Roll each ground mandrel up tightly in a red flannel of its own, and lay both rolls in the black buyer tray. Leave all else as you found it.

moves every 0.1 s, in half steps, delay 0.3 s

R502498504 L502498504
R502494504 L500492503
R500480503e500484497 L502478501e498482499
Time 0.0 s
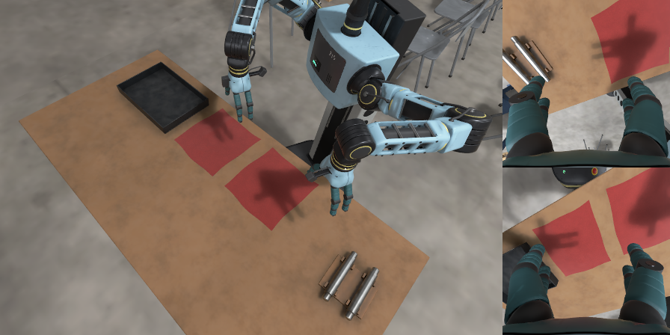C558 R498676424500600500535500406112t519434631i519566631m481566631r481434631e519616498 L561673342500600500464500593112t519566631i519434631m481434631r481566631e634629360

R502462501e500466497 L502460501e498464499
R503448503e500452497 L503448503e498450499
R503444503e500450497 L502444504e498448499
R502450504e500450497 L502450504e498448499
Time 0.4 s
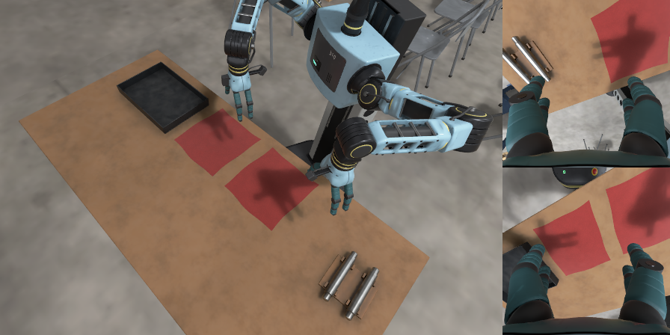C558 R498673424500600500535500406112t519434631i519566631m481566631r481434631e519613498 L560669341500600500464500593112t519566631i519434631m481434631r481566631e634626360

R500464503e500462497 L502464504e498462499
hold
hold
hold
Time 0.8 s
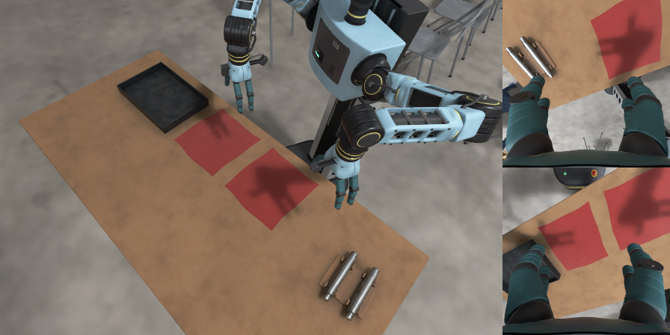C558 R498664425500600500535500406112t519434631i519566631m481566631r481434631e519604498 L561661342500600500464500593112t519566631i519434631m481434631r481566631e634617360

hold
R502498504 B501504507
B502510521
L503500497 B503518537
B504525550
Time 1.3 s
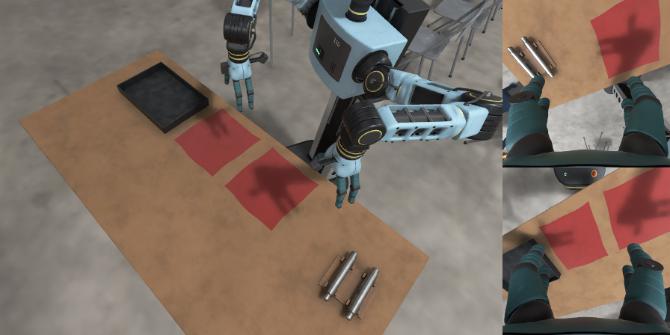C558 R498664424500600500535500406112t519434631i519566631m481566631r481434631e519603497 L561660342500600500464500593112t519566631i519434631m481434631r481566631e635616360

B505531561
B505534567
B505535570
B505534568
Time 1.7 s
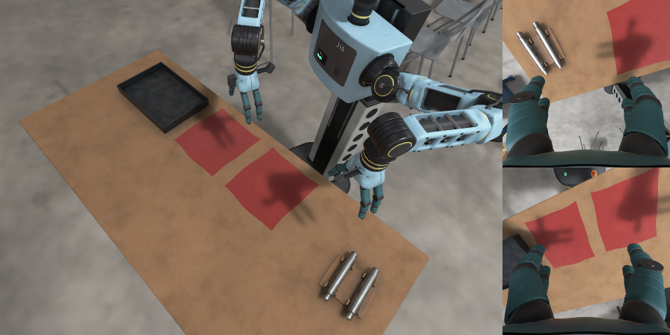C558 R507664404501600500547500412112t519434631i519566631m481566631r481434631e520603475 L579660329500600500453500588112t519566631i519434631m481434631r481566631e654616355

B505531562
B504527553
B503520541
B502512526
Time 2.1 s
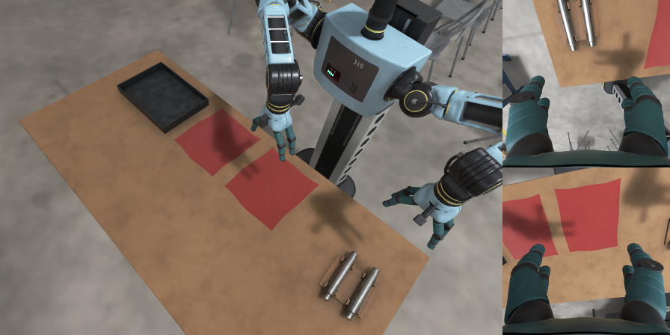C558 R529664370500600501564500423112t519434631i519566631m481566631r481434631e526603444 L615660312500600501436499577112t519566631i519434631m481434631r481566631e681616354

B501505510
hold
hold
hold
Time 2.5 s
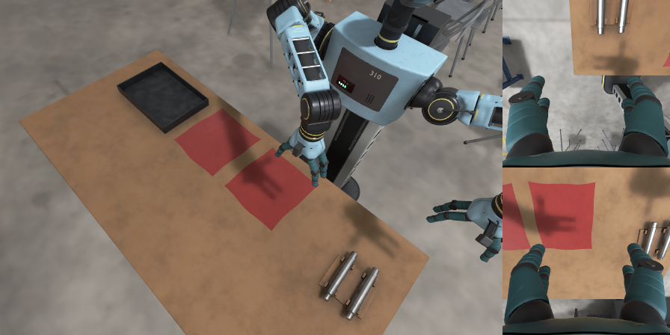C558 R543664355500600501572500430112t519434631i519566631m481566631r481434631e530603432 L635660307500600501428499569112t519566631i519434631m481434631r481566631e693616355

hold
hold
hold
hold
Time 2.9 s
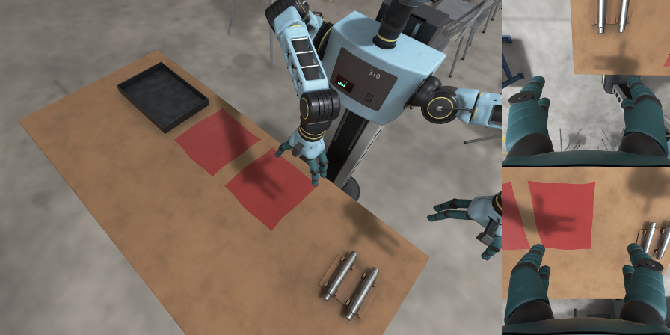C558 R542664356500600500571500430112t519434631i519566631m481566631r481434631e530603432 L634660307500600500428500570112t519566631i519434631m481434631r481566631e693616355

hold
hold
hold
hold
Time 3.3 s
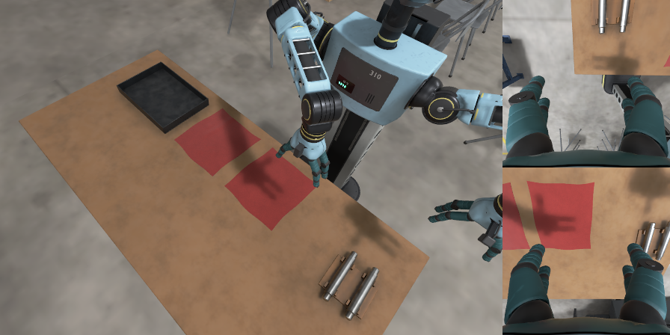C558 R542664356500600500572500430112t519434631i519566631m481566631r481434631e530603432 L634660307500600500428500570112t519566631i519434631m481434631r481566631e693616355

L502504501500498503500
L504514495503494505500e505520494
L506532487508486512500e509540487
L504554477513482519500e511566478
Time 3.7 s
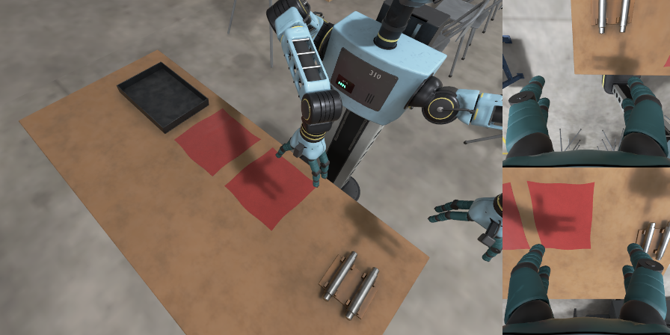C558 R542664356500600500572500430112t519434631i519566631m481566631r481434631e530603432 L634660307500600500428500570112t519566631i519434631m481434631r481566631e693616355

L492576472516478521500e508586470
L471596472520480523500e492602457
L440608478522482521500e475604447
L407614486523490517500e448606440
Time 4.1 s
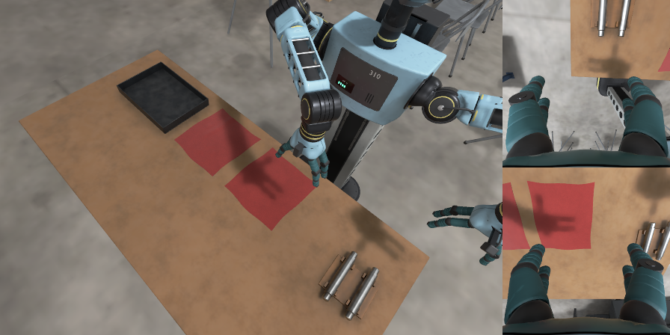C558 R542664356500600500572500430112t519434631i519566631m481566631r481434631e530603432 L634669303489599507422487561112t519566631i519434631m481434631r481566631e695626352

Re504502495 L376610494518496510500e424592432
L354598504512504502500e402570430
L342574510501510493500e386540434
L345552512490516487500e373514439
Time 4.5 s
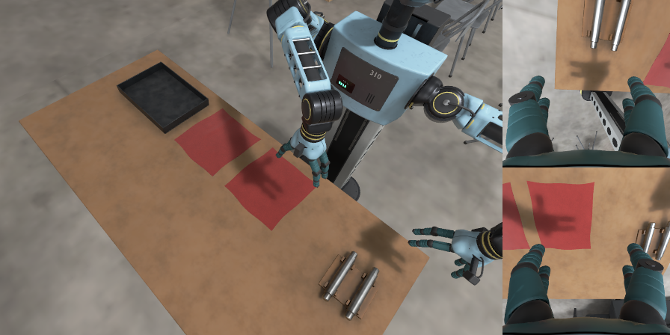C558 R543664356500600500572500430112t519434631i519566631m481566631r481434631e530603432 L623686300478596519420471552112t519566631i519434631m481434631r481566631e687645342

L359530511482516482500e374488450
L380510502474516481500e384472464
L405494495470512480500e397460475
Re503502497 L430486490469510481500e417458487
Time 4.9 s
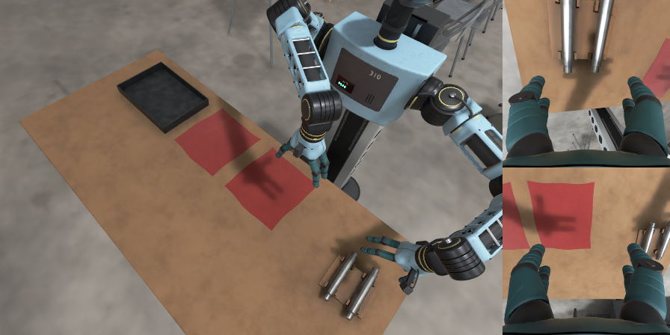C558 R542664356500600500571500430112t519434631i519566631m481566631r481434631e530603432 L596700301484596522422474557112t519566631i519434631m481434631r481566631e666649331

L451482490472506487500e441460495
L470486492481504492500
L485490495
hold
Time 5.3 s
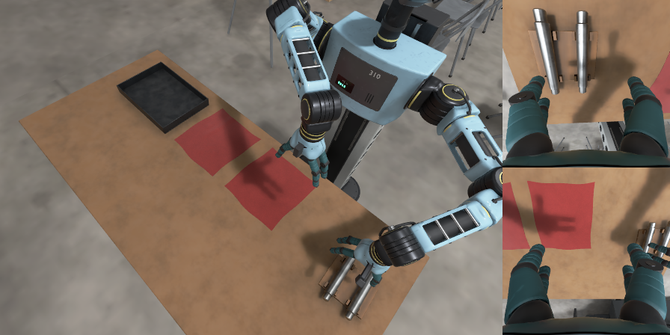C558 R542664356500600500571500430112t519434631i519566631m481566631r481434631e531603432 L580700299498600507425494565112t519566631i519434631m481434631r481566631e650642327

hold
hold
hold
hold
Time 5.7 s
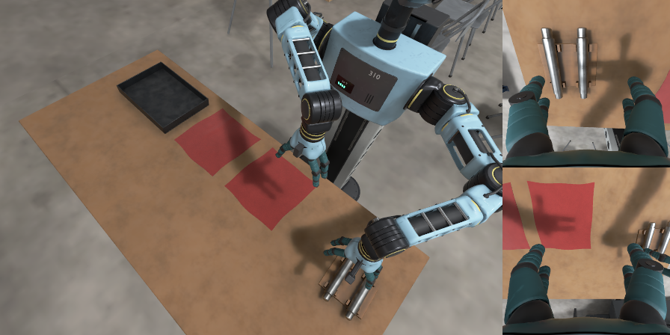C558 R542664356500600500572500430112t519434631i519566631m481566631r481434631e531603432 L577699298500600501425500566112t519566631i519434631m481434631r481566631e648641327

hold
L500496506
hold
L500496506
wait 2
R495502509500496500500t500504500i500496500m500496500r500504500 Lt500495500i500505500m500505500r500495500
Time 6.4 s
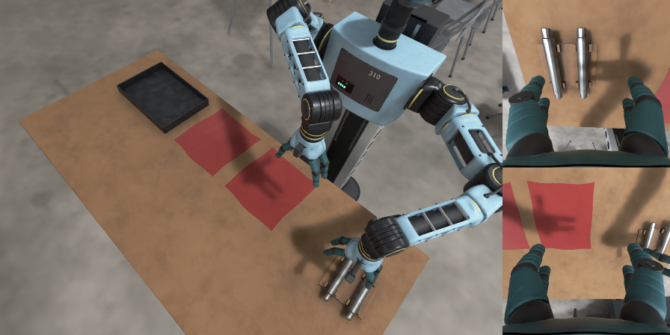C558 R542664356500600500572500430112t519434631i519566631m481566631r481434631e531603432 L577698298500600501425500566112t519566631i519434631m481434631r481566631e648641327

R493506515500492500500t500512500i500488500m500488500r500512500 L500500503t500488500i500512500m500512500r500488500
R484514525500484500500 L500502503t500488500i500512500m500512500r500488500
R476520535500476500500t500511500i500489500m500489500r500511500 L500502503t500489500i500511500m500511500r500489500
R468526544500470500500t500511500i500490500m500490500r500510500 L500504503t500489500i500511500m500511500r500489500
R466530550500466500500t500511500i500489500m500489500r500511500 L500504503t500489500i500511500m500511500r500489500
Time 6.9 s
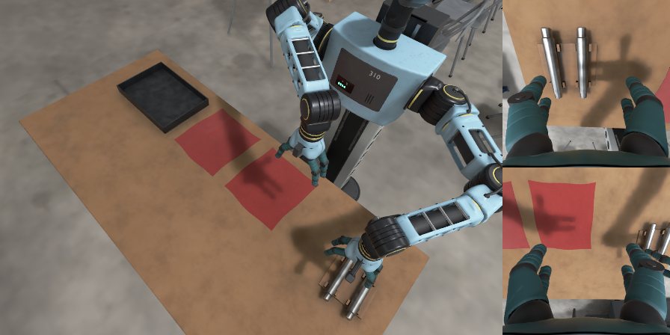C558 R542665357500600500574500432101t519442632i519559632m481559632r481441632e529603433 L577699298500600501425500566101t519558631i519441631m481441632r481559631e648641327

R463532553500464500500t500511500i500489500m500489500r500511500 L500506503t500489500i500511500m500511500r500489500
R462534554500464500500t500511500i500490500m500490500r500510500 L500508503t500489500i500511500m500511500r500489500
R462534554500464500500t500511500i500489500m500489500r500511500 L500508503t500489500i500511500m500511500r500489500
R462534554502464501500t500511500i500489500m500489500r500511500 L500508503t500495500i500511500m500511500r500489500
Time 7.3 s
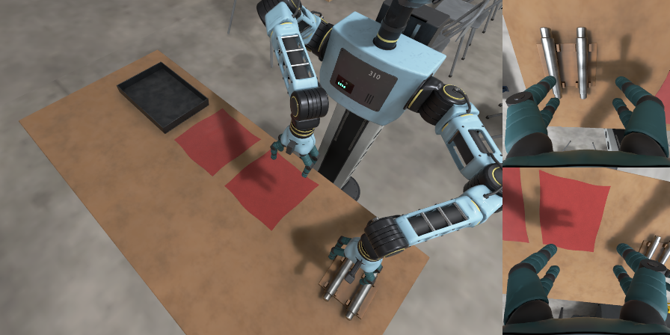C558 R536670364500600500585500447076t519455631i519547632m481547632r481453632e521602440 L577700298500600501425500566075t519545631i519453631m481453631r481547631e648641327

R463532553502462501500t500511500i500489500m500489500r500511500 L502510504t500495500i500505500m500505500r500495500
R463532553502462501500t500505499i500489499m500489499r500511499 L502512504t500497500i500505500m500505500r500495500
R463534553500462500500t500505499i500495499m500495499r500506499 L500512503t500496499i500505499m500505499r500495499
R463534553501464498500t500502499r500501499 L500510503t500490498i500515497m500515497r500485497
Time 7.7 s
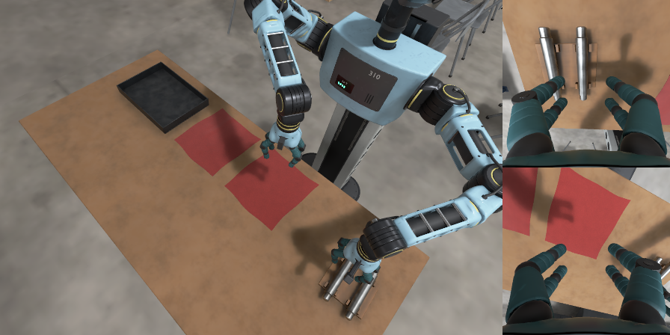C558 R529676373500600500595500468051t519468631i519535632m481535632r481465632e514604448 L577701298500600501425500566053t519534631i519465632m481465632r481535631e648642327

R462534554501464498500t500506499i500493498m500493498r500507498 L500510503t500499500i500501500m500501500r500499500
R462534554500464500500t500501500i500498500m500498500r500502500 L500512503
R461532551500464500500t500504500i500492499m500492499r500509499 L500512503i500494501m500494501r500506501
R463532553502464501500t500498501i500501501m500501501r500499501 L500512503
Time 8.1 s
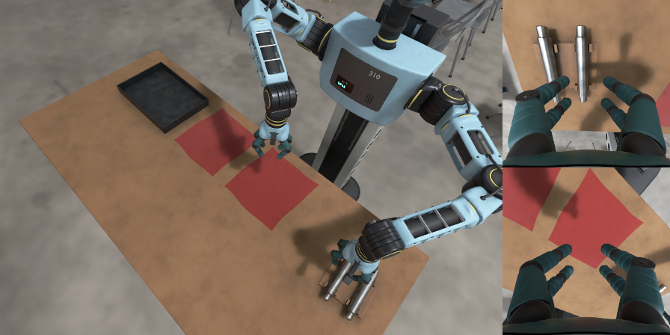C558 R521683383500600500600500493037t519474630i519528631m481528631r481472631e507607456 L577704298500600501425500566036t519527630i519475630m481475630r481525630e648643327

R463534553502462501500 L500512503
R463534553502462501500 L500512503
R463534553500462500500e471538546 L500510503
R463534553500464500500e471542549 L500508503
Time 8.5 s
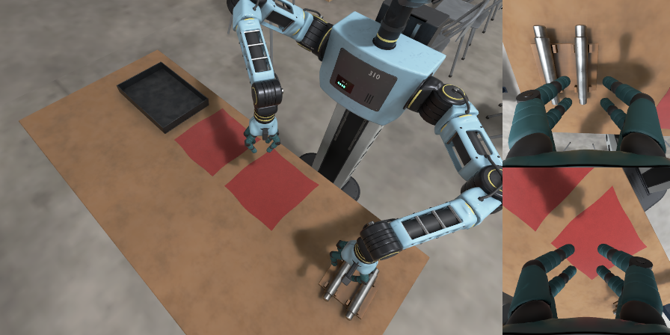C558 R515688391500600500599500513031t519476631i519524630m481524630r481477630e502611465 L577706298500600501425500566045t519531631i519469631m481469631r481531631e648644327

R463534553500464500500e474546549 L500506503
R461534551502464501500e478548550 L500504503
R463534553502464501500e483546551 L503504503
R464532551502464501500 L503504503
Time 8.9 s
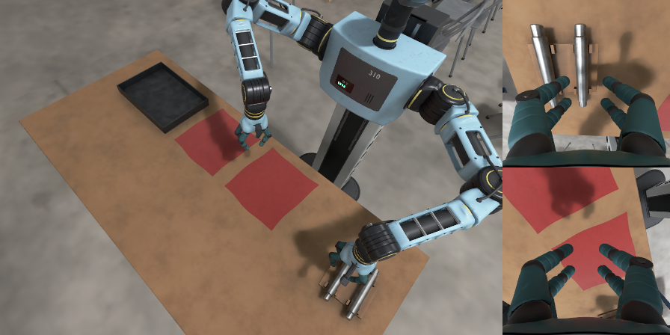C558 R509694400500600499593500536035t519474631i519526631m481526631r481474631e497617474 L577708298500600501425500566045t519531631i519469631m481469631r481531631e648644327

R467530548500466500500e492534543
R471528541500470500500e493536539 L502502501
R477520533500476500500e495532530
R485514524502484501500
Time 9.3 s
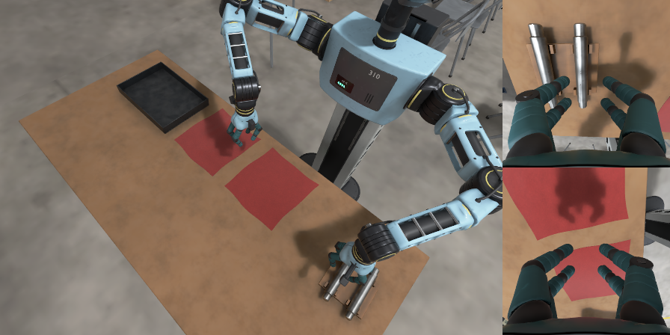C558 R502701409500600500583500556035t519474631i519526631m481526631r481474631e495625484 L577709298500600501425500566045t519531631i519469631m481469631r481531631e648644327

L502500501
hold
hold
hold
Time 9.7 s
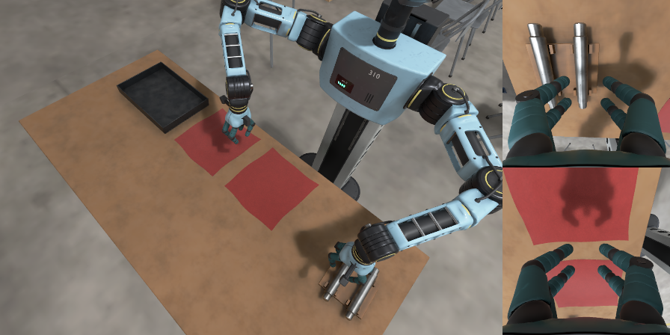C558 R498704414501600500574499567035t519474631i519526631m481526631r481474631e494629488 L577709298500600501425500566045t519531631i519469631m481469631r481531631e648645327

hold
hold
hold
hold
L503512497499498502500
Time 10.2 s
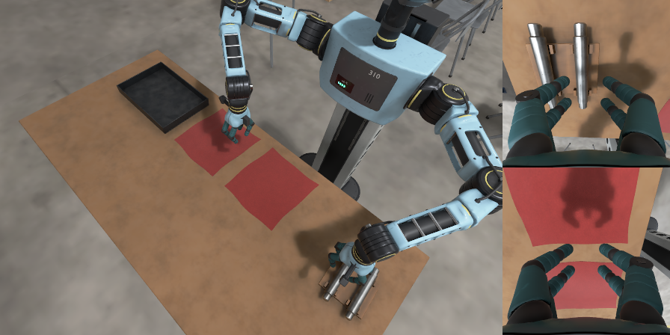C558 R498704414500600500574500567035t519474631i519526631m481526631r481474631e494629488 L577710298500600501425500566045t519531631i519469631m481469631r481531631e648645327

R500498503 L506526492t500499500i500502500m500502500r500498500
L508546488500496500500i500501500m500501500r500499500
L509558487500494500500
L505562491t500495499i500506499m500506499r500494499
L504558495t500499500i500501500m500501500r500499500
L503544500
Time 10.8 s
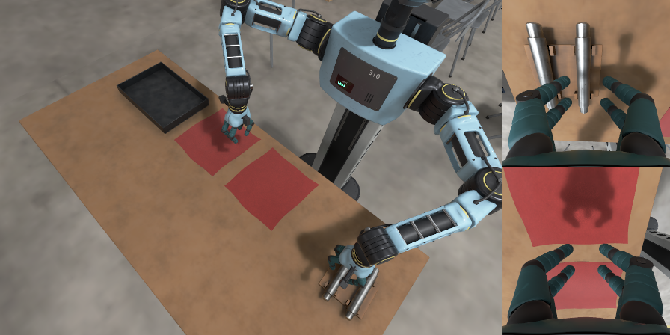C558 R497704415500600500574500567035t519474631i519526631m481526631r481474631e494629488 L578715296500600501424500565044t519530631i519470631m481470631r481530631e647647327

L503528503
L502512501
hold
hold
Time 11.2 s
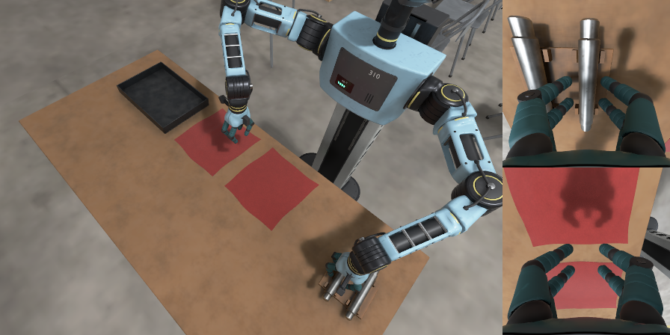C558 R497704415500600500574500567035t519474631i519526631m481526631r481474631e494629488 L578725295500600501423500564041t519528631i519472631m481472631r481528631e646651327

Lt500494500i500506500m500506500r500494500
Lt500488500i500512500m500512500r500488500
Lt500488500i500512500m500512500r500488500
Lt500495500i500506500m500506500r500494500
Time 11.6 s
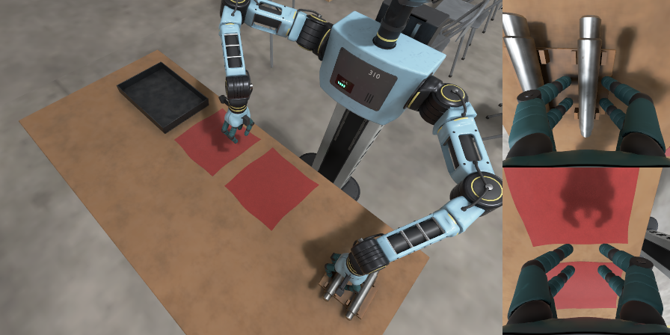C558 R497704415500600500574500567035t519474631i519526631m481526631r481474631e494629488 L578726295500600500423500564037t519526631i519473631m481473631r481527631e645651327

Lt500494497i500508497m500508497r500491497
Lt500485492i500522489m500522489r500478489
Lt500476487i500533480m500534480r500466480
Lt500477489i500531482m500532482
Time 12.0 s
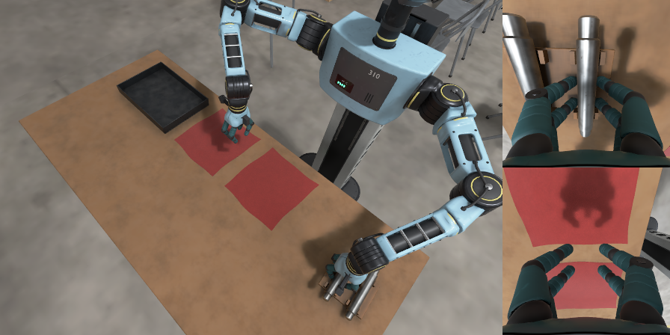C558 R497704415500600500574500567035t519474631i519526631m481526631r481474631e494629488 L578726295500600500423500564024t519521632i519481631m481480631r481521632e645651327

Li500530483r500467482
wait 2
L502490501
L503480503
L499460507
R503498503 L494440516
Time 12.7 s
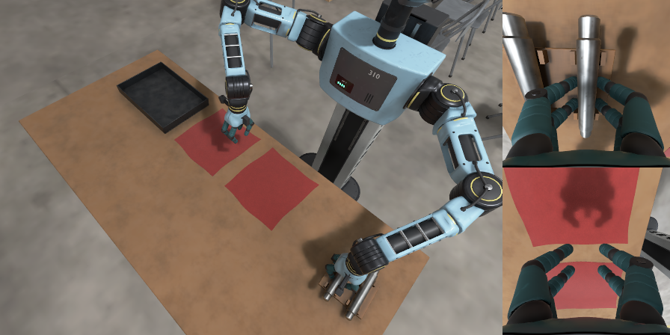C558 R497704415500600500574500567035t519474631i519526631m481526631r481474631e494629488 L578726295500600501423500564021t519520630i519483630m481482630r481519630e645651327

L487428531497496500500
L479426546500490500500
L470442563500480500500
L462462578500470500500
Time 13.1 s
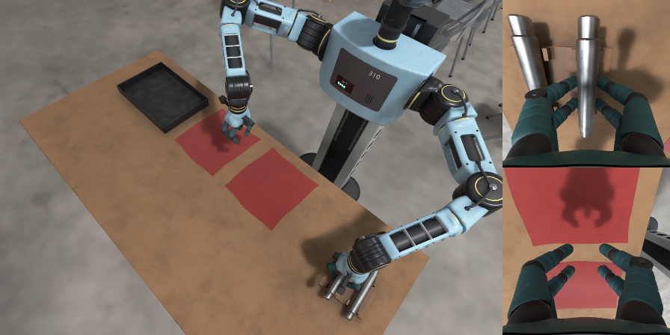C558 R498704414500600501574499567035t519474631i519526631m481526631r481474631e494629488 L578720297500600500423500564021t519520630i519482630m481482630r481519630e647648327

L457482587500462500500e474490499
L456490591500458500500e466494500
L455496593502456501500e460494500
L455496593502454501500
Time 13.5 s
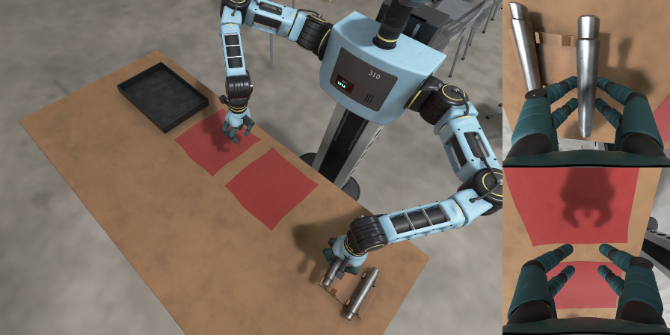C558 R498704414500600501574499567035t519474631i519526631m481526631r481474631e494629488 L572712308500600499415500553021t519520630i519482630m481482630r481519630e646646327

L456496594502454501500
L456496594500456500500
L456496594500456500500
L456496594502456501500
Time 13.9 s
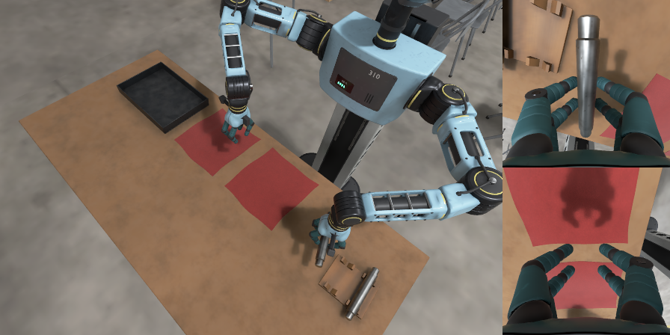C558 R497704414500600501574499567035t519474631i519526631m481526631r481474631e494629488 L564712324500600499404500527021t519520630i519482630m481482630r481519630e639645327

L458496593502456501500
L456496591502454501500
L456496591500454500500
L458498593500456500500
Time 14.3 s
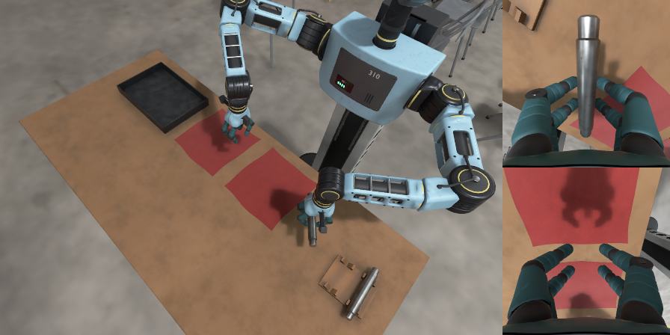C558 R497704414500600501574500567035t519474631i519526631m481526631r481474631e494629488 L556712340500600499400500500021t519519630i519482630m481482630r481519630e630646329

L458498593500456500500
L458498593502456501500
L456496591502454501500
L458496593502456501500e432502539
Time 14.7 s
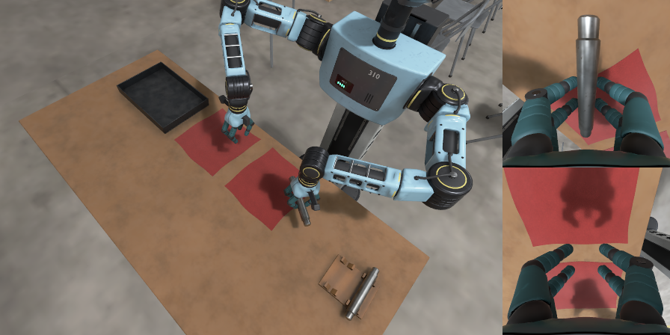C558 R497704415500600501574500567035t519474631i519526631m481526631r481474631e494629488 L548713356500600499404500473021t519519630i519482630m481482630r481519630e618647333

L459496588500458503500e435498542
L464496582499460502500
L472496563499468502500
L481496544502478501500
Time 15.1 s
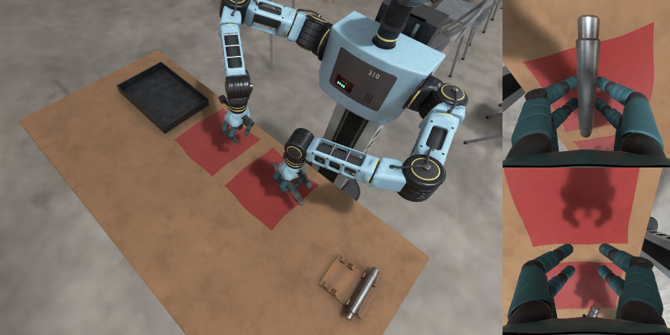C558 R497704415500600501574500567035t519474631i519526631m481526631r481474631e494629488 L539713373501600500415500447021t519519630i519482630m481482630r481519630e606648340

L490494523t500479491r500467481
L499494510502496501500
hold
hold
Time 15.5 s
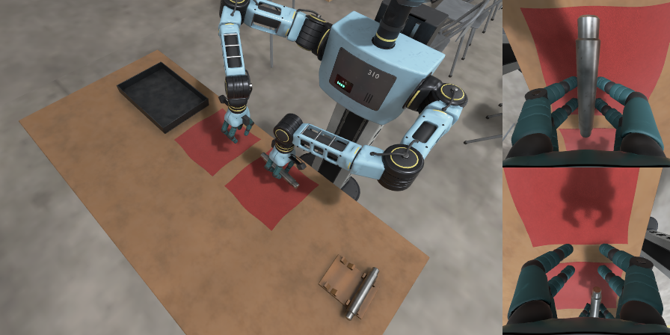C558 R497704415500600500574500567035t519474631i519526631m481526631r481474631e494629488 L534714384500600500426500432021t519519630i519482630m481482630r481519630e599648345

L503494500
hold
hold
L504494498
hold
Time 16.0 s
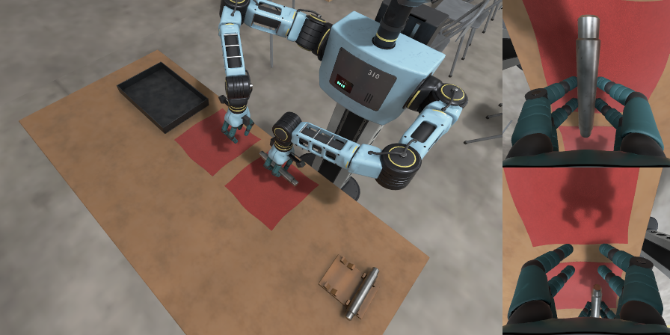C558 R497704415500600500574500567035t519474631i519526631m481526631r481474631e494629488 L534714384500600500427500432021t519520630i519482630m481482630r481519630e599648345

L504494498
hold
hold
L505502497
L507512495
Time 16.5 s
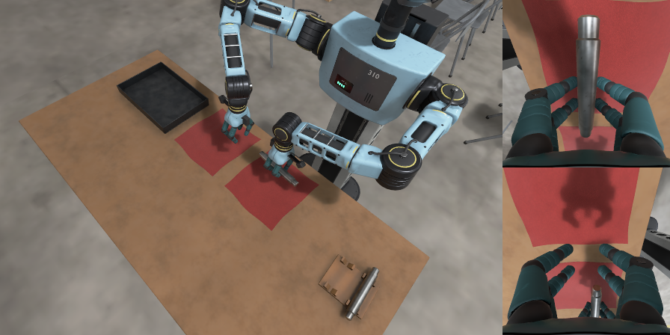C558 R497704415500600500574500567035t519474631i519526631m481526631r481474631e494629488 L534713384500600500427500432021t519520630i519482630m481482630r481519630e599648345

L511528491
L512542489
L511548491
L507546495
L504538498
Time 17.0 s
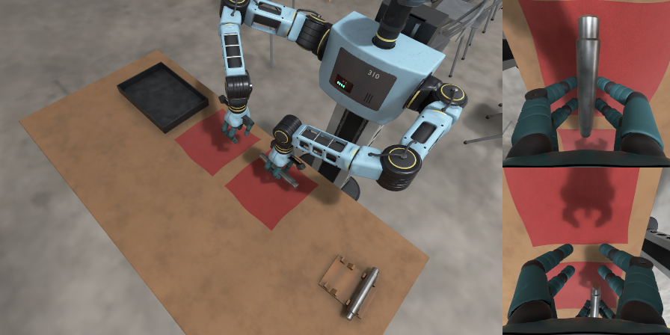C558 R497704415500600500574500567035t519474631i519526631m481526631r481474631e494629488 L535717383500600500427500432021t519520630i519482630m481482630r481519630e600650344

L503528500
L504518501
L504512501t500484494i500524489m500525488r500474487
Lt500494498i500508497m500509497r500491497
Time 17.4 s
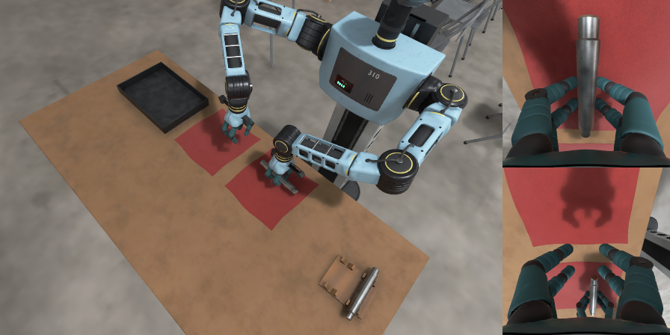C558 R497704415500600500574500567035t519474631i519526631m481526631r481474631e494629488 L535726382500600500427500432021t519520630i519482630m481482630r481519630e600654345

Lt500501500i500499500m500499500r500501500
Lt500503500i500497500m500497500r500503500
Lt500504500i500496500m500496500r500504500
hold
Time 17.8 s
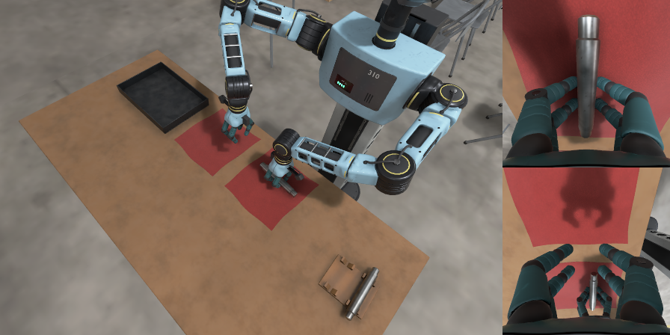C558 R497704415500600500574500567035t519474631i519526631m481526631r481474631e494629488 L535729382500600500427500432023t519520630i519481630m481481630r481520630e600655345

hold
Li500497500m500497500r500502500
Lt500501501i500497501r500502501
Lt500502501i500497501m500497501
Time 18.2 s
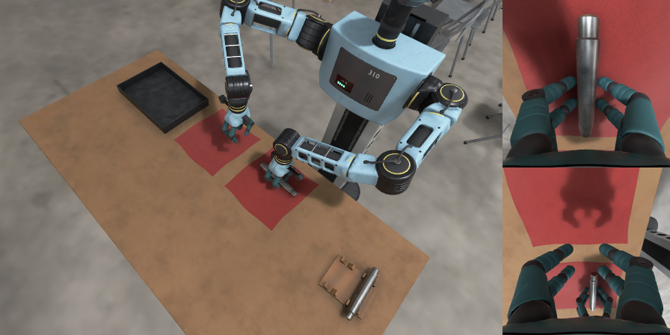C558 R497704415500600500574500567035t519474631i519526631m481526631r481474631e494629488 L535729382500600500427500432030t519524630i519478630m481477630r481523630e600655345

Lr500502501
Li500498500r500501500
Lm500499500
hold
R504500501t500501500i500499500m500499500r500501500 Li500501500
R514504499 L503492500i500501500
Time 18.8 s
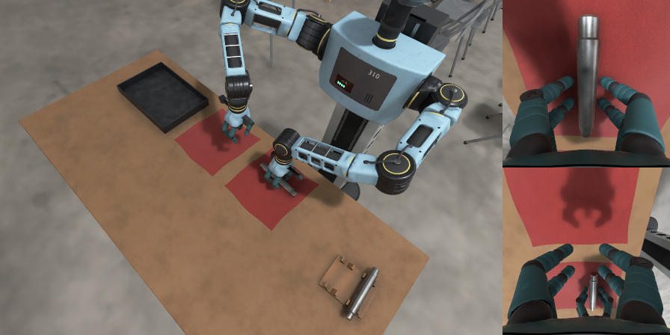C558 R497704415500600500574500567035t519474631i519526631m481526631r481474631e494629488 L535729382500600500427500432037t519526631i519474631m481474631r481526631e600655345

R527510496 L503484500m500501500r500499500
R548518493 L503472500t500496500i500506499m500507499r500494499
R569526490499498502500 L508462499t500500501i500501500m500501500r500499500
R587536488 L524462500t500496499i500506499m500506499r500494499
R598540487 L543468500t500501500i500498500m500498500r500502500
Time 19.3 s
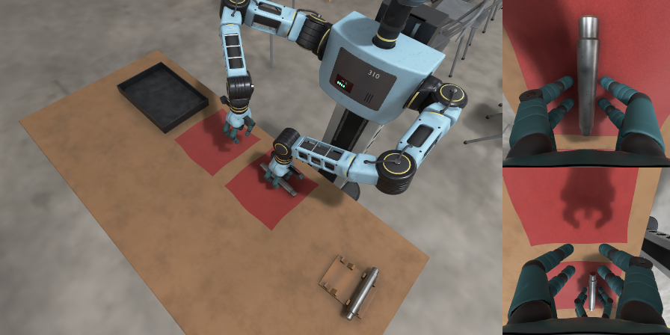C558 R500706414500600500574500567034t519475631i519525631m481525631r481475631e494629487 L535727382500600500427500432036t519526631i519474631m481474631r481526631e600654344

R602542485 L564480499
R602544485e500504429 L579492499
R597544485e503506426 L588504499
R587542485e504510430 L586510497
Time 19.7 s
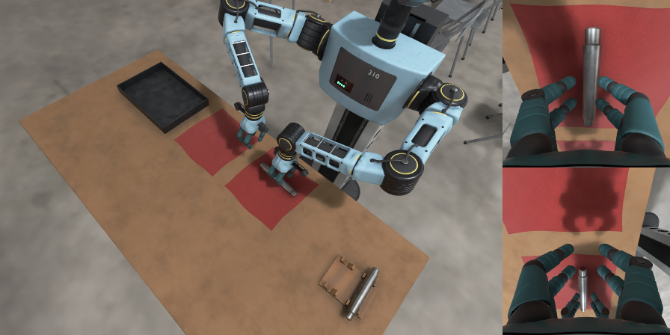C558 R517713412499600500573501568034t519475631i519525631m481525631r481475631e493630478 L541721382499600500427499432032t519524631i519477631m481477631r481523631e605651340

R567538486e506516437 L574514497
R547532488498498499500e506516453 L558518497
R528524489 L538518498
R515516495 L521516500
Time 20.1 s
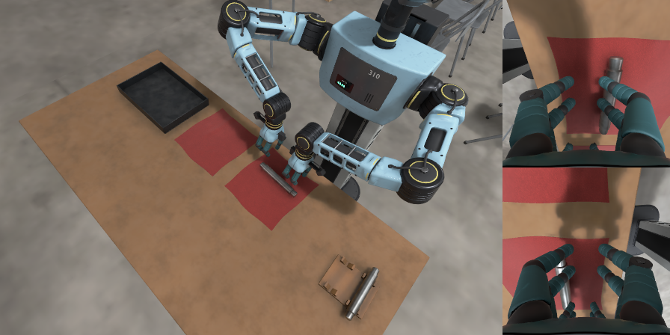C558 R531720409499600500573501568034t519475631i519525631m481525631r481475631e494631465 L554722381499600500427499432034t519525631i519475631m481475631r481525631e615651335

R507508498 L510508501
hold
hold
hold
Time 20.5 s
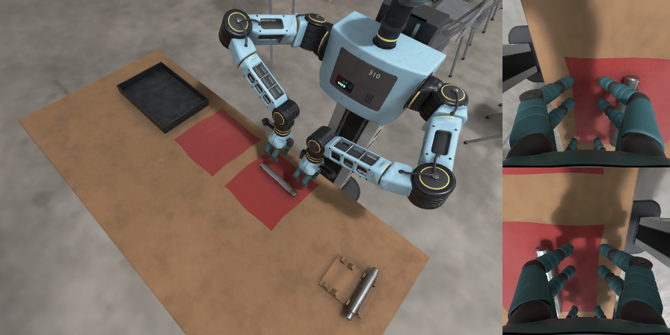C558 R536725407500600500573500569034t519475631i519525631m481525631r481475631e495633460 L561725381500600500427500432034t519525631i519475631m481475631r481525631e618652333

hold
hold
hold
L500500503
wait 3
R500508497 L501508498
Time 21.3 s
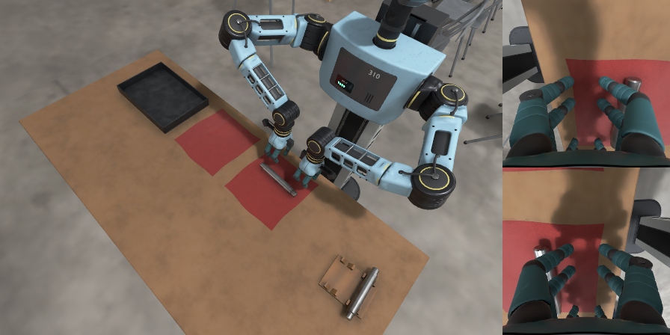C558 R536725407500600500573501569034t519475631i519525631m481525631r481475631e495633461 L561725381500600500427500432034t519525631i519475631m481475631r481525631e618652333

R497518495 L501518498
R497524495 L501524498
R500522497 L502522501
R502518501 L502516501
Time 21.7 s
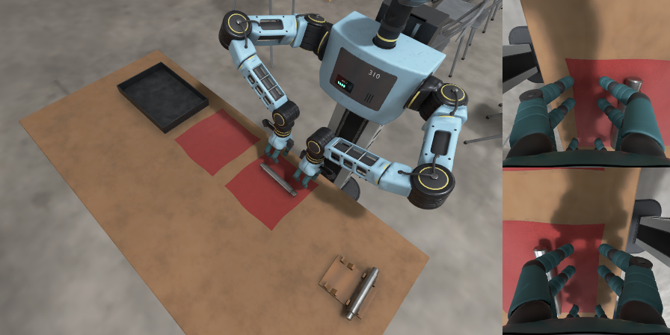C558 R536726407500600500573500569034t519475631i519525631m481525631r481475631e495634460 L561726381500600500427500432034t519525631i519475631m481475631r481525631e618653333

R502512501 L502512501
R502506501500502500500 L502506501
hold
hold
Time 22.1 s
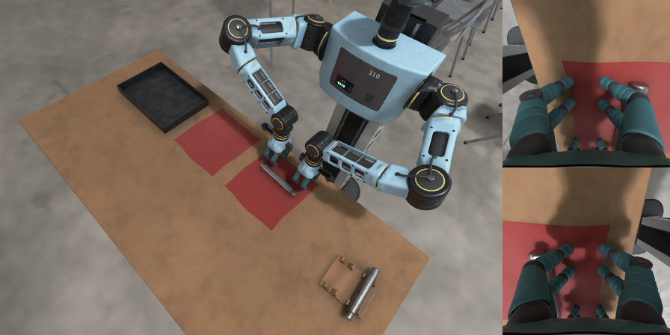C558 R536729406500600500573500569033t519475631i519525631m481525631r481475631e495636459 L561729381500600500427500432034t519525631i519475631m481475631r481525631e617654334

R498506499 L498506499
R497506497t500506498i500491498m500491498r500510498 L497508497t500494498i500508498m500509498r500491498
R495508496t500513496i500482494m500482494r500519494 L495508496t500488497i500518495m500519495r500482495
R494506495t500517495i500475491m500475491r500525491 L495508496t500484495i500524492m500525491r500476492
R495504496t500514495i500480492m500479492r500522491 L497506497t500486496i500520493m500521492r500479492
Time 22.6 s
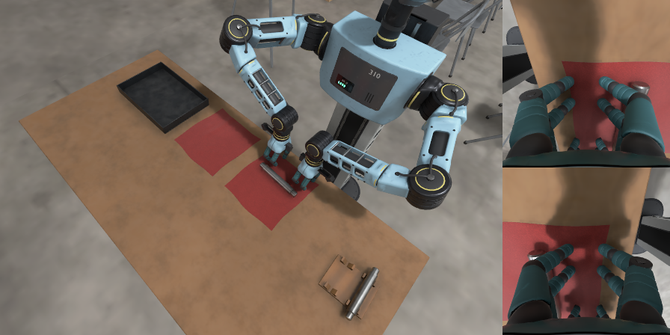C558 R535729406500600500573500568033t519475631i519525631m481525631r481475631e495636459 L561729381500600499427499432034t519525631i519475630m481475631r481525631e617654334

R497502497t500510497i500486495m500486495r500515494 L498504499t500489497i500514495m500514494r500485494
R498500499t500508498i500491497m500489496r500512495 L500500497t500492498i500509497m500512496r500488495
R497500497i500491497m500489496 L498500496i500509497r500487495
R495500496t500509497i500490496m500488495r500513494 L497502495t500492498i500510496m500513495
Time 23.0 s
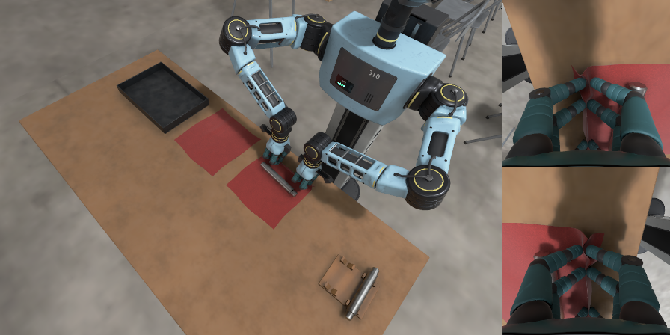C558 R534730405500600500573500568000t519489627i519505625m481507625r481492626e495637458 L559730380500600500427500432000t518511627i519495625m481492626r481508626e617654334

R495500496t500509497i500489496m500487495r500514494 L497502495t500491497m500514494r500486494
R495502496i500488495 L497502495i500511495r500485494
R495502496t500510496m500486494r500515493 L497502495t500491497
R495502496i500487494 L495504496i500512495m500515493r500484493
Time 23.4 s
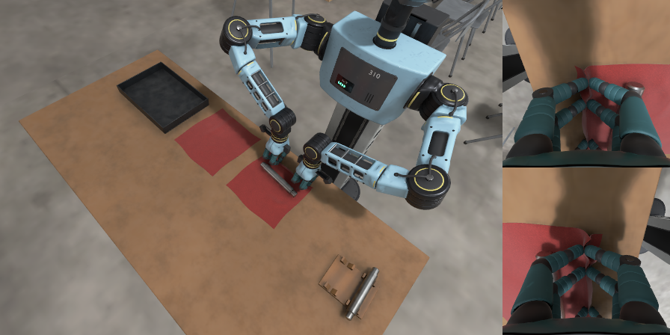C558 R534730405500600500573500568000t519490628i519505626m481507626r481492627e495637458 L559730379500600500427500432000t518510628i519495626m481492627r481508627e617654334

R495502496r500516493 L495504496t500490496
Rt500511496 Li500513494m500516492r500484492
Rm500485493 L498502496
R496492499r500516492 L498492496
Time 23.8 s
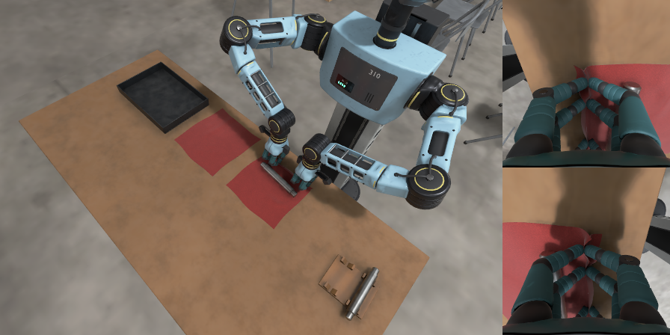C558 R533730404500600500573500568000t519490628i519505626m481507627r481492628e495637458 L558730378500600500427500432000t518509628i519495627m481492628r481508628e617654334

R494482498t500511495i500486493m500484492 L497482495
R494476495t500512495r500517491 L494476492
R497476497m500484492 L492476494
R498482499 L494484495t501489496m500517492
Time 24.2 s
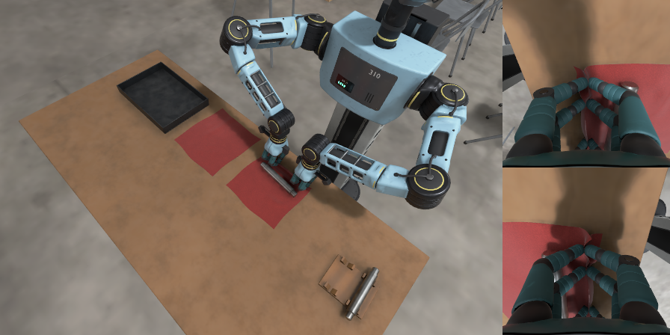C558 R532729403500600500573500568000t519490629i519506627m481507628r481492628e495636459 L557729378500600500427500432000t518509628i519495627m481492628r481508628e617654334

Ri500485493 Li500513493
Lr500483492
Rm500484492 Lt500489495i500515492m500518491
L503498500r500482491
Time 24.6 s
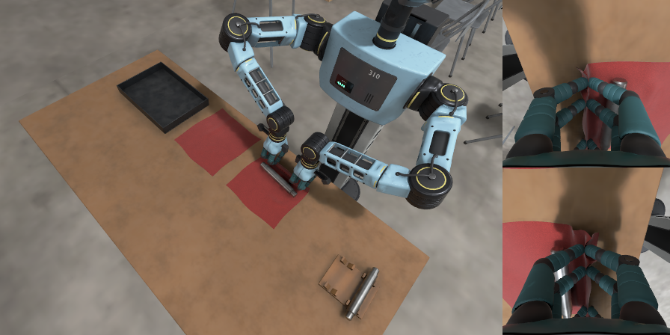C558 R531726403500600500573500568000t519490629i519506627m481507628r481493628e495635460 L556726376500600500427500432000t518509629i519495627m481492628r481508628e617652334

Rt500513494i500485492m500483491 Lm500518491
hold
Rr500518491
L502500501
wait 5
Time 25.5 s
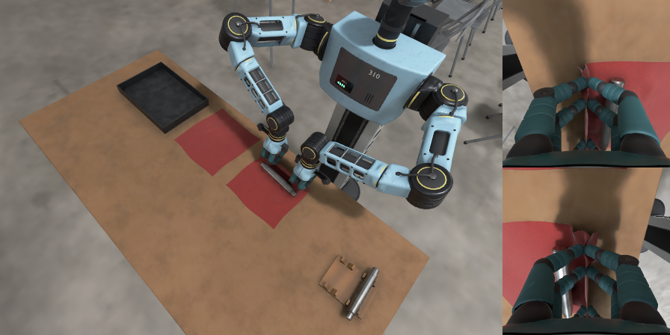C558 R531726403500600500573500568000t519490630i519506627m481507628r481493629e495635460 L556726376500600500427500432000t518508629i519495627m481492629r481508629e617652334

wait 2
R497492497 L497492497
R494486492 L494486492
R488480487 L488480487
R483478483i500484492 L483478483
R477478481 L478478479
R475480476e504490493 L475480476
R474486475 L474486475
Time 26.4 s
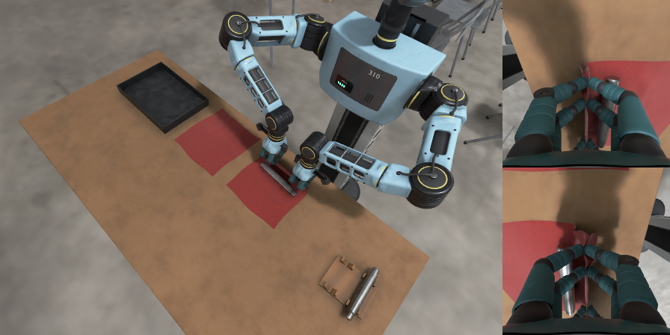C558 R530723401500600500573500568000t519490630i519506627m481507628r481493629e495634460 L554723375500600500427500432000t518508629i519495627m481492629r481508629e617651334

R474492475 L472492474
R474498478 L474498475
R476502479 L477502478
R477504481 L480504480
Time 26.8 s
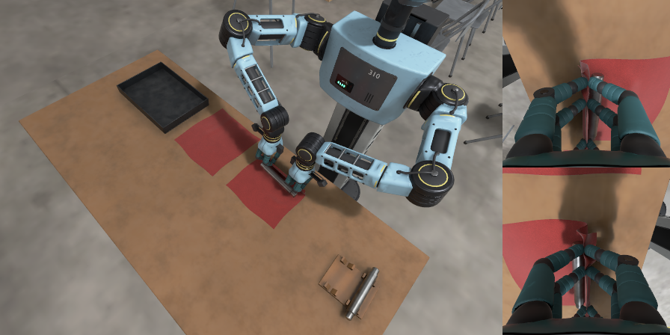C558 R525720397500600500573500568000t519490630i519505628m481507628r481493629e495632459 L550720370500600500427500432000t518508629i519495627m481492629r481508629e615650334

R483506483 L483506483
R488506487 L488506487
R492506491 L492506491
R495504496 L495504496
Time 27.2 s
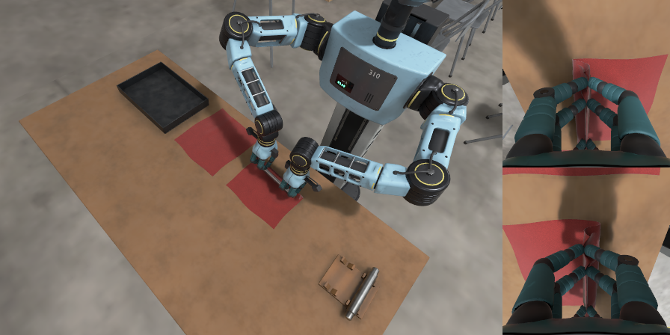C558 R520721393500600500573500568000t519490630i519505628m481507628r481493629e496634457 L545721366500600500427500432000t518508629i519495627m481492629r481508629e613650335

R498502499 L498502499
hold
hold
hold
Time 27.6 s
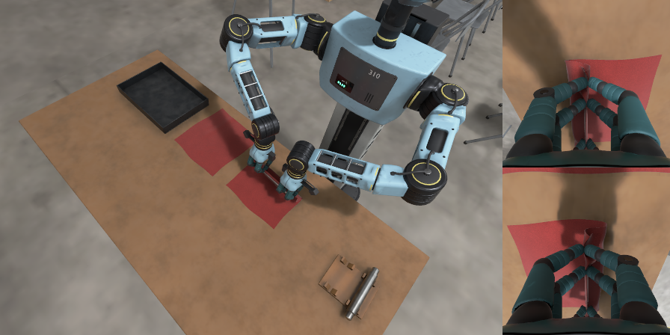C558 R519722391500600500573500568000t519490630i519505628m481507628r481493629e496634457 L543722364500600500427500432000t518508629i519495627m481492629r481508629e613651336

hold
hold
hold
hold
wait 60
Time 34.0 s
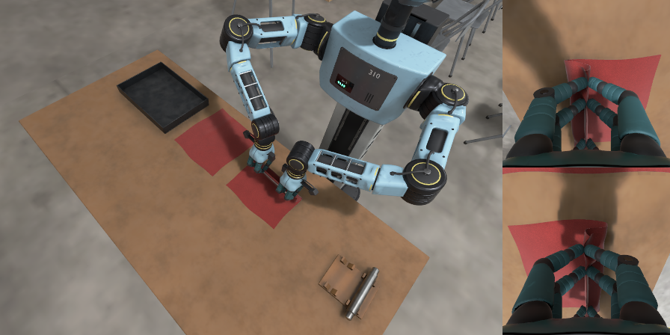C558 R519722391500600500573500568000t519490630i519505628m481507628r481493629e496634456 L543722364500600500427500432000t518508629i519495627m481492629r481508629e613651336

hold
R498502499 L500502497
R497506497 L498506496
R495508496 L497510495
R497508497i500485492m500483491 L497510497i500515493
R498506499t500509496i500490496m500489495r500512494 Lt500493497i500509496m500512494r500487494
R498502499t500499500i500503501m500502500r500498500 L500504497t500503500i500496501m500499500r500501499
R498500499t500492501i500513503m500511502r500489502 L500502497t500510502i500487503m500490502r500510502
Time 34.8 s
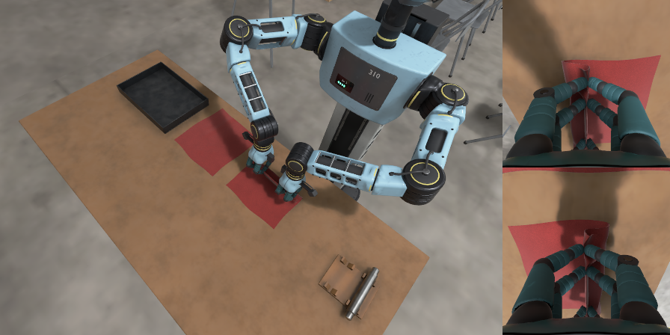C558 R518723390500600500573500568000t519490630i519505628m481507628r481493629e496635456 L542723364500600500427500432000t518508629i519495627m481492629r481508629e612651336

R497498497t500491501i500514503m500512502r500488502 L498500496t500510502i500486504m500488503r500511502
R494498495t500488502i500516503m500515503r500485502 L495498493t500512502i500483504m500483503r500514503
R494498492t500494501i500509501m500512502r500492501 L491498492t500507500i500486502m500484502r500509501
R492498491t500492500i500509500m500515501r500492500 L489502491t500507500i500484501m500481501r500508500
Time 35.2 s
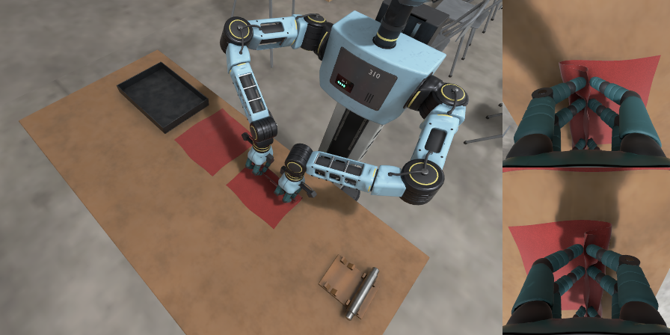C558 R517723390500600500573500568013t519484630i519513630m481513629r481486630e496635456 L542723363500600500427500432013t518516631i519487629m481488629r481514630e612652336

R488500490t500495500m500514501r500495500 L489502488i500487500m500483501r500505500
R486502488i500504500m500512500 L489504488i500490500m500486501
R488504490m500509500 L489506488
R488508490m500506500 L489510491i500502500
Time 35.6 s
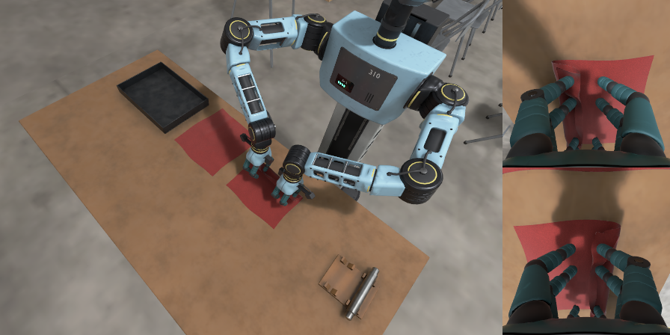C558 R515723388500600500573500568033t519475631i519524631m481526631r481476631e496636455 L540723361500600500427500432038t518525631i519471631m481473630r481524631e611652337

R489510491m500503501 L491514489i500505500m500496501
R491516492m500501501 L491518492i500507500m500498501
R492520494m500499501 L494522495i500507500m500499501
R495522496m500498501 L497522497m500500501
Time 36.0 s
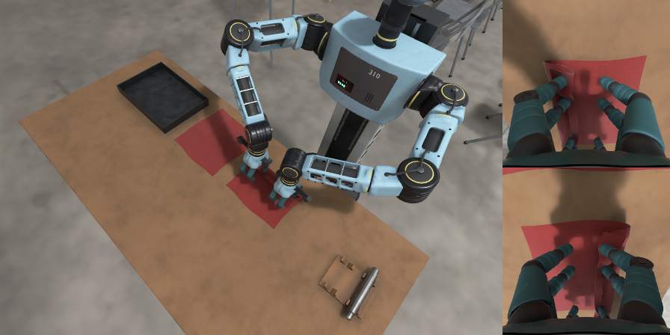C558 R513724386500600500573500568036t519474631i519526631m481532631r481474631e497637453 L538724359500600501427501432042t518526631i519468631m481468631r481526631e609652338

R501518498m500497500 L500520500i500503500m500502501
R503514500m500496500 L502514501i500501500m500502500
L504512501i500499500m500502500
R500502500m500498501 L501502498
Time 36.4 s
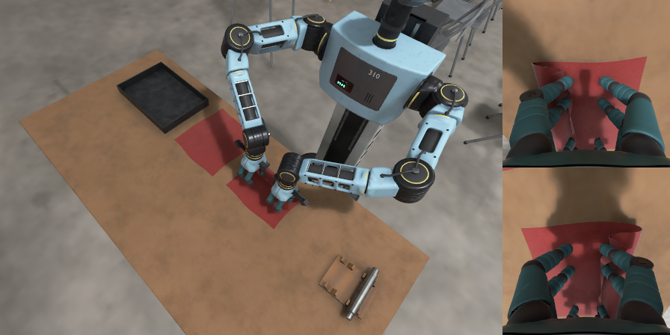C558 R512727385500600500573500568036t519474631i519526631m481530631r481474631e497639452 L536727358500600501427501432035t518526631i519475631m481470631r481526631e608654339

R498490499 L500490497496500502500m500500501
R500474500491500511500 L500474497489500509500i500498500
R503460503483500520500 L503460503482500518500
R509456508477500527500e496452526 L511456509475500526500m500501500
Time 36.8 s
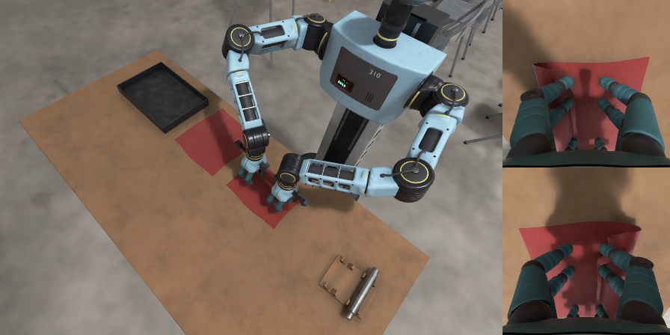C558 R512727384501600500573499568036t519474631i519526631m481526631r481474631e497639452 L537727358500600501427500432035t518526631i519475631m481473631r481526631e608654339

R515458516471500531500t500504500i500496500m500496500r500504500 L517460514471500531500t500496500i500504500m500505500r500496500e526466482
R521468518470500532500t500505499i500494499m500492498r500506499 L521468518470500532500t500496499i500507498m500507498r500493498e523466485
R524476521469500534500t500505500i500496500m500494499r500504500e501482514 L522476521469500534500t500496500i500504500m500505500r500495500e520476488
R526486522469500534500t500504500i500496500r500504500e502488507 L525486524469500534500t500496500i500504500m500505500r500496500
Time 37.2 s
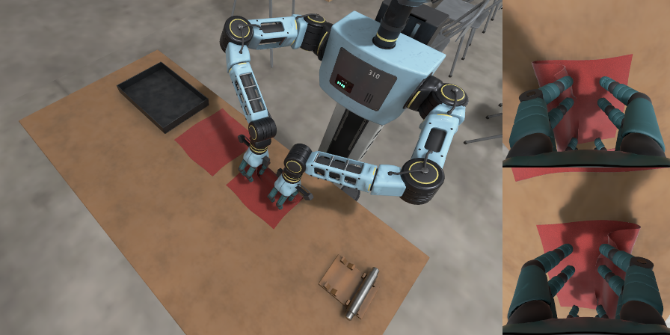C558 R512721385486598487572519567035t519474631i519526631m481526632r481475631e496632456 L537721358486598487428481433035t518525631i519474631m481473632r481525631e613649335

R526490522467500535500t500504499i500495499m500495499r500505499 L525492524469500534500t500497499i500505499m500506499r500495499
R526496522467500535500t500504500i500497500m500497500r500504500 L525498524469500534500t500496500i500503500m500504500r500497500
R524500521467500535500t500503499i500497499r500503499 L523500522469500534500i500504499m500505498r500496499
R523504519469500534500t500507498i500491497m500491497r500509497 L522504521469500534500t500493498i500510497m500510496r500490497
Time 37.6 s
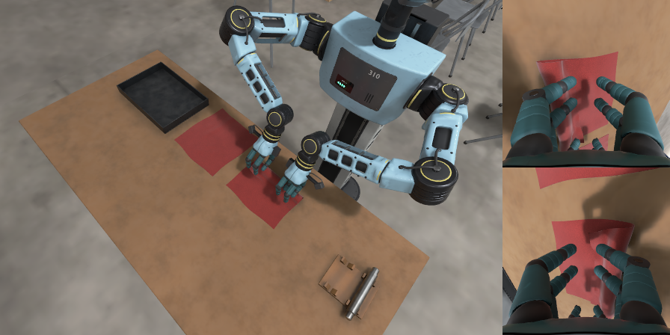C558 R516717389466589469565546560024t519480631i519520631m481519631r481480631e496629459 L541717362466589468435454439024t518520631i519480631m481480631r481519631e616646334

R520506517471500531500t500502501i500497501m500498501r500503501 L518506518471500531500t500497501i500503501m500503501r500498501
R518508513475500526500t500499501i500501501m500500501r500499501 L515508516475500526500t500496499i500506499m500506499r500494499
R513508509480500520500t500504499i500494499m500493498r500506499e509526465 L511508512482500521500t500500501i500498502m500497502r500503502
R509506505487500512500t499500500i500502501m500501501r500499501 L508504506488500514500t500496498i500506498m500506498r500493498
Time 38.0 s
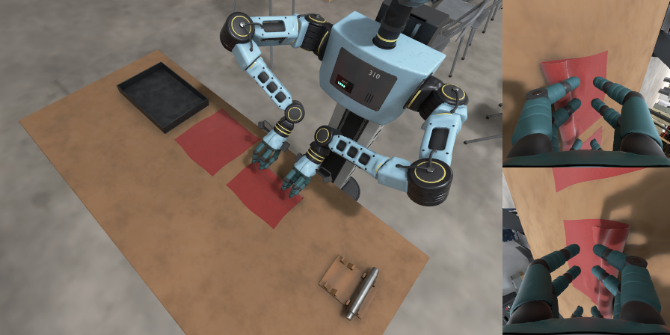C558 R519717392449573453553569549011t519486630i519514629m481513629r481487629e497633454 L544717365450572452447431450012t518515630i519487629m481488629r481512629e614649334

Rt500505498i500493498m500493498r500507498 L505502504t500501501i500497501m500497501r500503501
Rt500498501i500502501m500504501r500497501
Ri500502501m500503501 Li500496502m500496502
hold
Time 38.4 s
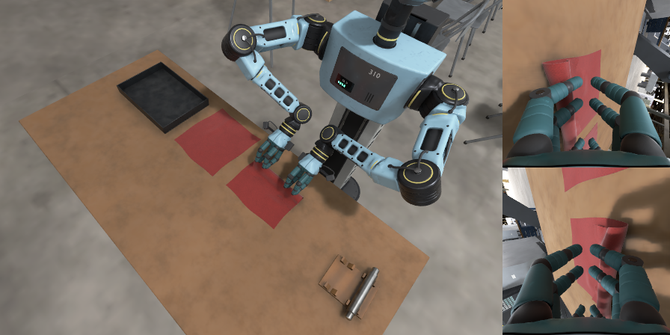C558 R521718393443563447547578542010t518487630i519513630m481512630r481488630e498637450 L545718366443563447454422457008t518513630i519489629m481489629r481510629e612652336

Rr500498501
R500504503502498501500 L502504501
R500510503 L500510500
R502516501 L500516500
R500516500 L500516500
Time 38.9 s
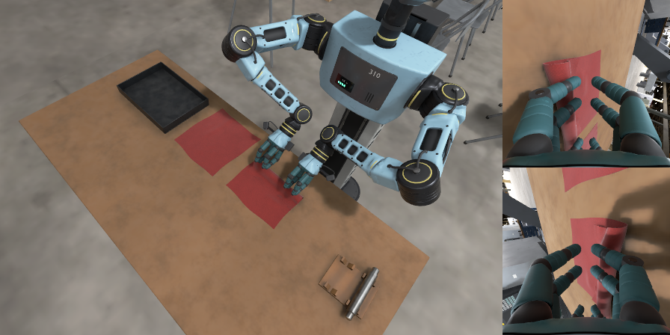C558 R521718393443563447546578543013t519485631i519515631m481514631r481485631e498637450 L545718366443563447454422457014t518515631i519485631m481485631r481515631e612652336

R495512496 L497512497
R489506491 L491506492
R480502480m500503501 L480504483m500497501
R471500472m500504501 L471502472m500495501e500488497
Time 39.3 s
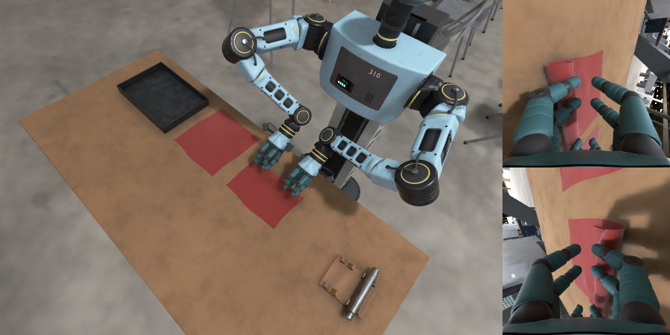C558 R520721392443563447546578543013t519485631i519515631m481512630r481485631e498639449 L545721366443563447455422457013t518515631i519486631m481488630r481515631e612653336

R460500463i500502501m500505502 L462502462i500498500
R454500458m500506502e502486501 L455502457i500497501m500494502
R450500454 L451500453m500493502
R448500453m500507502 L449502451i500496501m500492502
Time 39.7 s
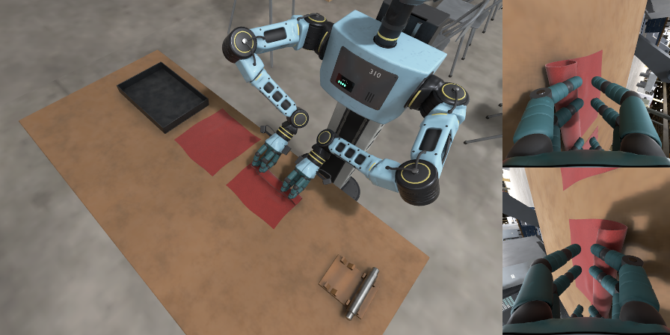C558 R516721388443563447546578543013t519485631i519514631m481512630r481485631e498638450 L540721362443563447454422457012t518515631i519487631m481489630r481515631e612652336

R450502454m500507502 L449502451500502500500m500491503
R454502458m500507502 L453502457
R463502466m500506502 L463504463m500492502
R471502475 L472502474e490496505
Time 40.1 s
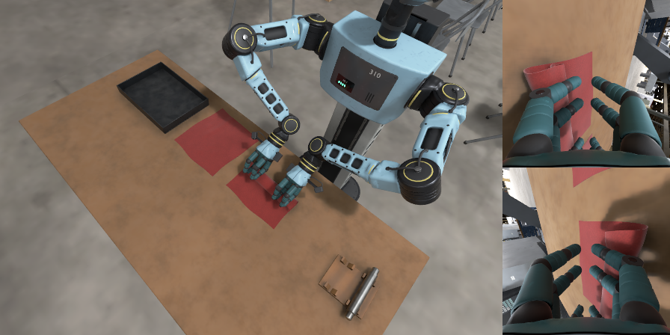C558 R508721381444563447546578543014t519485631i519515631m481514631r481485631e498636450 L532721354444563447454422456014t518515631i519485631m481487630r481515631e612651336

L488496487i500501500
R495500496m500502500 L497492497
L508484506m500498500
Rm500500499 L518478516i500501500m500501500
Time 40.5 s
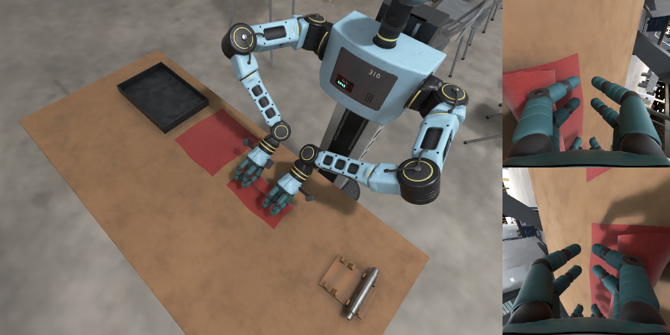C558 R501721375444564447546577544014t519485631i519515631m481518632r481485631e498636450 L526721348444564448453423456016t518515631i519483631m481482632r481515631e611650337

Rm500499499 L534482531m500504499
Rm500499499 L547490543m500505499
Rm500499499 L547504543
L537514534
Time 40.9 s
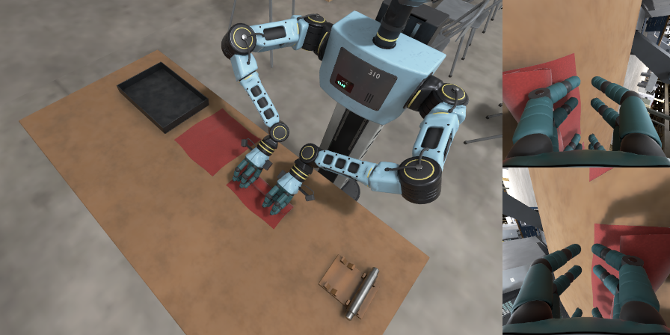C558 R501721374444563447546577543014t519485631i519515631m481518632r481485631e498636450 L527719350443563447454423457015t518515631i519484631m481480632r481515631e612649336

Rm500499500 L522518521e493510505
L509518511
R500496503 L503512503
R502490501
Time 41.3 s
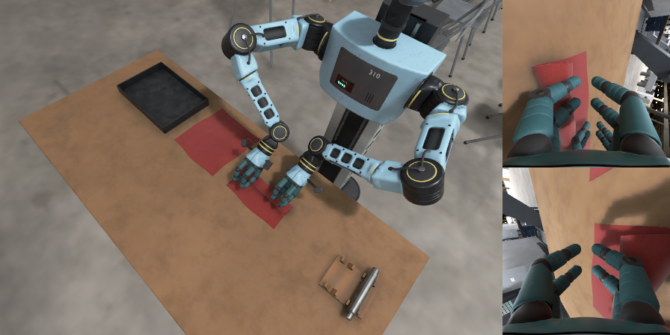C558 R501721374444563447546577543014t519485631i519515631m481516631r481485631e498637450 L535719356443563447454422457014t518515631i519485631m481484631r481515631e613651336

R509482508e502486501
R518478516e503482500 Lm500495501
R535482533 Li500497501m500494502
R546492545 Lm500493502
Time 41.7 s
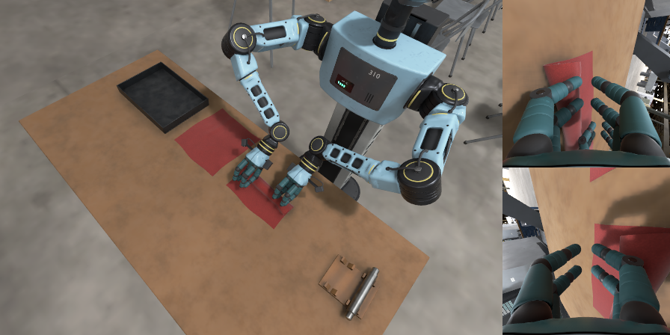C558 R501720374444563447546578543014t519485631i519515631m481515631r481485631e498636451 L535721357443563447454422457012t518515631i519487631m481489630r481515631e612651336

R546504545 Li500496501m500493502
R537514534 Lm500492503
R521520518 Li500496501m500491503
R510518506 Li500496501m500491503
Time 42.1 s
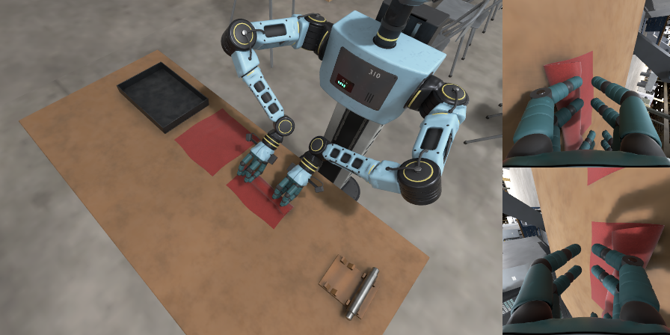C558 R507718380444563447546578543014t519485631i519515631m481515631r481485631e498634452 L535721357443563447454422457012t518515631i519487631m481489630r481515631e612651336

R497512497e505506491 L495504496i500496501m500490503
R489506491m500501500e505496491 L491504489i500496501
R479504482i500501500e501498498 L480504480m500489503
R471502472m500504501e500498500 L471504472i500495501
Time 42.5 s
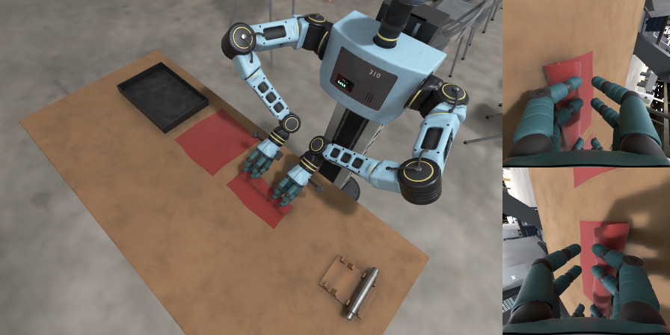C558 R511721383443563447546578543013t519485631i519515631m481513630r481485631e498637451 L535721357443563447454422457013t518515631i519486631m481488630r481515631e612651336

R460502463e501500498 L462504465m500488503
R454500458i500502501m500506502e504496493 L455504457
R451500453 L449504451m500488503
R448502450m500507503 L448506450i500497501m500488503
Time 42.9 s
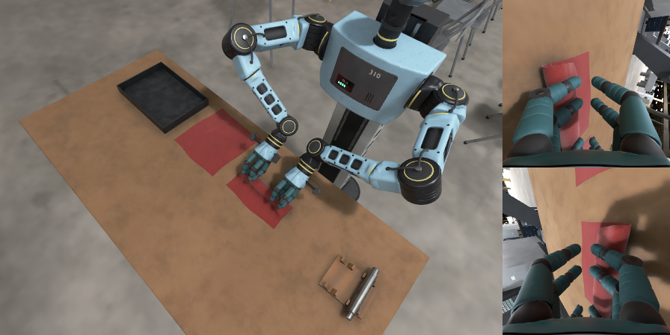C558 R507721380443563447546578543012t519485631i519514631m481512630r481485631e498636450 L531721353443563447454422457014t518515631i519485631m481487630r481515631e612650336

R449502451m500507502e500516497 L449506451
R454502458m500507502e496522505 L455506457i500499501
R462502468i500499500m500506502e496522505 L463506466i500500501
R473500477 L474504475i500501500m500492501
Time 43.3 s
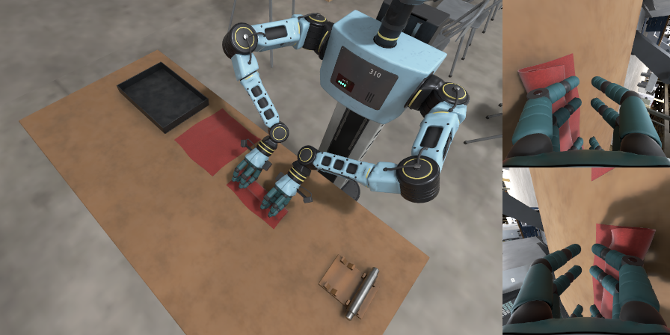C558 R498721371443563447546577543014t519485631i519516631m481513631r481485631e499636449 L523721345443564448454423456016t518515631i519482631m481484632r481515631e610650337

R485500487m500504501 L486504485i500502500m500495500
hold
Rm500501500 Li500502499m500499499
Li500502499m500500499
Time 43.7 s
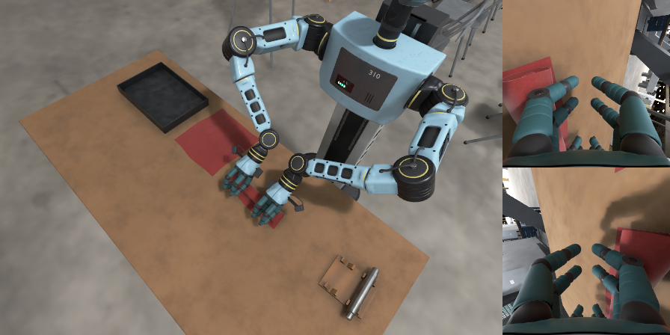C558 R492721366444564447546577544013t519485631i519515631m481518632r481485631e498639450 L516721339444564448453423456017t518515631i519482632m481479633r481515631e608650338

Rm500499499 Lm500501499
Lm500502499
Rm500498499 Lm500502499
L500502500m500502499
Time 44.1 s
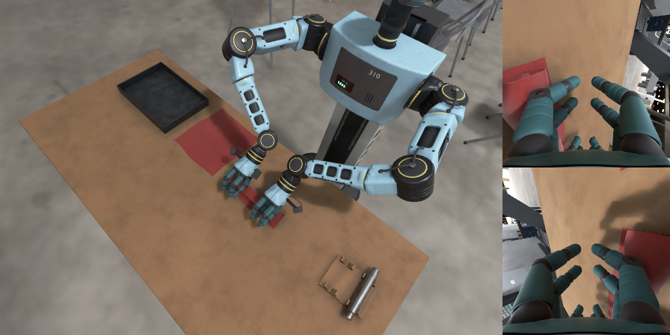C558 R491721365444563447546577543013t519485631i519515631m481518632r481485631e498639449 L516721339443564448454423456014t518515631i519485631m481480632r481515631e608650338

Rm500499499
Rm500499499 Lm500501500
L502498501
L502492501
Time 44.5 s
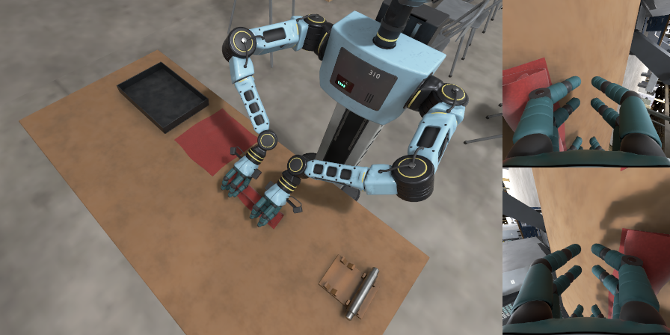C558 R491721365444563447546577543013t519485631i519515631m481516631r481485631e498639450 L516721339443564448454423456014t518515631i519485631m481483631r481515631e608650338

L508484506
L518480516m500501500
L535482533e508486494
L549490544e512490492
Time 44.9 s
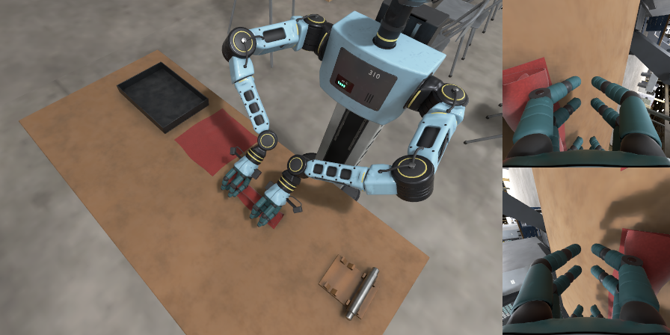C558 R491721365444563447546577543013t519485631i519515631m481515630r481485631e498639450 L516720339443563447454423457014t518515631i519485631m481484631r481515631e608650338

Rm500501501 L549504544e505498497
L538514535e504508498
L522518521
L511518509
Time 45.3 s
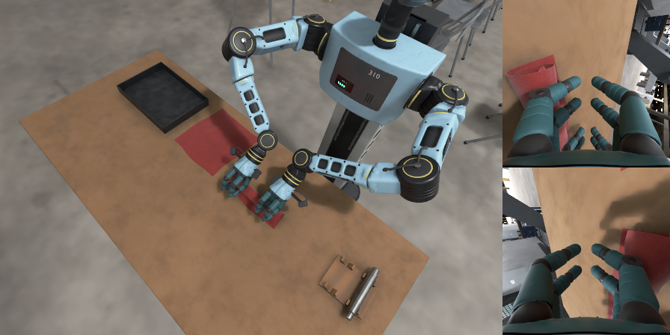C558 R491721365444563447546577543013t519485631i519515631m481515630r481485631e498639450 L522718345443563447454422457014t518515631i519485631m481485631r481515631e611648336

R500496500 L503512503
R502490501 Lm500498501
R509482508 Li500497501
R520480517 Lm500495502
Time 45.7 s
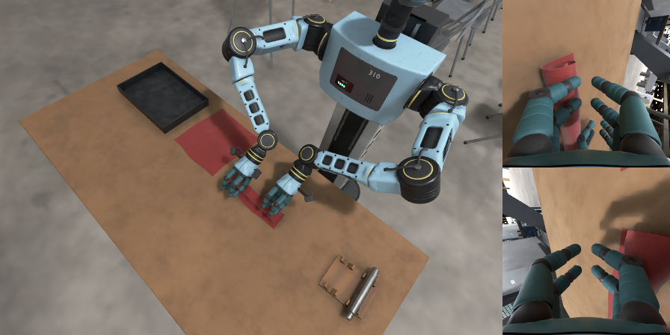C558 R491721365444563447546578543013t519485631i519515631m481515631r481485631e498639450 L526721348443563447454422457012t518515631i519487630m481488630r481515631e611650337

R535484533 Li500495501m500494502
R547492543e497492510 Li500495502m500493502
R547502543e499498504 Li500494502m500492502
R537512534 Li500494502
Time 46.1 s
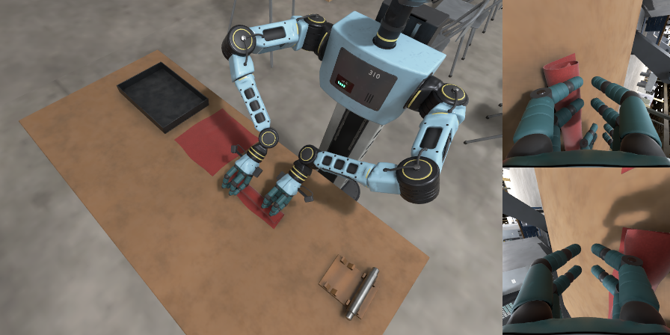C558 R493719367443563447546578543013t519485631i519515631m481515631r481485631e497637452 L526721348443563447454422457011t518515631i519488630m481489630r481515631e611650337

R522520521 Li500494502m500491503
R508520509 Li500493502m500491503
R497514497 L495504493m500490503
R489508491i500501500m500501500 L489506488i500493502m500490503
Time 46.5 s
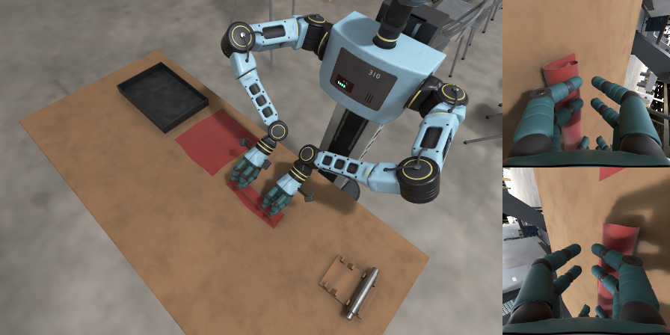C558 R501719374443563447546578543013t519485631i519515631m481515631r481485631e497638452 L526721348443563447454422457012t518515631i519487630m481488630r481515631e611650337

R480504480m500503501 L478506479i500493502m500489503
R471502472i500503500m500504501 L471506472i500493502
R462502465i500503500m500505501e505502488 L463506463i500493502m500488503
R454502458i500503500m500506502e508500481 L455506457i500493502
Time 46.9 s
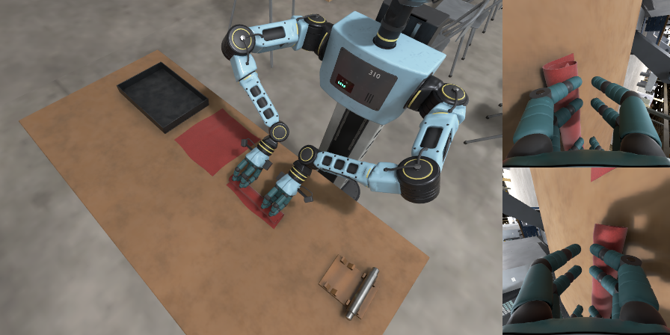C558 R500721373443563447546578543011t519485631i519513631m481512630r481485631e497639452 L525721347443563447454422457013t518515631i519486631m481487630r481515631e610650337

R449502451i500504501m500507502 L449506451
R445502450 L446506449m500488503
R447502452m500508502 L449506451
R451502456 L451506456i500498500e473508519
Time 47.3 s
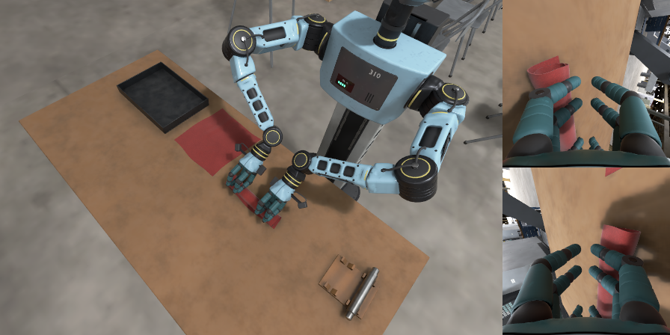C558 R492721366443563447546578543013t519485631i519515631m481512630r481485631e498639449 L517721339443563447454423457016t518515631i519482632m481486631r481515631e608650338

R460504463 L460508463i500500499
R472504474i500499500m500505501 L472506474i500503499m500495501
R485500487 L485504487i500504499m500497500
R494496495 L495498496i500504499m500499500
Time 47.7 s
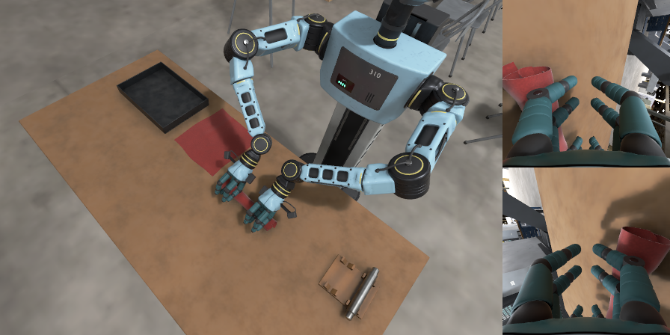C558 R484721359444564447546577543015t519485631i519517631m481516631r481485631e500640446 L509721332444564448453423456019t518515631i519479633m481480633r481515631e604651341

R500488500i500499500m500502501e503490497 L500488500i500504499m500500499
R503478503i500499500 L502478501m500502499
R508470506m500498500 L506470505m500504499
R512466513m500496499 L515466513m500505499
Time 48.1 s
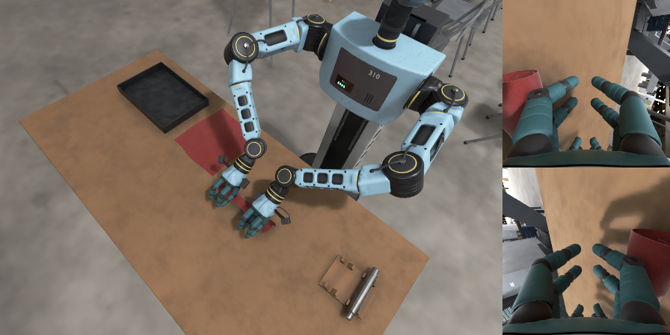C558 R481721356444564447546577543014t519485631i519516631m481519632r481485631e500640446 L506721330444564448453423456016t518515631i519483632m481479633r481515631e604651341

R523470522 L523468522m500505499
R529474528m500497499 L529474528
R524484521 L523484522
hold
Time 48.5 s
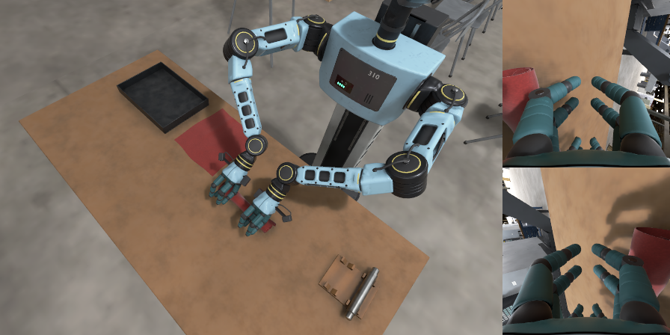C558 R483716357444563447546578543014t519485631i519515631m481518632r481485631e499636448 L507716331443563447454422457014t518515631i519485631m481482632r481515631e606648340

hold
hold
R503500500501500498500t500494500i500506500m500506500r500494500 L510498495501502496500t500506500i500494500m500495499r500506500
R504498501503500497500t500482500i500518500m500517500r500482500 L520496488505506491500t500516500i500484500m500484499r500516500e518480489
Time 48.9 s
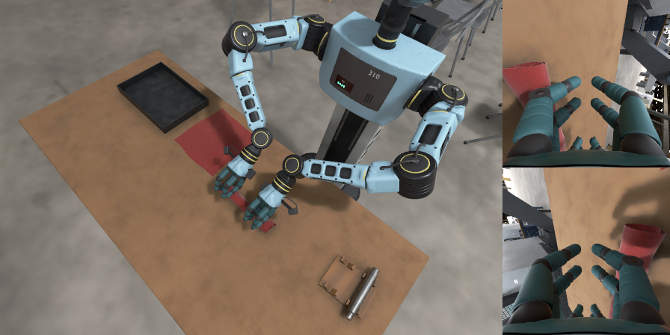C558 R486713360443563447546578543014t519485631i519515631m481516631r481485631e499635450 L511714334443563447454422457014t518515631i519485631m481484632r481515631e607647338

R508496499507500495500t500480500i500520500m500520500r500479500 L539492476510514482500m500485500
R511498499509500492500r500484500 L554490467515518476500
R514498496512500489500 L566488459518522470500m500495500
R518498494512500486500 L569488456520526467500
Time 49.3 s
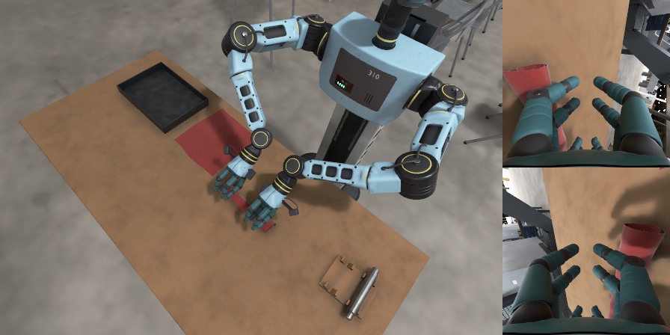C558 R486714360444564447547577544032t519475631i519524632m481524632r481476631e499634449 L513713333444566450450425457031t518524631i519477631m481477631r481523631e610644337

R519496493514500483500e502506494 L570486455520526467500
R518496494516502482500 L570486455520526467500
R520498496518500482500 L570486455519526466500
R518498494518500482500 L569486456520528464500
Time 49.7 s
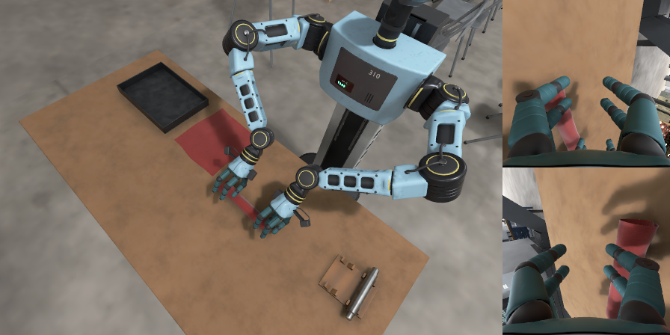C558 R489714359449571452552570549054t519465631i519535631m481536631r481465631e500633448 L524712326451580465432440458046t518531631i519469631m481469631r481531631e622637332

R521498494518500482500 L570488455519528466500
R521498494517500480500 L572490456518530470500
R520498496517500480500 L573494457512534474500
R518500494516500482500 L575496456505540478500
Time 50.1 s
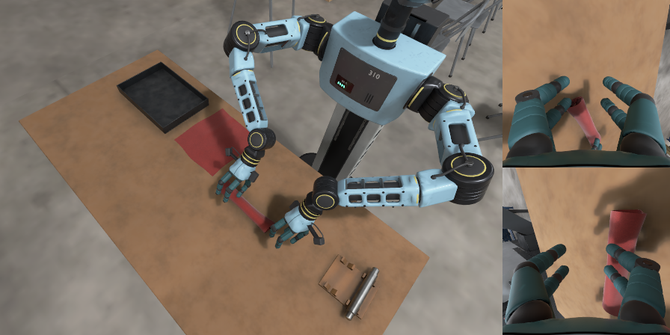C558 R492714358457582461559558556055t519464631i519536631m481536631r481464631e501633446 L537710318465592481415460465046t518531631i519469631m481469631r481531631e630635329

R519500493516500482500 L575498456501542483500e534502495
R518502494516500482500 L576500454500544484500
R521502494517500480500 L577500456499544486500
R520504496518500482500 L577500456496546486500
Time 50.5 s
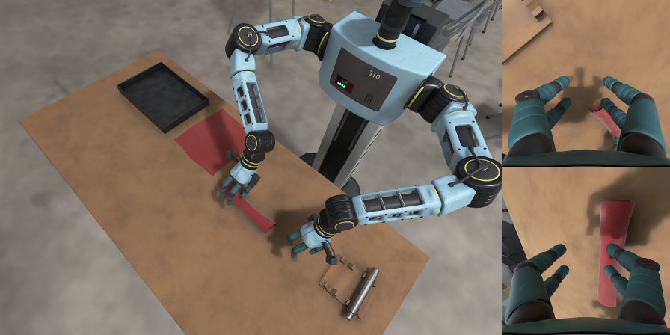C558 R496714357467590470565544561055t519464631i519536631m481536631r481464631e502634443 L550709310476597494405476483046t518531631i519469631m481469631r481531631e637636328

R520504496518500482500 L577500456496546486500
R518506494517500483500 L576500457498546487500
R520506496516500482500 L575500456498544487500
R518506494516500482500 L575500456498544487500
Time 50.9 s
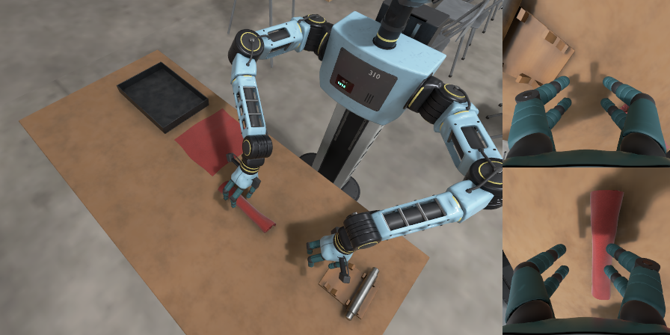C558 R500715356478596480570529565055t519464631i519536631m481536631r481464631e505637439 L563710302483599498402484510046t518531631i519469631m481469631r481531631e644637327

R517506496516500482500 L575500456496544486500
R517504496514500483500 L576500457496544486500
R515504497512500486500 L573500457496544486500
R513502498510500488500 L568500461498542487500
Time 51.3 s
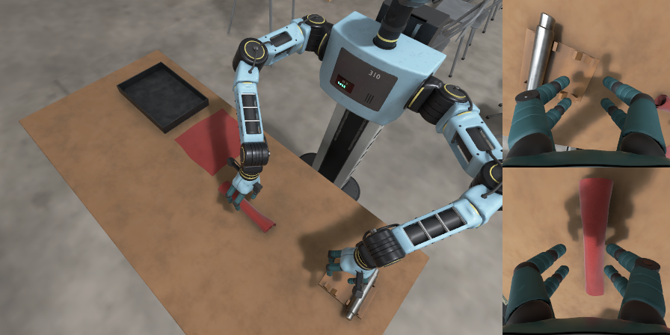C558 R503716355490599491572514568055t519464631i519536631m481536631r481464631e508641433 L577710293490600501408491537046t518531631i519469631m481469631r481531631e650638328

R508502499508500491500 L554500470498534490500
R506502502 L538498480498522493500
L521498491498512496500
R502498504500500500500
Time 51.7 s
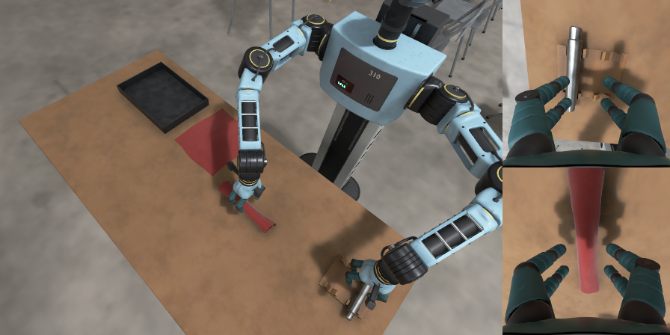C558 R506717354498600499573502568055t519464631i519536631m481536631r481464631e512644429 L590710285498600501420498560046t518531631i519469631m481469631r481531631e654639328

R500498503
hold
hold
hold
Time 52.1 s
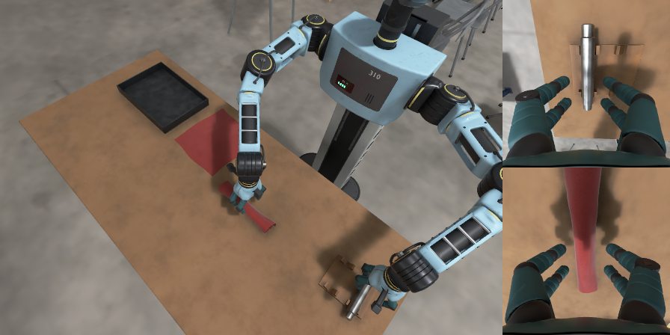C558 R506717354500600500573500568055t519464631i519536631m481536631r481464631e513644429 L594710283500600500425500566046t518531631i519469631m481469631r481531631e655639328

hold
R500498506 L499498504
R499498507 L499496504
Le494494500
L499496504
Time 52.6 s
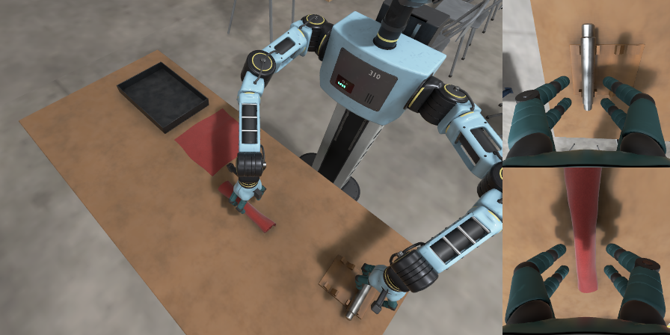C558 R506717354500600500573500568055t519464631i519536631m481536631r481464631e513644429 L594710283500600500425500566046t518531631i519469631m481469631r481531631e655639328

L499498504
hold
hold
R499508502500498500500i500499500m500499500 L499510502
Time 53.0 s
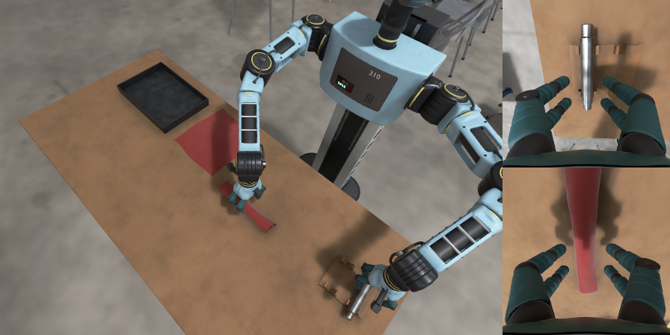C558 R506717354500600500573500568055t519464631i519536631m481536631r481464631e512644429 L593710284500600500425500566046t518531631i519469631m481469631r481531631e654638328

R499518502500494500500t500501500r500501500 L499524502500498500500t500499500i500502500m500502500r500499500
R497534500500492500500t500504500i500493499m500493499r500507499 L496544502500496500500i500501500m500501500
R497546500500492500500t500501500i500499500m500499500r500501500 L496558502
R499550502t500505500i500493499m500493499r500507499 L496562502t500496499i500506499m500506499r500494499
R500544503t500499500i500502500m500502500r500498500 L499556502t500499500i500501500m500501500r500500501
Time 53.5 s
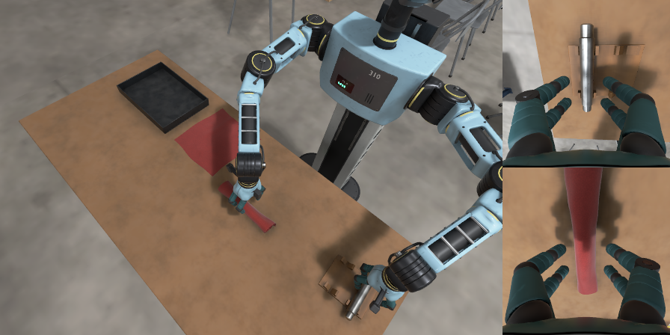C558 R506719354500600500571500570054t519465631i519535631m481535631r481465631e513646428 L593713283500600500425500566045t518531631i519469631m481470631r481531631e653640328

R502530504 L500540503r500500501
R502518504 L502524504
R500508503 L502510504
hold
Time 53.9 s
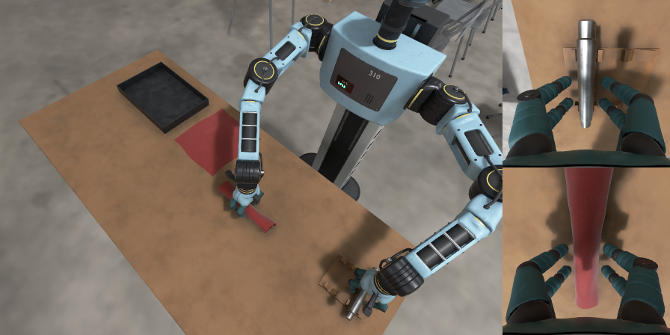C558 R506728353500600501569499572049t519467631i519532631m481532631r481468631e516651427 L593725283500600500424500565041t518529631i519472631m481472631r481529631e650644327

hold
Rt500505500i500495500m500495500r500505500 Lt500494500i500506500m500506500r500493500
Lt500488500i500512500m500512500r500487500
L499498504t500488500i500512500m500512500r500487500
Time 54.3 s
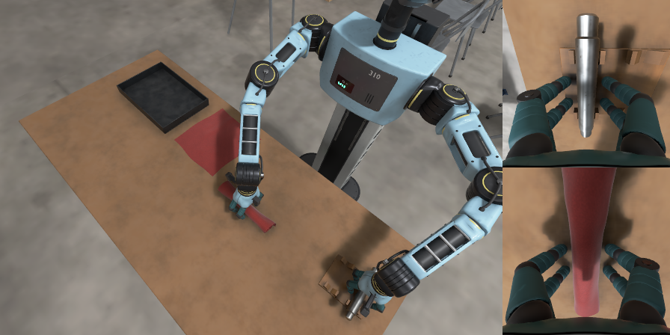C558 R506729353500600500570500572051t519466631i519534631m481534631r481466631e516652426 L593726283500600500424500565042t518529631i519471631m481471631r481530632e650644327

Rt500505500i500495500m500495500r500505500 Lt500494500i500506500m500506500r500494499
Rt500505500i500495500m500495500r500505500 L500498503t500494497i500510496m500510496r500489495
Rm500495500 Lt500485493i500524489m500524489r500476488
Rt500505500i500495500m500495500r500505500 Lt500477488i500535480m500535480r500465480
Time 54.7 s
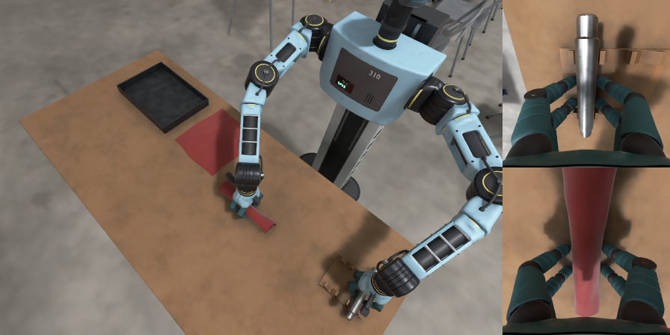C558 R506729353500600500570500572042t519471631i519529631m481529631r481471631e516652426 L593726283500600500424500565024t518520632i519479632m481479632r481520632e650644327

Rt500505500i500495500m500495500r500505500
Rm500495500
Rt500505500i500495500m500495500r500505500
Rt500505500i500495500m500494500r500505500
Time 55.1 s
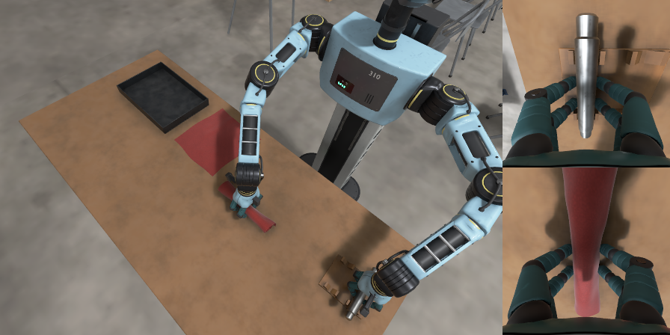C558 R506729353500600500570500572032t519477631i519525631m481525631r481475631e516652426 L593727283500600500424500565021t518518630i519482630m481482630r481518630e650645327

Rt500506500i500494500r500505500
Rt500501499i500493499m500493499r500506499
Rt500500499i500498499m500497499r500507499
Rr500504499
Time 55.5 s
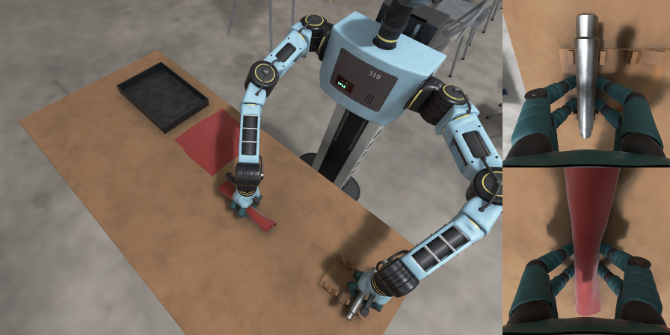C558 R506729353500600500569500572030t519478632i519525632m481524632r481477632e516652426 L593727283500600500424500565021t518518630i519482630m481482630r481518630e650645327

Rt500512496i500483494m500483494r500516494
Rt500522492i500468487m500469486r500530487
Rt500528487i500459478m500459477r500539478
Rt500526488i500460479m500460478r500537480
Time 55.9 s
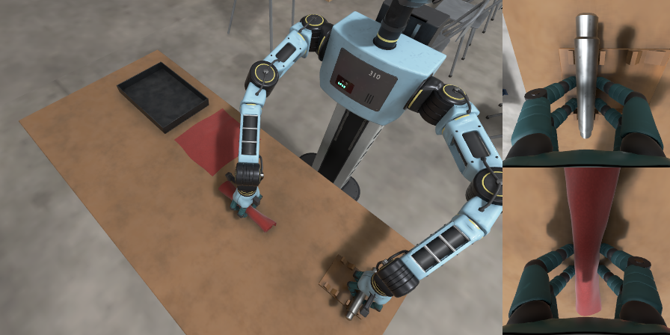C558 R506729353500600500570500572028t519479631i519524631m481523632r481479631e516652426 L593727283500600500424500565021t518518630i519482630m481482630r481518630e650645327

hold
Rr500534481
hold
hold
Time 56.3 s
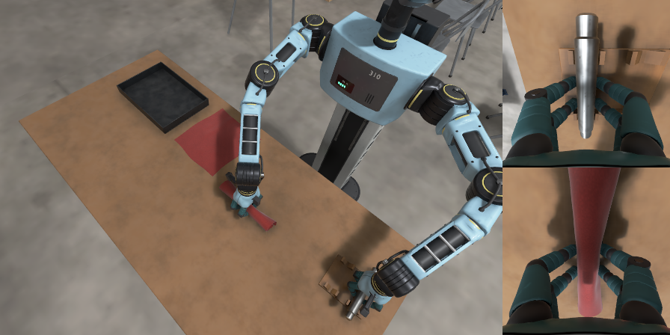C558 R506729353500600500570500572025t519482629i519523631m481523632r481482630e516652426 L593727283500600500424500565021t518518630i519482630m481482630r481518630e650645327

hold
hold
L500492503
hold
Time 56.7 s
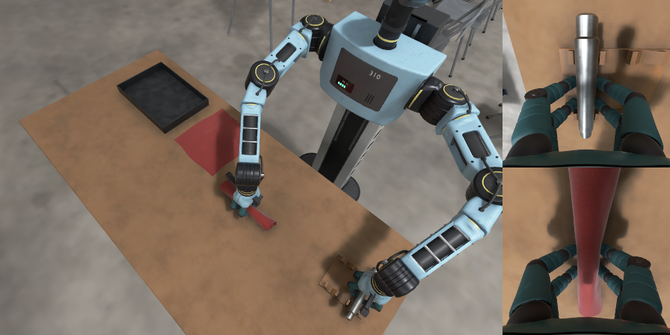C558 R506729353500600501570500572025t519482629i519523631m481523632r481482630e516652426 L593727283500600500424500565021t518518630i519482630m481482630r481518630e650645327

hold
hold
hold
R499494504 L500486503
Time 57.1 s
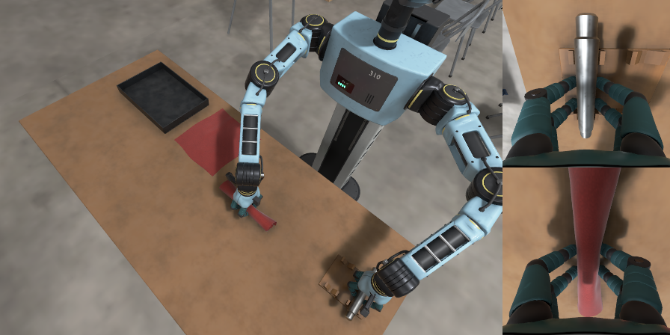C558 R506729353500600501570500572025t519482629i519523631m481523632r481482630e516652426 L593727283500600500424500565021t518518630i519481630m481482630r481518630e650645327

R499484504 L500478503
R499466504 L499464504
R500448506 L499452504
R500428506 L500434506
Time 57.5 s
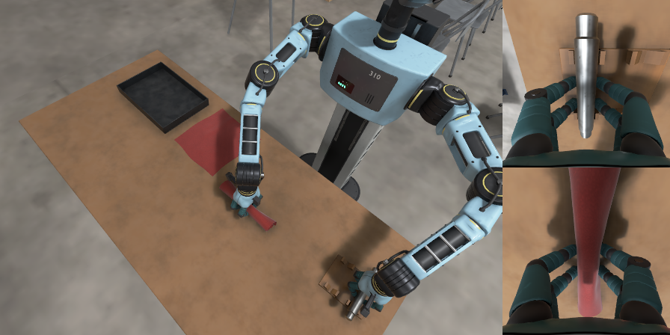C558 R506728353500600501569500572024t519482629i519523631m481523632r481482630e516651427 L593726283500600500424500565021t518518630i519481630m481481630r481518630e650644327

R500418506 L503426505
R502426504 L503436505
R502444504 L502452504
R502466504
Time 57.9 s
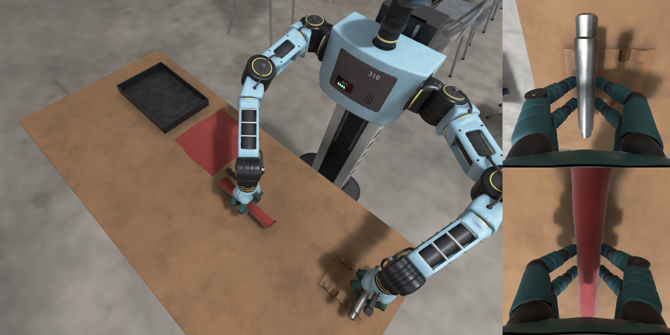C558 R505719353500600500569500572024t519482629i519523631m481523632r481483630e513646428 L593716283500600500424500565021t518518630i519481630m481481630r481518630e653641328

R500482506 L500484503
Lt500479491
hold
hold
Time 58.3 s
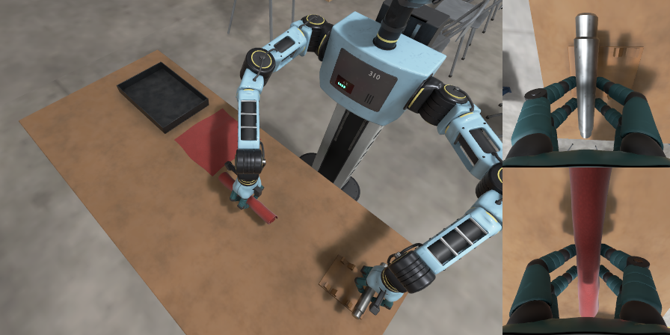C558 R506712353500600500569500572023t519483629i519522631m481522632r481483630e512642429 L593711283500600500424500565021t518518630i519481630m481481630r481518630e654639328

hold
hold
L500494506
L502496507e494494500
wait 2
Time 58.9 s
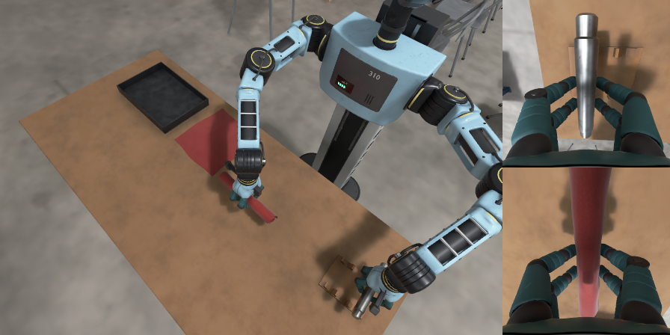C558 R506712353500600500569500572023t519483629i519522631m481522632r481483630e512642429 L593711283500600500424500565021t518518630i519481630m481482630r481518630e654639328

hold
hold
hold
hold
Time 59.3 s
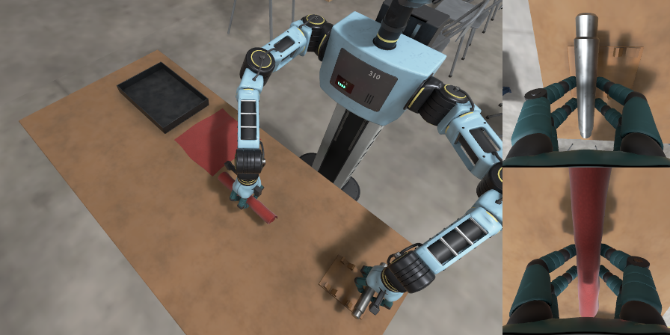C558 R506712353500600500569500572023t519483629i519522631m481522632r481483630e512642429 L593712283500600500424500565021t518518630i519481630m481482630r481518630e654638328

hold
B500497500
B500487500
B500473499
B501459498
B501449498
B501443498
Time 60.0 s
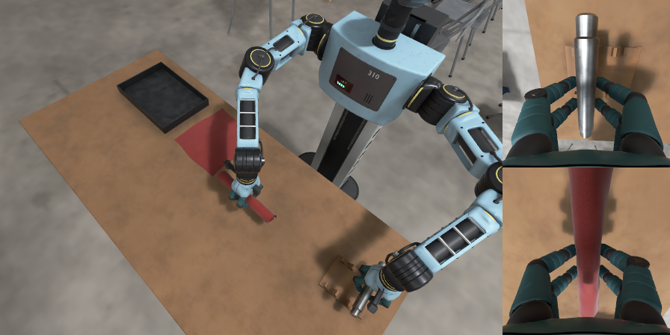C558 R502712356499600501569500572023t519483629i519522631m481522631r481483630e508642433 L590712286500600501424499565021t518518630i519481630m481481630r481518630e650638332

R502488504 B500442498
B500446499
B501455499
B501467499
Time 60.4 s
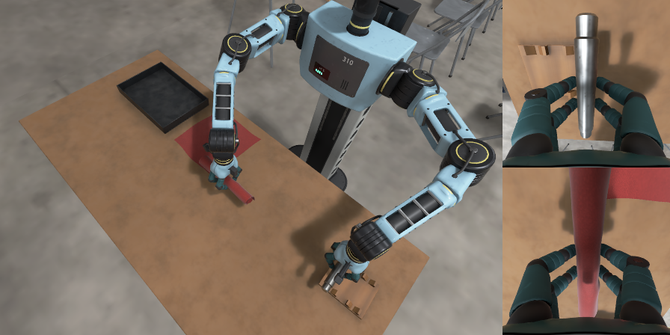C558 R483712375500600500570500571022t519483629i519522631m481522631r481483630e491642450 L570711304500600500425500566021t518518630i519481630m481482630r481518630e632638348

B500481499
Li500534480m500534480r500467482
B500499500
B500499500
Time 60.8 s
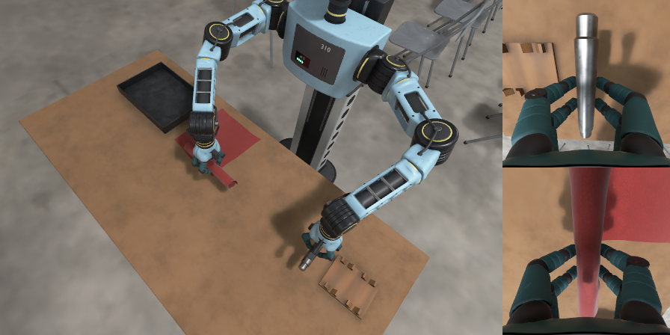C558 R472712386500600500570500571022t519483629i519522631m481522631r481483630e480642461 L558711315501600500425501566021t518518630i519481630m481482630r481518630e620638358

B500498500
R497494510 B500497500
B500496500
B500495500
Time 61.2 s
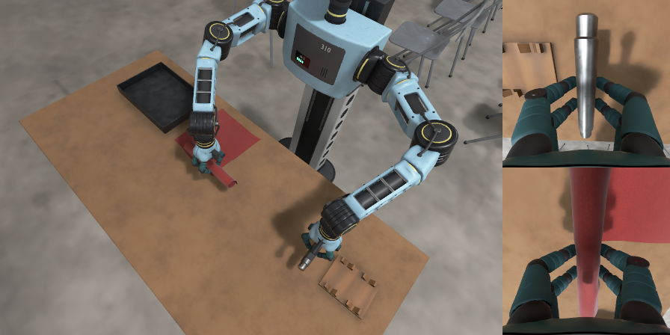C558 R473712385500600501570500571022t519483629i519522631m481522631r481483630e480642461 L559712314500600500425500566021t518518630i519482630m481482630r481518630e620638359

B501494500
B501493500
B500493500
B500492500
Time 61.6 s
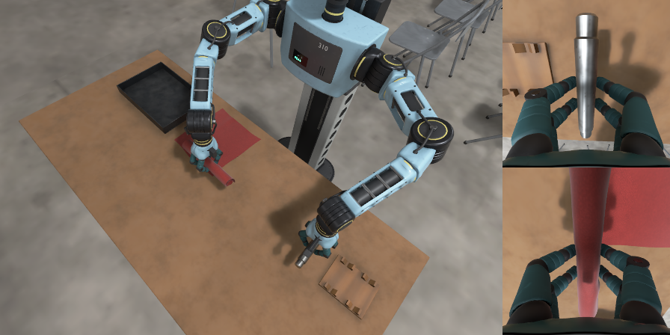C558 R471712387500600500570500571022t519483629i519522631m481521631r481483630e478642463 L557712316500600500425500566021t518518630i519482630m481482630r481518630e618638360

B500492499
B500491499
B500491500
B500490500
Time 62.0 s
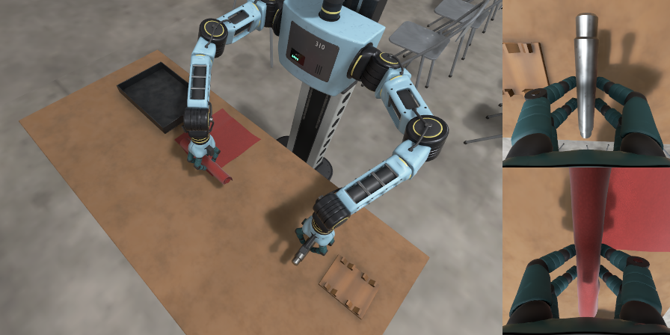C558 R468712389500600500570500571022t519483629i519522631m481521631r481483630e476642465 L554712318500600500425500566021t518518630i519482630m481482630r481518630e616638362

B500490500
B500489500
B500489500
B500489499
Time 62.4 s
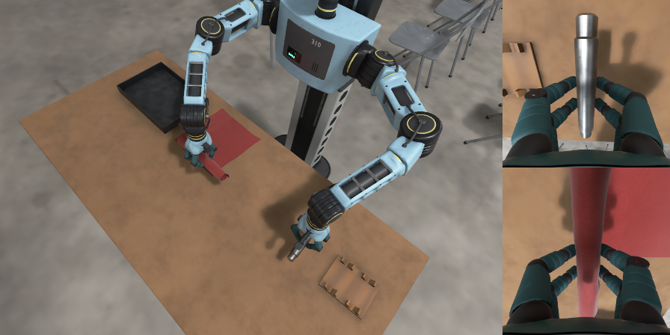C558 R465712392500600500570500571022t519483629i519522631m481521631r481483630e473642468 L551712321500600500425500566021t518518630i519482630m481482630r481518630e613638365

B500490499
B500489500
L502492504 B500489500
B500489500
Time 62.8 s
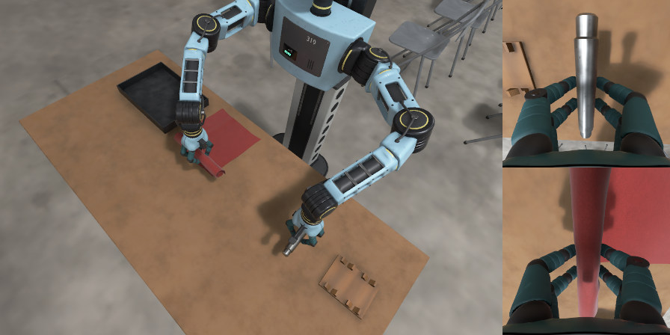C558 R461712396500600500570500571022t519483629i519522631m481521631r481483630e469642471 L547712325500600500425500566021t518518630i519482630m481482630r481518630e609638368

B501490499
B501490499
B500490500
B500491500
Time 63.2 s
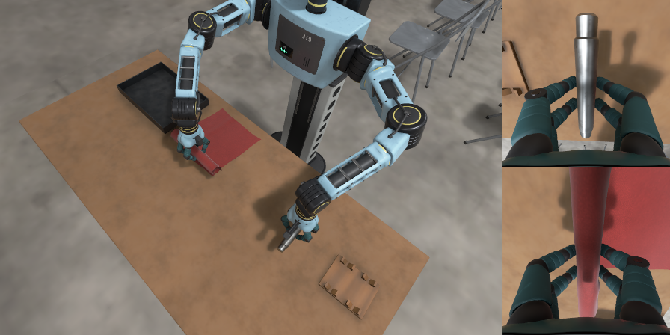C558 R458712399500600500570500571022t519483629i519522631m481521631r481483630e466642475 L544711328500600500425500566021t518518630i519482630m481482630r481518630e606638372

B500491500
B500492500
B500492500
B500493499
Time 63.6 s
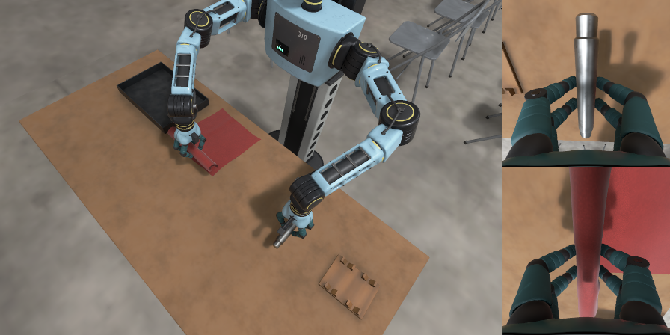C558 R455712402500600500571500571022t519483629i519522631m481521631r481483630e463642478 L541712331500600500425500566021t518518630i519482630m481482630r481518630e603638374

B500493500
B500494500
B500495500
B500496500
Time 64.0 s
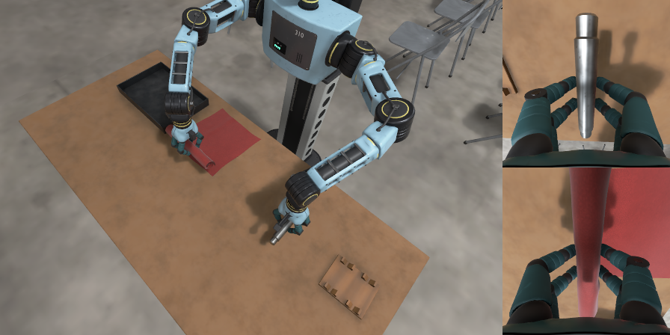C558 R453712404500600500571500571022t519483629i519522631m481521631r481483630e461642480 L539712333500600500425500566021t518518630i519482630m481482630r481518630e600638377

B500497500
B500498500
B500498500
hold
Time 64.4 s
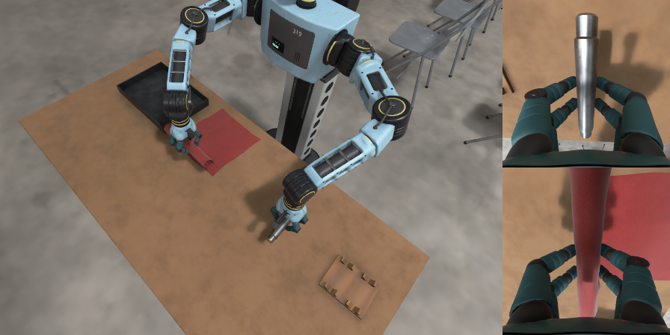C558 R451712406500600500571500571022t519483629i519522631m481521631r481483630e459642481 L537712334500600500425500566021t518518630i519482630m481482630r481518630e599638378

Lt500480491m500534479
hold
hold
R494492519 L496492517500494500500
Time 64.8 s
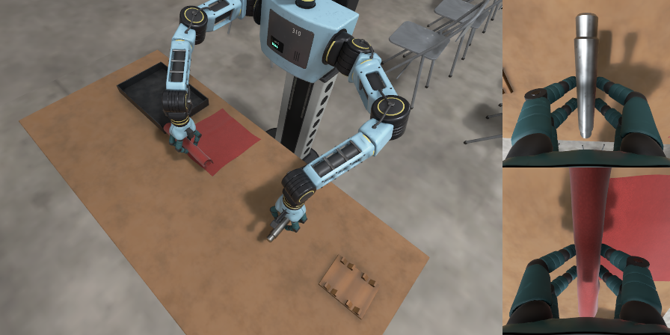C558 R451712406500600500571500571022t519483629i519522631m481521631r481483630e459642482 L537712335500600500425500566021t518519630i519482630m481482630r481519630e599638378

R487490536 L484492534500488500500
R473488566 L471492559500478500500
R460486590498502499500 L458492583499468502500
R450486610 L448492601499460502500
R446486619 L445494608500458500500
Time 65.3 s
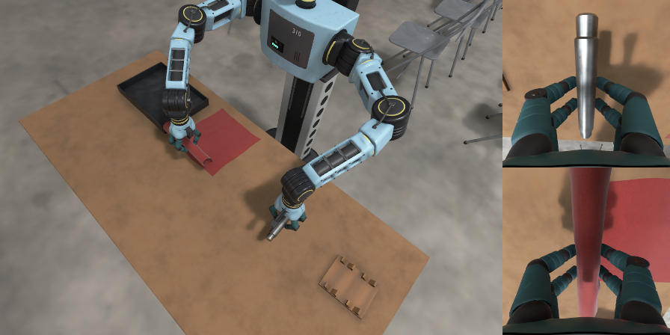C558 R450711409500600500571500571022t519483629i519522631m481521631r481483630e455640487 L535712338500600500422500563021t518519630i519482630m481482630r481519630e599638378

R446484622501502498500 L442494611500456500500
R444484624 L442496611502456501500e459486499
R443484622503504500500 L442496611502454501500
R444486624 L444496612502454501500
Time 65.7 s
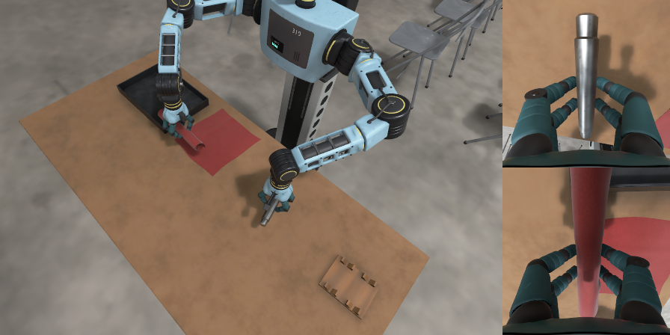C558 R441710427500600499571501570022t519483629i519522631m481521631r481483630e444637506 L526712354500600500409500542021t518519630i519482630m481482630r481519630e596637378

R446486622 L444494612500456500500
R446486622501502498500 L442494611500456500500
R447486618e503498598 L442494611502456501500
R450486607 L443496609502454501500
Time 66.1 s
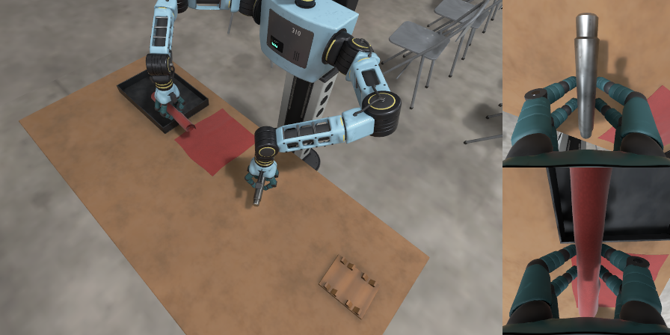C558 R430708448500600499573501569022t519483629i519522631m481521631r481483630e440636526 L515712374500600500401500515021t518519630i519482630m481482630r481519630e588635378

R461488585500502500500 L445496608502454501500
R475490560 L445498608502454501500e415490525
R487490534 L445496608502456501500e413492531
L445496608499456502500
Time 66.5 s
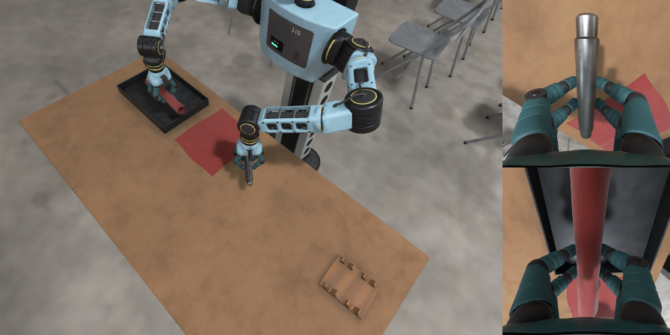C558 R420707470500600499573500568022t519483629i519522631m481521631r481483630e441636543 L503712396500600500401500484021t518519630i519482630m481482630r481519630e575634380

L445496608499454502500
L446496606502454501500
L449496603502456501500
L452494596502460501500
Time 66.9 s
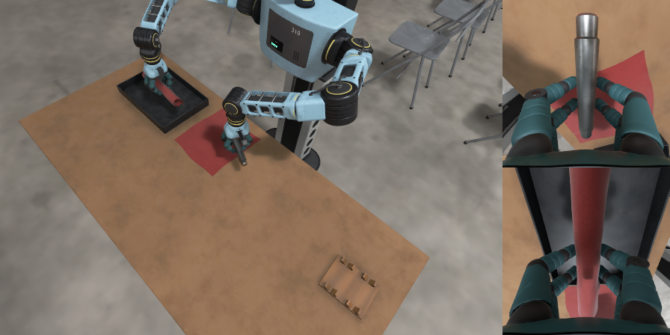C558 R418707474500600499574501568022t519483629i519522631m481521631r481483630e441637547 L494713412500600499408500461021t518519630i519482630m481482630r481519630e559633387

L463494577500468503500
L474494554500478503500
L489494528
hold
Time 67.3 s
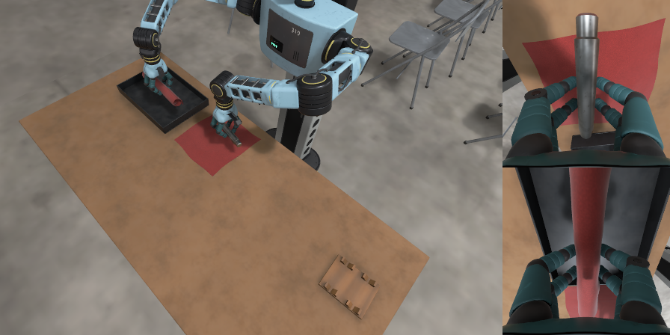C558 R418707474500600499574500568022t519483629i519522631m481521631r481483630e441637546 L484713430501600500422500438021t518519630i519482630m481482630r481519630e546634395

L502494501
L503494500
hold
hold
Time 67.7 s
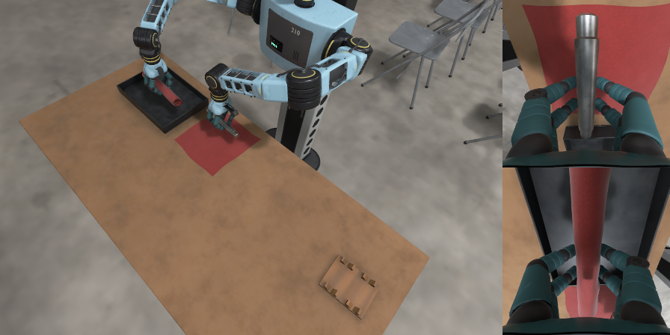C558 R418707474500600499574500568022t519483629i519522631m481521631r481483630e441637546 L481713436500600500426500433021t518519630i519482630m481482630r481519630e544634398

hold
R506492500 L505494497
R507492498 L507494495
hold
hold
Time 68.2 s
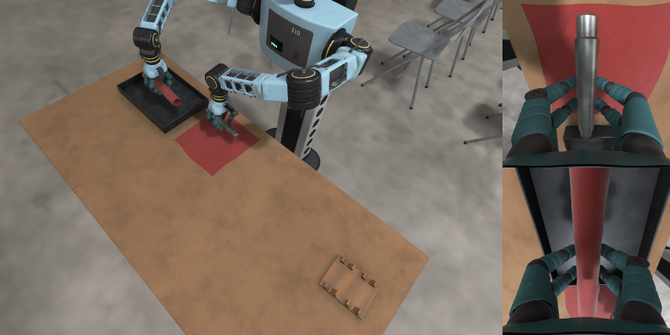C558 R418707474500600499574500568022t519483629i519522631m481521631r481483630e441637546 L481713436500600500426500433021t518519630i519482630m481482630r481519630e544634398

hold
R493498502 L504502501500498500500
R477504502502498501500 L504510501
R453514499502494501500 L504510501500498500500
R436524498502492501500
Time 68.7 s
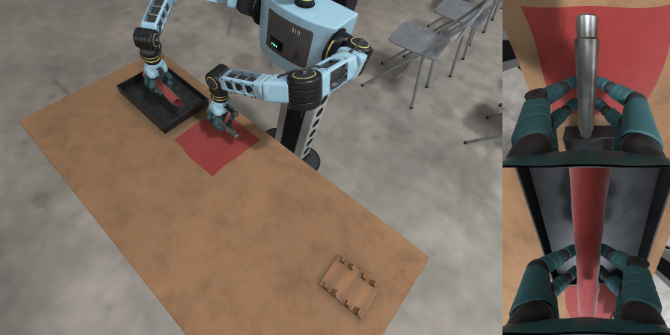C558 R418707474500600499574500568022t519483629i519522631m481521631r481483630e441637546 L481713435500600500426500433021t518519630i519482630m481482630r481519630e544634397

R439538501500494500500
R452546504 L504496501
R475554505500496503500 L504514501500498500500
R493556505500498503500 L504534501500496500500
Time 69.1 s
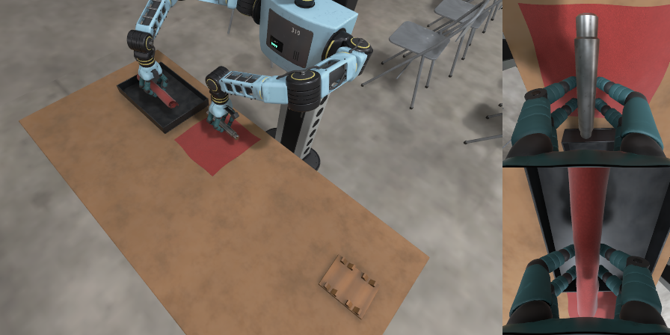C558 R409711474501600500571499570022t519483629i519522631m481521631r481483630e440639541 L481716435500600500427500432021t518519630i519482630m481482630r481519630e544635397

R508550506 L504546501
R515538510 L503546500t500480492i500534479r500467483
R517524514 L504538501
R517512514e499502507 L504526501
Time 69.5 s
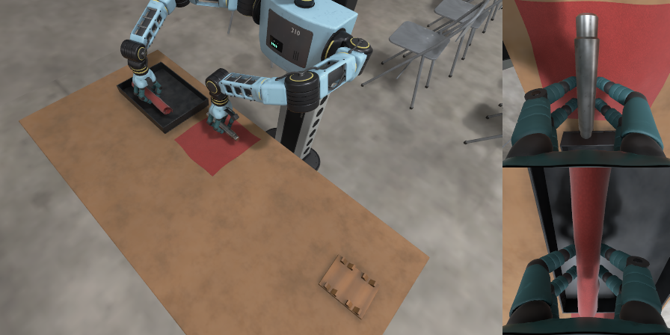C558 R404723474501600501570499571022t519483629i519522631m481521631r481483630e439643538 L481721435501600500428500431021t518519630i519482630m481482630r481519630e543638398

R514504512e499500504 L504514501
R511506509t500522490i500463480m500463479e499500502 L503510500t500484494i500526486m500526486r500474488
Rt500515494i500472487m500472487r500523489e498502499 L503506500t500494498i500509497m500509497r500490497
Rt500499500i500492497m500492497r500503498 Lt500501500i500498500m500498500r500501500
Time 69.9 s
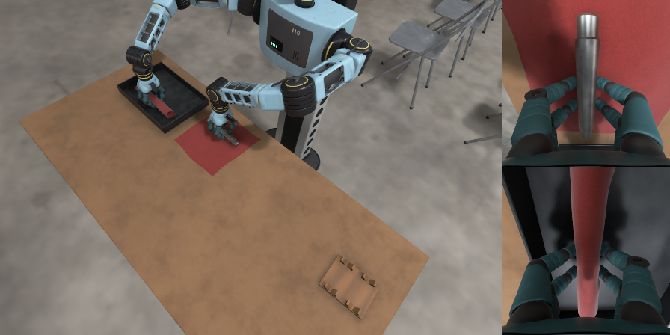C558 R406727476500600500570500571022t519483629i519521631m481521631r481483630e440643540 L481728435501600500428500431021t518519630i519482630m481482630r481519631e542642399

Rt500488502i500507500m500508500r500489501 Lt500503500i500496500m500497500r500503500
Rt500487501i500510500m500510500r500487501 Lt500504500i500495500m500496500r500504500
Rt500487501i500511500m500512500r500487501 Li500497500m500497500
Rt500494500i500507500m500507500r500490500
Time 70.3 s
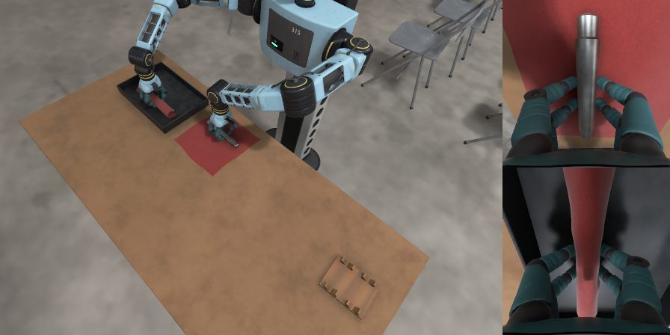C558 R407728477500600500570500571025t519480630i519522631m481521631r481480630e440644540 L481729435500600500428500431025t518521631i519480630m481480630r481521631e541642399

Rt500499500i500502500m500502500r500497500 Lt500502500i500498500m500497500r500503499
R503498500r500501500 Li500498501m500497501r500502500
Li500497501r500502500
Rt500501500 Lt500501501m500498501
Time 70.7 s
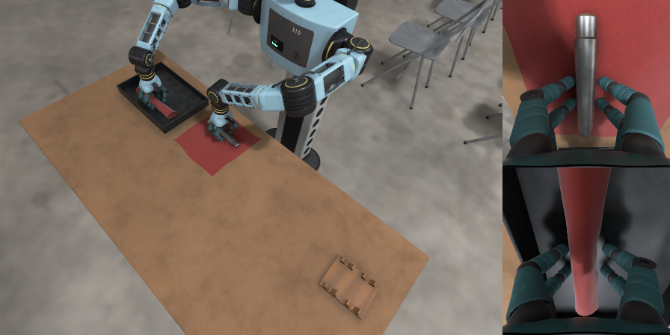C558 R407728477500600500570500571047t519468631i519531631m481532631r481467631e440644540 L481729435500600500428500431032t518524631i519477630m481477630r481524631e541642399

hold
Lr500501500
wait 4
R501498498
hold
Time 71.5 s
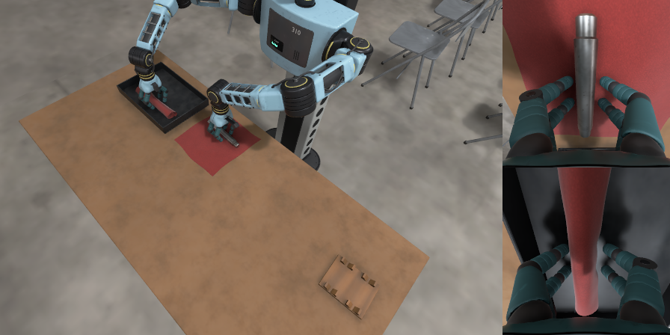C558 R407728477500600500570500571045t519469631i519531631m481531631r481469631e440644540 L481729435500600500428500431036t518526631i519474631m481474631r481526631e541642399

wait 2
R503488500 L502496501
R503476503 L502492501
R502458501 L503486500
R504444501t500505500i500495500m500495500r500505500 L503480500t500498500i500501500m500501500r500499500
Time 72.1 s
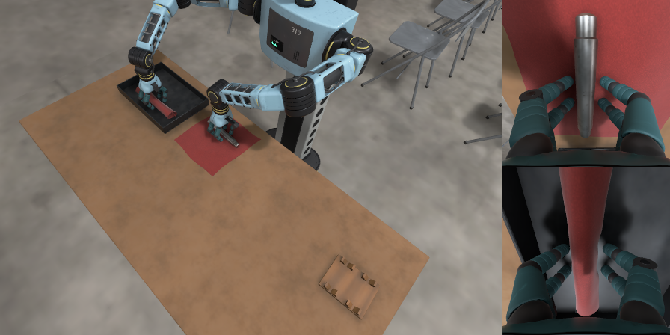C558 R407728477500600500570500571045t519469631i519531631m481531631r481469631e440644540 L481729435500600500428500431036t518526631i519474631m481474631r481526631e541642399

R517438499 L503474500t500499500
R533440499t500503499i500495499m500495499r500505499 L506470500
R564456496t500511498i500483496m500483496r500517496 L513470500r500499500
R593474496t500504499i500494499m500494499r500506499 L521474500
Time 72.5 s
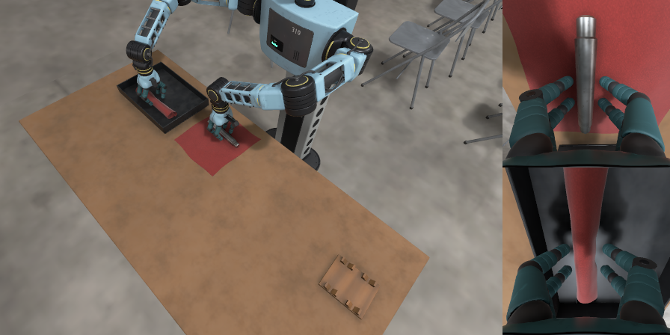C558 R407719477500600500570500571039t519472631i519528631m481528631r481472631e440641543 L481726435500600500428500431035t518525631i519474631m481474631r481526631e542641399

R619488494501502498500t500509498i500487497m500487497r500513497e506490521 L531480500
R630496493t500495501i500508502m500507502r500493502 L540486500
R638500492i500508502m500508502 L550494500
R640500493500502497500t500494502i500509502m500509502r500492502 L558500500
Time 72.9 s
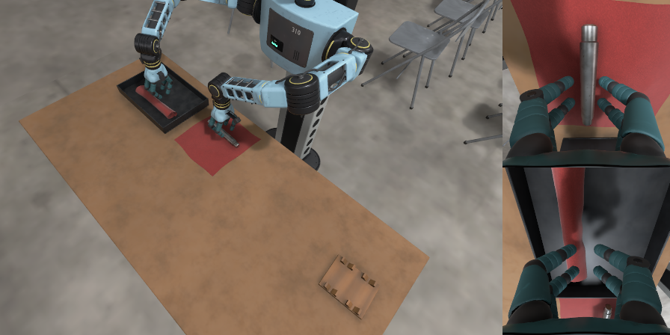C558 R421713476499600500570501571022t519479630i519518629m481518629r481482629e441639548 L484721435500600500428500431034t518525631i519475631m481475631r481525631e544637397

R641502492t500498501i500504501m500504501r500496501 L561502499e528486479
R638504489500502497500 L562502501e531482479
R633512477 L558504500
R628520464e486494417 L554508499
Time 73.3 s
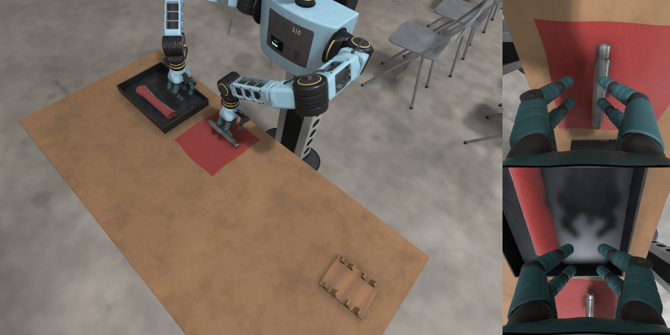C558 R445713475499600500571501570034t519475631i519525631m481525631r481476631e442638548 L493721435500600500428499431034t518525631i519475631m481475631r481525631e549635393

R619530449 L544512498
R611536445 L538514498
R591540449 L527512499
R572538459 L520512498
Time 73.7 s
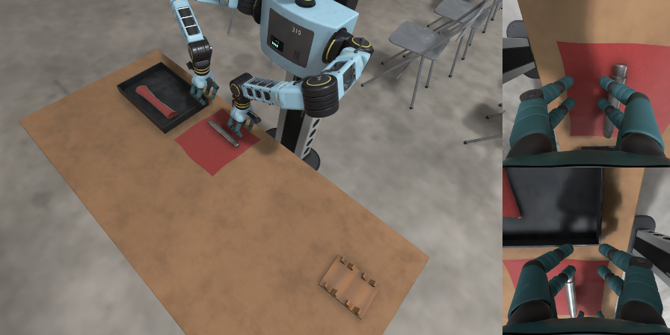C558 R467717469499600500572500570034t519475631i519525631m481525631r481475631e440637536 L503722435500600500428500431034t518525631i519475631m481475631r481525631e554633390

R546530474 L511510499
R527522484
L504502501
hold
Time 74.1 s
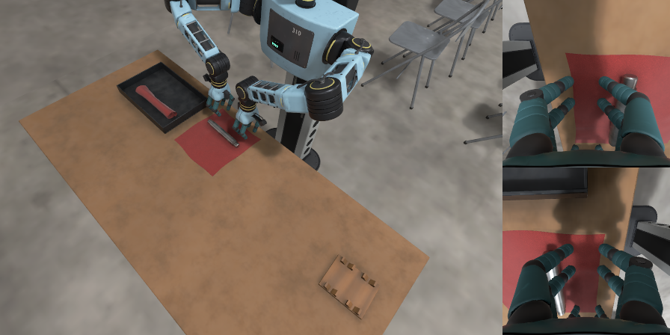C558 R480723461500600501572500570034t519475631i519525631m481525631r481475631e440640519 L506724435500600500428500431034t518525631i519475631m481475631r481525631e556634388

hold
hold
hold
hold
R502500501
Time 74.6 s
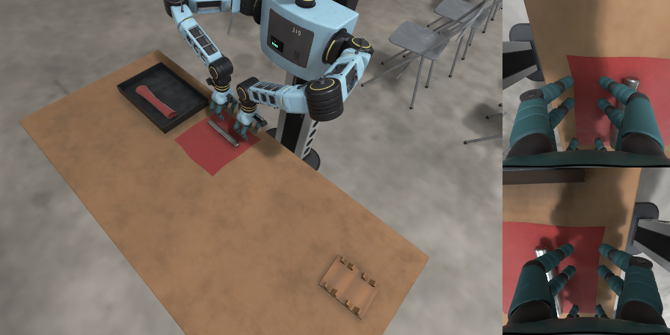C558 R482725460500600500572500570034t519475631i519525631m481525631r481475631e440641518 L507725435500600500428500431034t518525631i519475631m481475631r481525631e556634388

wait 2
R500510500 L500510500
R498520499 L498520499
R498526499499502502500 L498526499
R500526500 L500524500
R502520501 L502518501
R502514501t500501500m500499500r500501500 L503512500t500499500m500501500
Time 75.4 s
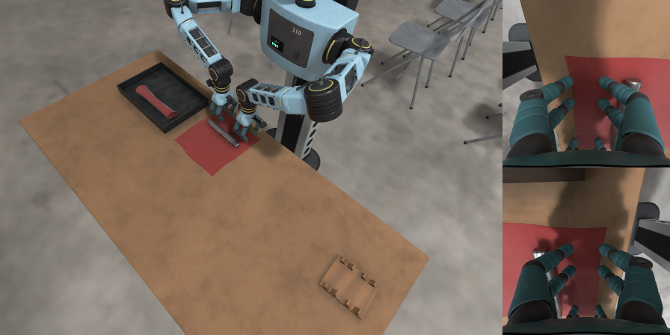C558 R481728460500600500572500569034t519475631i519525631m481525631r481475631e440643517 L506728434500600500428500431034t518525631i519475631m481475631r481525631e555636388

R500510500t500506498i500492498m500492498r500508498 L501510498t500494498i500507498m500508498r500493498
R497510497t500512496i500483495m500483495r500518494 L498510496t500488496i500516495m500517495r500484495
R495510496t500517494i500476491m500475491r500526490 L497508495t500483494i500524491m500525491r500475491
R495508496t500514495i500479492m500479492 L497506495t500486496i500521493m500522492r500477492
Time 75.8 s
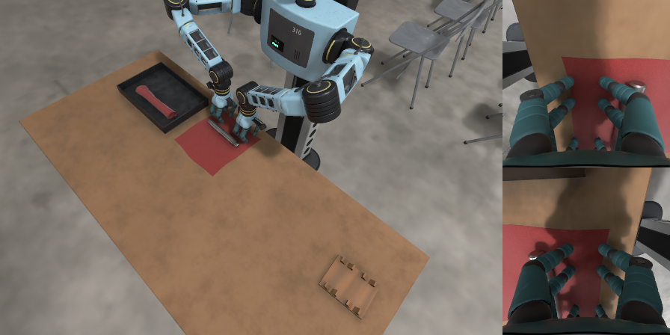C558 R481729460500600500572500569029t519477630i519522630m481522630r481477631e440644517 L506729434500600499428499431029t518523631i519477630m481477631r481524630e555637389

R497504497t500510497i500485494m500485494r500516494 L500504497t500490497i500515495m500515494r500482494
R496502499t500508499i500491497m500489496 L500500500t500493498i500509497m500510496r500487495
R496502499m500488496r500513496 L498500499t500492498i500510496m500511496r500487495
R495502496t500508498i500490496r500513495 L497502497i500510496r500487495
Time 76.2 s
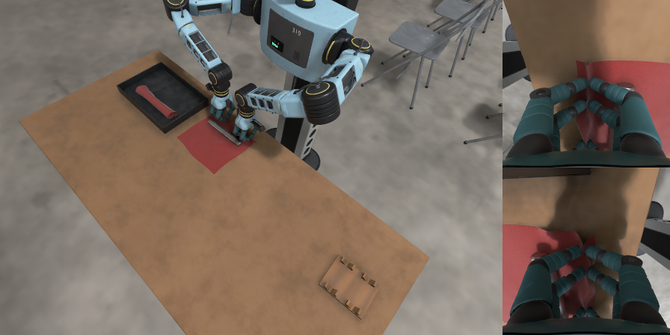C558 R480730459500600500572500569000t519489626i519505625m481507626r481492626e440644516 L505730433500600500428500431000t518510627i519494625m481494625r481509626e555637389

R495504496t500508497i500489495m500486494r500514494 L497502495t500491497m500512495r500486494
R495504496t500509497i500488495m500485494r500515494 L497502495t500491497i500512495
R494504498 L497502495r500485494
R493504496r500515493 L497502495t500490496i500513494m500513494r500485493
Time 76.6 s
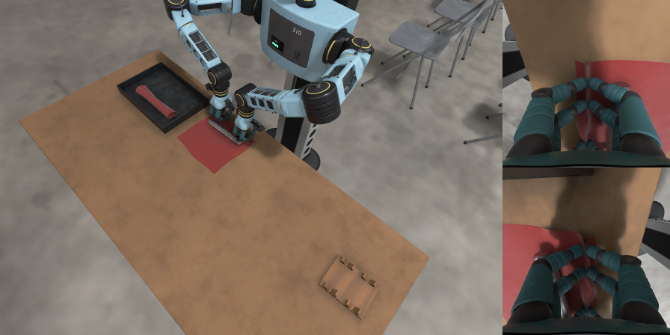C558 R480730458500600499572501569000t519490628i519506626m481508627r481492627e440644516 L505730433500600500428500431000t518509628i519494626m481494627r481508627e554638389

R493506496t500510496i500487494m500484493r500516492 L497504495
R494506495i500486494 L497504495m500514494
L497504495i500514494r500485493
R497504497m500483492 L498502496
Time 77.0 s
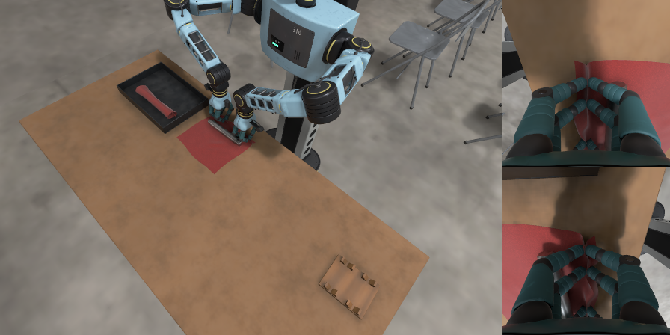C558 R479730458500600499572500569000t519491628i519506627m481508628r481492628e440644516 L504730432500600500428500431000t518509628i519494627m481493627r481508628e555638389

R497494497i500486493e500492497 L497492495m500514493
R494484495t500511495r500517491e501486498 L497482495t500489496r500484492e499494502
R492478494i500486493r500517492 L494476492i500514493m500515493e503486500
R494476495m500483492 L495476493
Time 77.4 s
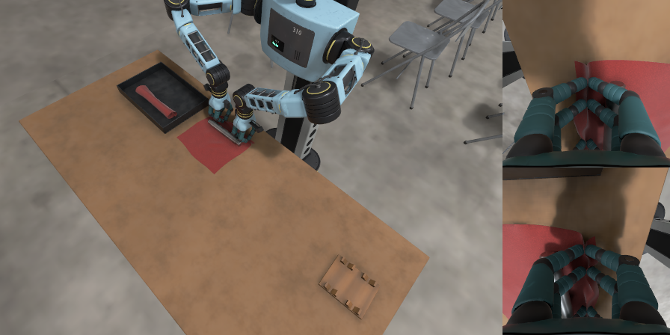C558 R478730457500600500572500569000t519490629i519506627m481508628r481492628e441644516 L503730431500600500428500431000t518510629i519494627m481493627r481508628e555638389

L497482497t500488495r500483492
R500490500 Li500515492m500515492
Ri500485493r500518491 Lr500483491
Lt500488494i500516492m500516492r500483491
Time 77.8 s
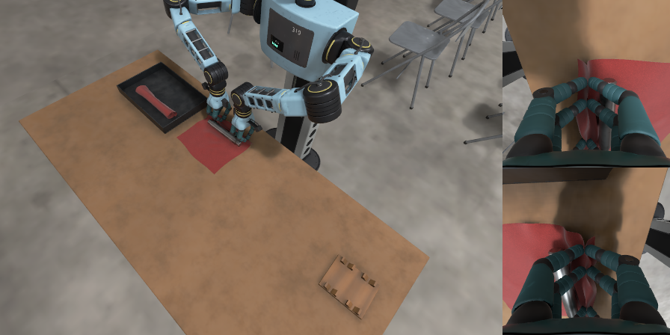C558 R477726456500600500572500569000t518490629i519506627m481508629r481492629e440642516 L502726430500600500428500431000t518509629i519494628m481494628r481508629e555635388

hold
Rt500512495m500482491
Rr500518490
L501498498t500487494
R498494499i500485492m500482490 L498492496
R494486495r500519490 L495486493
R488482490 L491484489
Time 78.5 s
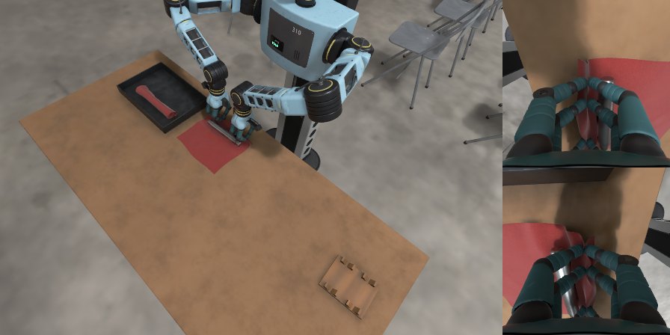C558 R477726456500600500572500569000t518490629i519506628m481508629r481492629e440642516 L502726430500600500428500431000t518509629i519494628m481494628r481508629e555635388

R485482484 L486484485
R480484480 L480484480
R477484478 L475482476
R474486475 L475486474
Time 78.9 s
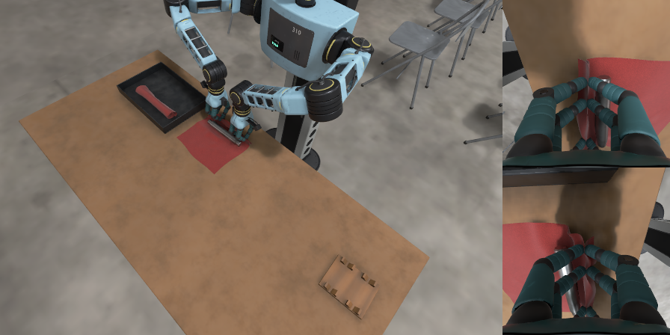C558 R475724455500600500572500569000t518490629i519506628m481508629r481492629e440641517 L501724429500600500428500431000t518509629i519494628m481494628r481508629e556634388

R472490474 L475490474
R474494472 L475496474
R477500475 L475498476
R478504479 L478502479
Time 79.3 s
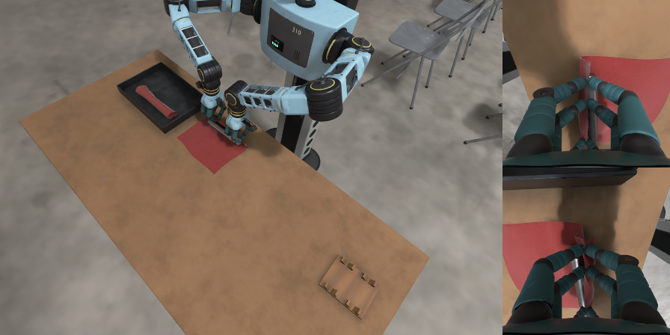C558 R471721450500600500572500569000t518490629i519506628m481508629r481492629e441640515 L496721424500600500428500431000t518509629i519494628m481494628r481508629e556634388

R480506483 L482504482
R485506487 L486506485
R491504489 L491506489
L495504493
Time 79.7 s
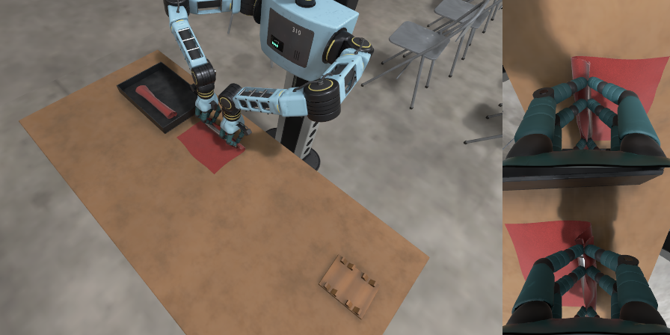C558 R467721446500600500572500569000t518490629i519506628m481508629r481492629e441641513 L492721420501600500428500431000t518509629i519494628m481494628r481508629e554636389

hold
hold
R502500501
hold
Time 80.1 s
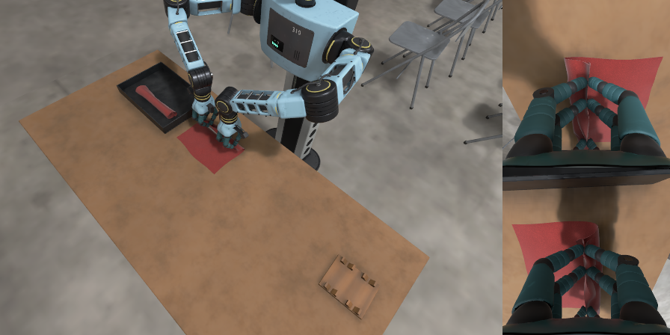C558 R465722444500600500572500569000t518490629i519506628m481508629r481492629e441641512 L490722418500600500428500431000t518509629i519494628m481494628r481508629e554636389

hold
R498504499e503494490 L498502499
R495506496e503496490 L495506496
R494508495e502502491 L497508495e495506503
R494508495 L497508495e495502503
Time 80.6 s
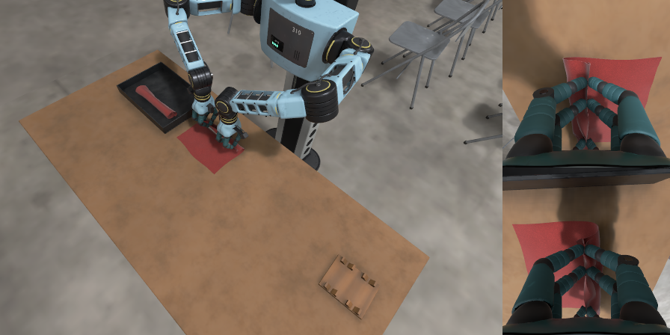C558 R465722444500600500572500569000t518490629i519506628m481508629r481492629e442641512 L490722418500600500428500431000t518509629i519494628m481494628r481508629e554637389

R497506497t500508497i500490496m500488494r500513494 Lt500492496i500510495m500510495r500488494
R498504499t500498500i500503501m500501500r500499499 Lt500502500i500498501m500497500r500501500
R497500497t500492502i500512503m500510502r500490502 L500500500t500509502i500489503m500488503r500510502
R495500496t500491501i500514503m500512502r500489502 L498498499t500510502i500487503m500487503r500512502
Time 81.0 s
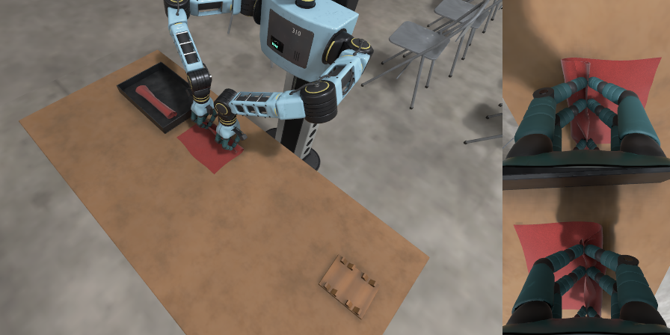C558 R463723443500600500572500569000t518490629i519506628m481507629r481492629e442641511 L488723417500600500428500431000t518509629i519494628m481494628r481508629e553637390

R494498492t500488502i500517503m500517503r500486502 L498498496t500512502i500485503m500482503r500514502
R491500489t500494500i500510501m500516502r500492501 L495500493t500506500i500491501m500484502r500508501
R489500488t500492500i500513500m500519501r500491500 L494502492t500507500i500488501m500480502r500508501
R488500487t500495500i500510500m500517501 L492504491i500490500m500482501
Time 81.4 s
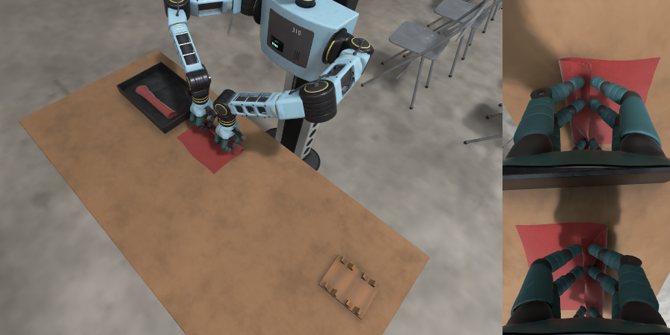C558 R462724442500600500572500569016t518483631i519515630m481513630r481484631e442641511 L488723417500600500428500431016t518517631i519485630m481487629r481516630e553637390

R488502487i500504500m500515500r500496500 L492504491t500504500i500494500m500484501r500504500
R488502487t500499500i500499500 L491506489i500499500m500487501
R489506488m500506500 L491510489499500502500
R491510489m500502501 L491516489i500502500m500495502
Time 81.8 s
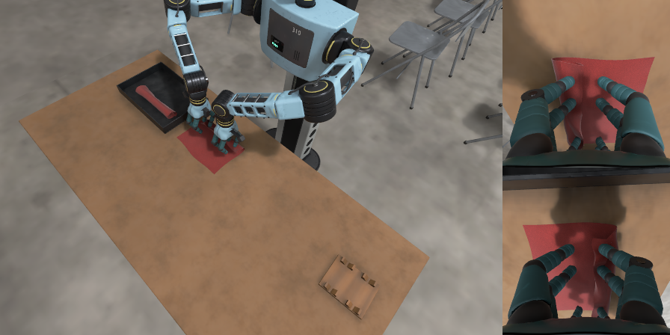C558 R460724439500600500572500569038t518474631i519529631m481531631r481474631e442642509 L486723415500600500428500430037t518525631i519472631m481471630r481525631e552638390

R491516492m500499501 L492522491m500497502
R492520494m500498501 L495528493m500498502
R495522496m500498501 L498528496m500496502
R500520500m500498501 L500522500m500497502
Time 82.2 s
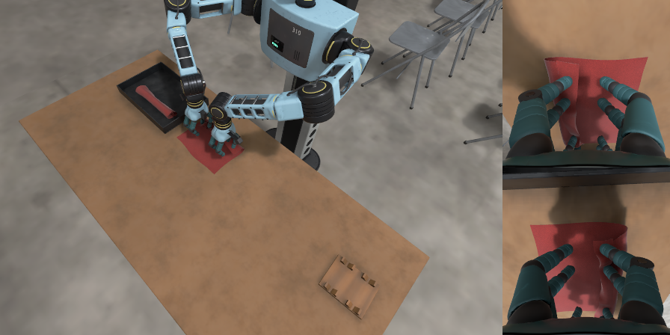C558 R458725437500600500572500569036t518474631i519526631m481534631r481474631e443643508 L484724413500600501428500430037t518526631i519473631m481469630r481526631e551639391

R503514503m500498501 L503516503m500498502
Rm500498501 Lm500498502
R502496501 L503500503
R500482500 L500484500499500502500m500498501
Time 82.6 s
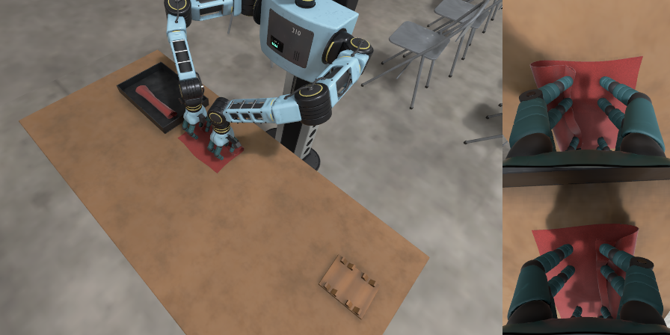C558 R457728437500600500572500569036t518474631i519526631m481528631r481474631e443645507 L483728412500600500428500430036t518526631i519474631m481471631r481526631e550641391

R500468500492500509500 L500468500491500508500m500499500
R502458501484500518500m500499499 L504458501483500517500m500501499
R508456506477500527500 L509458508476500525500m500503498
R515460513471498531500t500504500i500496500m500495499r500504500 L515460513472500529500t500496500i500504500m500507498r500496500
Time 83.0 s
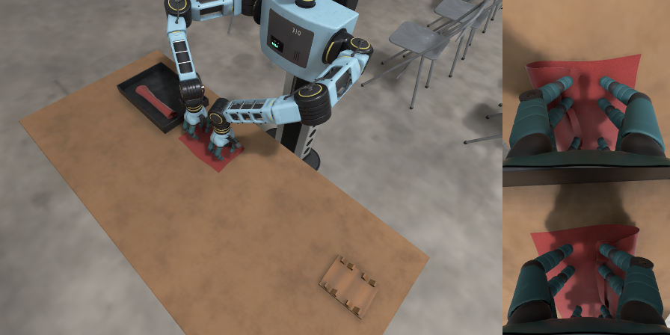C558 R457727437500600500572501569035t518474631i519526631m481527632r481474631e443644507 L483727412499600500428499430036t518526631i519474631m481470633r481526631e551640391

R521468518470498532500t500504499i500494499m500492498r500507499 L518468518468500531500t500496499i500507499m500510498r500493499
R525478524467500532500t500504500i500496500m500495500r500504500 L522476521467500532500t500496500i500504500m500505500r500495500
R526486525467500532500t500504500i500496500m500495500r500504500 L523486522467500535500t500496500i500504500m500505500r500496500
R528492526467500532500t500503500i500495499m500496499r500505499e498500512 L525492524469500534500i500503499m500503499r500497499
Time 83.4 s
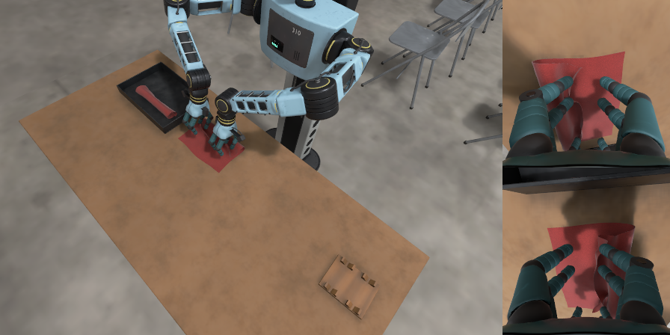C558 R458719438481597483569526567030t518477631i519524631m481524631r481477631e441638514 L485719413482597482431475433031t518524631i519476631m481476631r481523631e555631390

R529496525469500534500t500503500i500497500m500497500r500504500 L524498521469500534500t500492498i500512497m500512497r500488497
R527500523467500535500t500502499i500496499m500496499r500504499 L520500520467500532500t500495500i500504500m500505500r500496500e469502521
R526504519469500534500t500507498i500490497m500489497r500511497 L518504518467500532500i500503501r500497501e461512524
R524506518468500531500t500502501i500499501m500499501r500500501 L517506517470500532500t500499500i500501500m500501500r500499500e458522527
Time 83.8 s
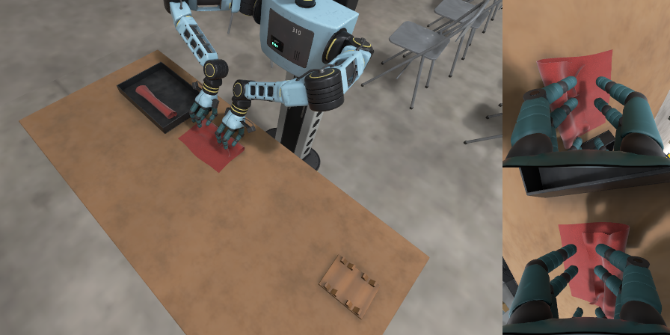C558 R461717442464587466563549560023t518480631i519519630m481519630r481481631e441638517 L488717416465587466438451439024t518520631i519480630m481480631r481519631e554627391

R520506514475500526500t500504499i500494498m500494498r500507498e507518464 L514508515475500526500t500493498i500510497m500510497r500490497
R515506510480500520500t500500501i500502502m500503502r500497502e511506459 L511508512480500520500t500498499i500503499m500503499r500497499
R507504504488500514500t500504499i500495499m500494499r500506499e509492465 L508504506488500514500t500495498i500508497m500508497r500492497
R503502503t500498501i500503501m500503501r500497501 L505502504495500506500t500504501i500495502m500494502r500506502
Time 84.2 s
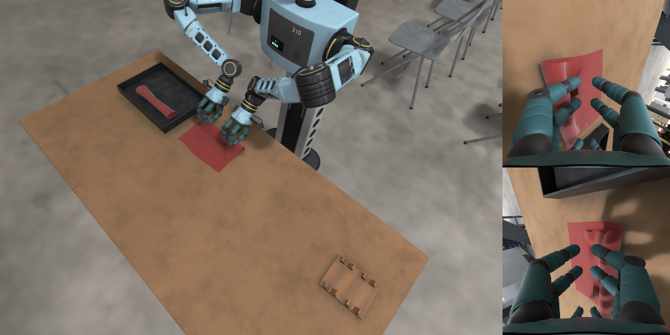C558 R465718445449570451551571549013t518484630i519514629m481513630r481487630e441643512 L490718419449570450450429451014t518515630i519485630m481486630r481514630e547630396

R502500501499500502500t500504499i500494498m500493498r500507498
Rt500498501i500503501m500504501r500496501 Lt500504502
Rt500499501
R502500501i500504502m500505502 L503500500m500499501
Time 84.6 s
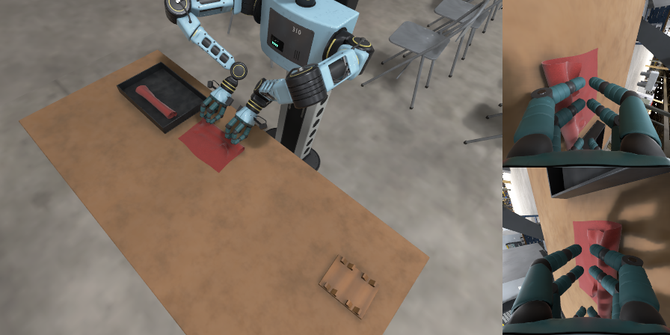C558 R466718446444563446545578543011t518486630i519513630m481512630r481488630e443642508 L491718420444563446455422456009t518514630i519488630m481488630r481512630e544632397

R501504498 L501506498
R500510497500498500500e502498494 L500512497
R500514497e506496487 L498516499
R498514499e506490484 L500516500
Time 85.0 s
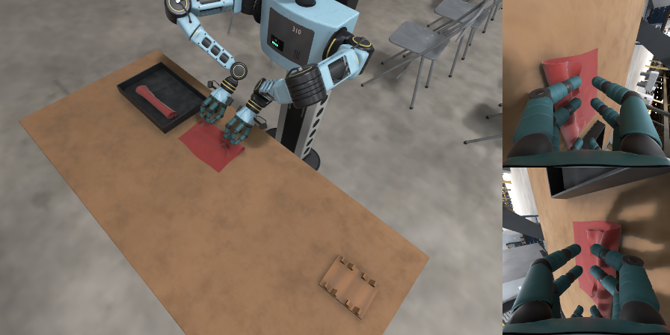C558 R466719446444563446545578543013t518485631i519515631m481514631r481486631e443642508 L491718420444563446455422456014t518515631i519486631m481485631r481515631e544632397

R495510496e505492488 L497510495
R489506491e505494491 L491506489
R482504482 L480504480m500497501
R471502472m500504501 L471502472i500498501m500495501
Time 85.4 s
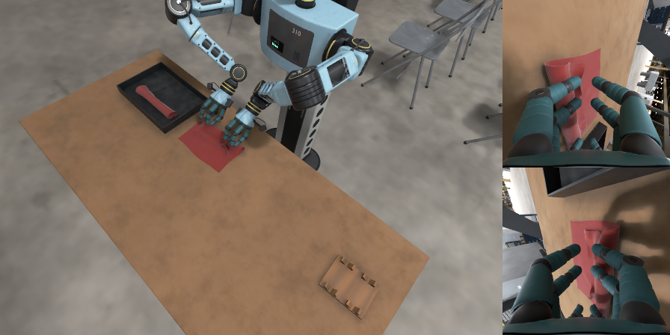C558 R466721445444563446545578544014t518485631i519515631m481514631r481485631e444641506 L491721419444563446455422456014t518515631i519486631m481487631r481515631e544634398

R462502465m500505502 L462502462m500494501
R454502458m500506502 L455502457i500497501
R451500453m500507502e503490497 L452502451m500492502
R448500450m500508502 L449502449i500496501m500491503e503496500
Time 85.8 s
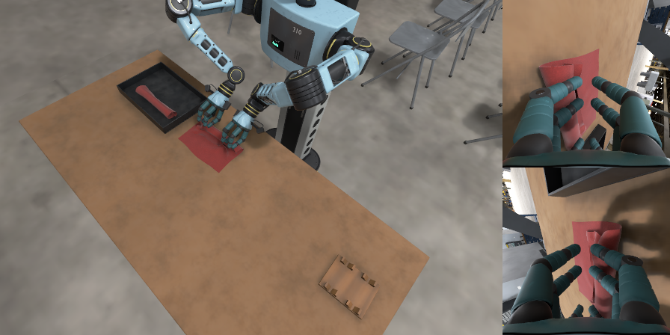C558 R461721440444563446545578544013t518485631i519514631m481511630r481485631e443640506 L486721415444563446455422456012t518515631i519487630m481489630r481515631e545634397

R449502451m500509502 L451502450m500491503
R453502457m500509502 L454504455i500497501m500491503
R463502466m500509502 L463504466m500492502
R473502477m500508502 L472502474
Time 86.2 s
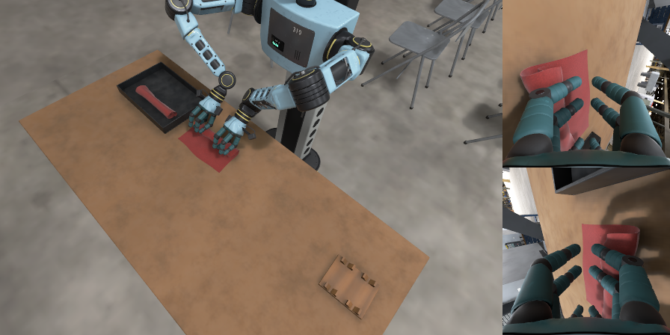C558 R454721433444563446545578544014t518485631i519515631m481512630r481485631e444638506 L479721407444563446455423456015t518515631i519485631m481487630r481515631e546633396

R485502487 L485498484i500501500
L495492493m500497500
Rm500503500 L506484505i500502499m500499499
Rm500502500 L517478517m500502499
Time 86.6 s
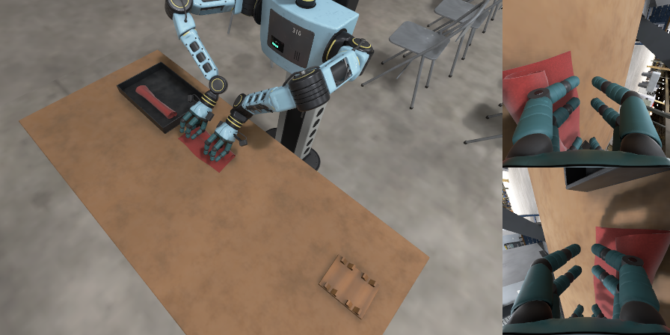C558 R447721427445564446546577544014t518485631i519515631m481517632r481485631e444638506 L472721401445564447454423455016t518515631i519483632m481481632r481515631e546634396

Rm500501500 L535482533m500505499e502484501
L546492545e497490503
Rm500500499 L545504543e493500505
Rm500499500 L535514536e492512503
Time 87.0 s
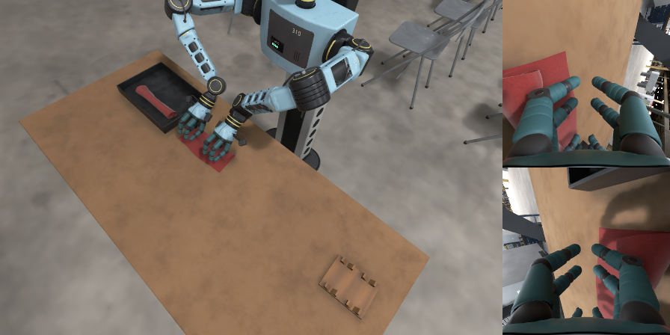C558 R447721427445564446546577544014t518485631i519515631m481518632r481485631e444638506 L474718403444563446455422456015t518515631i519485631m481481632r481515631e547632395

L520518520e492514503
Rm500499500 L511518509
R500498500 L503512503
R502492501
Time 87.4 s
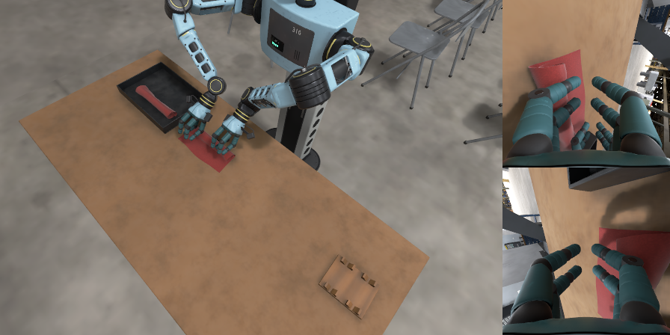C558 R447721427445563446546577544014t518485631i519515631m481517632r481485631e444638505 L481720410444563446455422456014t518515631i519485631m481484631r481515631e546632396

R508484509 L502504501i500498501
R517478517m500499499 Li500497502m500494502
R535482533m500499500e499488507 Li500496502m500493502
R547490543e500494503 Li500495502m500492502
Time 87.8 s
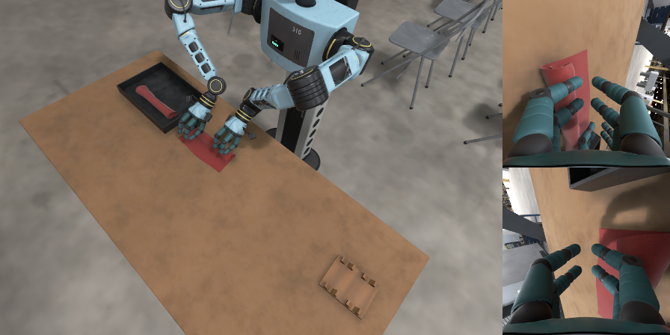C558 R447721427444563446545577544014t518485631i519515631m481516631r481485631e444637506 L481721410444563446455422456012t518515631i519487630m481489630r481515631e545633396

R546504542 Lm500491502
R535514533 Li500494502m500490503
R520520520 Li500494502m500490503
R511518509 L500504500i500493502m500490503
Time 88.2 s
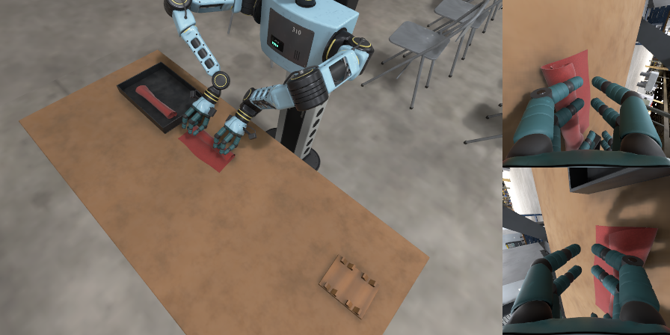C558 R453718433444563446545578544014t518485631i519515631m481515631r481485631e443636507 L481721410444563446455422456012t518515631i519488630m481489630r481515631e545633396

R498512499 L495504496m500489503
R491508489 L489504488i500493502m500488503
R480504480m500504501 L480506480i500492502
R471502472m500506501 L471506472m500487503
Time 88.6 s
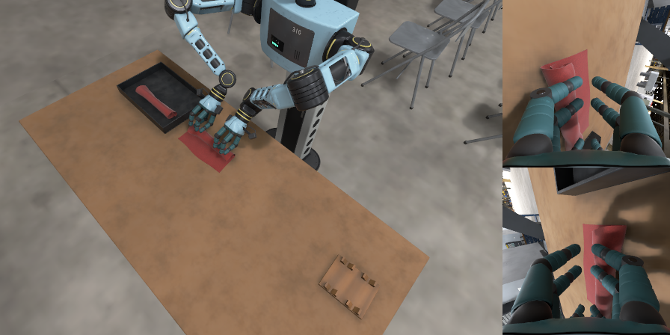C558 R456721436444563446545578544014t518485631i519515631m481512631r481485631e443639506 L481721410444563446455422456012t518515631i519487631m481488630r481515631e546633396

R462502462m500507502e504494493 L463506463i500493502e500500500
R454502455m500508502e506496487 L455506457m500487504
R449502451m500508502e505498488 L449506451m500487504
R447502452m500509502e505498488 L448506450m500487503
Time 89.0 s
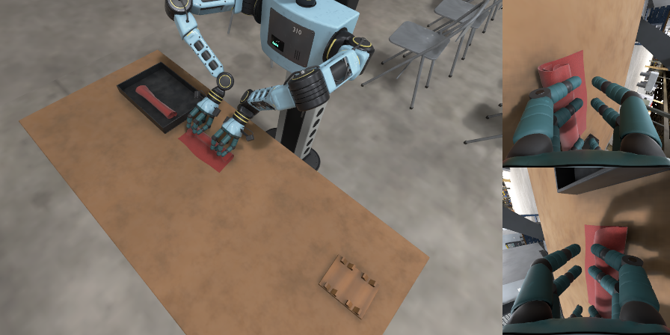C558 R453721432444563446545578544013t518485631i519515631m481511630r481485631e444639506 L478721406444563446455422456014t518515631i519485631m481487630r481515631e546633396

R450502454m500509503 L449506451
R453502457m500509503 L453506457i500499500
R462502468m500509502 L462506465i500501499m500493501
R471502475 L472506474i500502499e498518499
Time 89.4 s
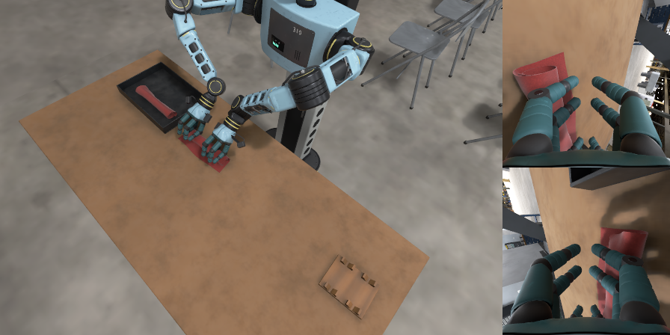C558 R444721424445563446546577544014t518485631i519515631m481513630r481485631e445638504 L469721398445564446455423455019t518515631i519481633m481482632r481515631e545634396

Rm500505501 L483504486i500504499m500498500e500518497
Rm500503500 Li500504499m500500499
R499504502m500501500 Lm500502499
L502500501m500503499
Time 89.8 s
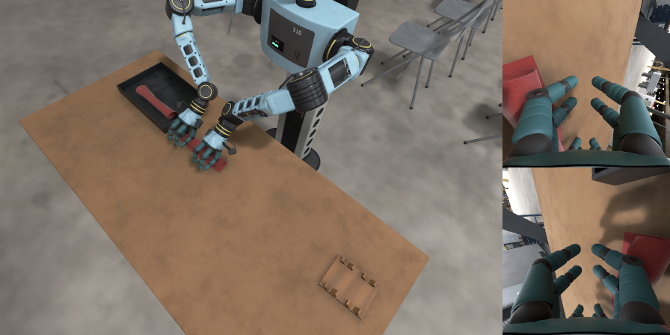C558 R438721418445564446546577544014t518485631i519515631m481519632r481485631e445638502 L463721392445564447454423455018t518515631i519481632m481477633r481515631e545636396

Rm500499500 Lm500503499
Lm500503499
Rm500499500 L500496500m500503499
L502490501
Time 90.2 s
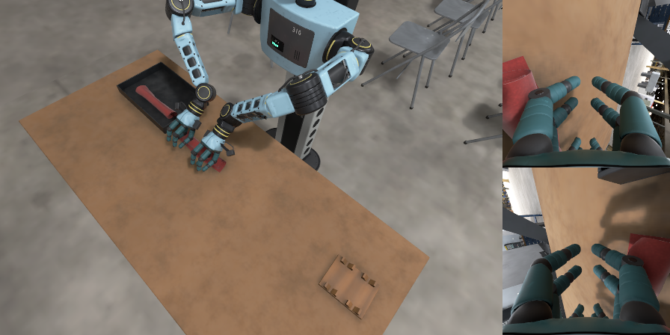C558 R437721417445564446546577544014t518485631i519515631m481518632r481485631e445638502 L462721391445564446455423455015t518515631i519484631m481481632r481515631e545637396

L508482509m500502499
Rm500501499 L518478518
L534482534m500501500
Rm500501499 L548492546e508484497
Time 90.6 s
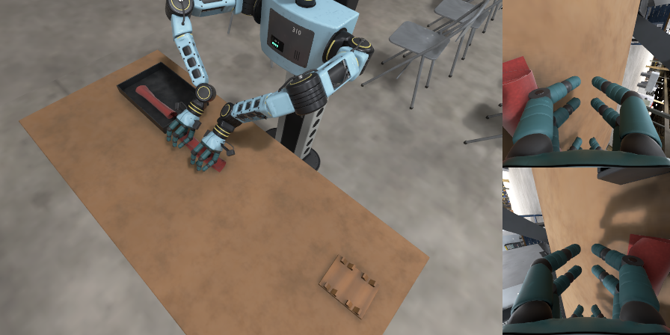C558 R437721417445564446546577544014t518485631i519515631m481516632r481485631e445638502 L462721391444563446455423456015t518515631i519484631m481484631r481515631e546636396

L546504545
L537514534
Rm500502501 L522518521
R500500500 L509518511
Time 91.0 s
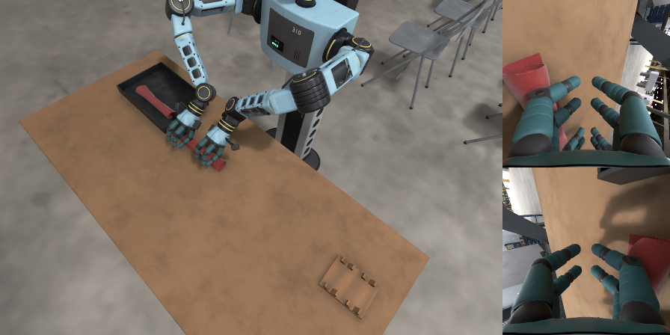C558 R437721417445563446546577544014t518485631i519515631m481514630r481485631e445638502 L468718397444563446455422456015t518515631i519484631m481485631r481515631e547633395

R502496501m500503501 L503512503
R502492501 L502508501
R508486509 Li500497501m500496501
R517480517m500501500 Li500496501m500494502
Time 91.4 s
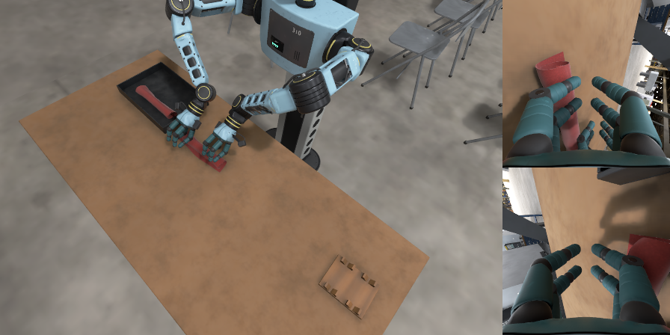C558 R437721417445563446546577544014t518485631i519515631m481515631r481485631e445638502 L472721401444563446455422456012t518515631i519487630m481488630r481515631e547635395

R534482534m500499500e498486509 Li500495502m500493502
R546490545e498488509 Li500494502m500492502
R546504545 Li500493502m500491503
R537514534m500499500 Li500493502m500491503
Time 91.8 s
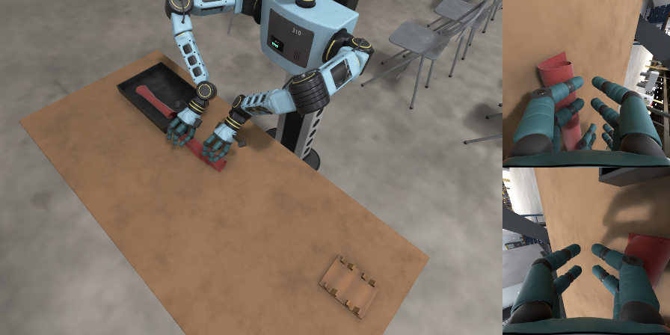C558 R439719419444563446545578544014t518485631i519515631m481517631r481485631e445636504 L472721401444563446455422456011t518515631i519489630m481489629r481515631e547635395

R522518521 Li500493502m500490503
R509520508 Li500493502m500490503
R498514499 L495506496i500492502m500489503
R489508491 L489506488
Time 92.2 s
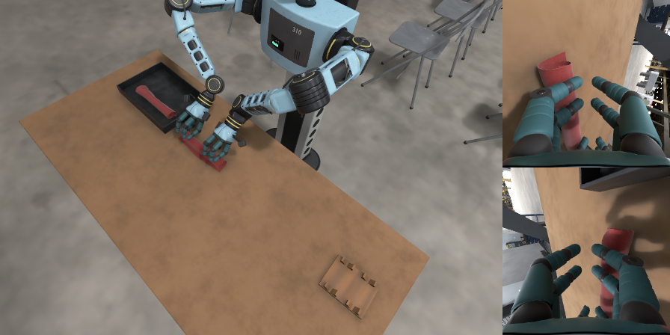C558 R446719426444563446545578544014t518485631i519515631m481516631r481485631e444637505 L472721401444563446455422456012t518515631i519487630m481488630r481515631e547635395

R480504480m500504501 L480506480i500492502m500488503
R469504471m500506502 L469508471
R460504463e506500487 L460508461i500492502m500488503
R454502455i500503501m500507502e508500481 L454508455e492512506
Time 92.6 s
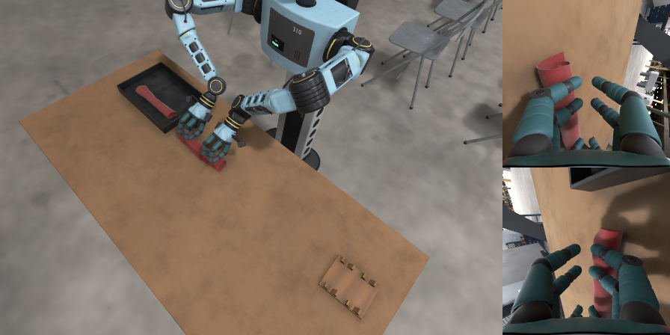C558 R446721426444563446545578544013t518485631i519514631m481511630r481485631e444638505 L471721400444563446455422456013t518515631i519486631m481487630r481515631e547635395

R448502450m500508502e507508482 L449506451i500493502m500488503e485514511
R446502449m500509503e505524485 L446506449
R448502453m500509503e505530488 L447506452i500497501e489526507
R453502457i500501500e506522484 L453506457e497538500
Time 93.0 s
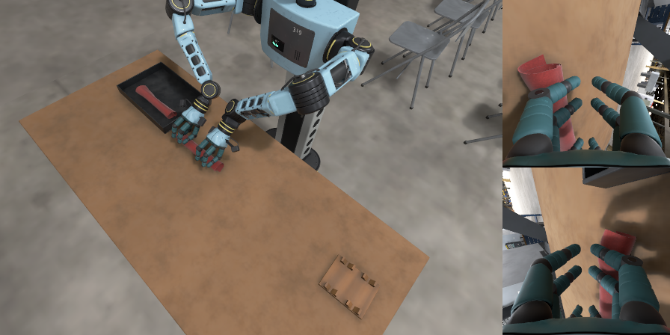C558 R439721419444563446545578544013t518485631i519514631m481511630r481485631e445638502 L464721393445564446455423456016t518515631i519483631m481485631r481515631e546636396

R462504465i500499500m500507502 L463506463i500501500m500496501
R472502474 L474506472i500502499m500499500
R483500486m500504500 L485500484i500504499m500501500
R493498496m500502500 L494494495i500505498m500503499
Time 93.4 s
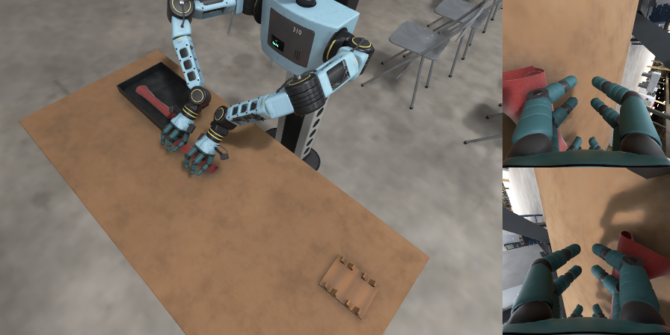C558 R430721411445564446546577544015t518485631i519516631m481517632r481485631e446641500 L455721385445564447454423455020t518515631i519479633m481477633r481515631e544641396

R499488502m500501499 L500484500i500504499m500504499
R503480503m500500499 L502476501m500506498
R508470506m500498499 L508470506m500506498
R514468512m500496499 L514468512
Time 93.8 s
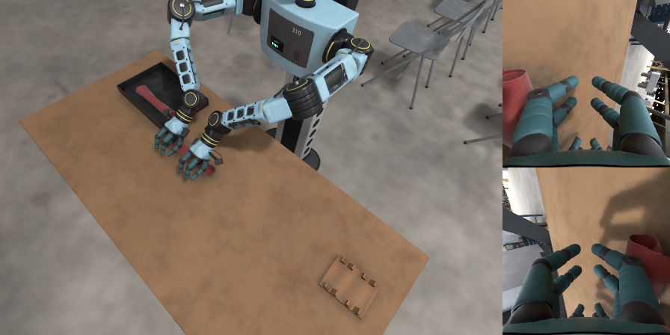C558 R427721408445564446546577544014t518485631i519515631m481520633r481485631e446642500 L452721382445563446455423456016t518515631i519484631m481479633r481515631e544642397

R522468521m500496499 L524470521
R528474526 L529474528
R523482522 L524484521
L514492512
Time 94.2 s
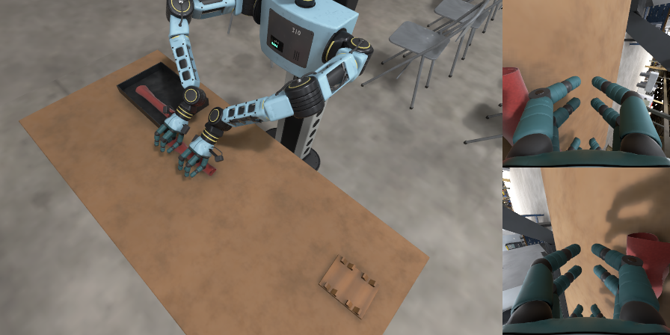C558 R429716409444563446545578544014t518485631i519515631m481518632r481485631e445638502 L454716383444563446455422456015t518515631i519485631m481484631r481515631e546638395

hold
hold
hold
R507498498504500498500t500494500i500506500m500505500r500494500e505490491 L508498499501500498500t500506500i500494500m500494500r500507500
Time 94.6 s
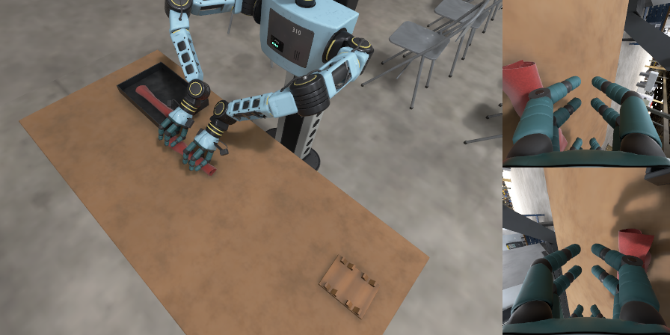C558 R432714413444563446545578544014t518485631i519515631m481516631r481485631e445637504 L457714387444563446455422456015t518515631i519485631m481485631r481515631e547636394

R511498496509500492500t500482500i500518500m500517500r500482500e509486484 L517496499503500497500t500513500i500487500m500487500r500513500
R519496493516500485500t500480500i500521500m500520500r500480500 L534492495506500492500e520478488
R526498491524500478500r500484500 L549490492509500489500e530470483
R532496488528498474500 L562486489513500488500r500504500e546470474
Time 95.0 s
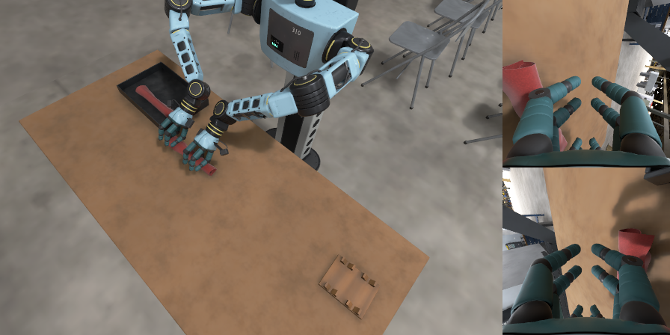C558 R432714412445564447546577545019t518482631i519517631m481518631r481483631e445636503 L458713386445564446455423456019t518518631i519483631m481483631r481518631e548635394

R536496486530498471500 L570484489516500485500e564484462
R536496486532498469500 L575484486518500482500e569488462
R537496484532498469500 L578482485518498482500e569482469
R537500484531498466500 L578482485518498482500e567482473
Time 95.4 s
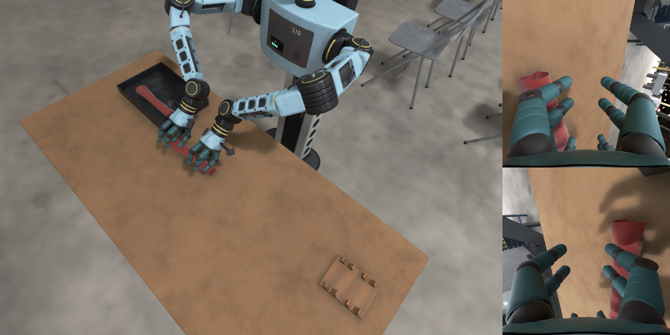C558 R437714411455578457555563555055t518464631i519535631m481535631r481465631e448632499 L466712385449570450450428451040t518528631i519472631m481472631r481528631e556630389

R536504486531498466500 L577482487518498482500e573496473
R536508486531498466500 L578482485517500480500
R536510486530496468500 L577484487517500480500
R534510487530496471500 L571484487516500485500
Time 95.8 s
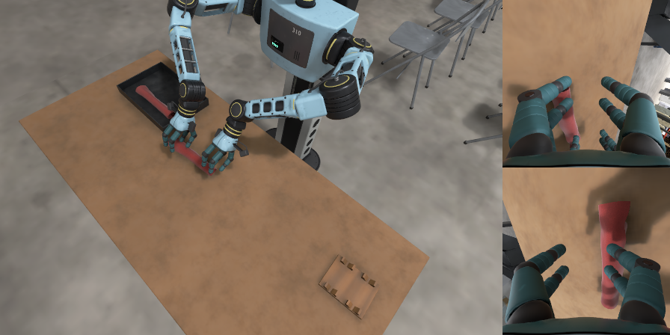C558 R444714408474593475565536567056t518464631i519536631m481536631r481464631e451634492 L482709382458581459442441443041t518528631i519472631m481472631r481528631e569628383

R533510489528498474500 L560488491515498486500
R526508491521498478500 L545490494510498488500
R520506496514500483500 L529492496508500491500
L515494497
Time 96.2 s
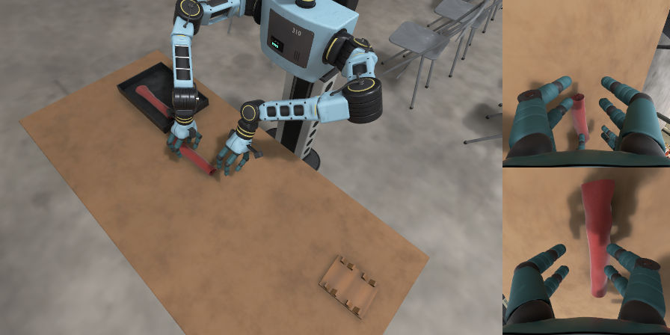C558 R450716406491599491568513572056t518464631i519536631m481536631r481464631e458641483 L493706380465588466438452438041t518528631i519472631m481472631r481528631e581627381

R503500503503500497500
hold
hold
hold
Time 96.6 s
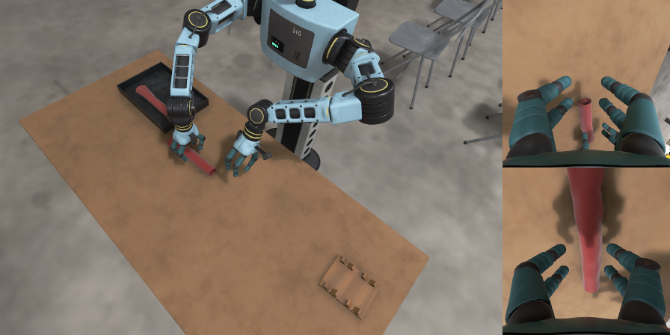C558 R453717404500600500569500573056t518464631i519536631m481536631r481464631e462644479 L498705379470591470436458436041t518528631i519472631m481472631r481528631e585626380

hold
hold
R500498506 L499500504
hold
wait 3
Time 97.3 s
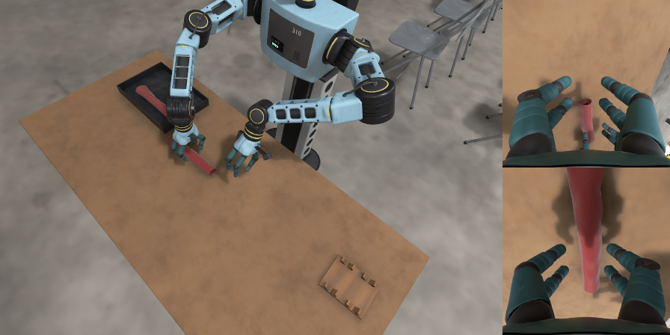C558 R453717405500600500568500573056t518464631i519536631m481536631r481464631e462644479 L498706379470591470436458436041t518528631i519472631m481472631r481528631e584626380

R502508507500498500500t500501500i500499500m500499500r500501500
R505518510500494500500
R504534511500492500500t500505499i500493499m500493499r500507499
R505544510t500501500i500499500m500499500r500501500
R503548508500496500500t500505499i500492499m500492499r500508499
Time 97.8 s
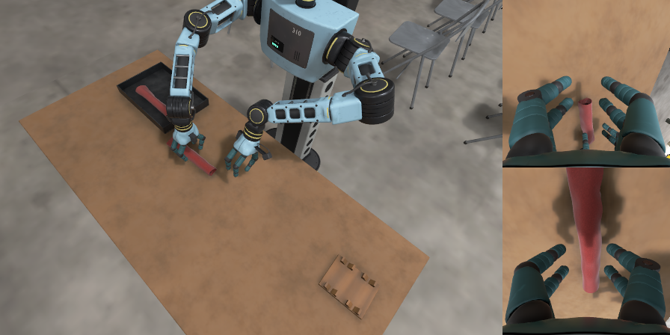C558 R453718405500600500568500573056t518464631i519536631m481536631r481465631e461645479 L498706379470591470436458436041t518528631i519472631m481472631r481528631e584626380

R503544505t500499500i500501500m500502500r500498500
R500530503
R500520503r500496501
R500508503
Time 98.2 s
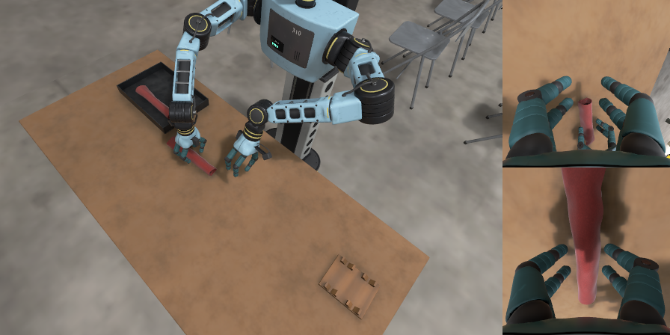C558 R454726406500600501565499576047t518468631i519531631m481531630r481469630e462649479 L498706379470591470436458436041t518528631i519472631m481472631r481528631e584626380

hold
hold
Rt500505500i500495500m500495501r500505500
hold
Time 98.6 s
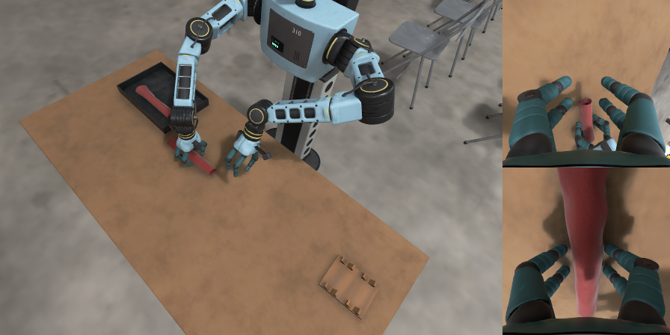C558 R454729406500600501565500576051t518466631i519533631m481534630r481466631e463650479 L498706379470591470436458436041t518528631i519472631m481472631r481528631e584626380

hold
Rt500505500i500495500m500495500r500505500
Rt500504500i500495500m500495500r500505500
Rt500504500i500495500m500495500r500505500
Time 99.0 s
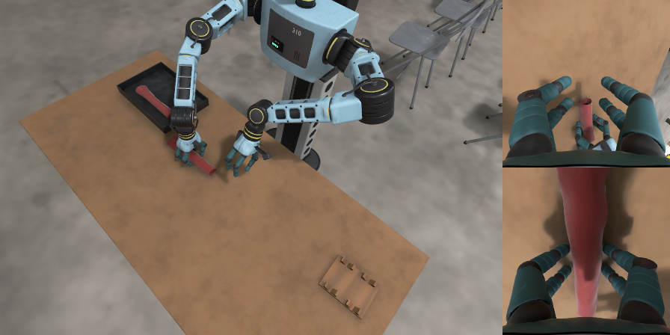C558 R454729406500600500565500576042t518471631i519529631m481530631r481470631e463650479 L498706379470591470436458436041t518528631i519472631m481472631r481528631e584626380

Rt500504500i500495500m500495500r500506500
Rt500504500i500495500m500494500r500506500
Rt500504500i500495500m500495500r500506500
Rt500504500i500495500m500494500r500506500
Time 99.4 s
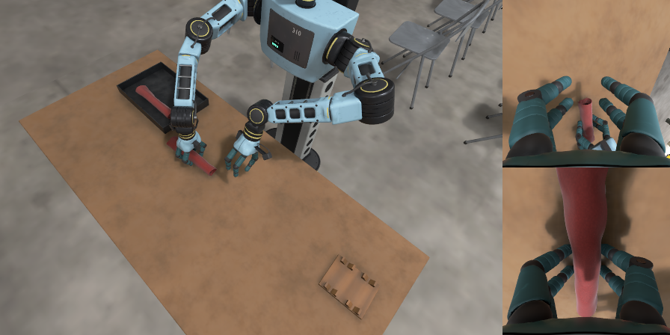C558 R454729406500600500565500576033t518475631i519524631m481525631r481475631e463650479 L498706379470591470436458436041t518528631i519472631m481472631r481528631e584626380

Rt500505500i500495500m500494500r500506500
Ri500494499m500494499r500507499
Rt500505500i500493499m500493499r500508499
Rt500506498i500490497m500489496r500511496
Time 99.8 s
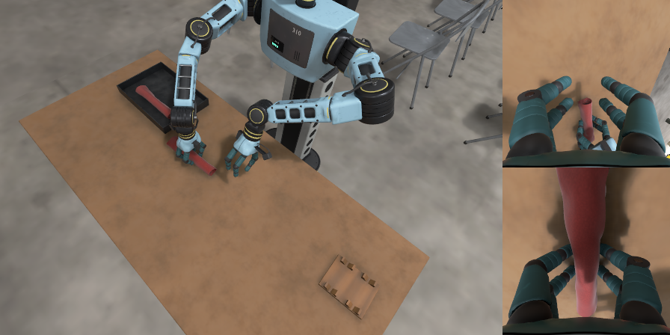C558 R454729406500600500565500576028t518478631i519523632m481522632r481478632e463650479 L498706379470591470436458436041t518528631i519472631m481472631r481528631e584626380

Rt500516494i500475490m500474489r500525489
Rt500525488i500462480m500462479r500538479
Rt500526488i500460478m500460477r500540477
hold
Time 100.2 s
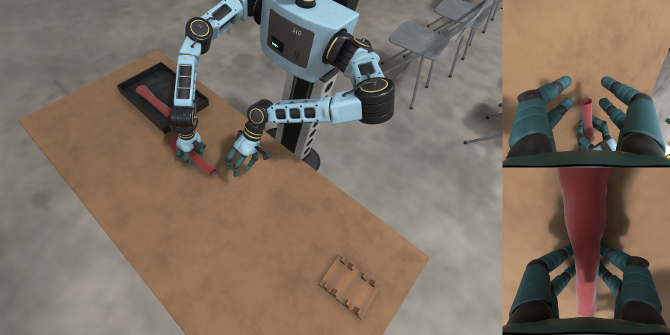C558 R454729406500600501565500576026t518480631i519522632m481521632r481480632e463650479 L498706379470591470436458436041t518528631i519472631m481472631r481528631e584626380

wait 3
R503492503
R502482504
R499460507
R497438513
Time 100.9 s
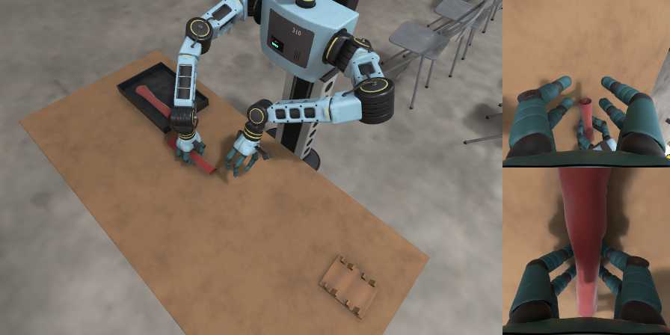C558 R454729406500600501565500576025t518481631i519522632m481521632r481480631e463650479 L498706379470591470436458436041t518528631i519472631m481472631r481528631e584626380

R492420528
R486412544
R474426567
R463448589500502500500
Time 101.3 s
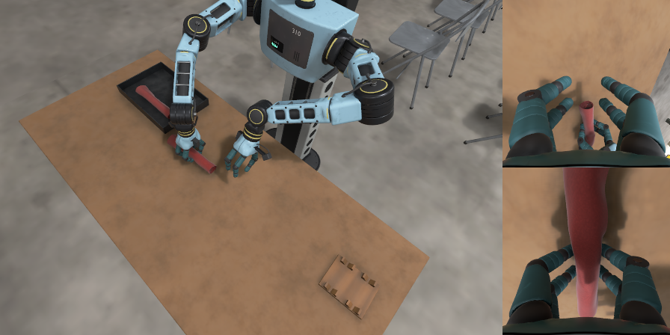C558 R453723407500600501565500576025t518481631i519522632m481521632r481481631e459645482 L498706379470591470436458436041t518528631i519472631m481472631r481528631e584626380

R456470610501504498500e442464598
R451482622501504498500e447468608
R449488627
R451490629501504498500
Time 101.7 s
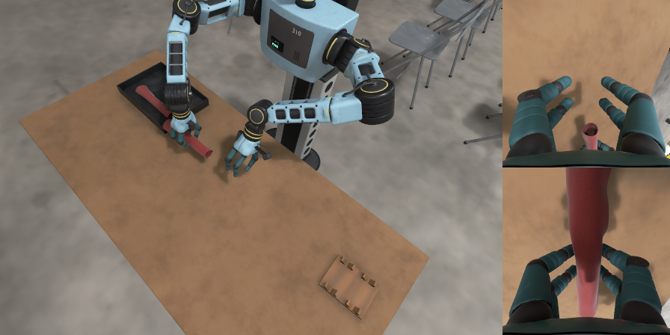C558 R447711422499600500566501575025t518481631i519522632m481521632r481481631e449636496 L498706379470591470435458436041t518528631i519472631m481472631r481528631e584626380

R451492629 L503498503
R452492627501504498500
R449492627
R449490627
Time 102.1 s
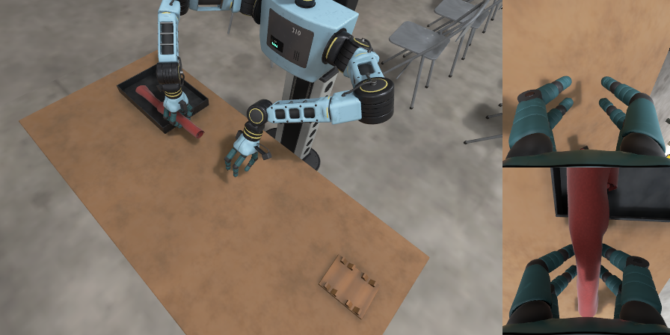C558 R439710441499600499567501574025t518481631i519522632m481521632r481481631e441632518 L498706379470591470435458436041t518528631i519472631m481472631r481528631e584626380

R449490627503504500500
R450490626e517508609
R453492623503504500500
R458492614
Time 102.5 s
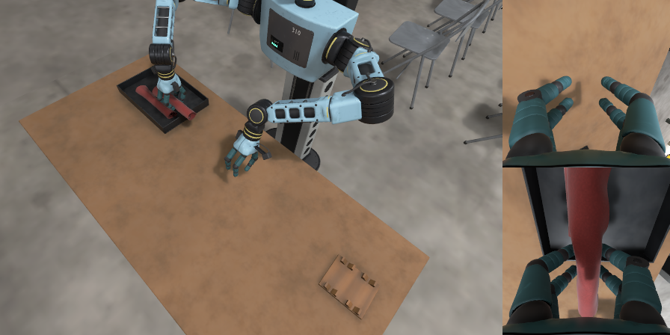C558 R429710466500600499568501573025t518481631i519522632m481521632r481481631e440634540 L498706379470591470435458436041t518528631i519472631m481472631r481528631e584626380

R467492591
R477492564
R489494535503502500500
hold
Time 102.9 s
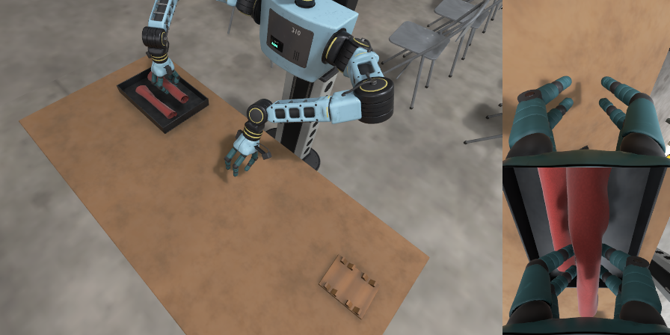C558 R422709484500600499570500572025t518481631i519522632m481521632r481481631e445637557 L498705379470591470435458436041t518528631i519472631m481472631r481528631e584626380

R500494503
hold
hold
hold
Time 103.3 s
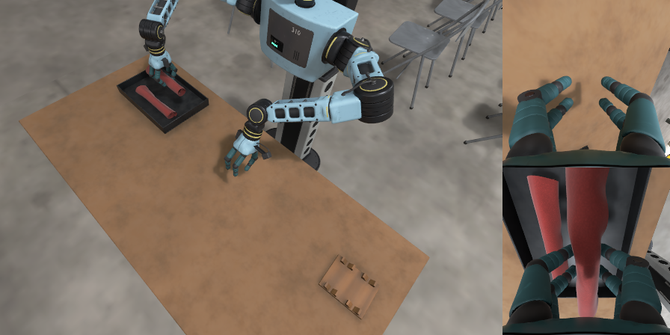C558 R419709490500600500570500571025t518481630i519522632m481521632r481481631e446638560 L498706379470591470435458436041t518528631i519472631m481472631r481528631e584626380

hold
hold
hold
hold
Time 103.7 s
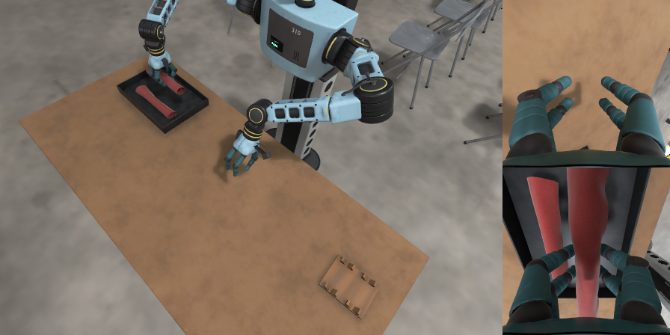C558 R419709490500600500570499571024t518481630i519522632m481520631r481482631e446638560 L498706379470591470435458436041t518528631i519472631m481472631r481528631e584626380

hold
hold
hold
hold
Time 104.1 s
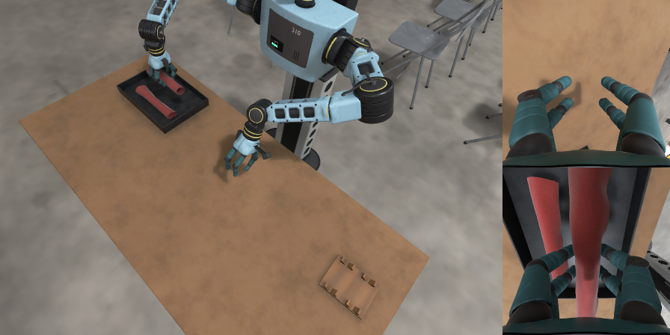C558 R419709490500600501570499571025t518481630i519522632m481520631r481482631e446638560 L498706379470591470435458436041t518528631i519472631m481472631r481528631e584626380

hold
hold
hold
hold
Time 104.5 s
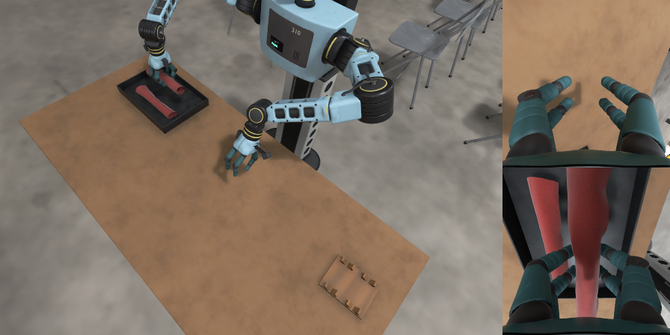C558 R419709490500600501570499571025t518481630i519522632m481519631r481482631e446638560 L498706379470591470435458436041t518528631i519472631m481472631r481528631e584626380

hold
hold
hold
hold
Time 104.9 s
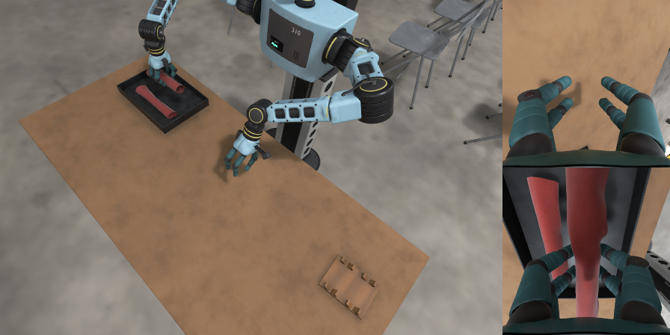C558 R419709490500600501570499571025t518481630i519522632m481519631r481483631e446638560 L498706379470591470435458436041t518528631i519472631m481472631r481528631e584626380

hold
hold
hold
hold
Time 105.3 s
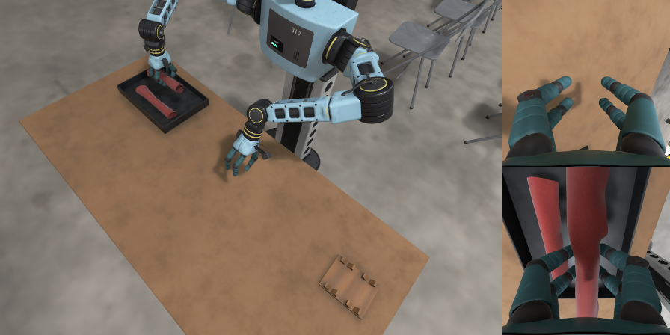C558 R419709490500600501570499571025t518481630i519522632m481518631r481483631e446638560 L498706379470591470435458436041t518528631i519472631m481472631r481528631e584626380

hold
hold
hold
hold
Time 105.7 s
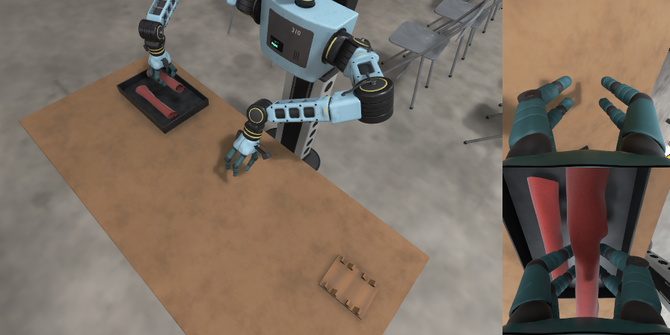C558 R419709490500600501570499571025t518481630i519522632m481518631r481483631e446638560 L498706379470591470435458436041t518528631i519472631m481472631r481528631e584626380

hold
hold
hold
hold
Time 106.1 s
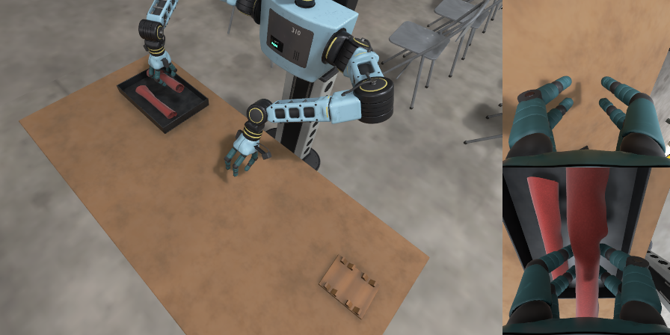C558 R419709490500600501570499571025t518481630i519522632m481518631r481483631e446638560 L498706379470591470435458436041t518528631i519472631m481472631r481528631e584626380

hold
hold
hold
hold
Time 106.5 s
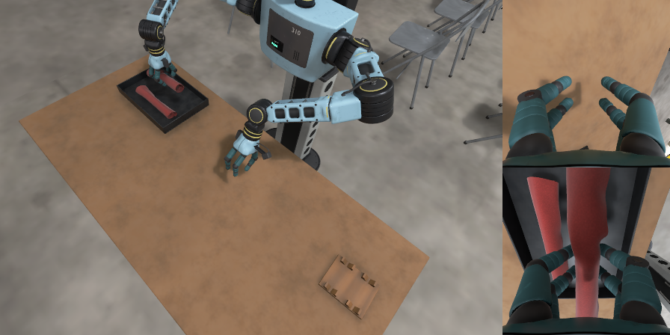C558 R419709490500600501570499571025t518481630i519522632m481518631r481483631e446638560 L498706379470591470435458436041t518528631i519472631m481472631r481528631e584626380

hold
hold
hold
hold
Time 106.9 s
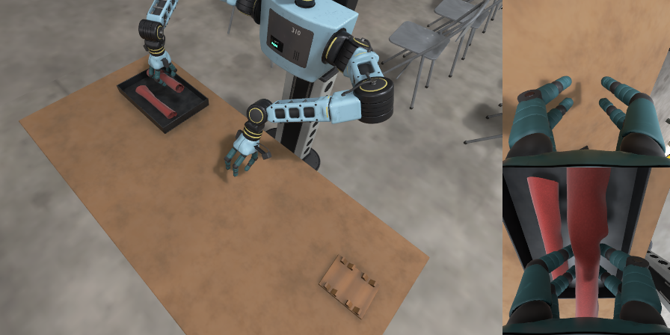C558 R419709490500600501570499571025t518481630i519522632m481518631r481483631e446638560 L498706379470591470435458436041t518528631i519472631m481472631r481528631e584626380

hold
hold
hold
hold
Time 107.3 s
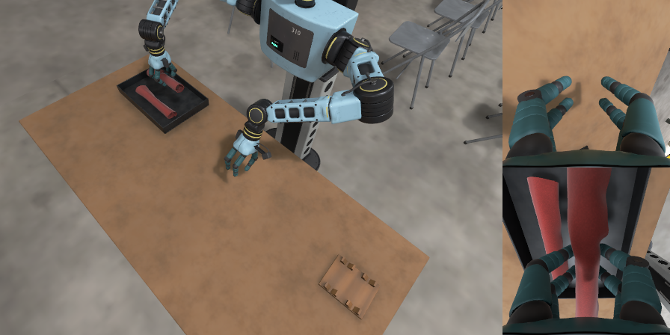C558 R419709490500600501570499571025t518481630i519522632m481518631r481483631e446638560 L498706379470591470435458436041t518528631i519472631m481472631r481528631e584626380

hold
hold
hold
hold
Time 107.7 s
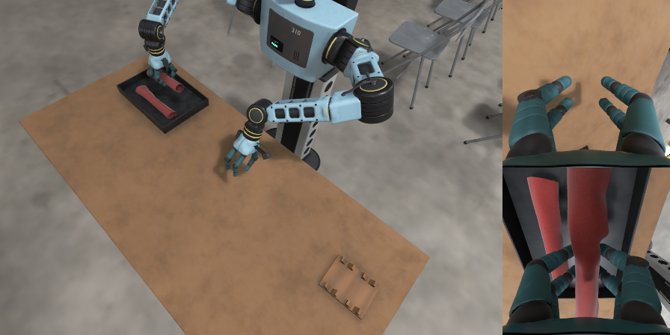C558 R419709490500600501570499571025t518481630i519522632m481518631r481483631e446638560 L498706379470591470435458436041t518528631i519472631m481472631r481528631e584626380

hold
hold
hold
hold
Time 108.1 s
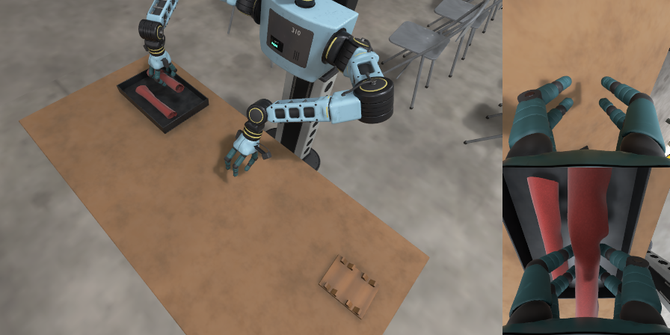C558 R419709490500600501570499571025t518481630i519522632m481518631r481483631e446638560 L498706379470591470435458436041t518528631i519472631m481472631r481528631e584626380

hold
hold
hold
hold
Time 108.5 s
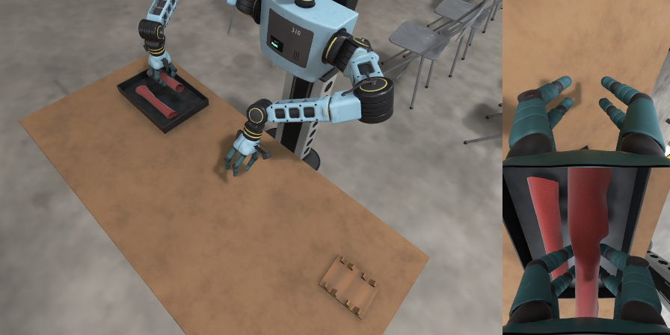C558 R419709490500600501570499571025t518481630i519522632m481518631r481483631e446638560 L498706379470591470435458436041t518528631i519472631m481472631r481528631e584626380

hold
hold
hold
hold
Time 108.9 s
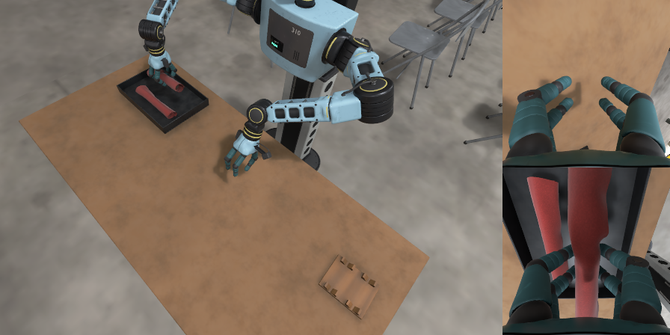C558 R419709490500600501570499571025t518481630i519522632m481518631r481483631e446638560 L498706379470591470435458436041t518528631i519472631m481472631r481528631e584626380

hold
hold
hold
hold
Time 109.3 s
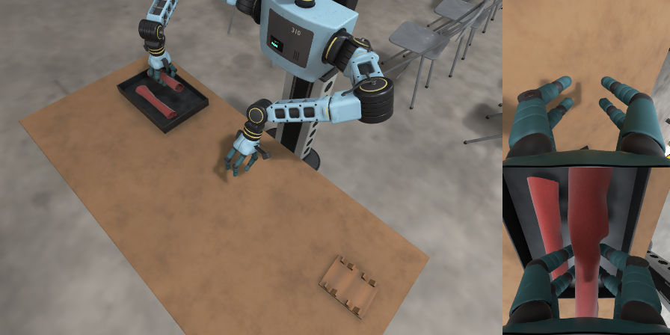C558 R419709490500600501570499571025t518481630i519522632m481517631r481483631e446638560 L498706379470591470435458436041t518528631i519472631m481472631r481528631e584626380

hold
Rr500535479
hold
hold
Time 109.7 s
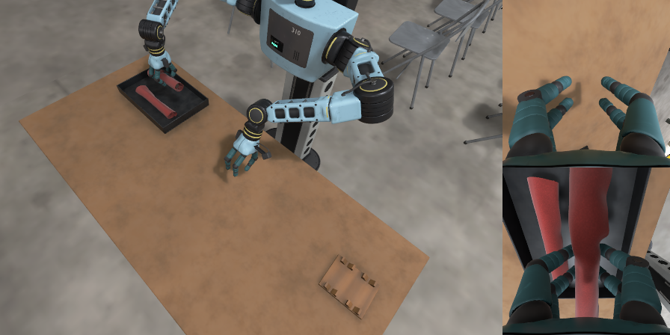C558 R419709490500600500570500571025t518481630i519522632m481517631r481484630e446638560 L498706379470591470435458436041t518528631i519472631m481472631r481528631e584626380

hold
R508502497499502502500
R514516493
R518536492499504502500
R518550492
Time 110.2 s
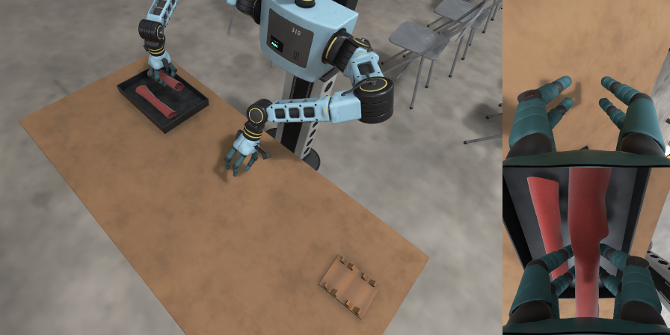C558 R419709490500600500570500571025t518481630i519522632m481517631r481484630e446638560 L498706379470591470435458436041t518528631i519472631m481472631r481528631e584626380

R514558496
R513558500
R512548508
R514534512
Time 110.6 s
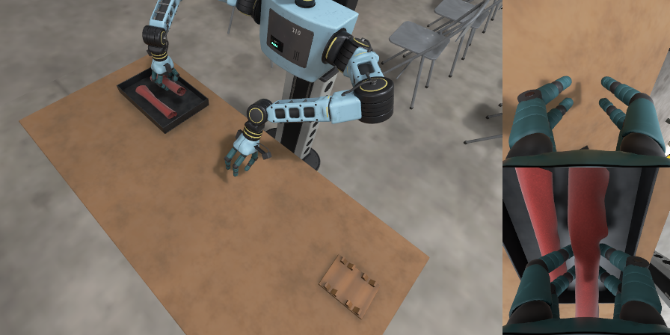C558 R421717489500600500572500570025t518481630i519522632m481517631r481484630e445640558 L498706379470591470435458436041t518528631i519472631m481472631r481528631e584626380

R515520513
R515512513e502512510
R513508509e502514510
R509510508m500464479e502512507
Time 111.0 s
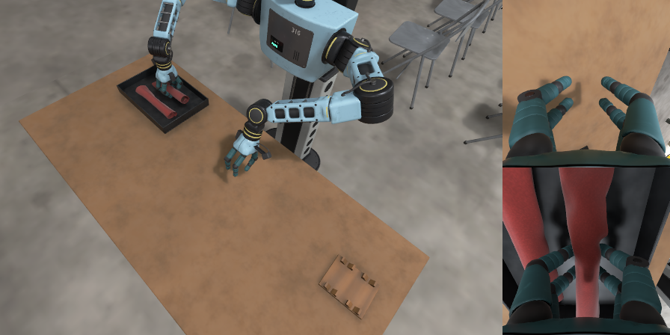C558 R423726490499600500572500570024t518481630i519522631m481517631r481484630e445642558 L498706379470591470435458436041t518528631i519472631m481472631r481528631e584626380

R506506505t500516493i500471486m500474487r500525487e502506504
Rt500501499i500492497m500495497r500504498e500502503
Rt500489501i500508500m500511500r500488500
Rt501488501i500511500m500514500r500485500
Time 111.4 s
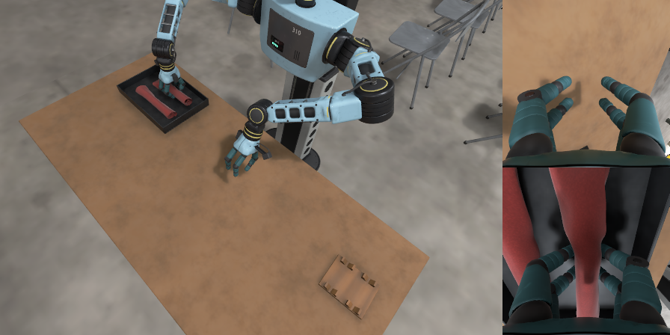C558 R424728491499600501572500570023t518481630i519521631m481517631r481484630e445643559 L498706379470591470435458436041t518528631i519472631m481472631r481528631e584626380

Rt501488501i500512500m500515500r500485500
Rt500495500i500507500m500508500r500491500
Rt500499500i500502500m500502500r500498500
hold
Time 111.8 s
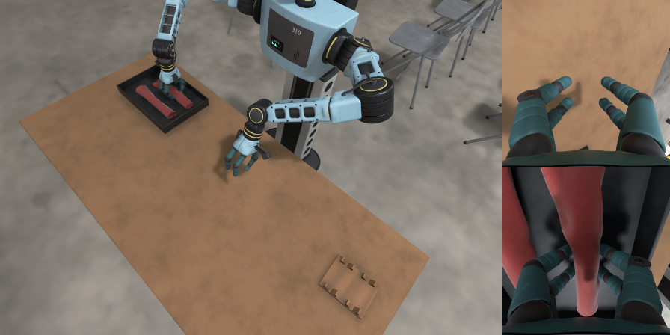C558 R425728491499600500572501570039t518472631i519527631m481527631r481473631e446644559 L498706379470591470435458436041t518528631i519472631m481472631r481528631e584626380

hold
hold
hold
R504498498
hold
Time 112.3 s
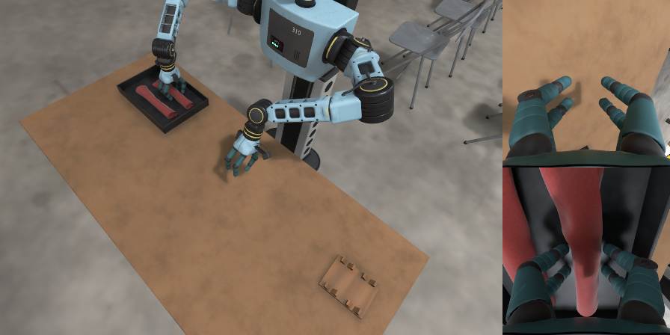C558 R425728491500600500572501570046t519469631i519531631m481531631r481469631e446644559 L498706379470591470435458436041t518528631i519472631m481472631r481528631e584626380

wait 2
R503492500
R503482500
R502468501
R502456501t500494500i500507500m500507500r500494500
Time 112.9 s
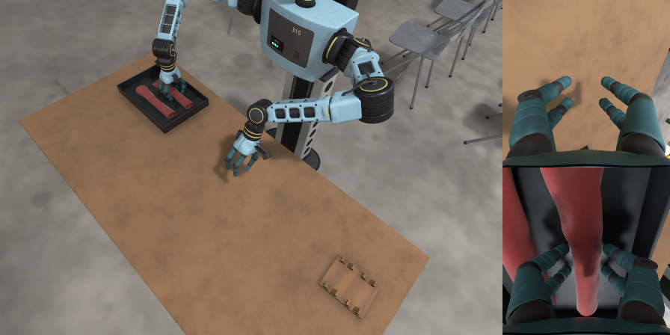C558 R425728491500600500572500570046t519469631i519531631m481531631r481469631e445644559 L498706379470591470435458436041t518528631i519472631m481472631r481528631e584626380

R504444501t500488500i500512500m500512500r500488500
R506434502
R508422506
R511416509
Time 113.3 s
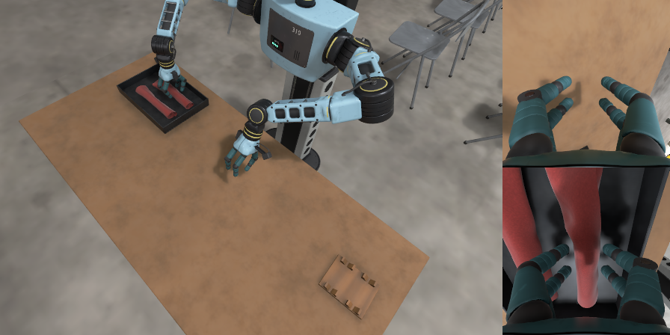C558 R425722491499600500572501570050t519466631i519533631m481533631r481467631e447643561 L498706379470591470435458436041t518528631i519472631m481472631r481528631e584626380

R512412510
R512416510
R511432509501500498500
R509454508
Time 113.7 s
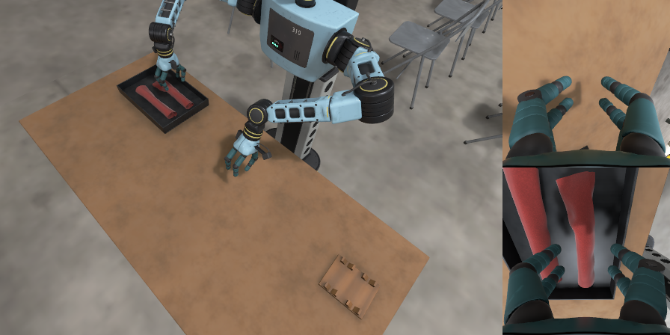C558 R426709492499600499572501570069t519457631i519542631m481542631r481457631e449642565 L498706379470591470435458436041t518528631i519472631m481472631r481528631e584626380

R507474504
hold
hold
hold
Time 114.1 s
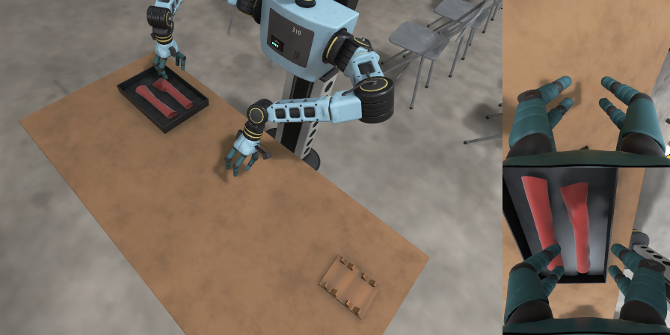C558 R428698494499600500572501570069t519457631i519542631m481543631r481457631e450641567 L498706379470591470435458436041t518528631i519472631m481472631r481528631e584626380

R492496509
R482492521
R465488541
R449482556
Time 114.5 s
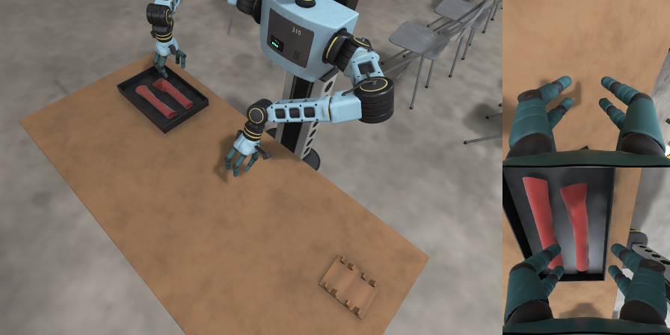C558 R427697494500600500572500570069t519457631i519542631m481543631r481457631e450641567 L498706379470591470435458436041t518528631i519472631m481472631r481528631e584626380

R440480567
R439480569
R449484556
R465488538
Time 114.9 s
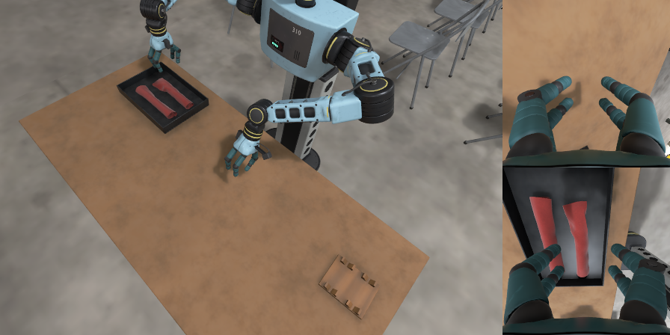C558 R419694503500600500572500570069t519457631i519542631m481543631r481457631e453642572 L498705379470591470435458436041t518528631i519472631m481472631r481528631e584626380

R482492521
hold
hold
hold
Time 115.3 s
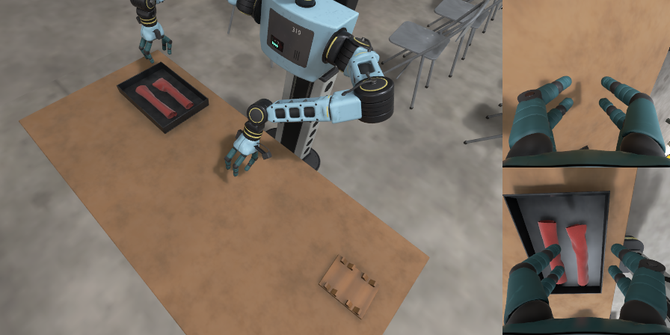C558 R411692510500600499572500570069t519457631i519542631m481543631r481457631e455643574 L498705379470591470435458436041t518528631i519472631m481472631r481528631e584626380

hold
hold
hold
hold
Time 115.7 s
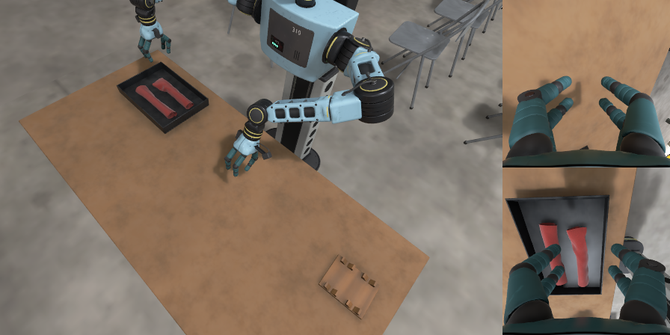C558 R411692511500600500572500570069t519457631i519542631m481543631r481457631e455643574 L498706379470591470435458436041t518528631i519472631m481472631r481528631e584626380

hold
hold
hold
hold
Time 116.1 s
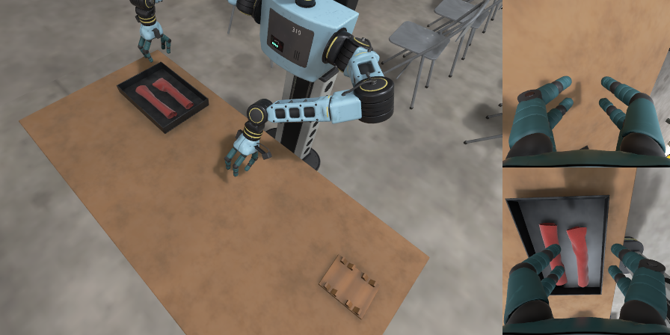C558 R411692511500600500572500570069t519457631i519542631m481543631r481457631e455643574 L498706379470591470435458436041t518528631i519472631m481472631r481528631e584626380

done
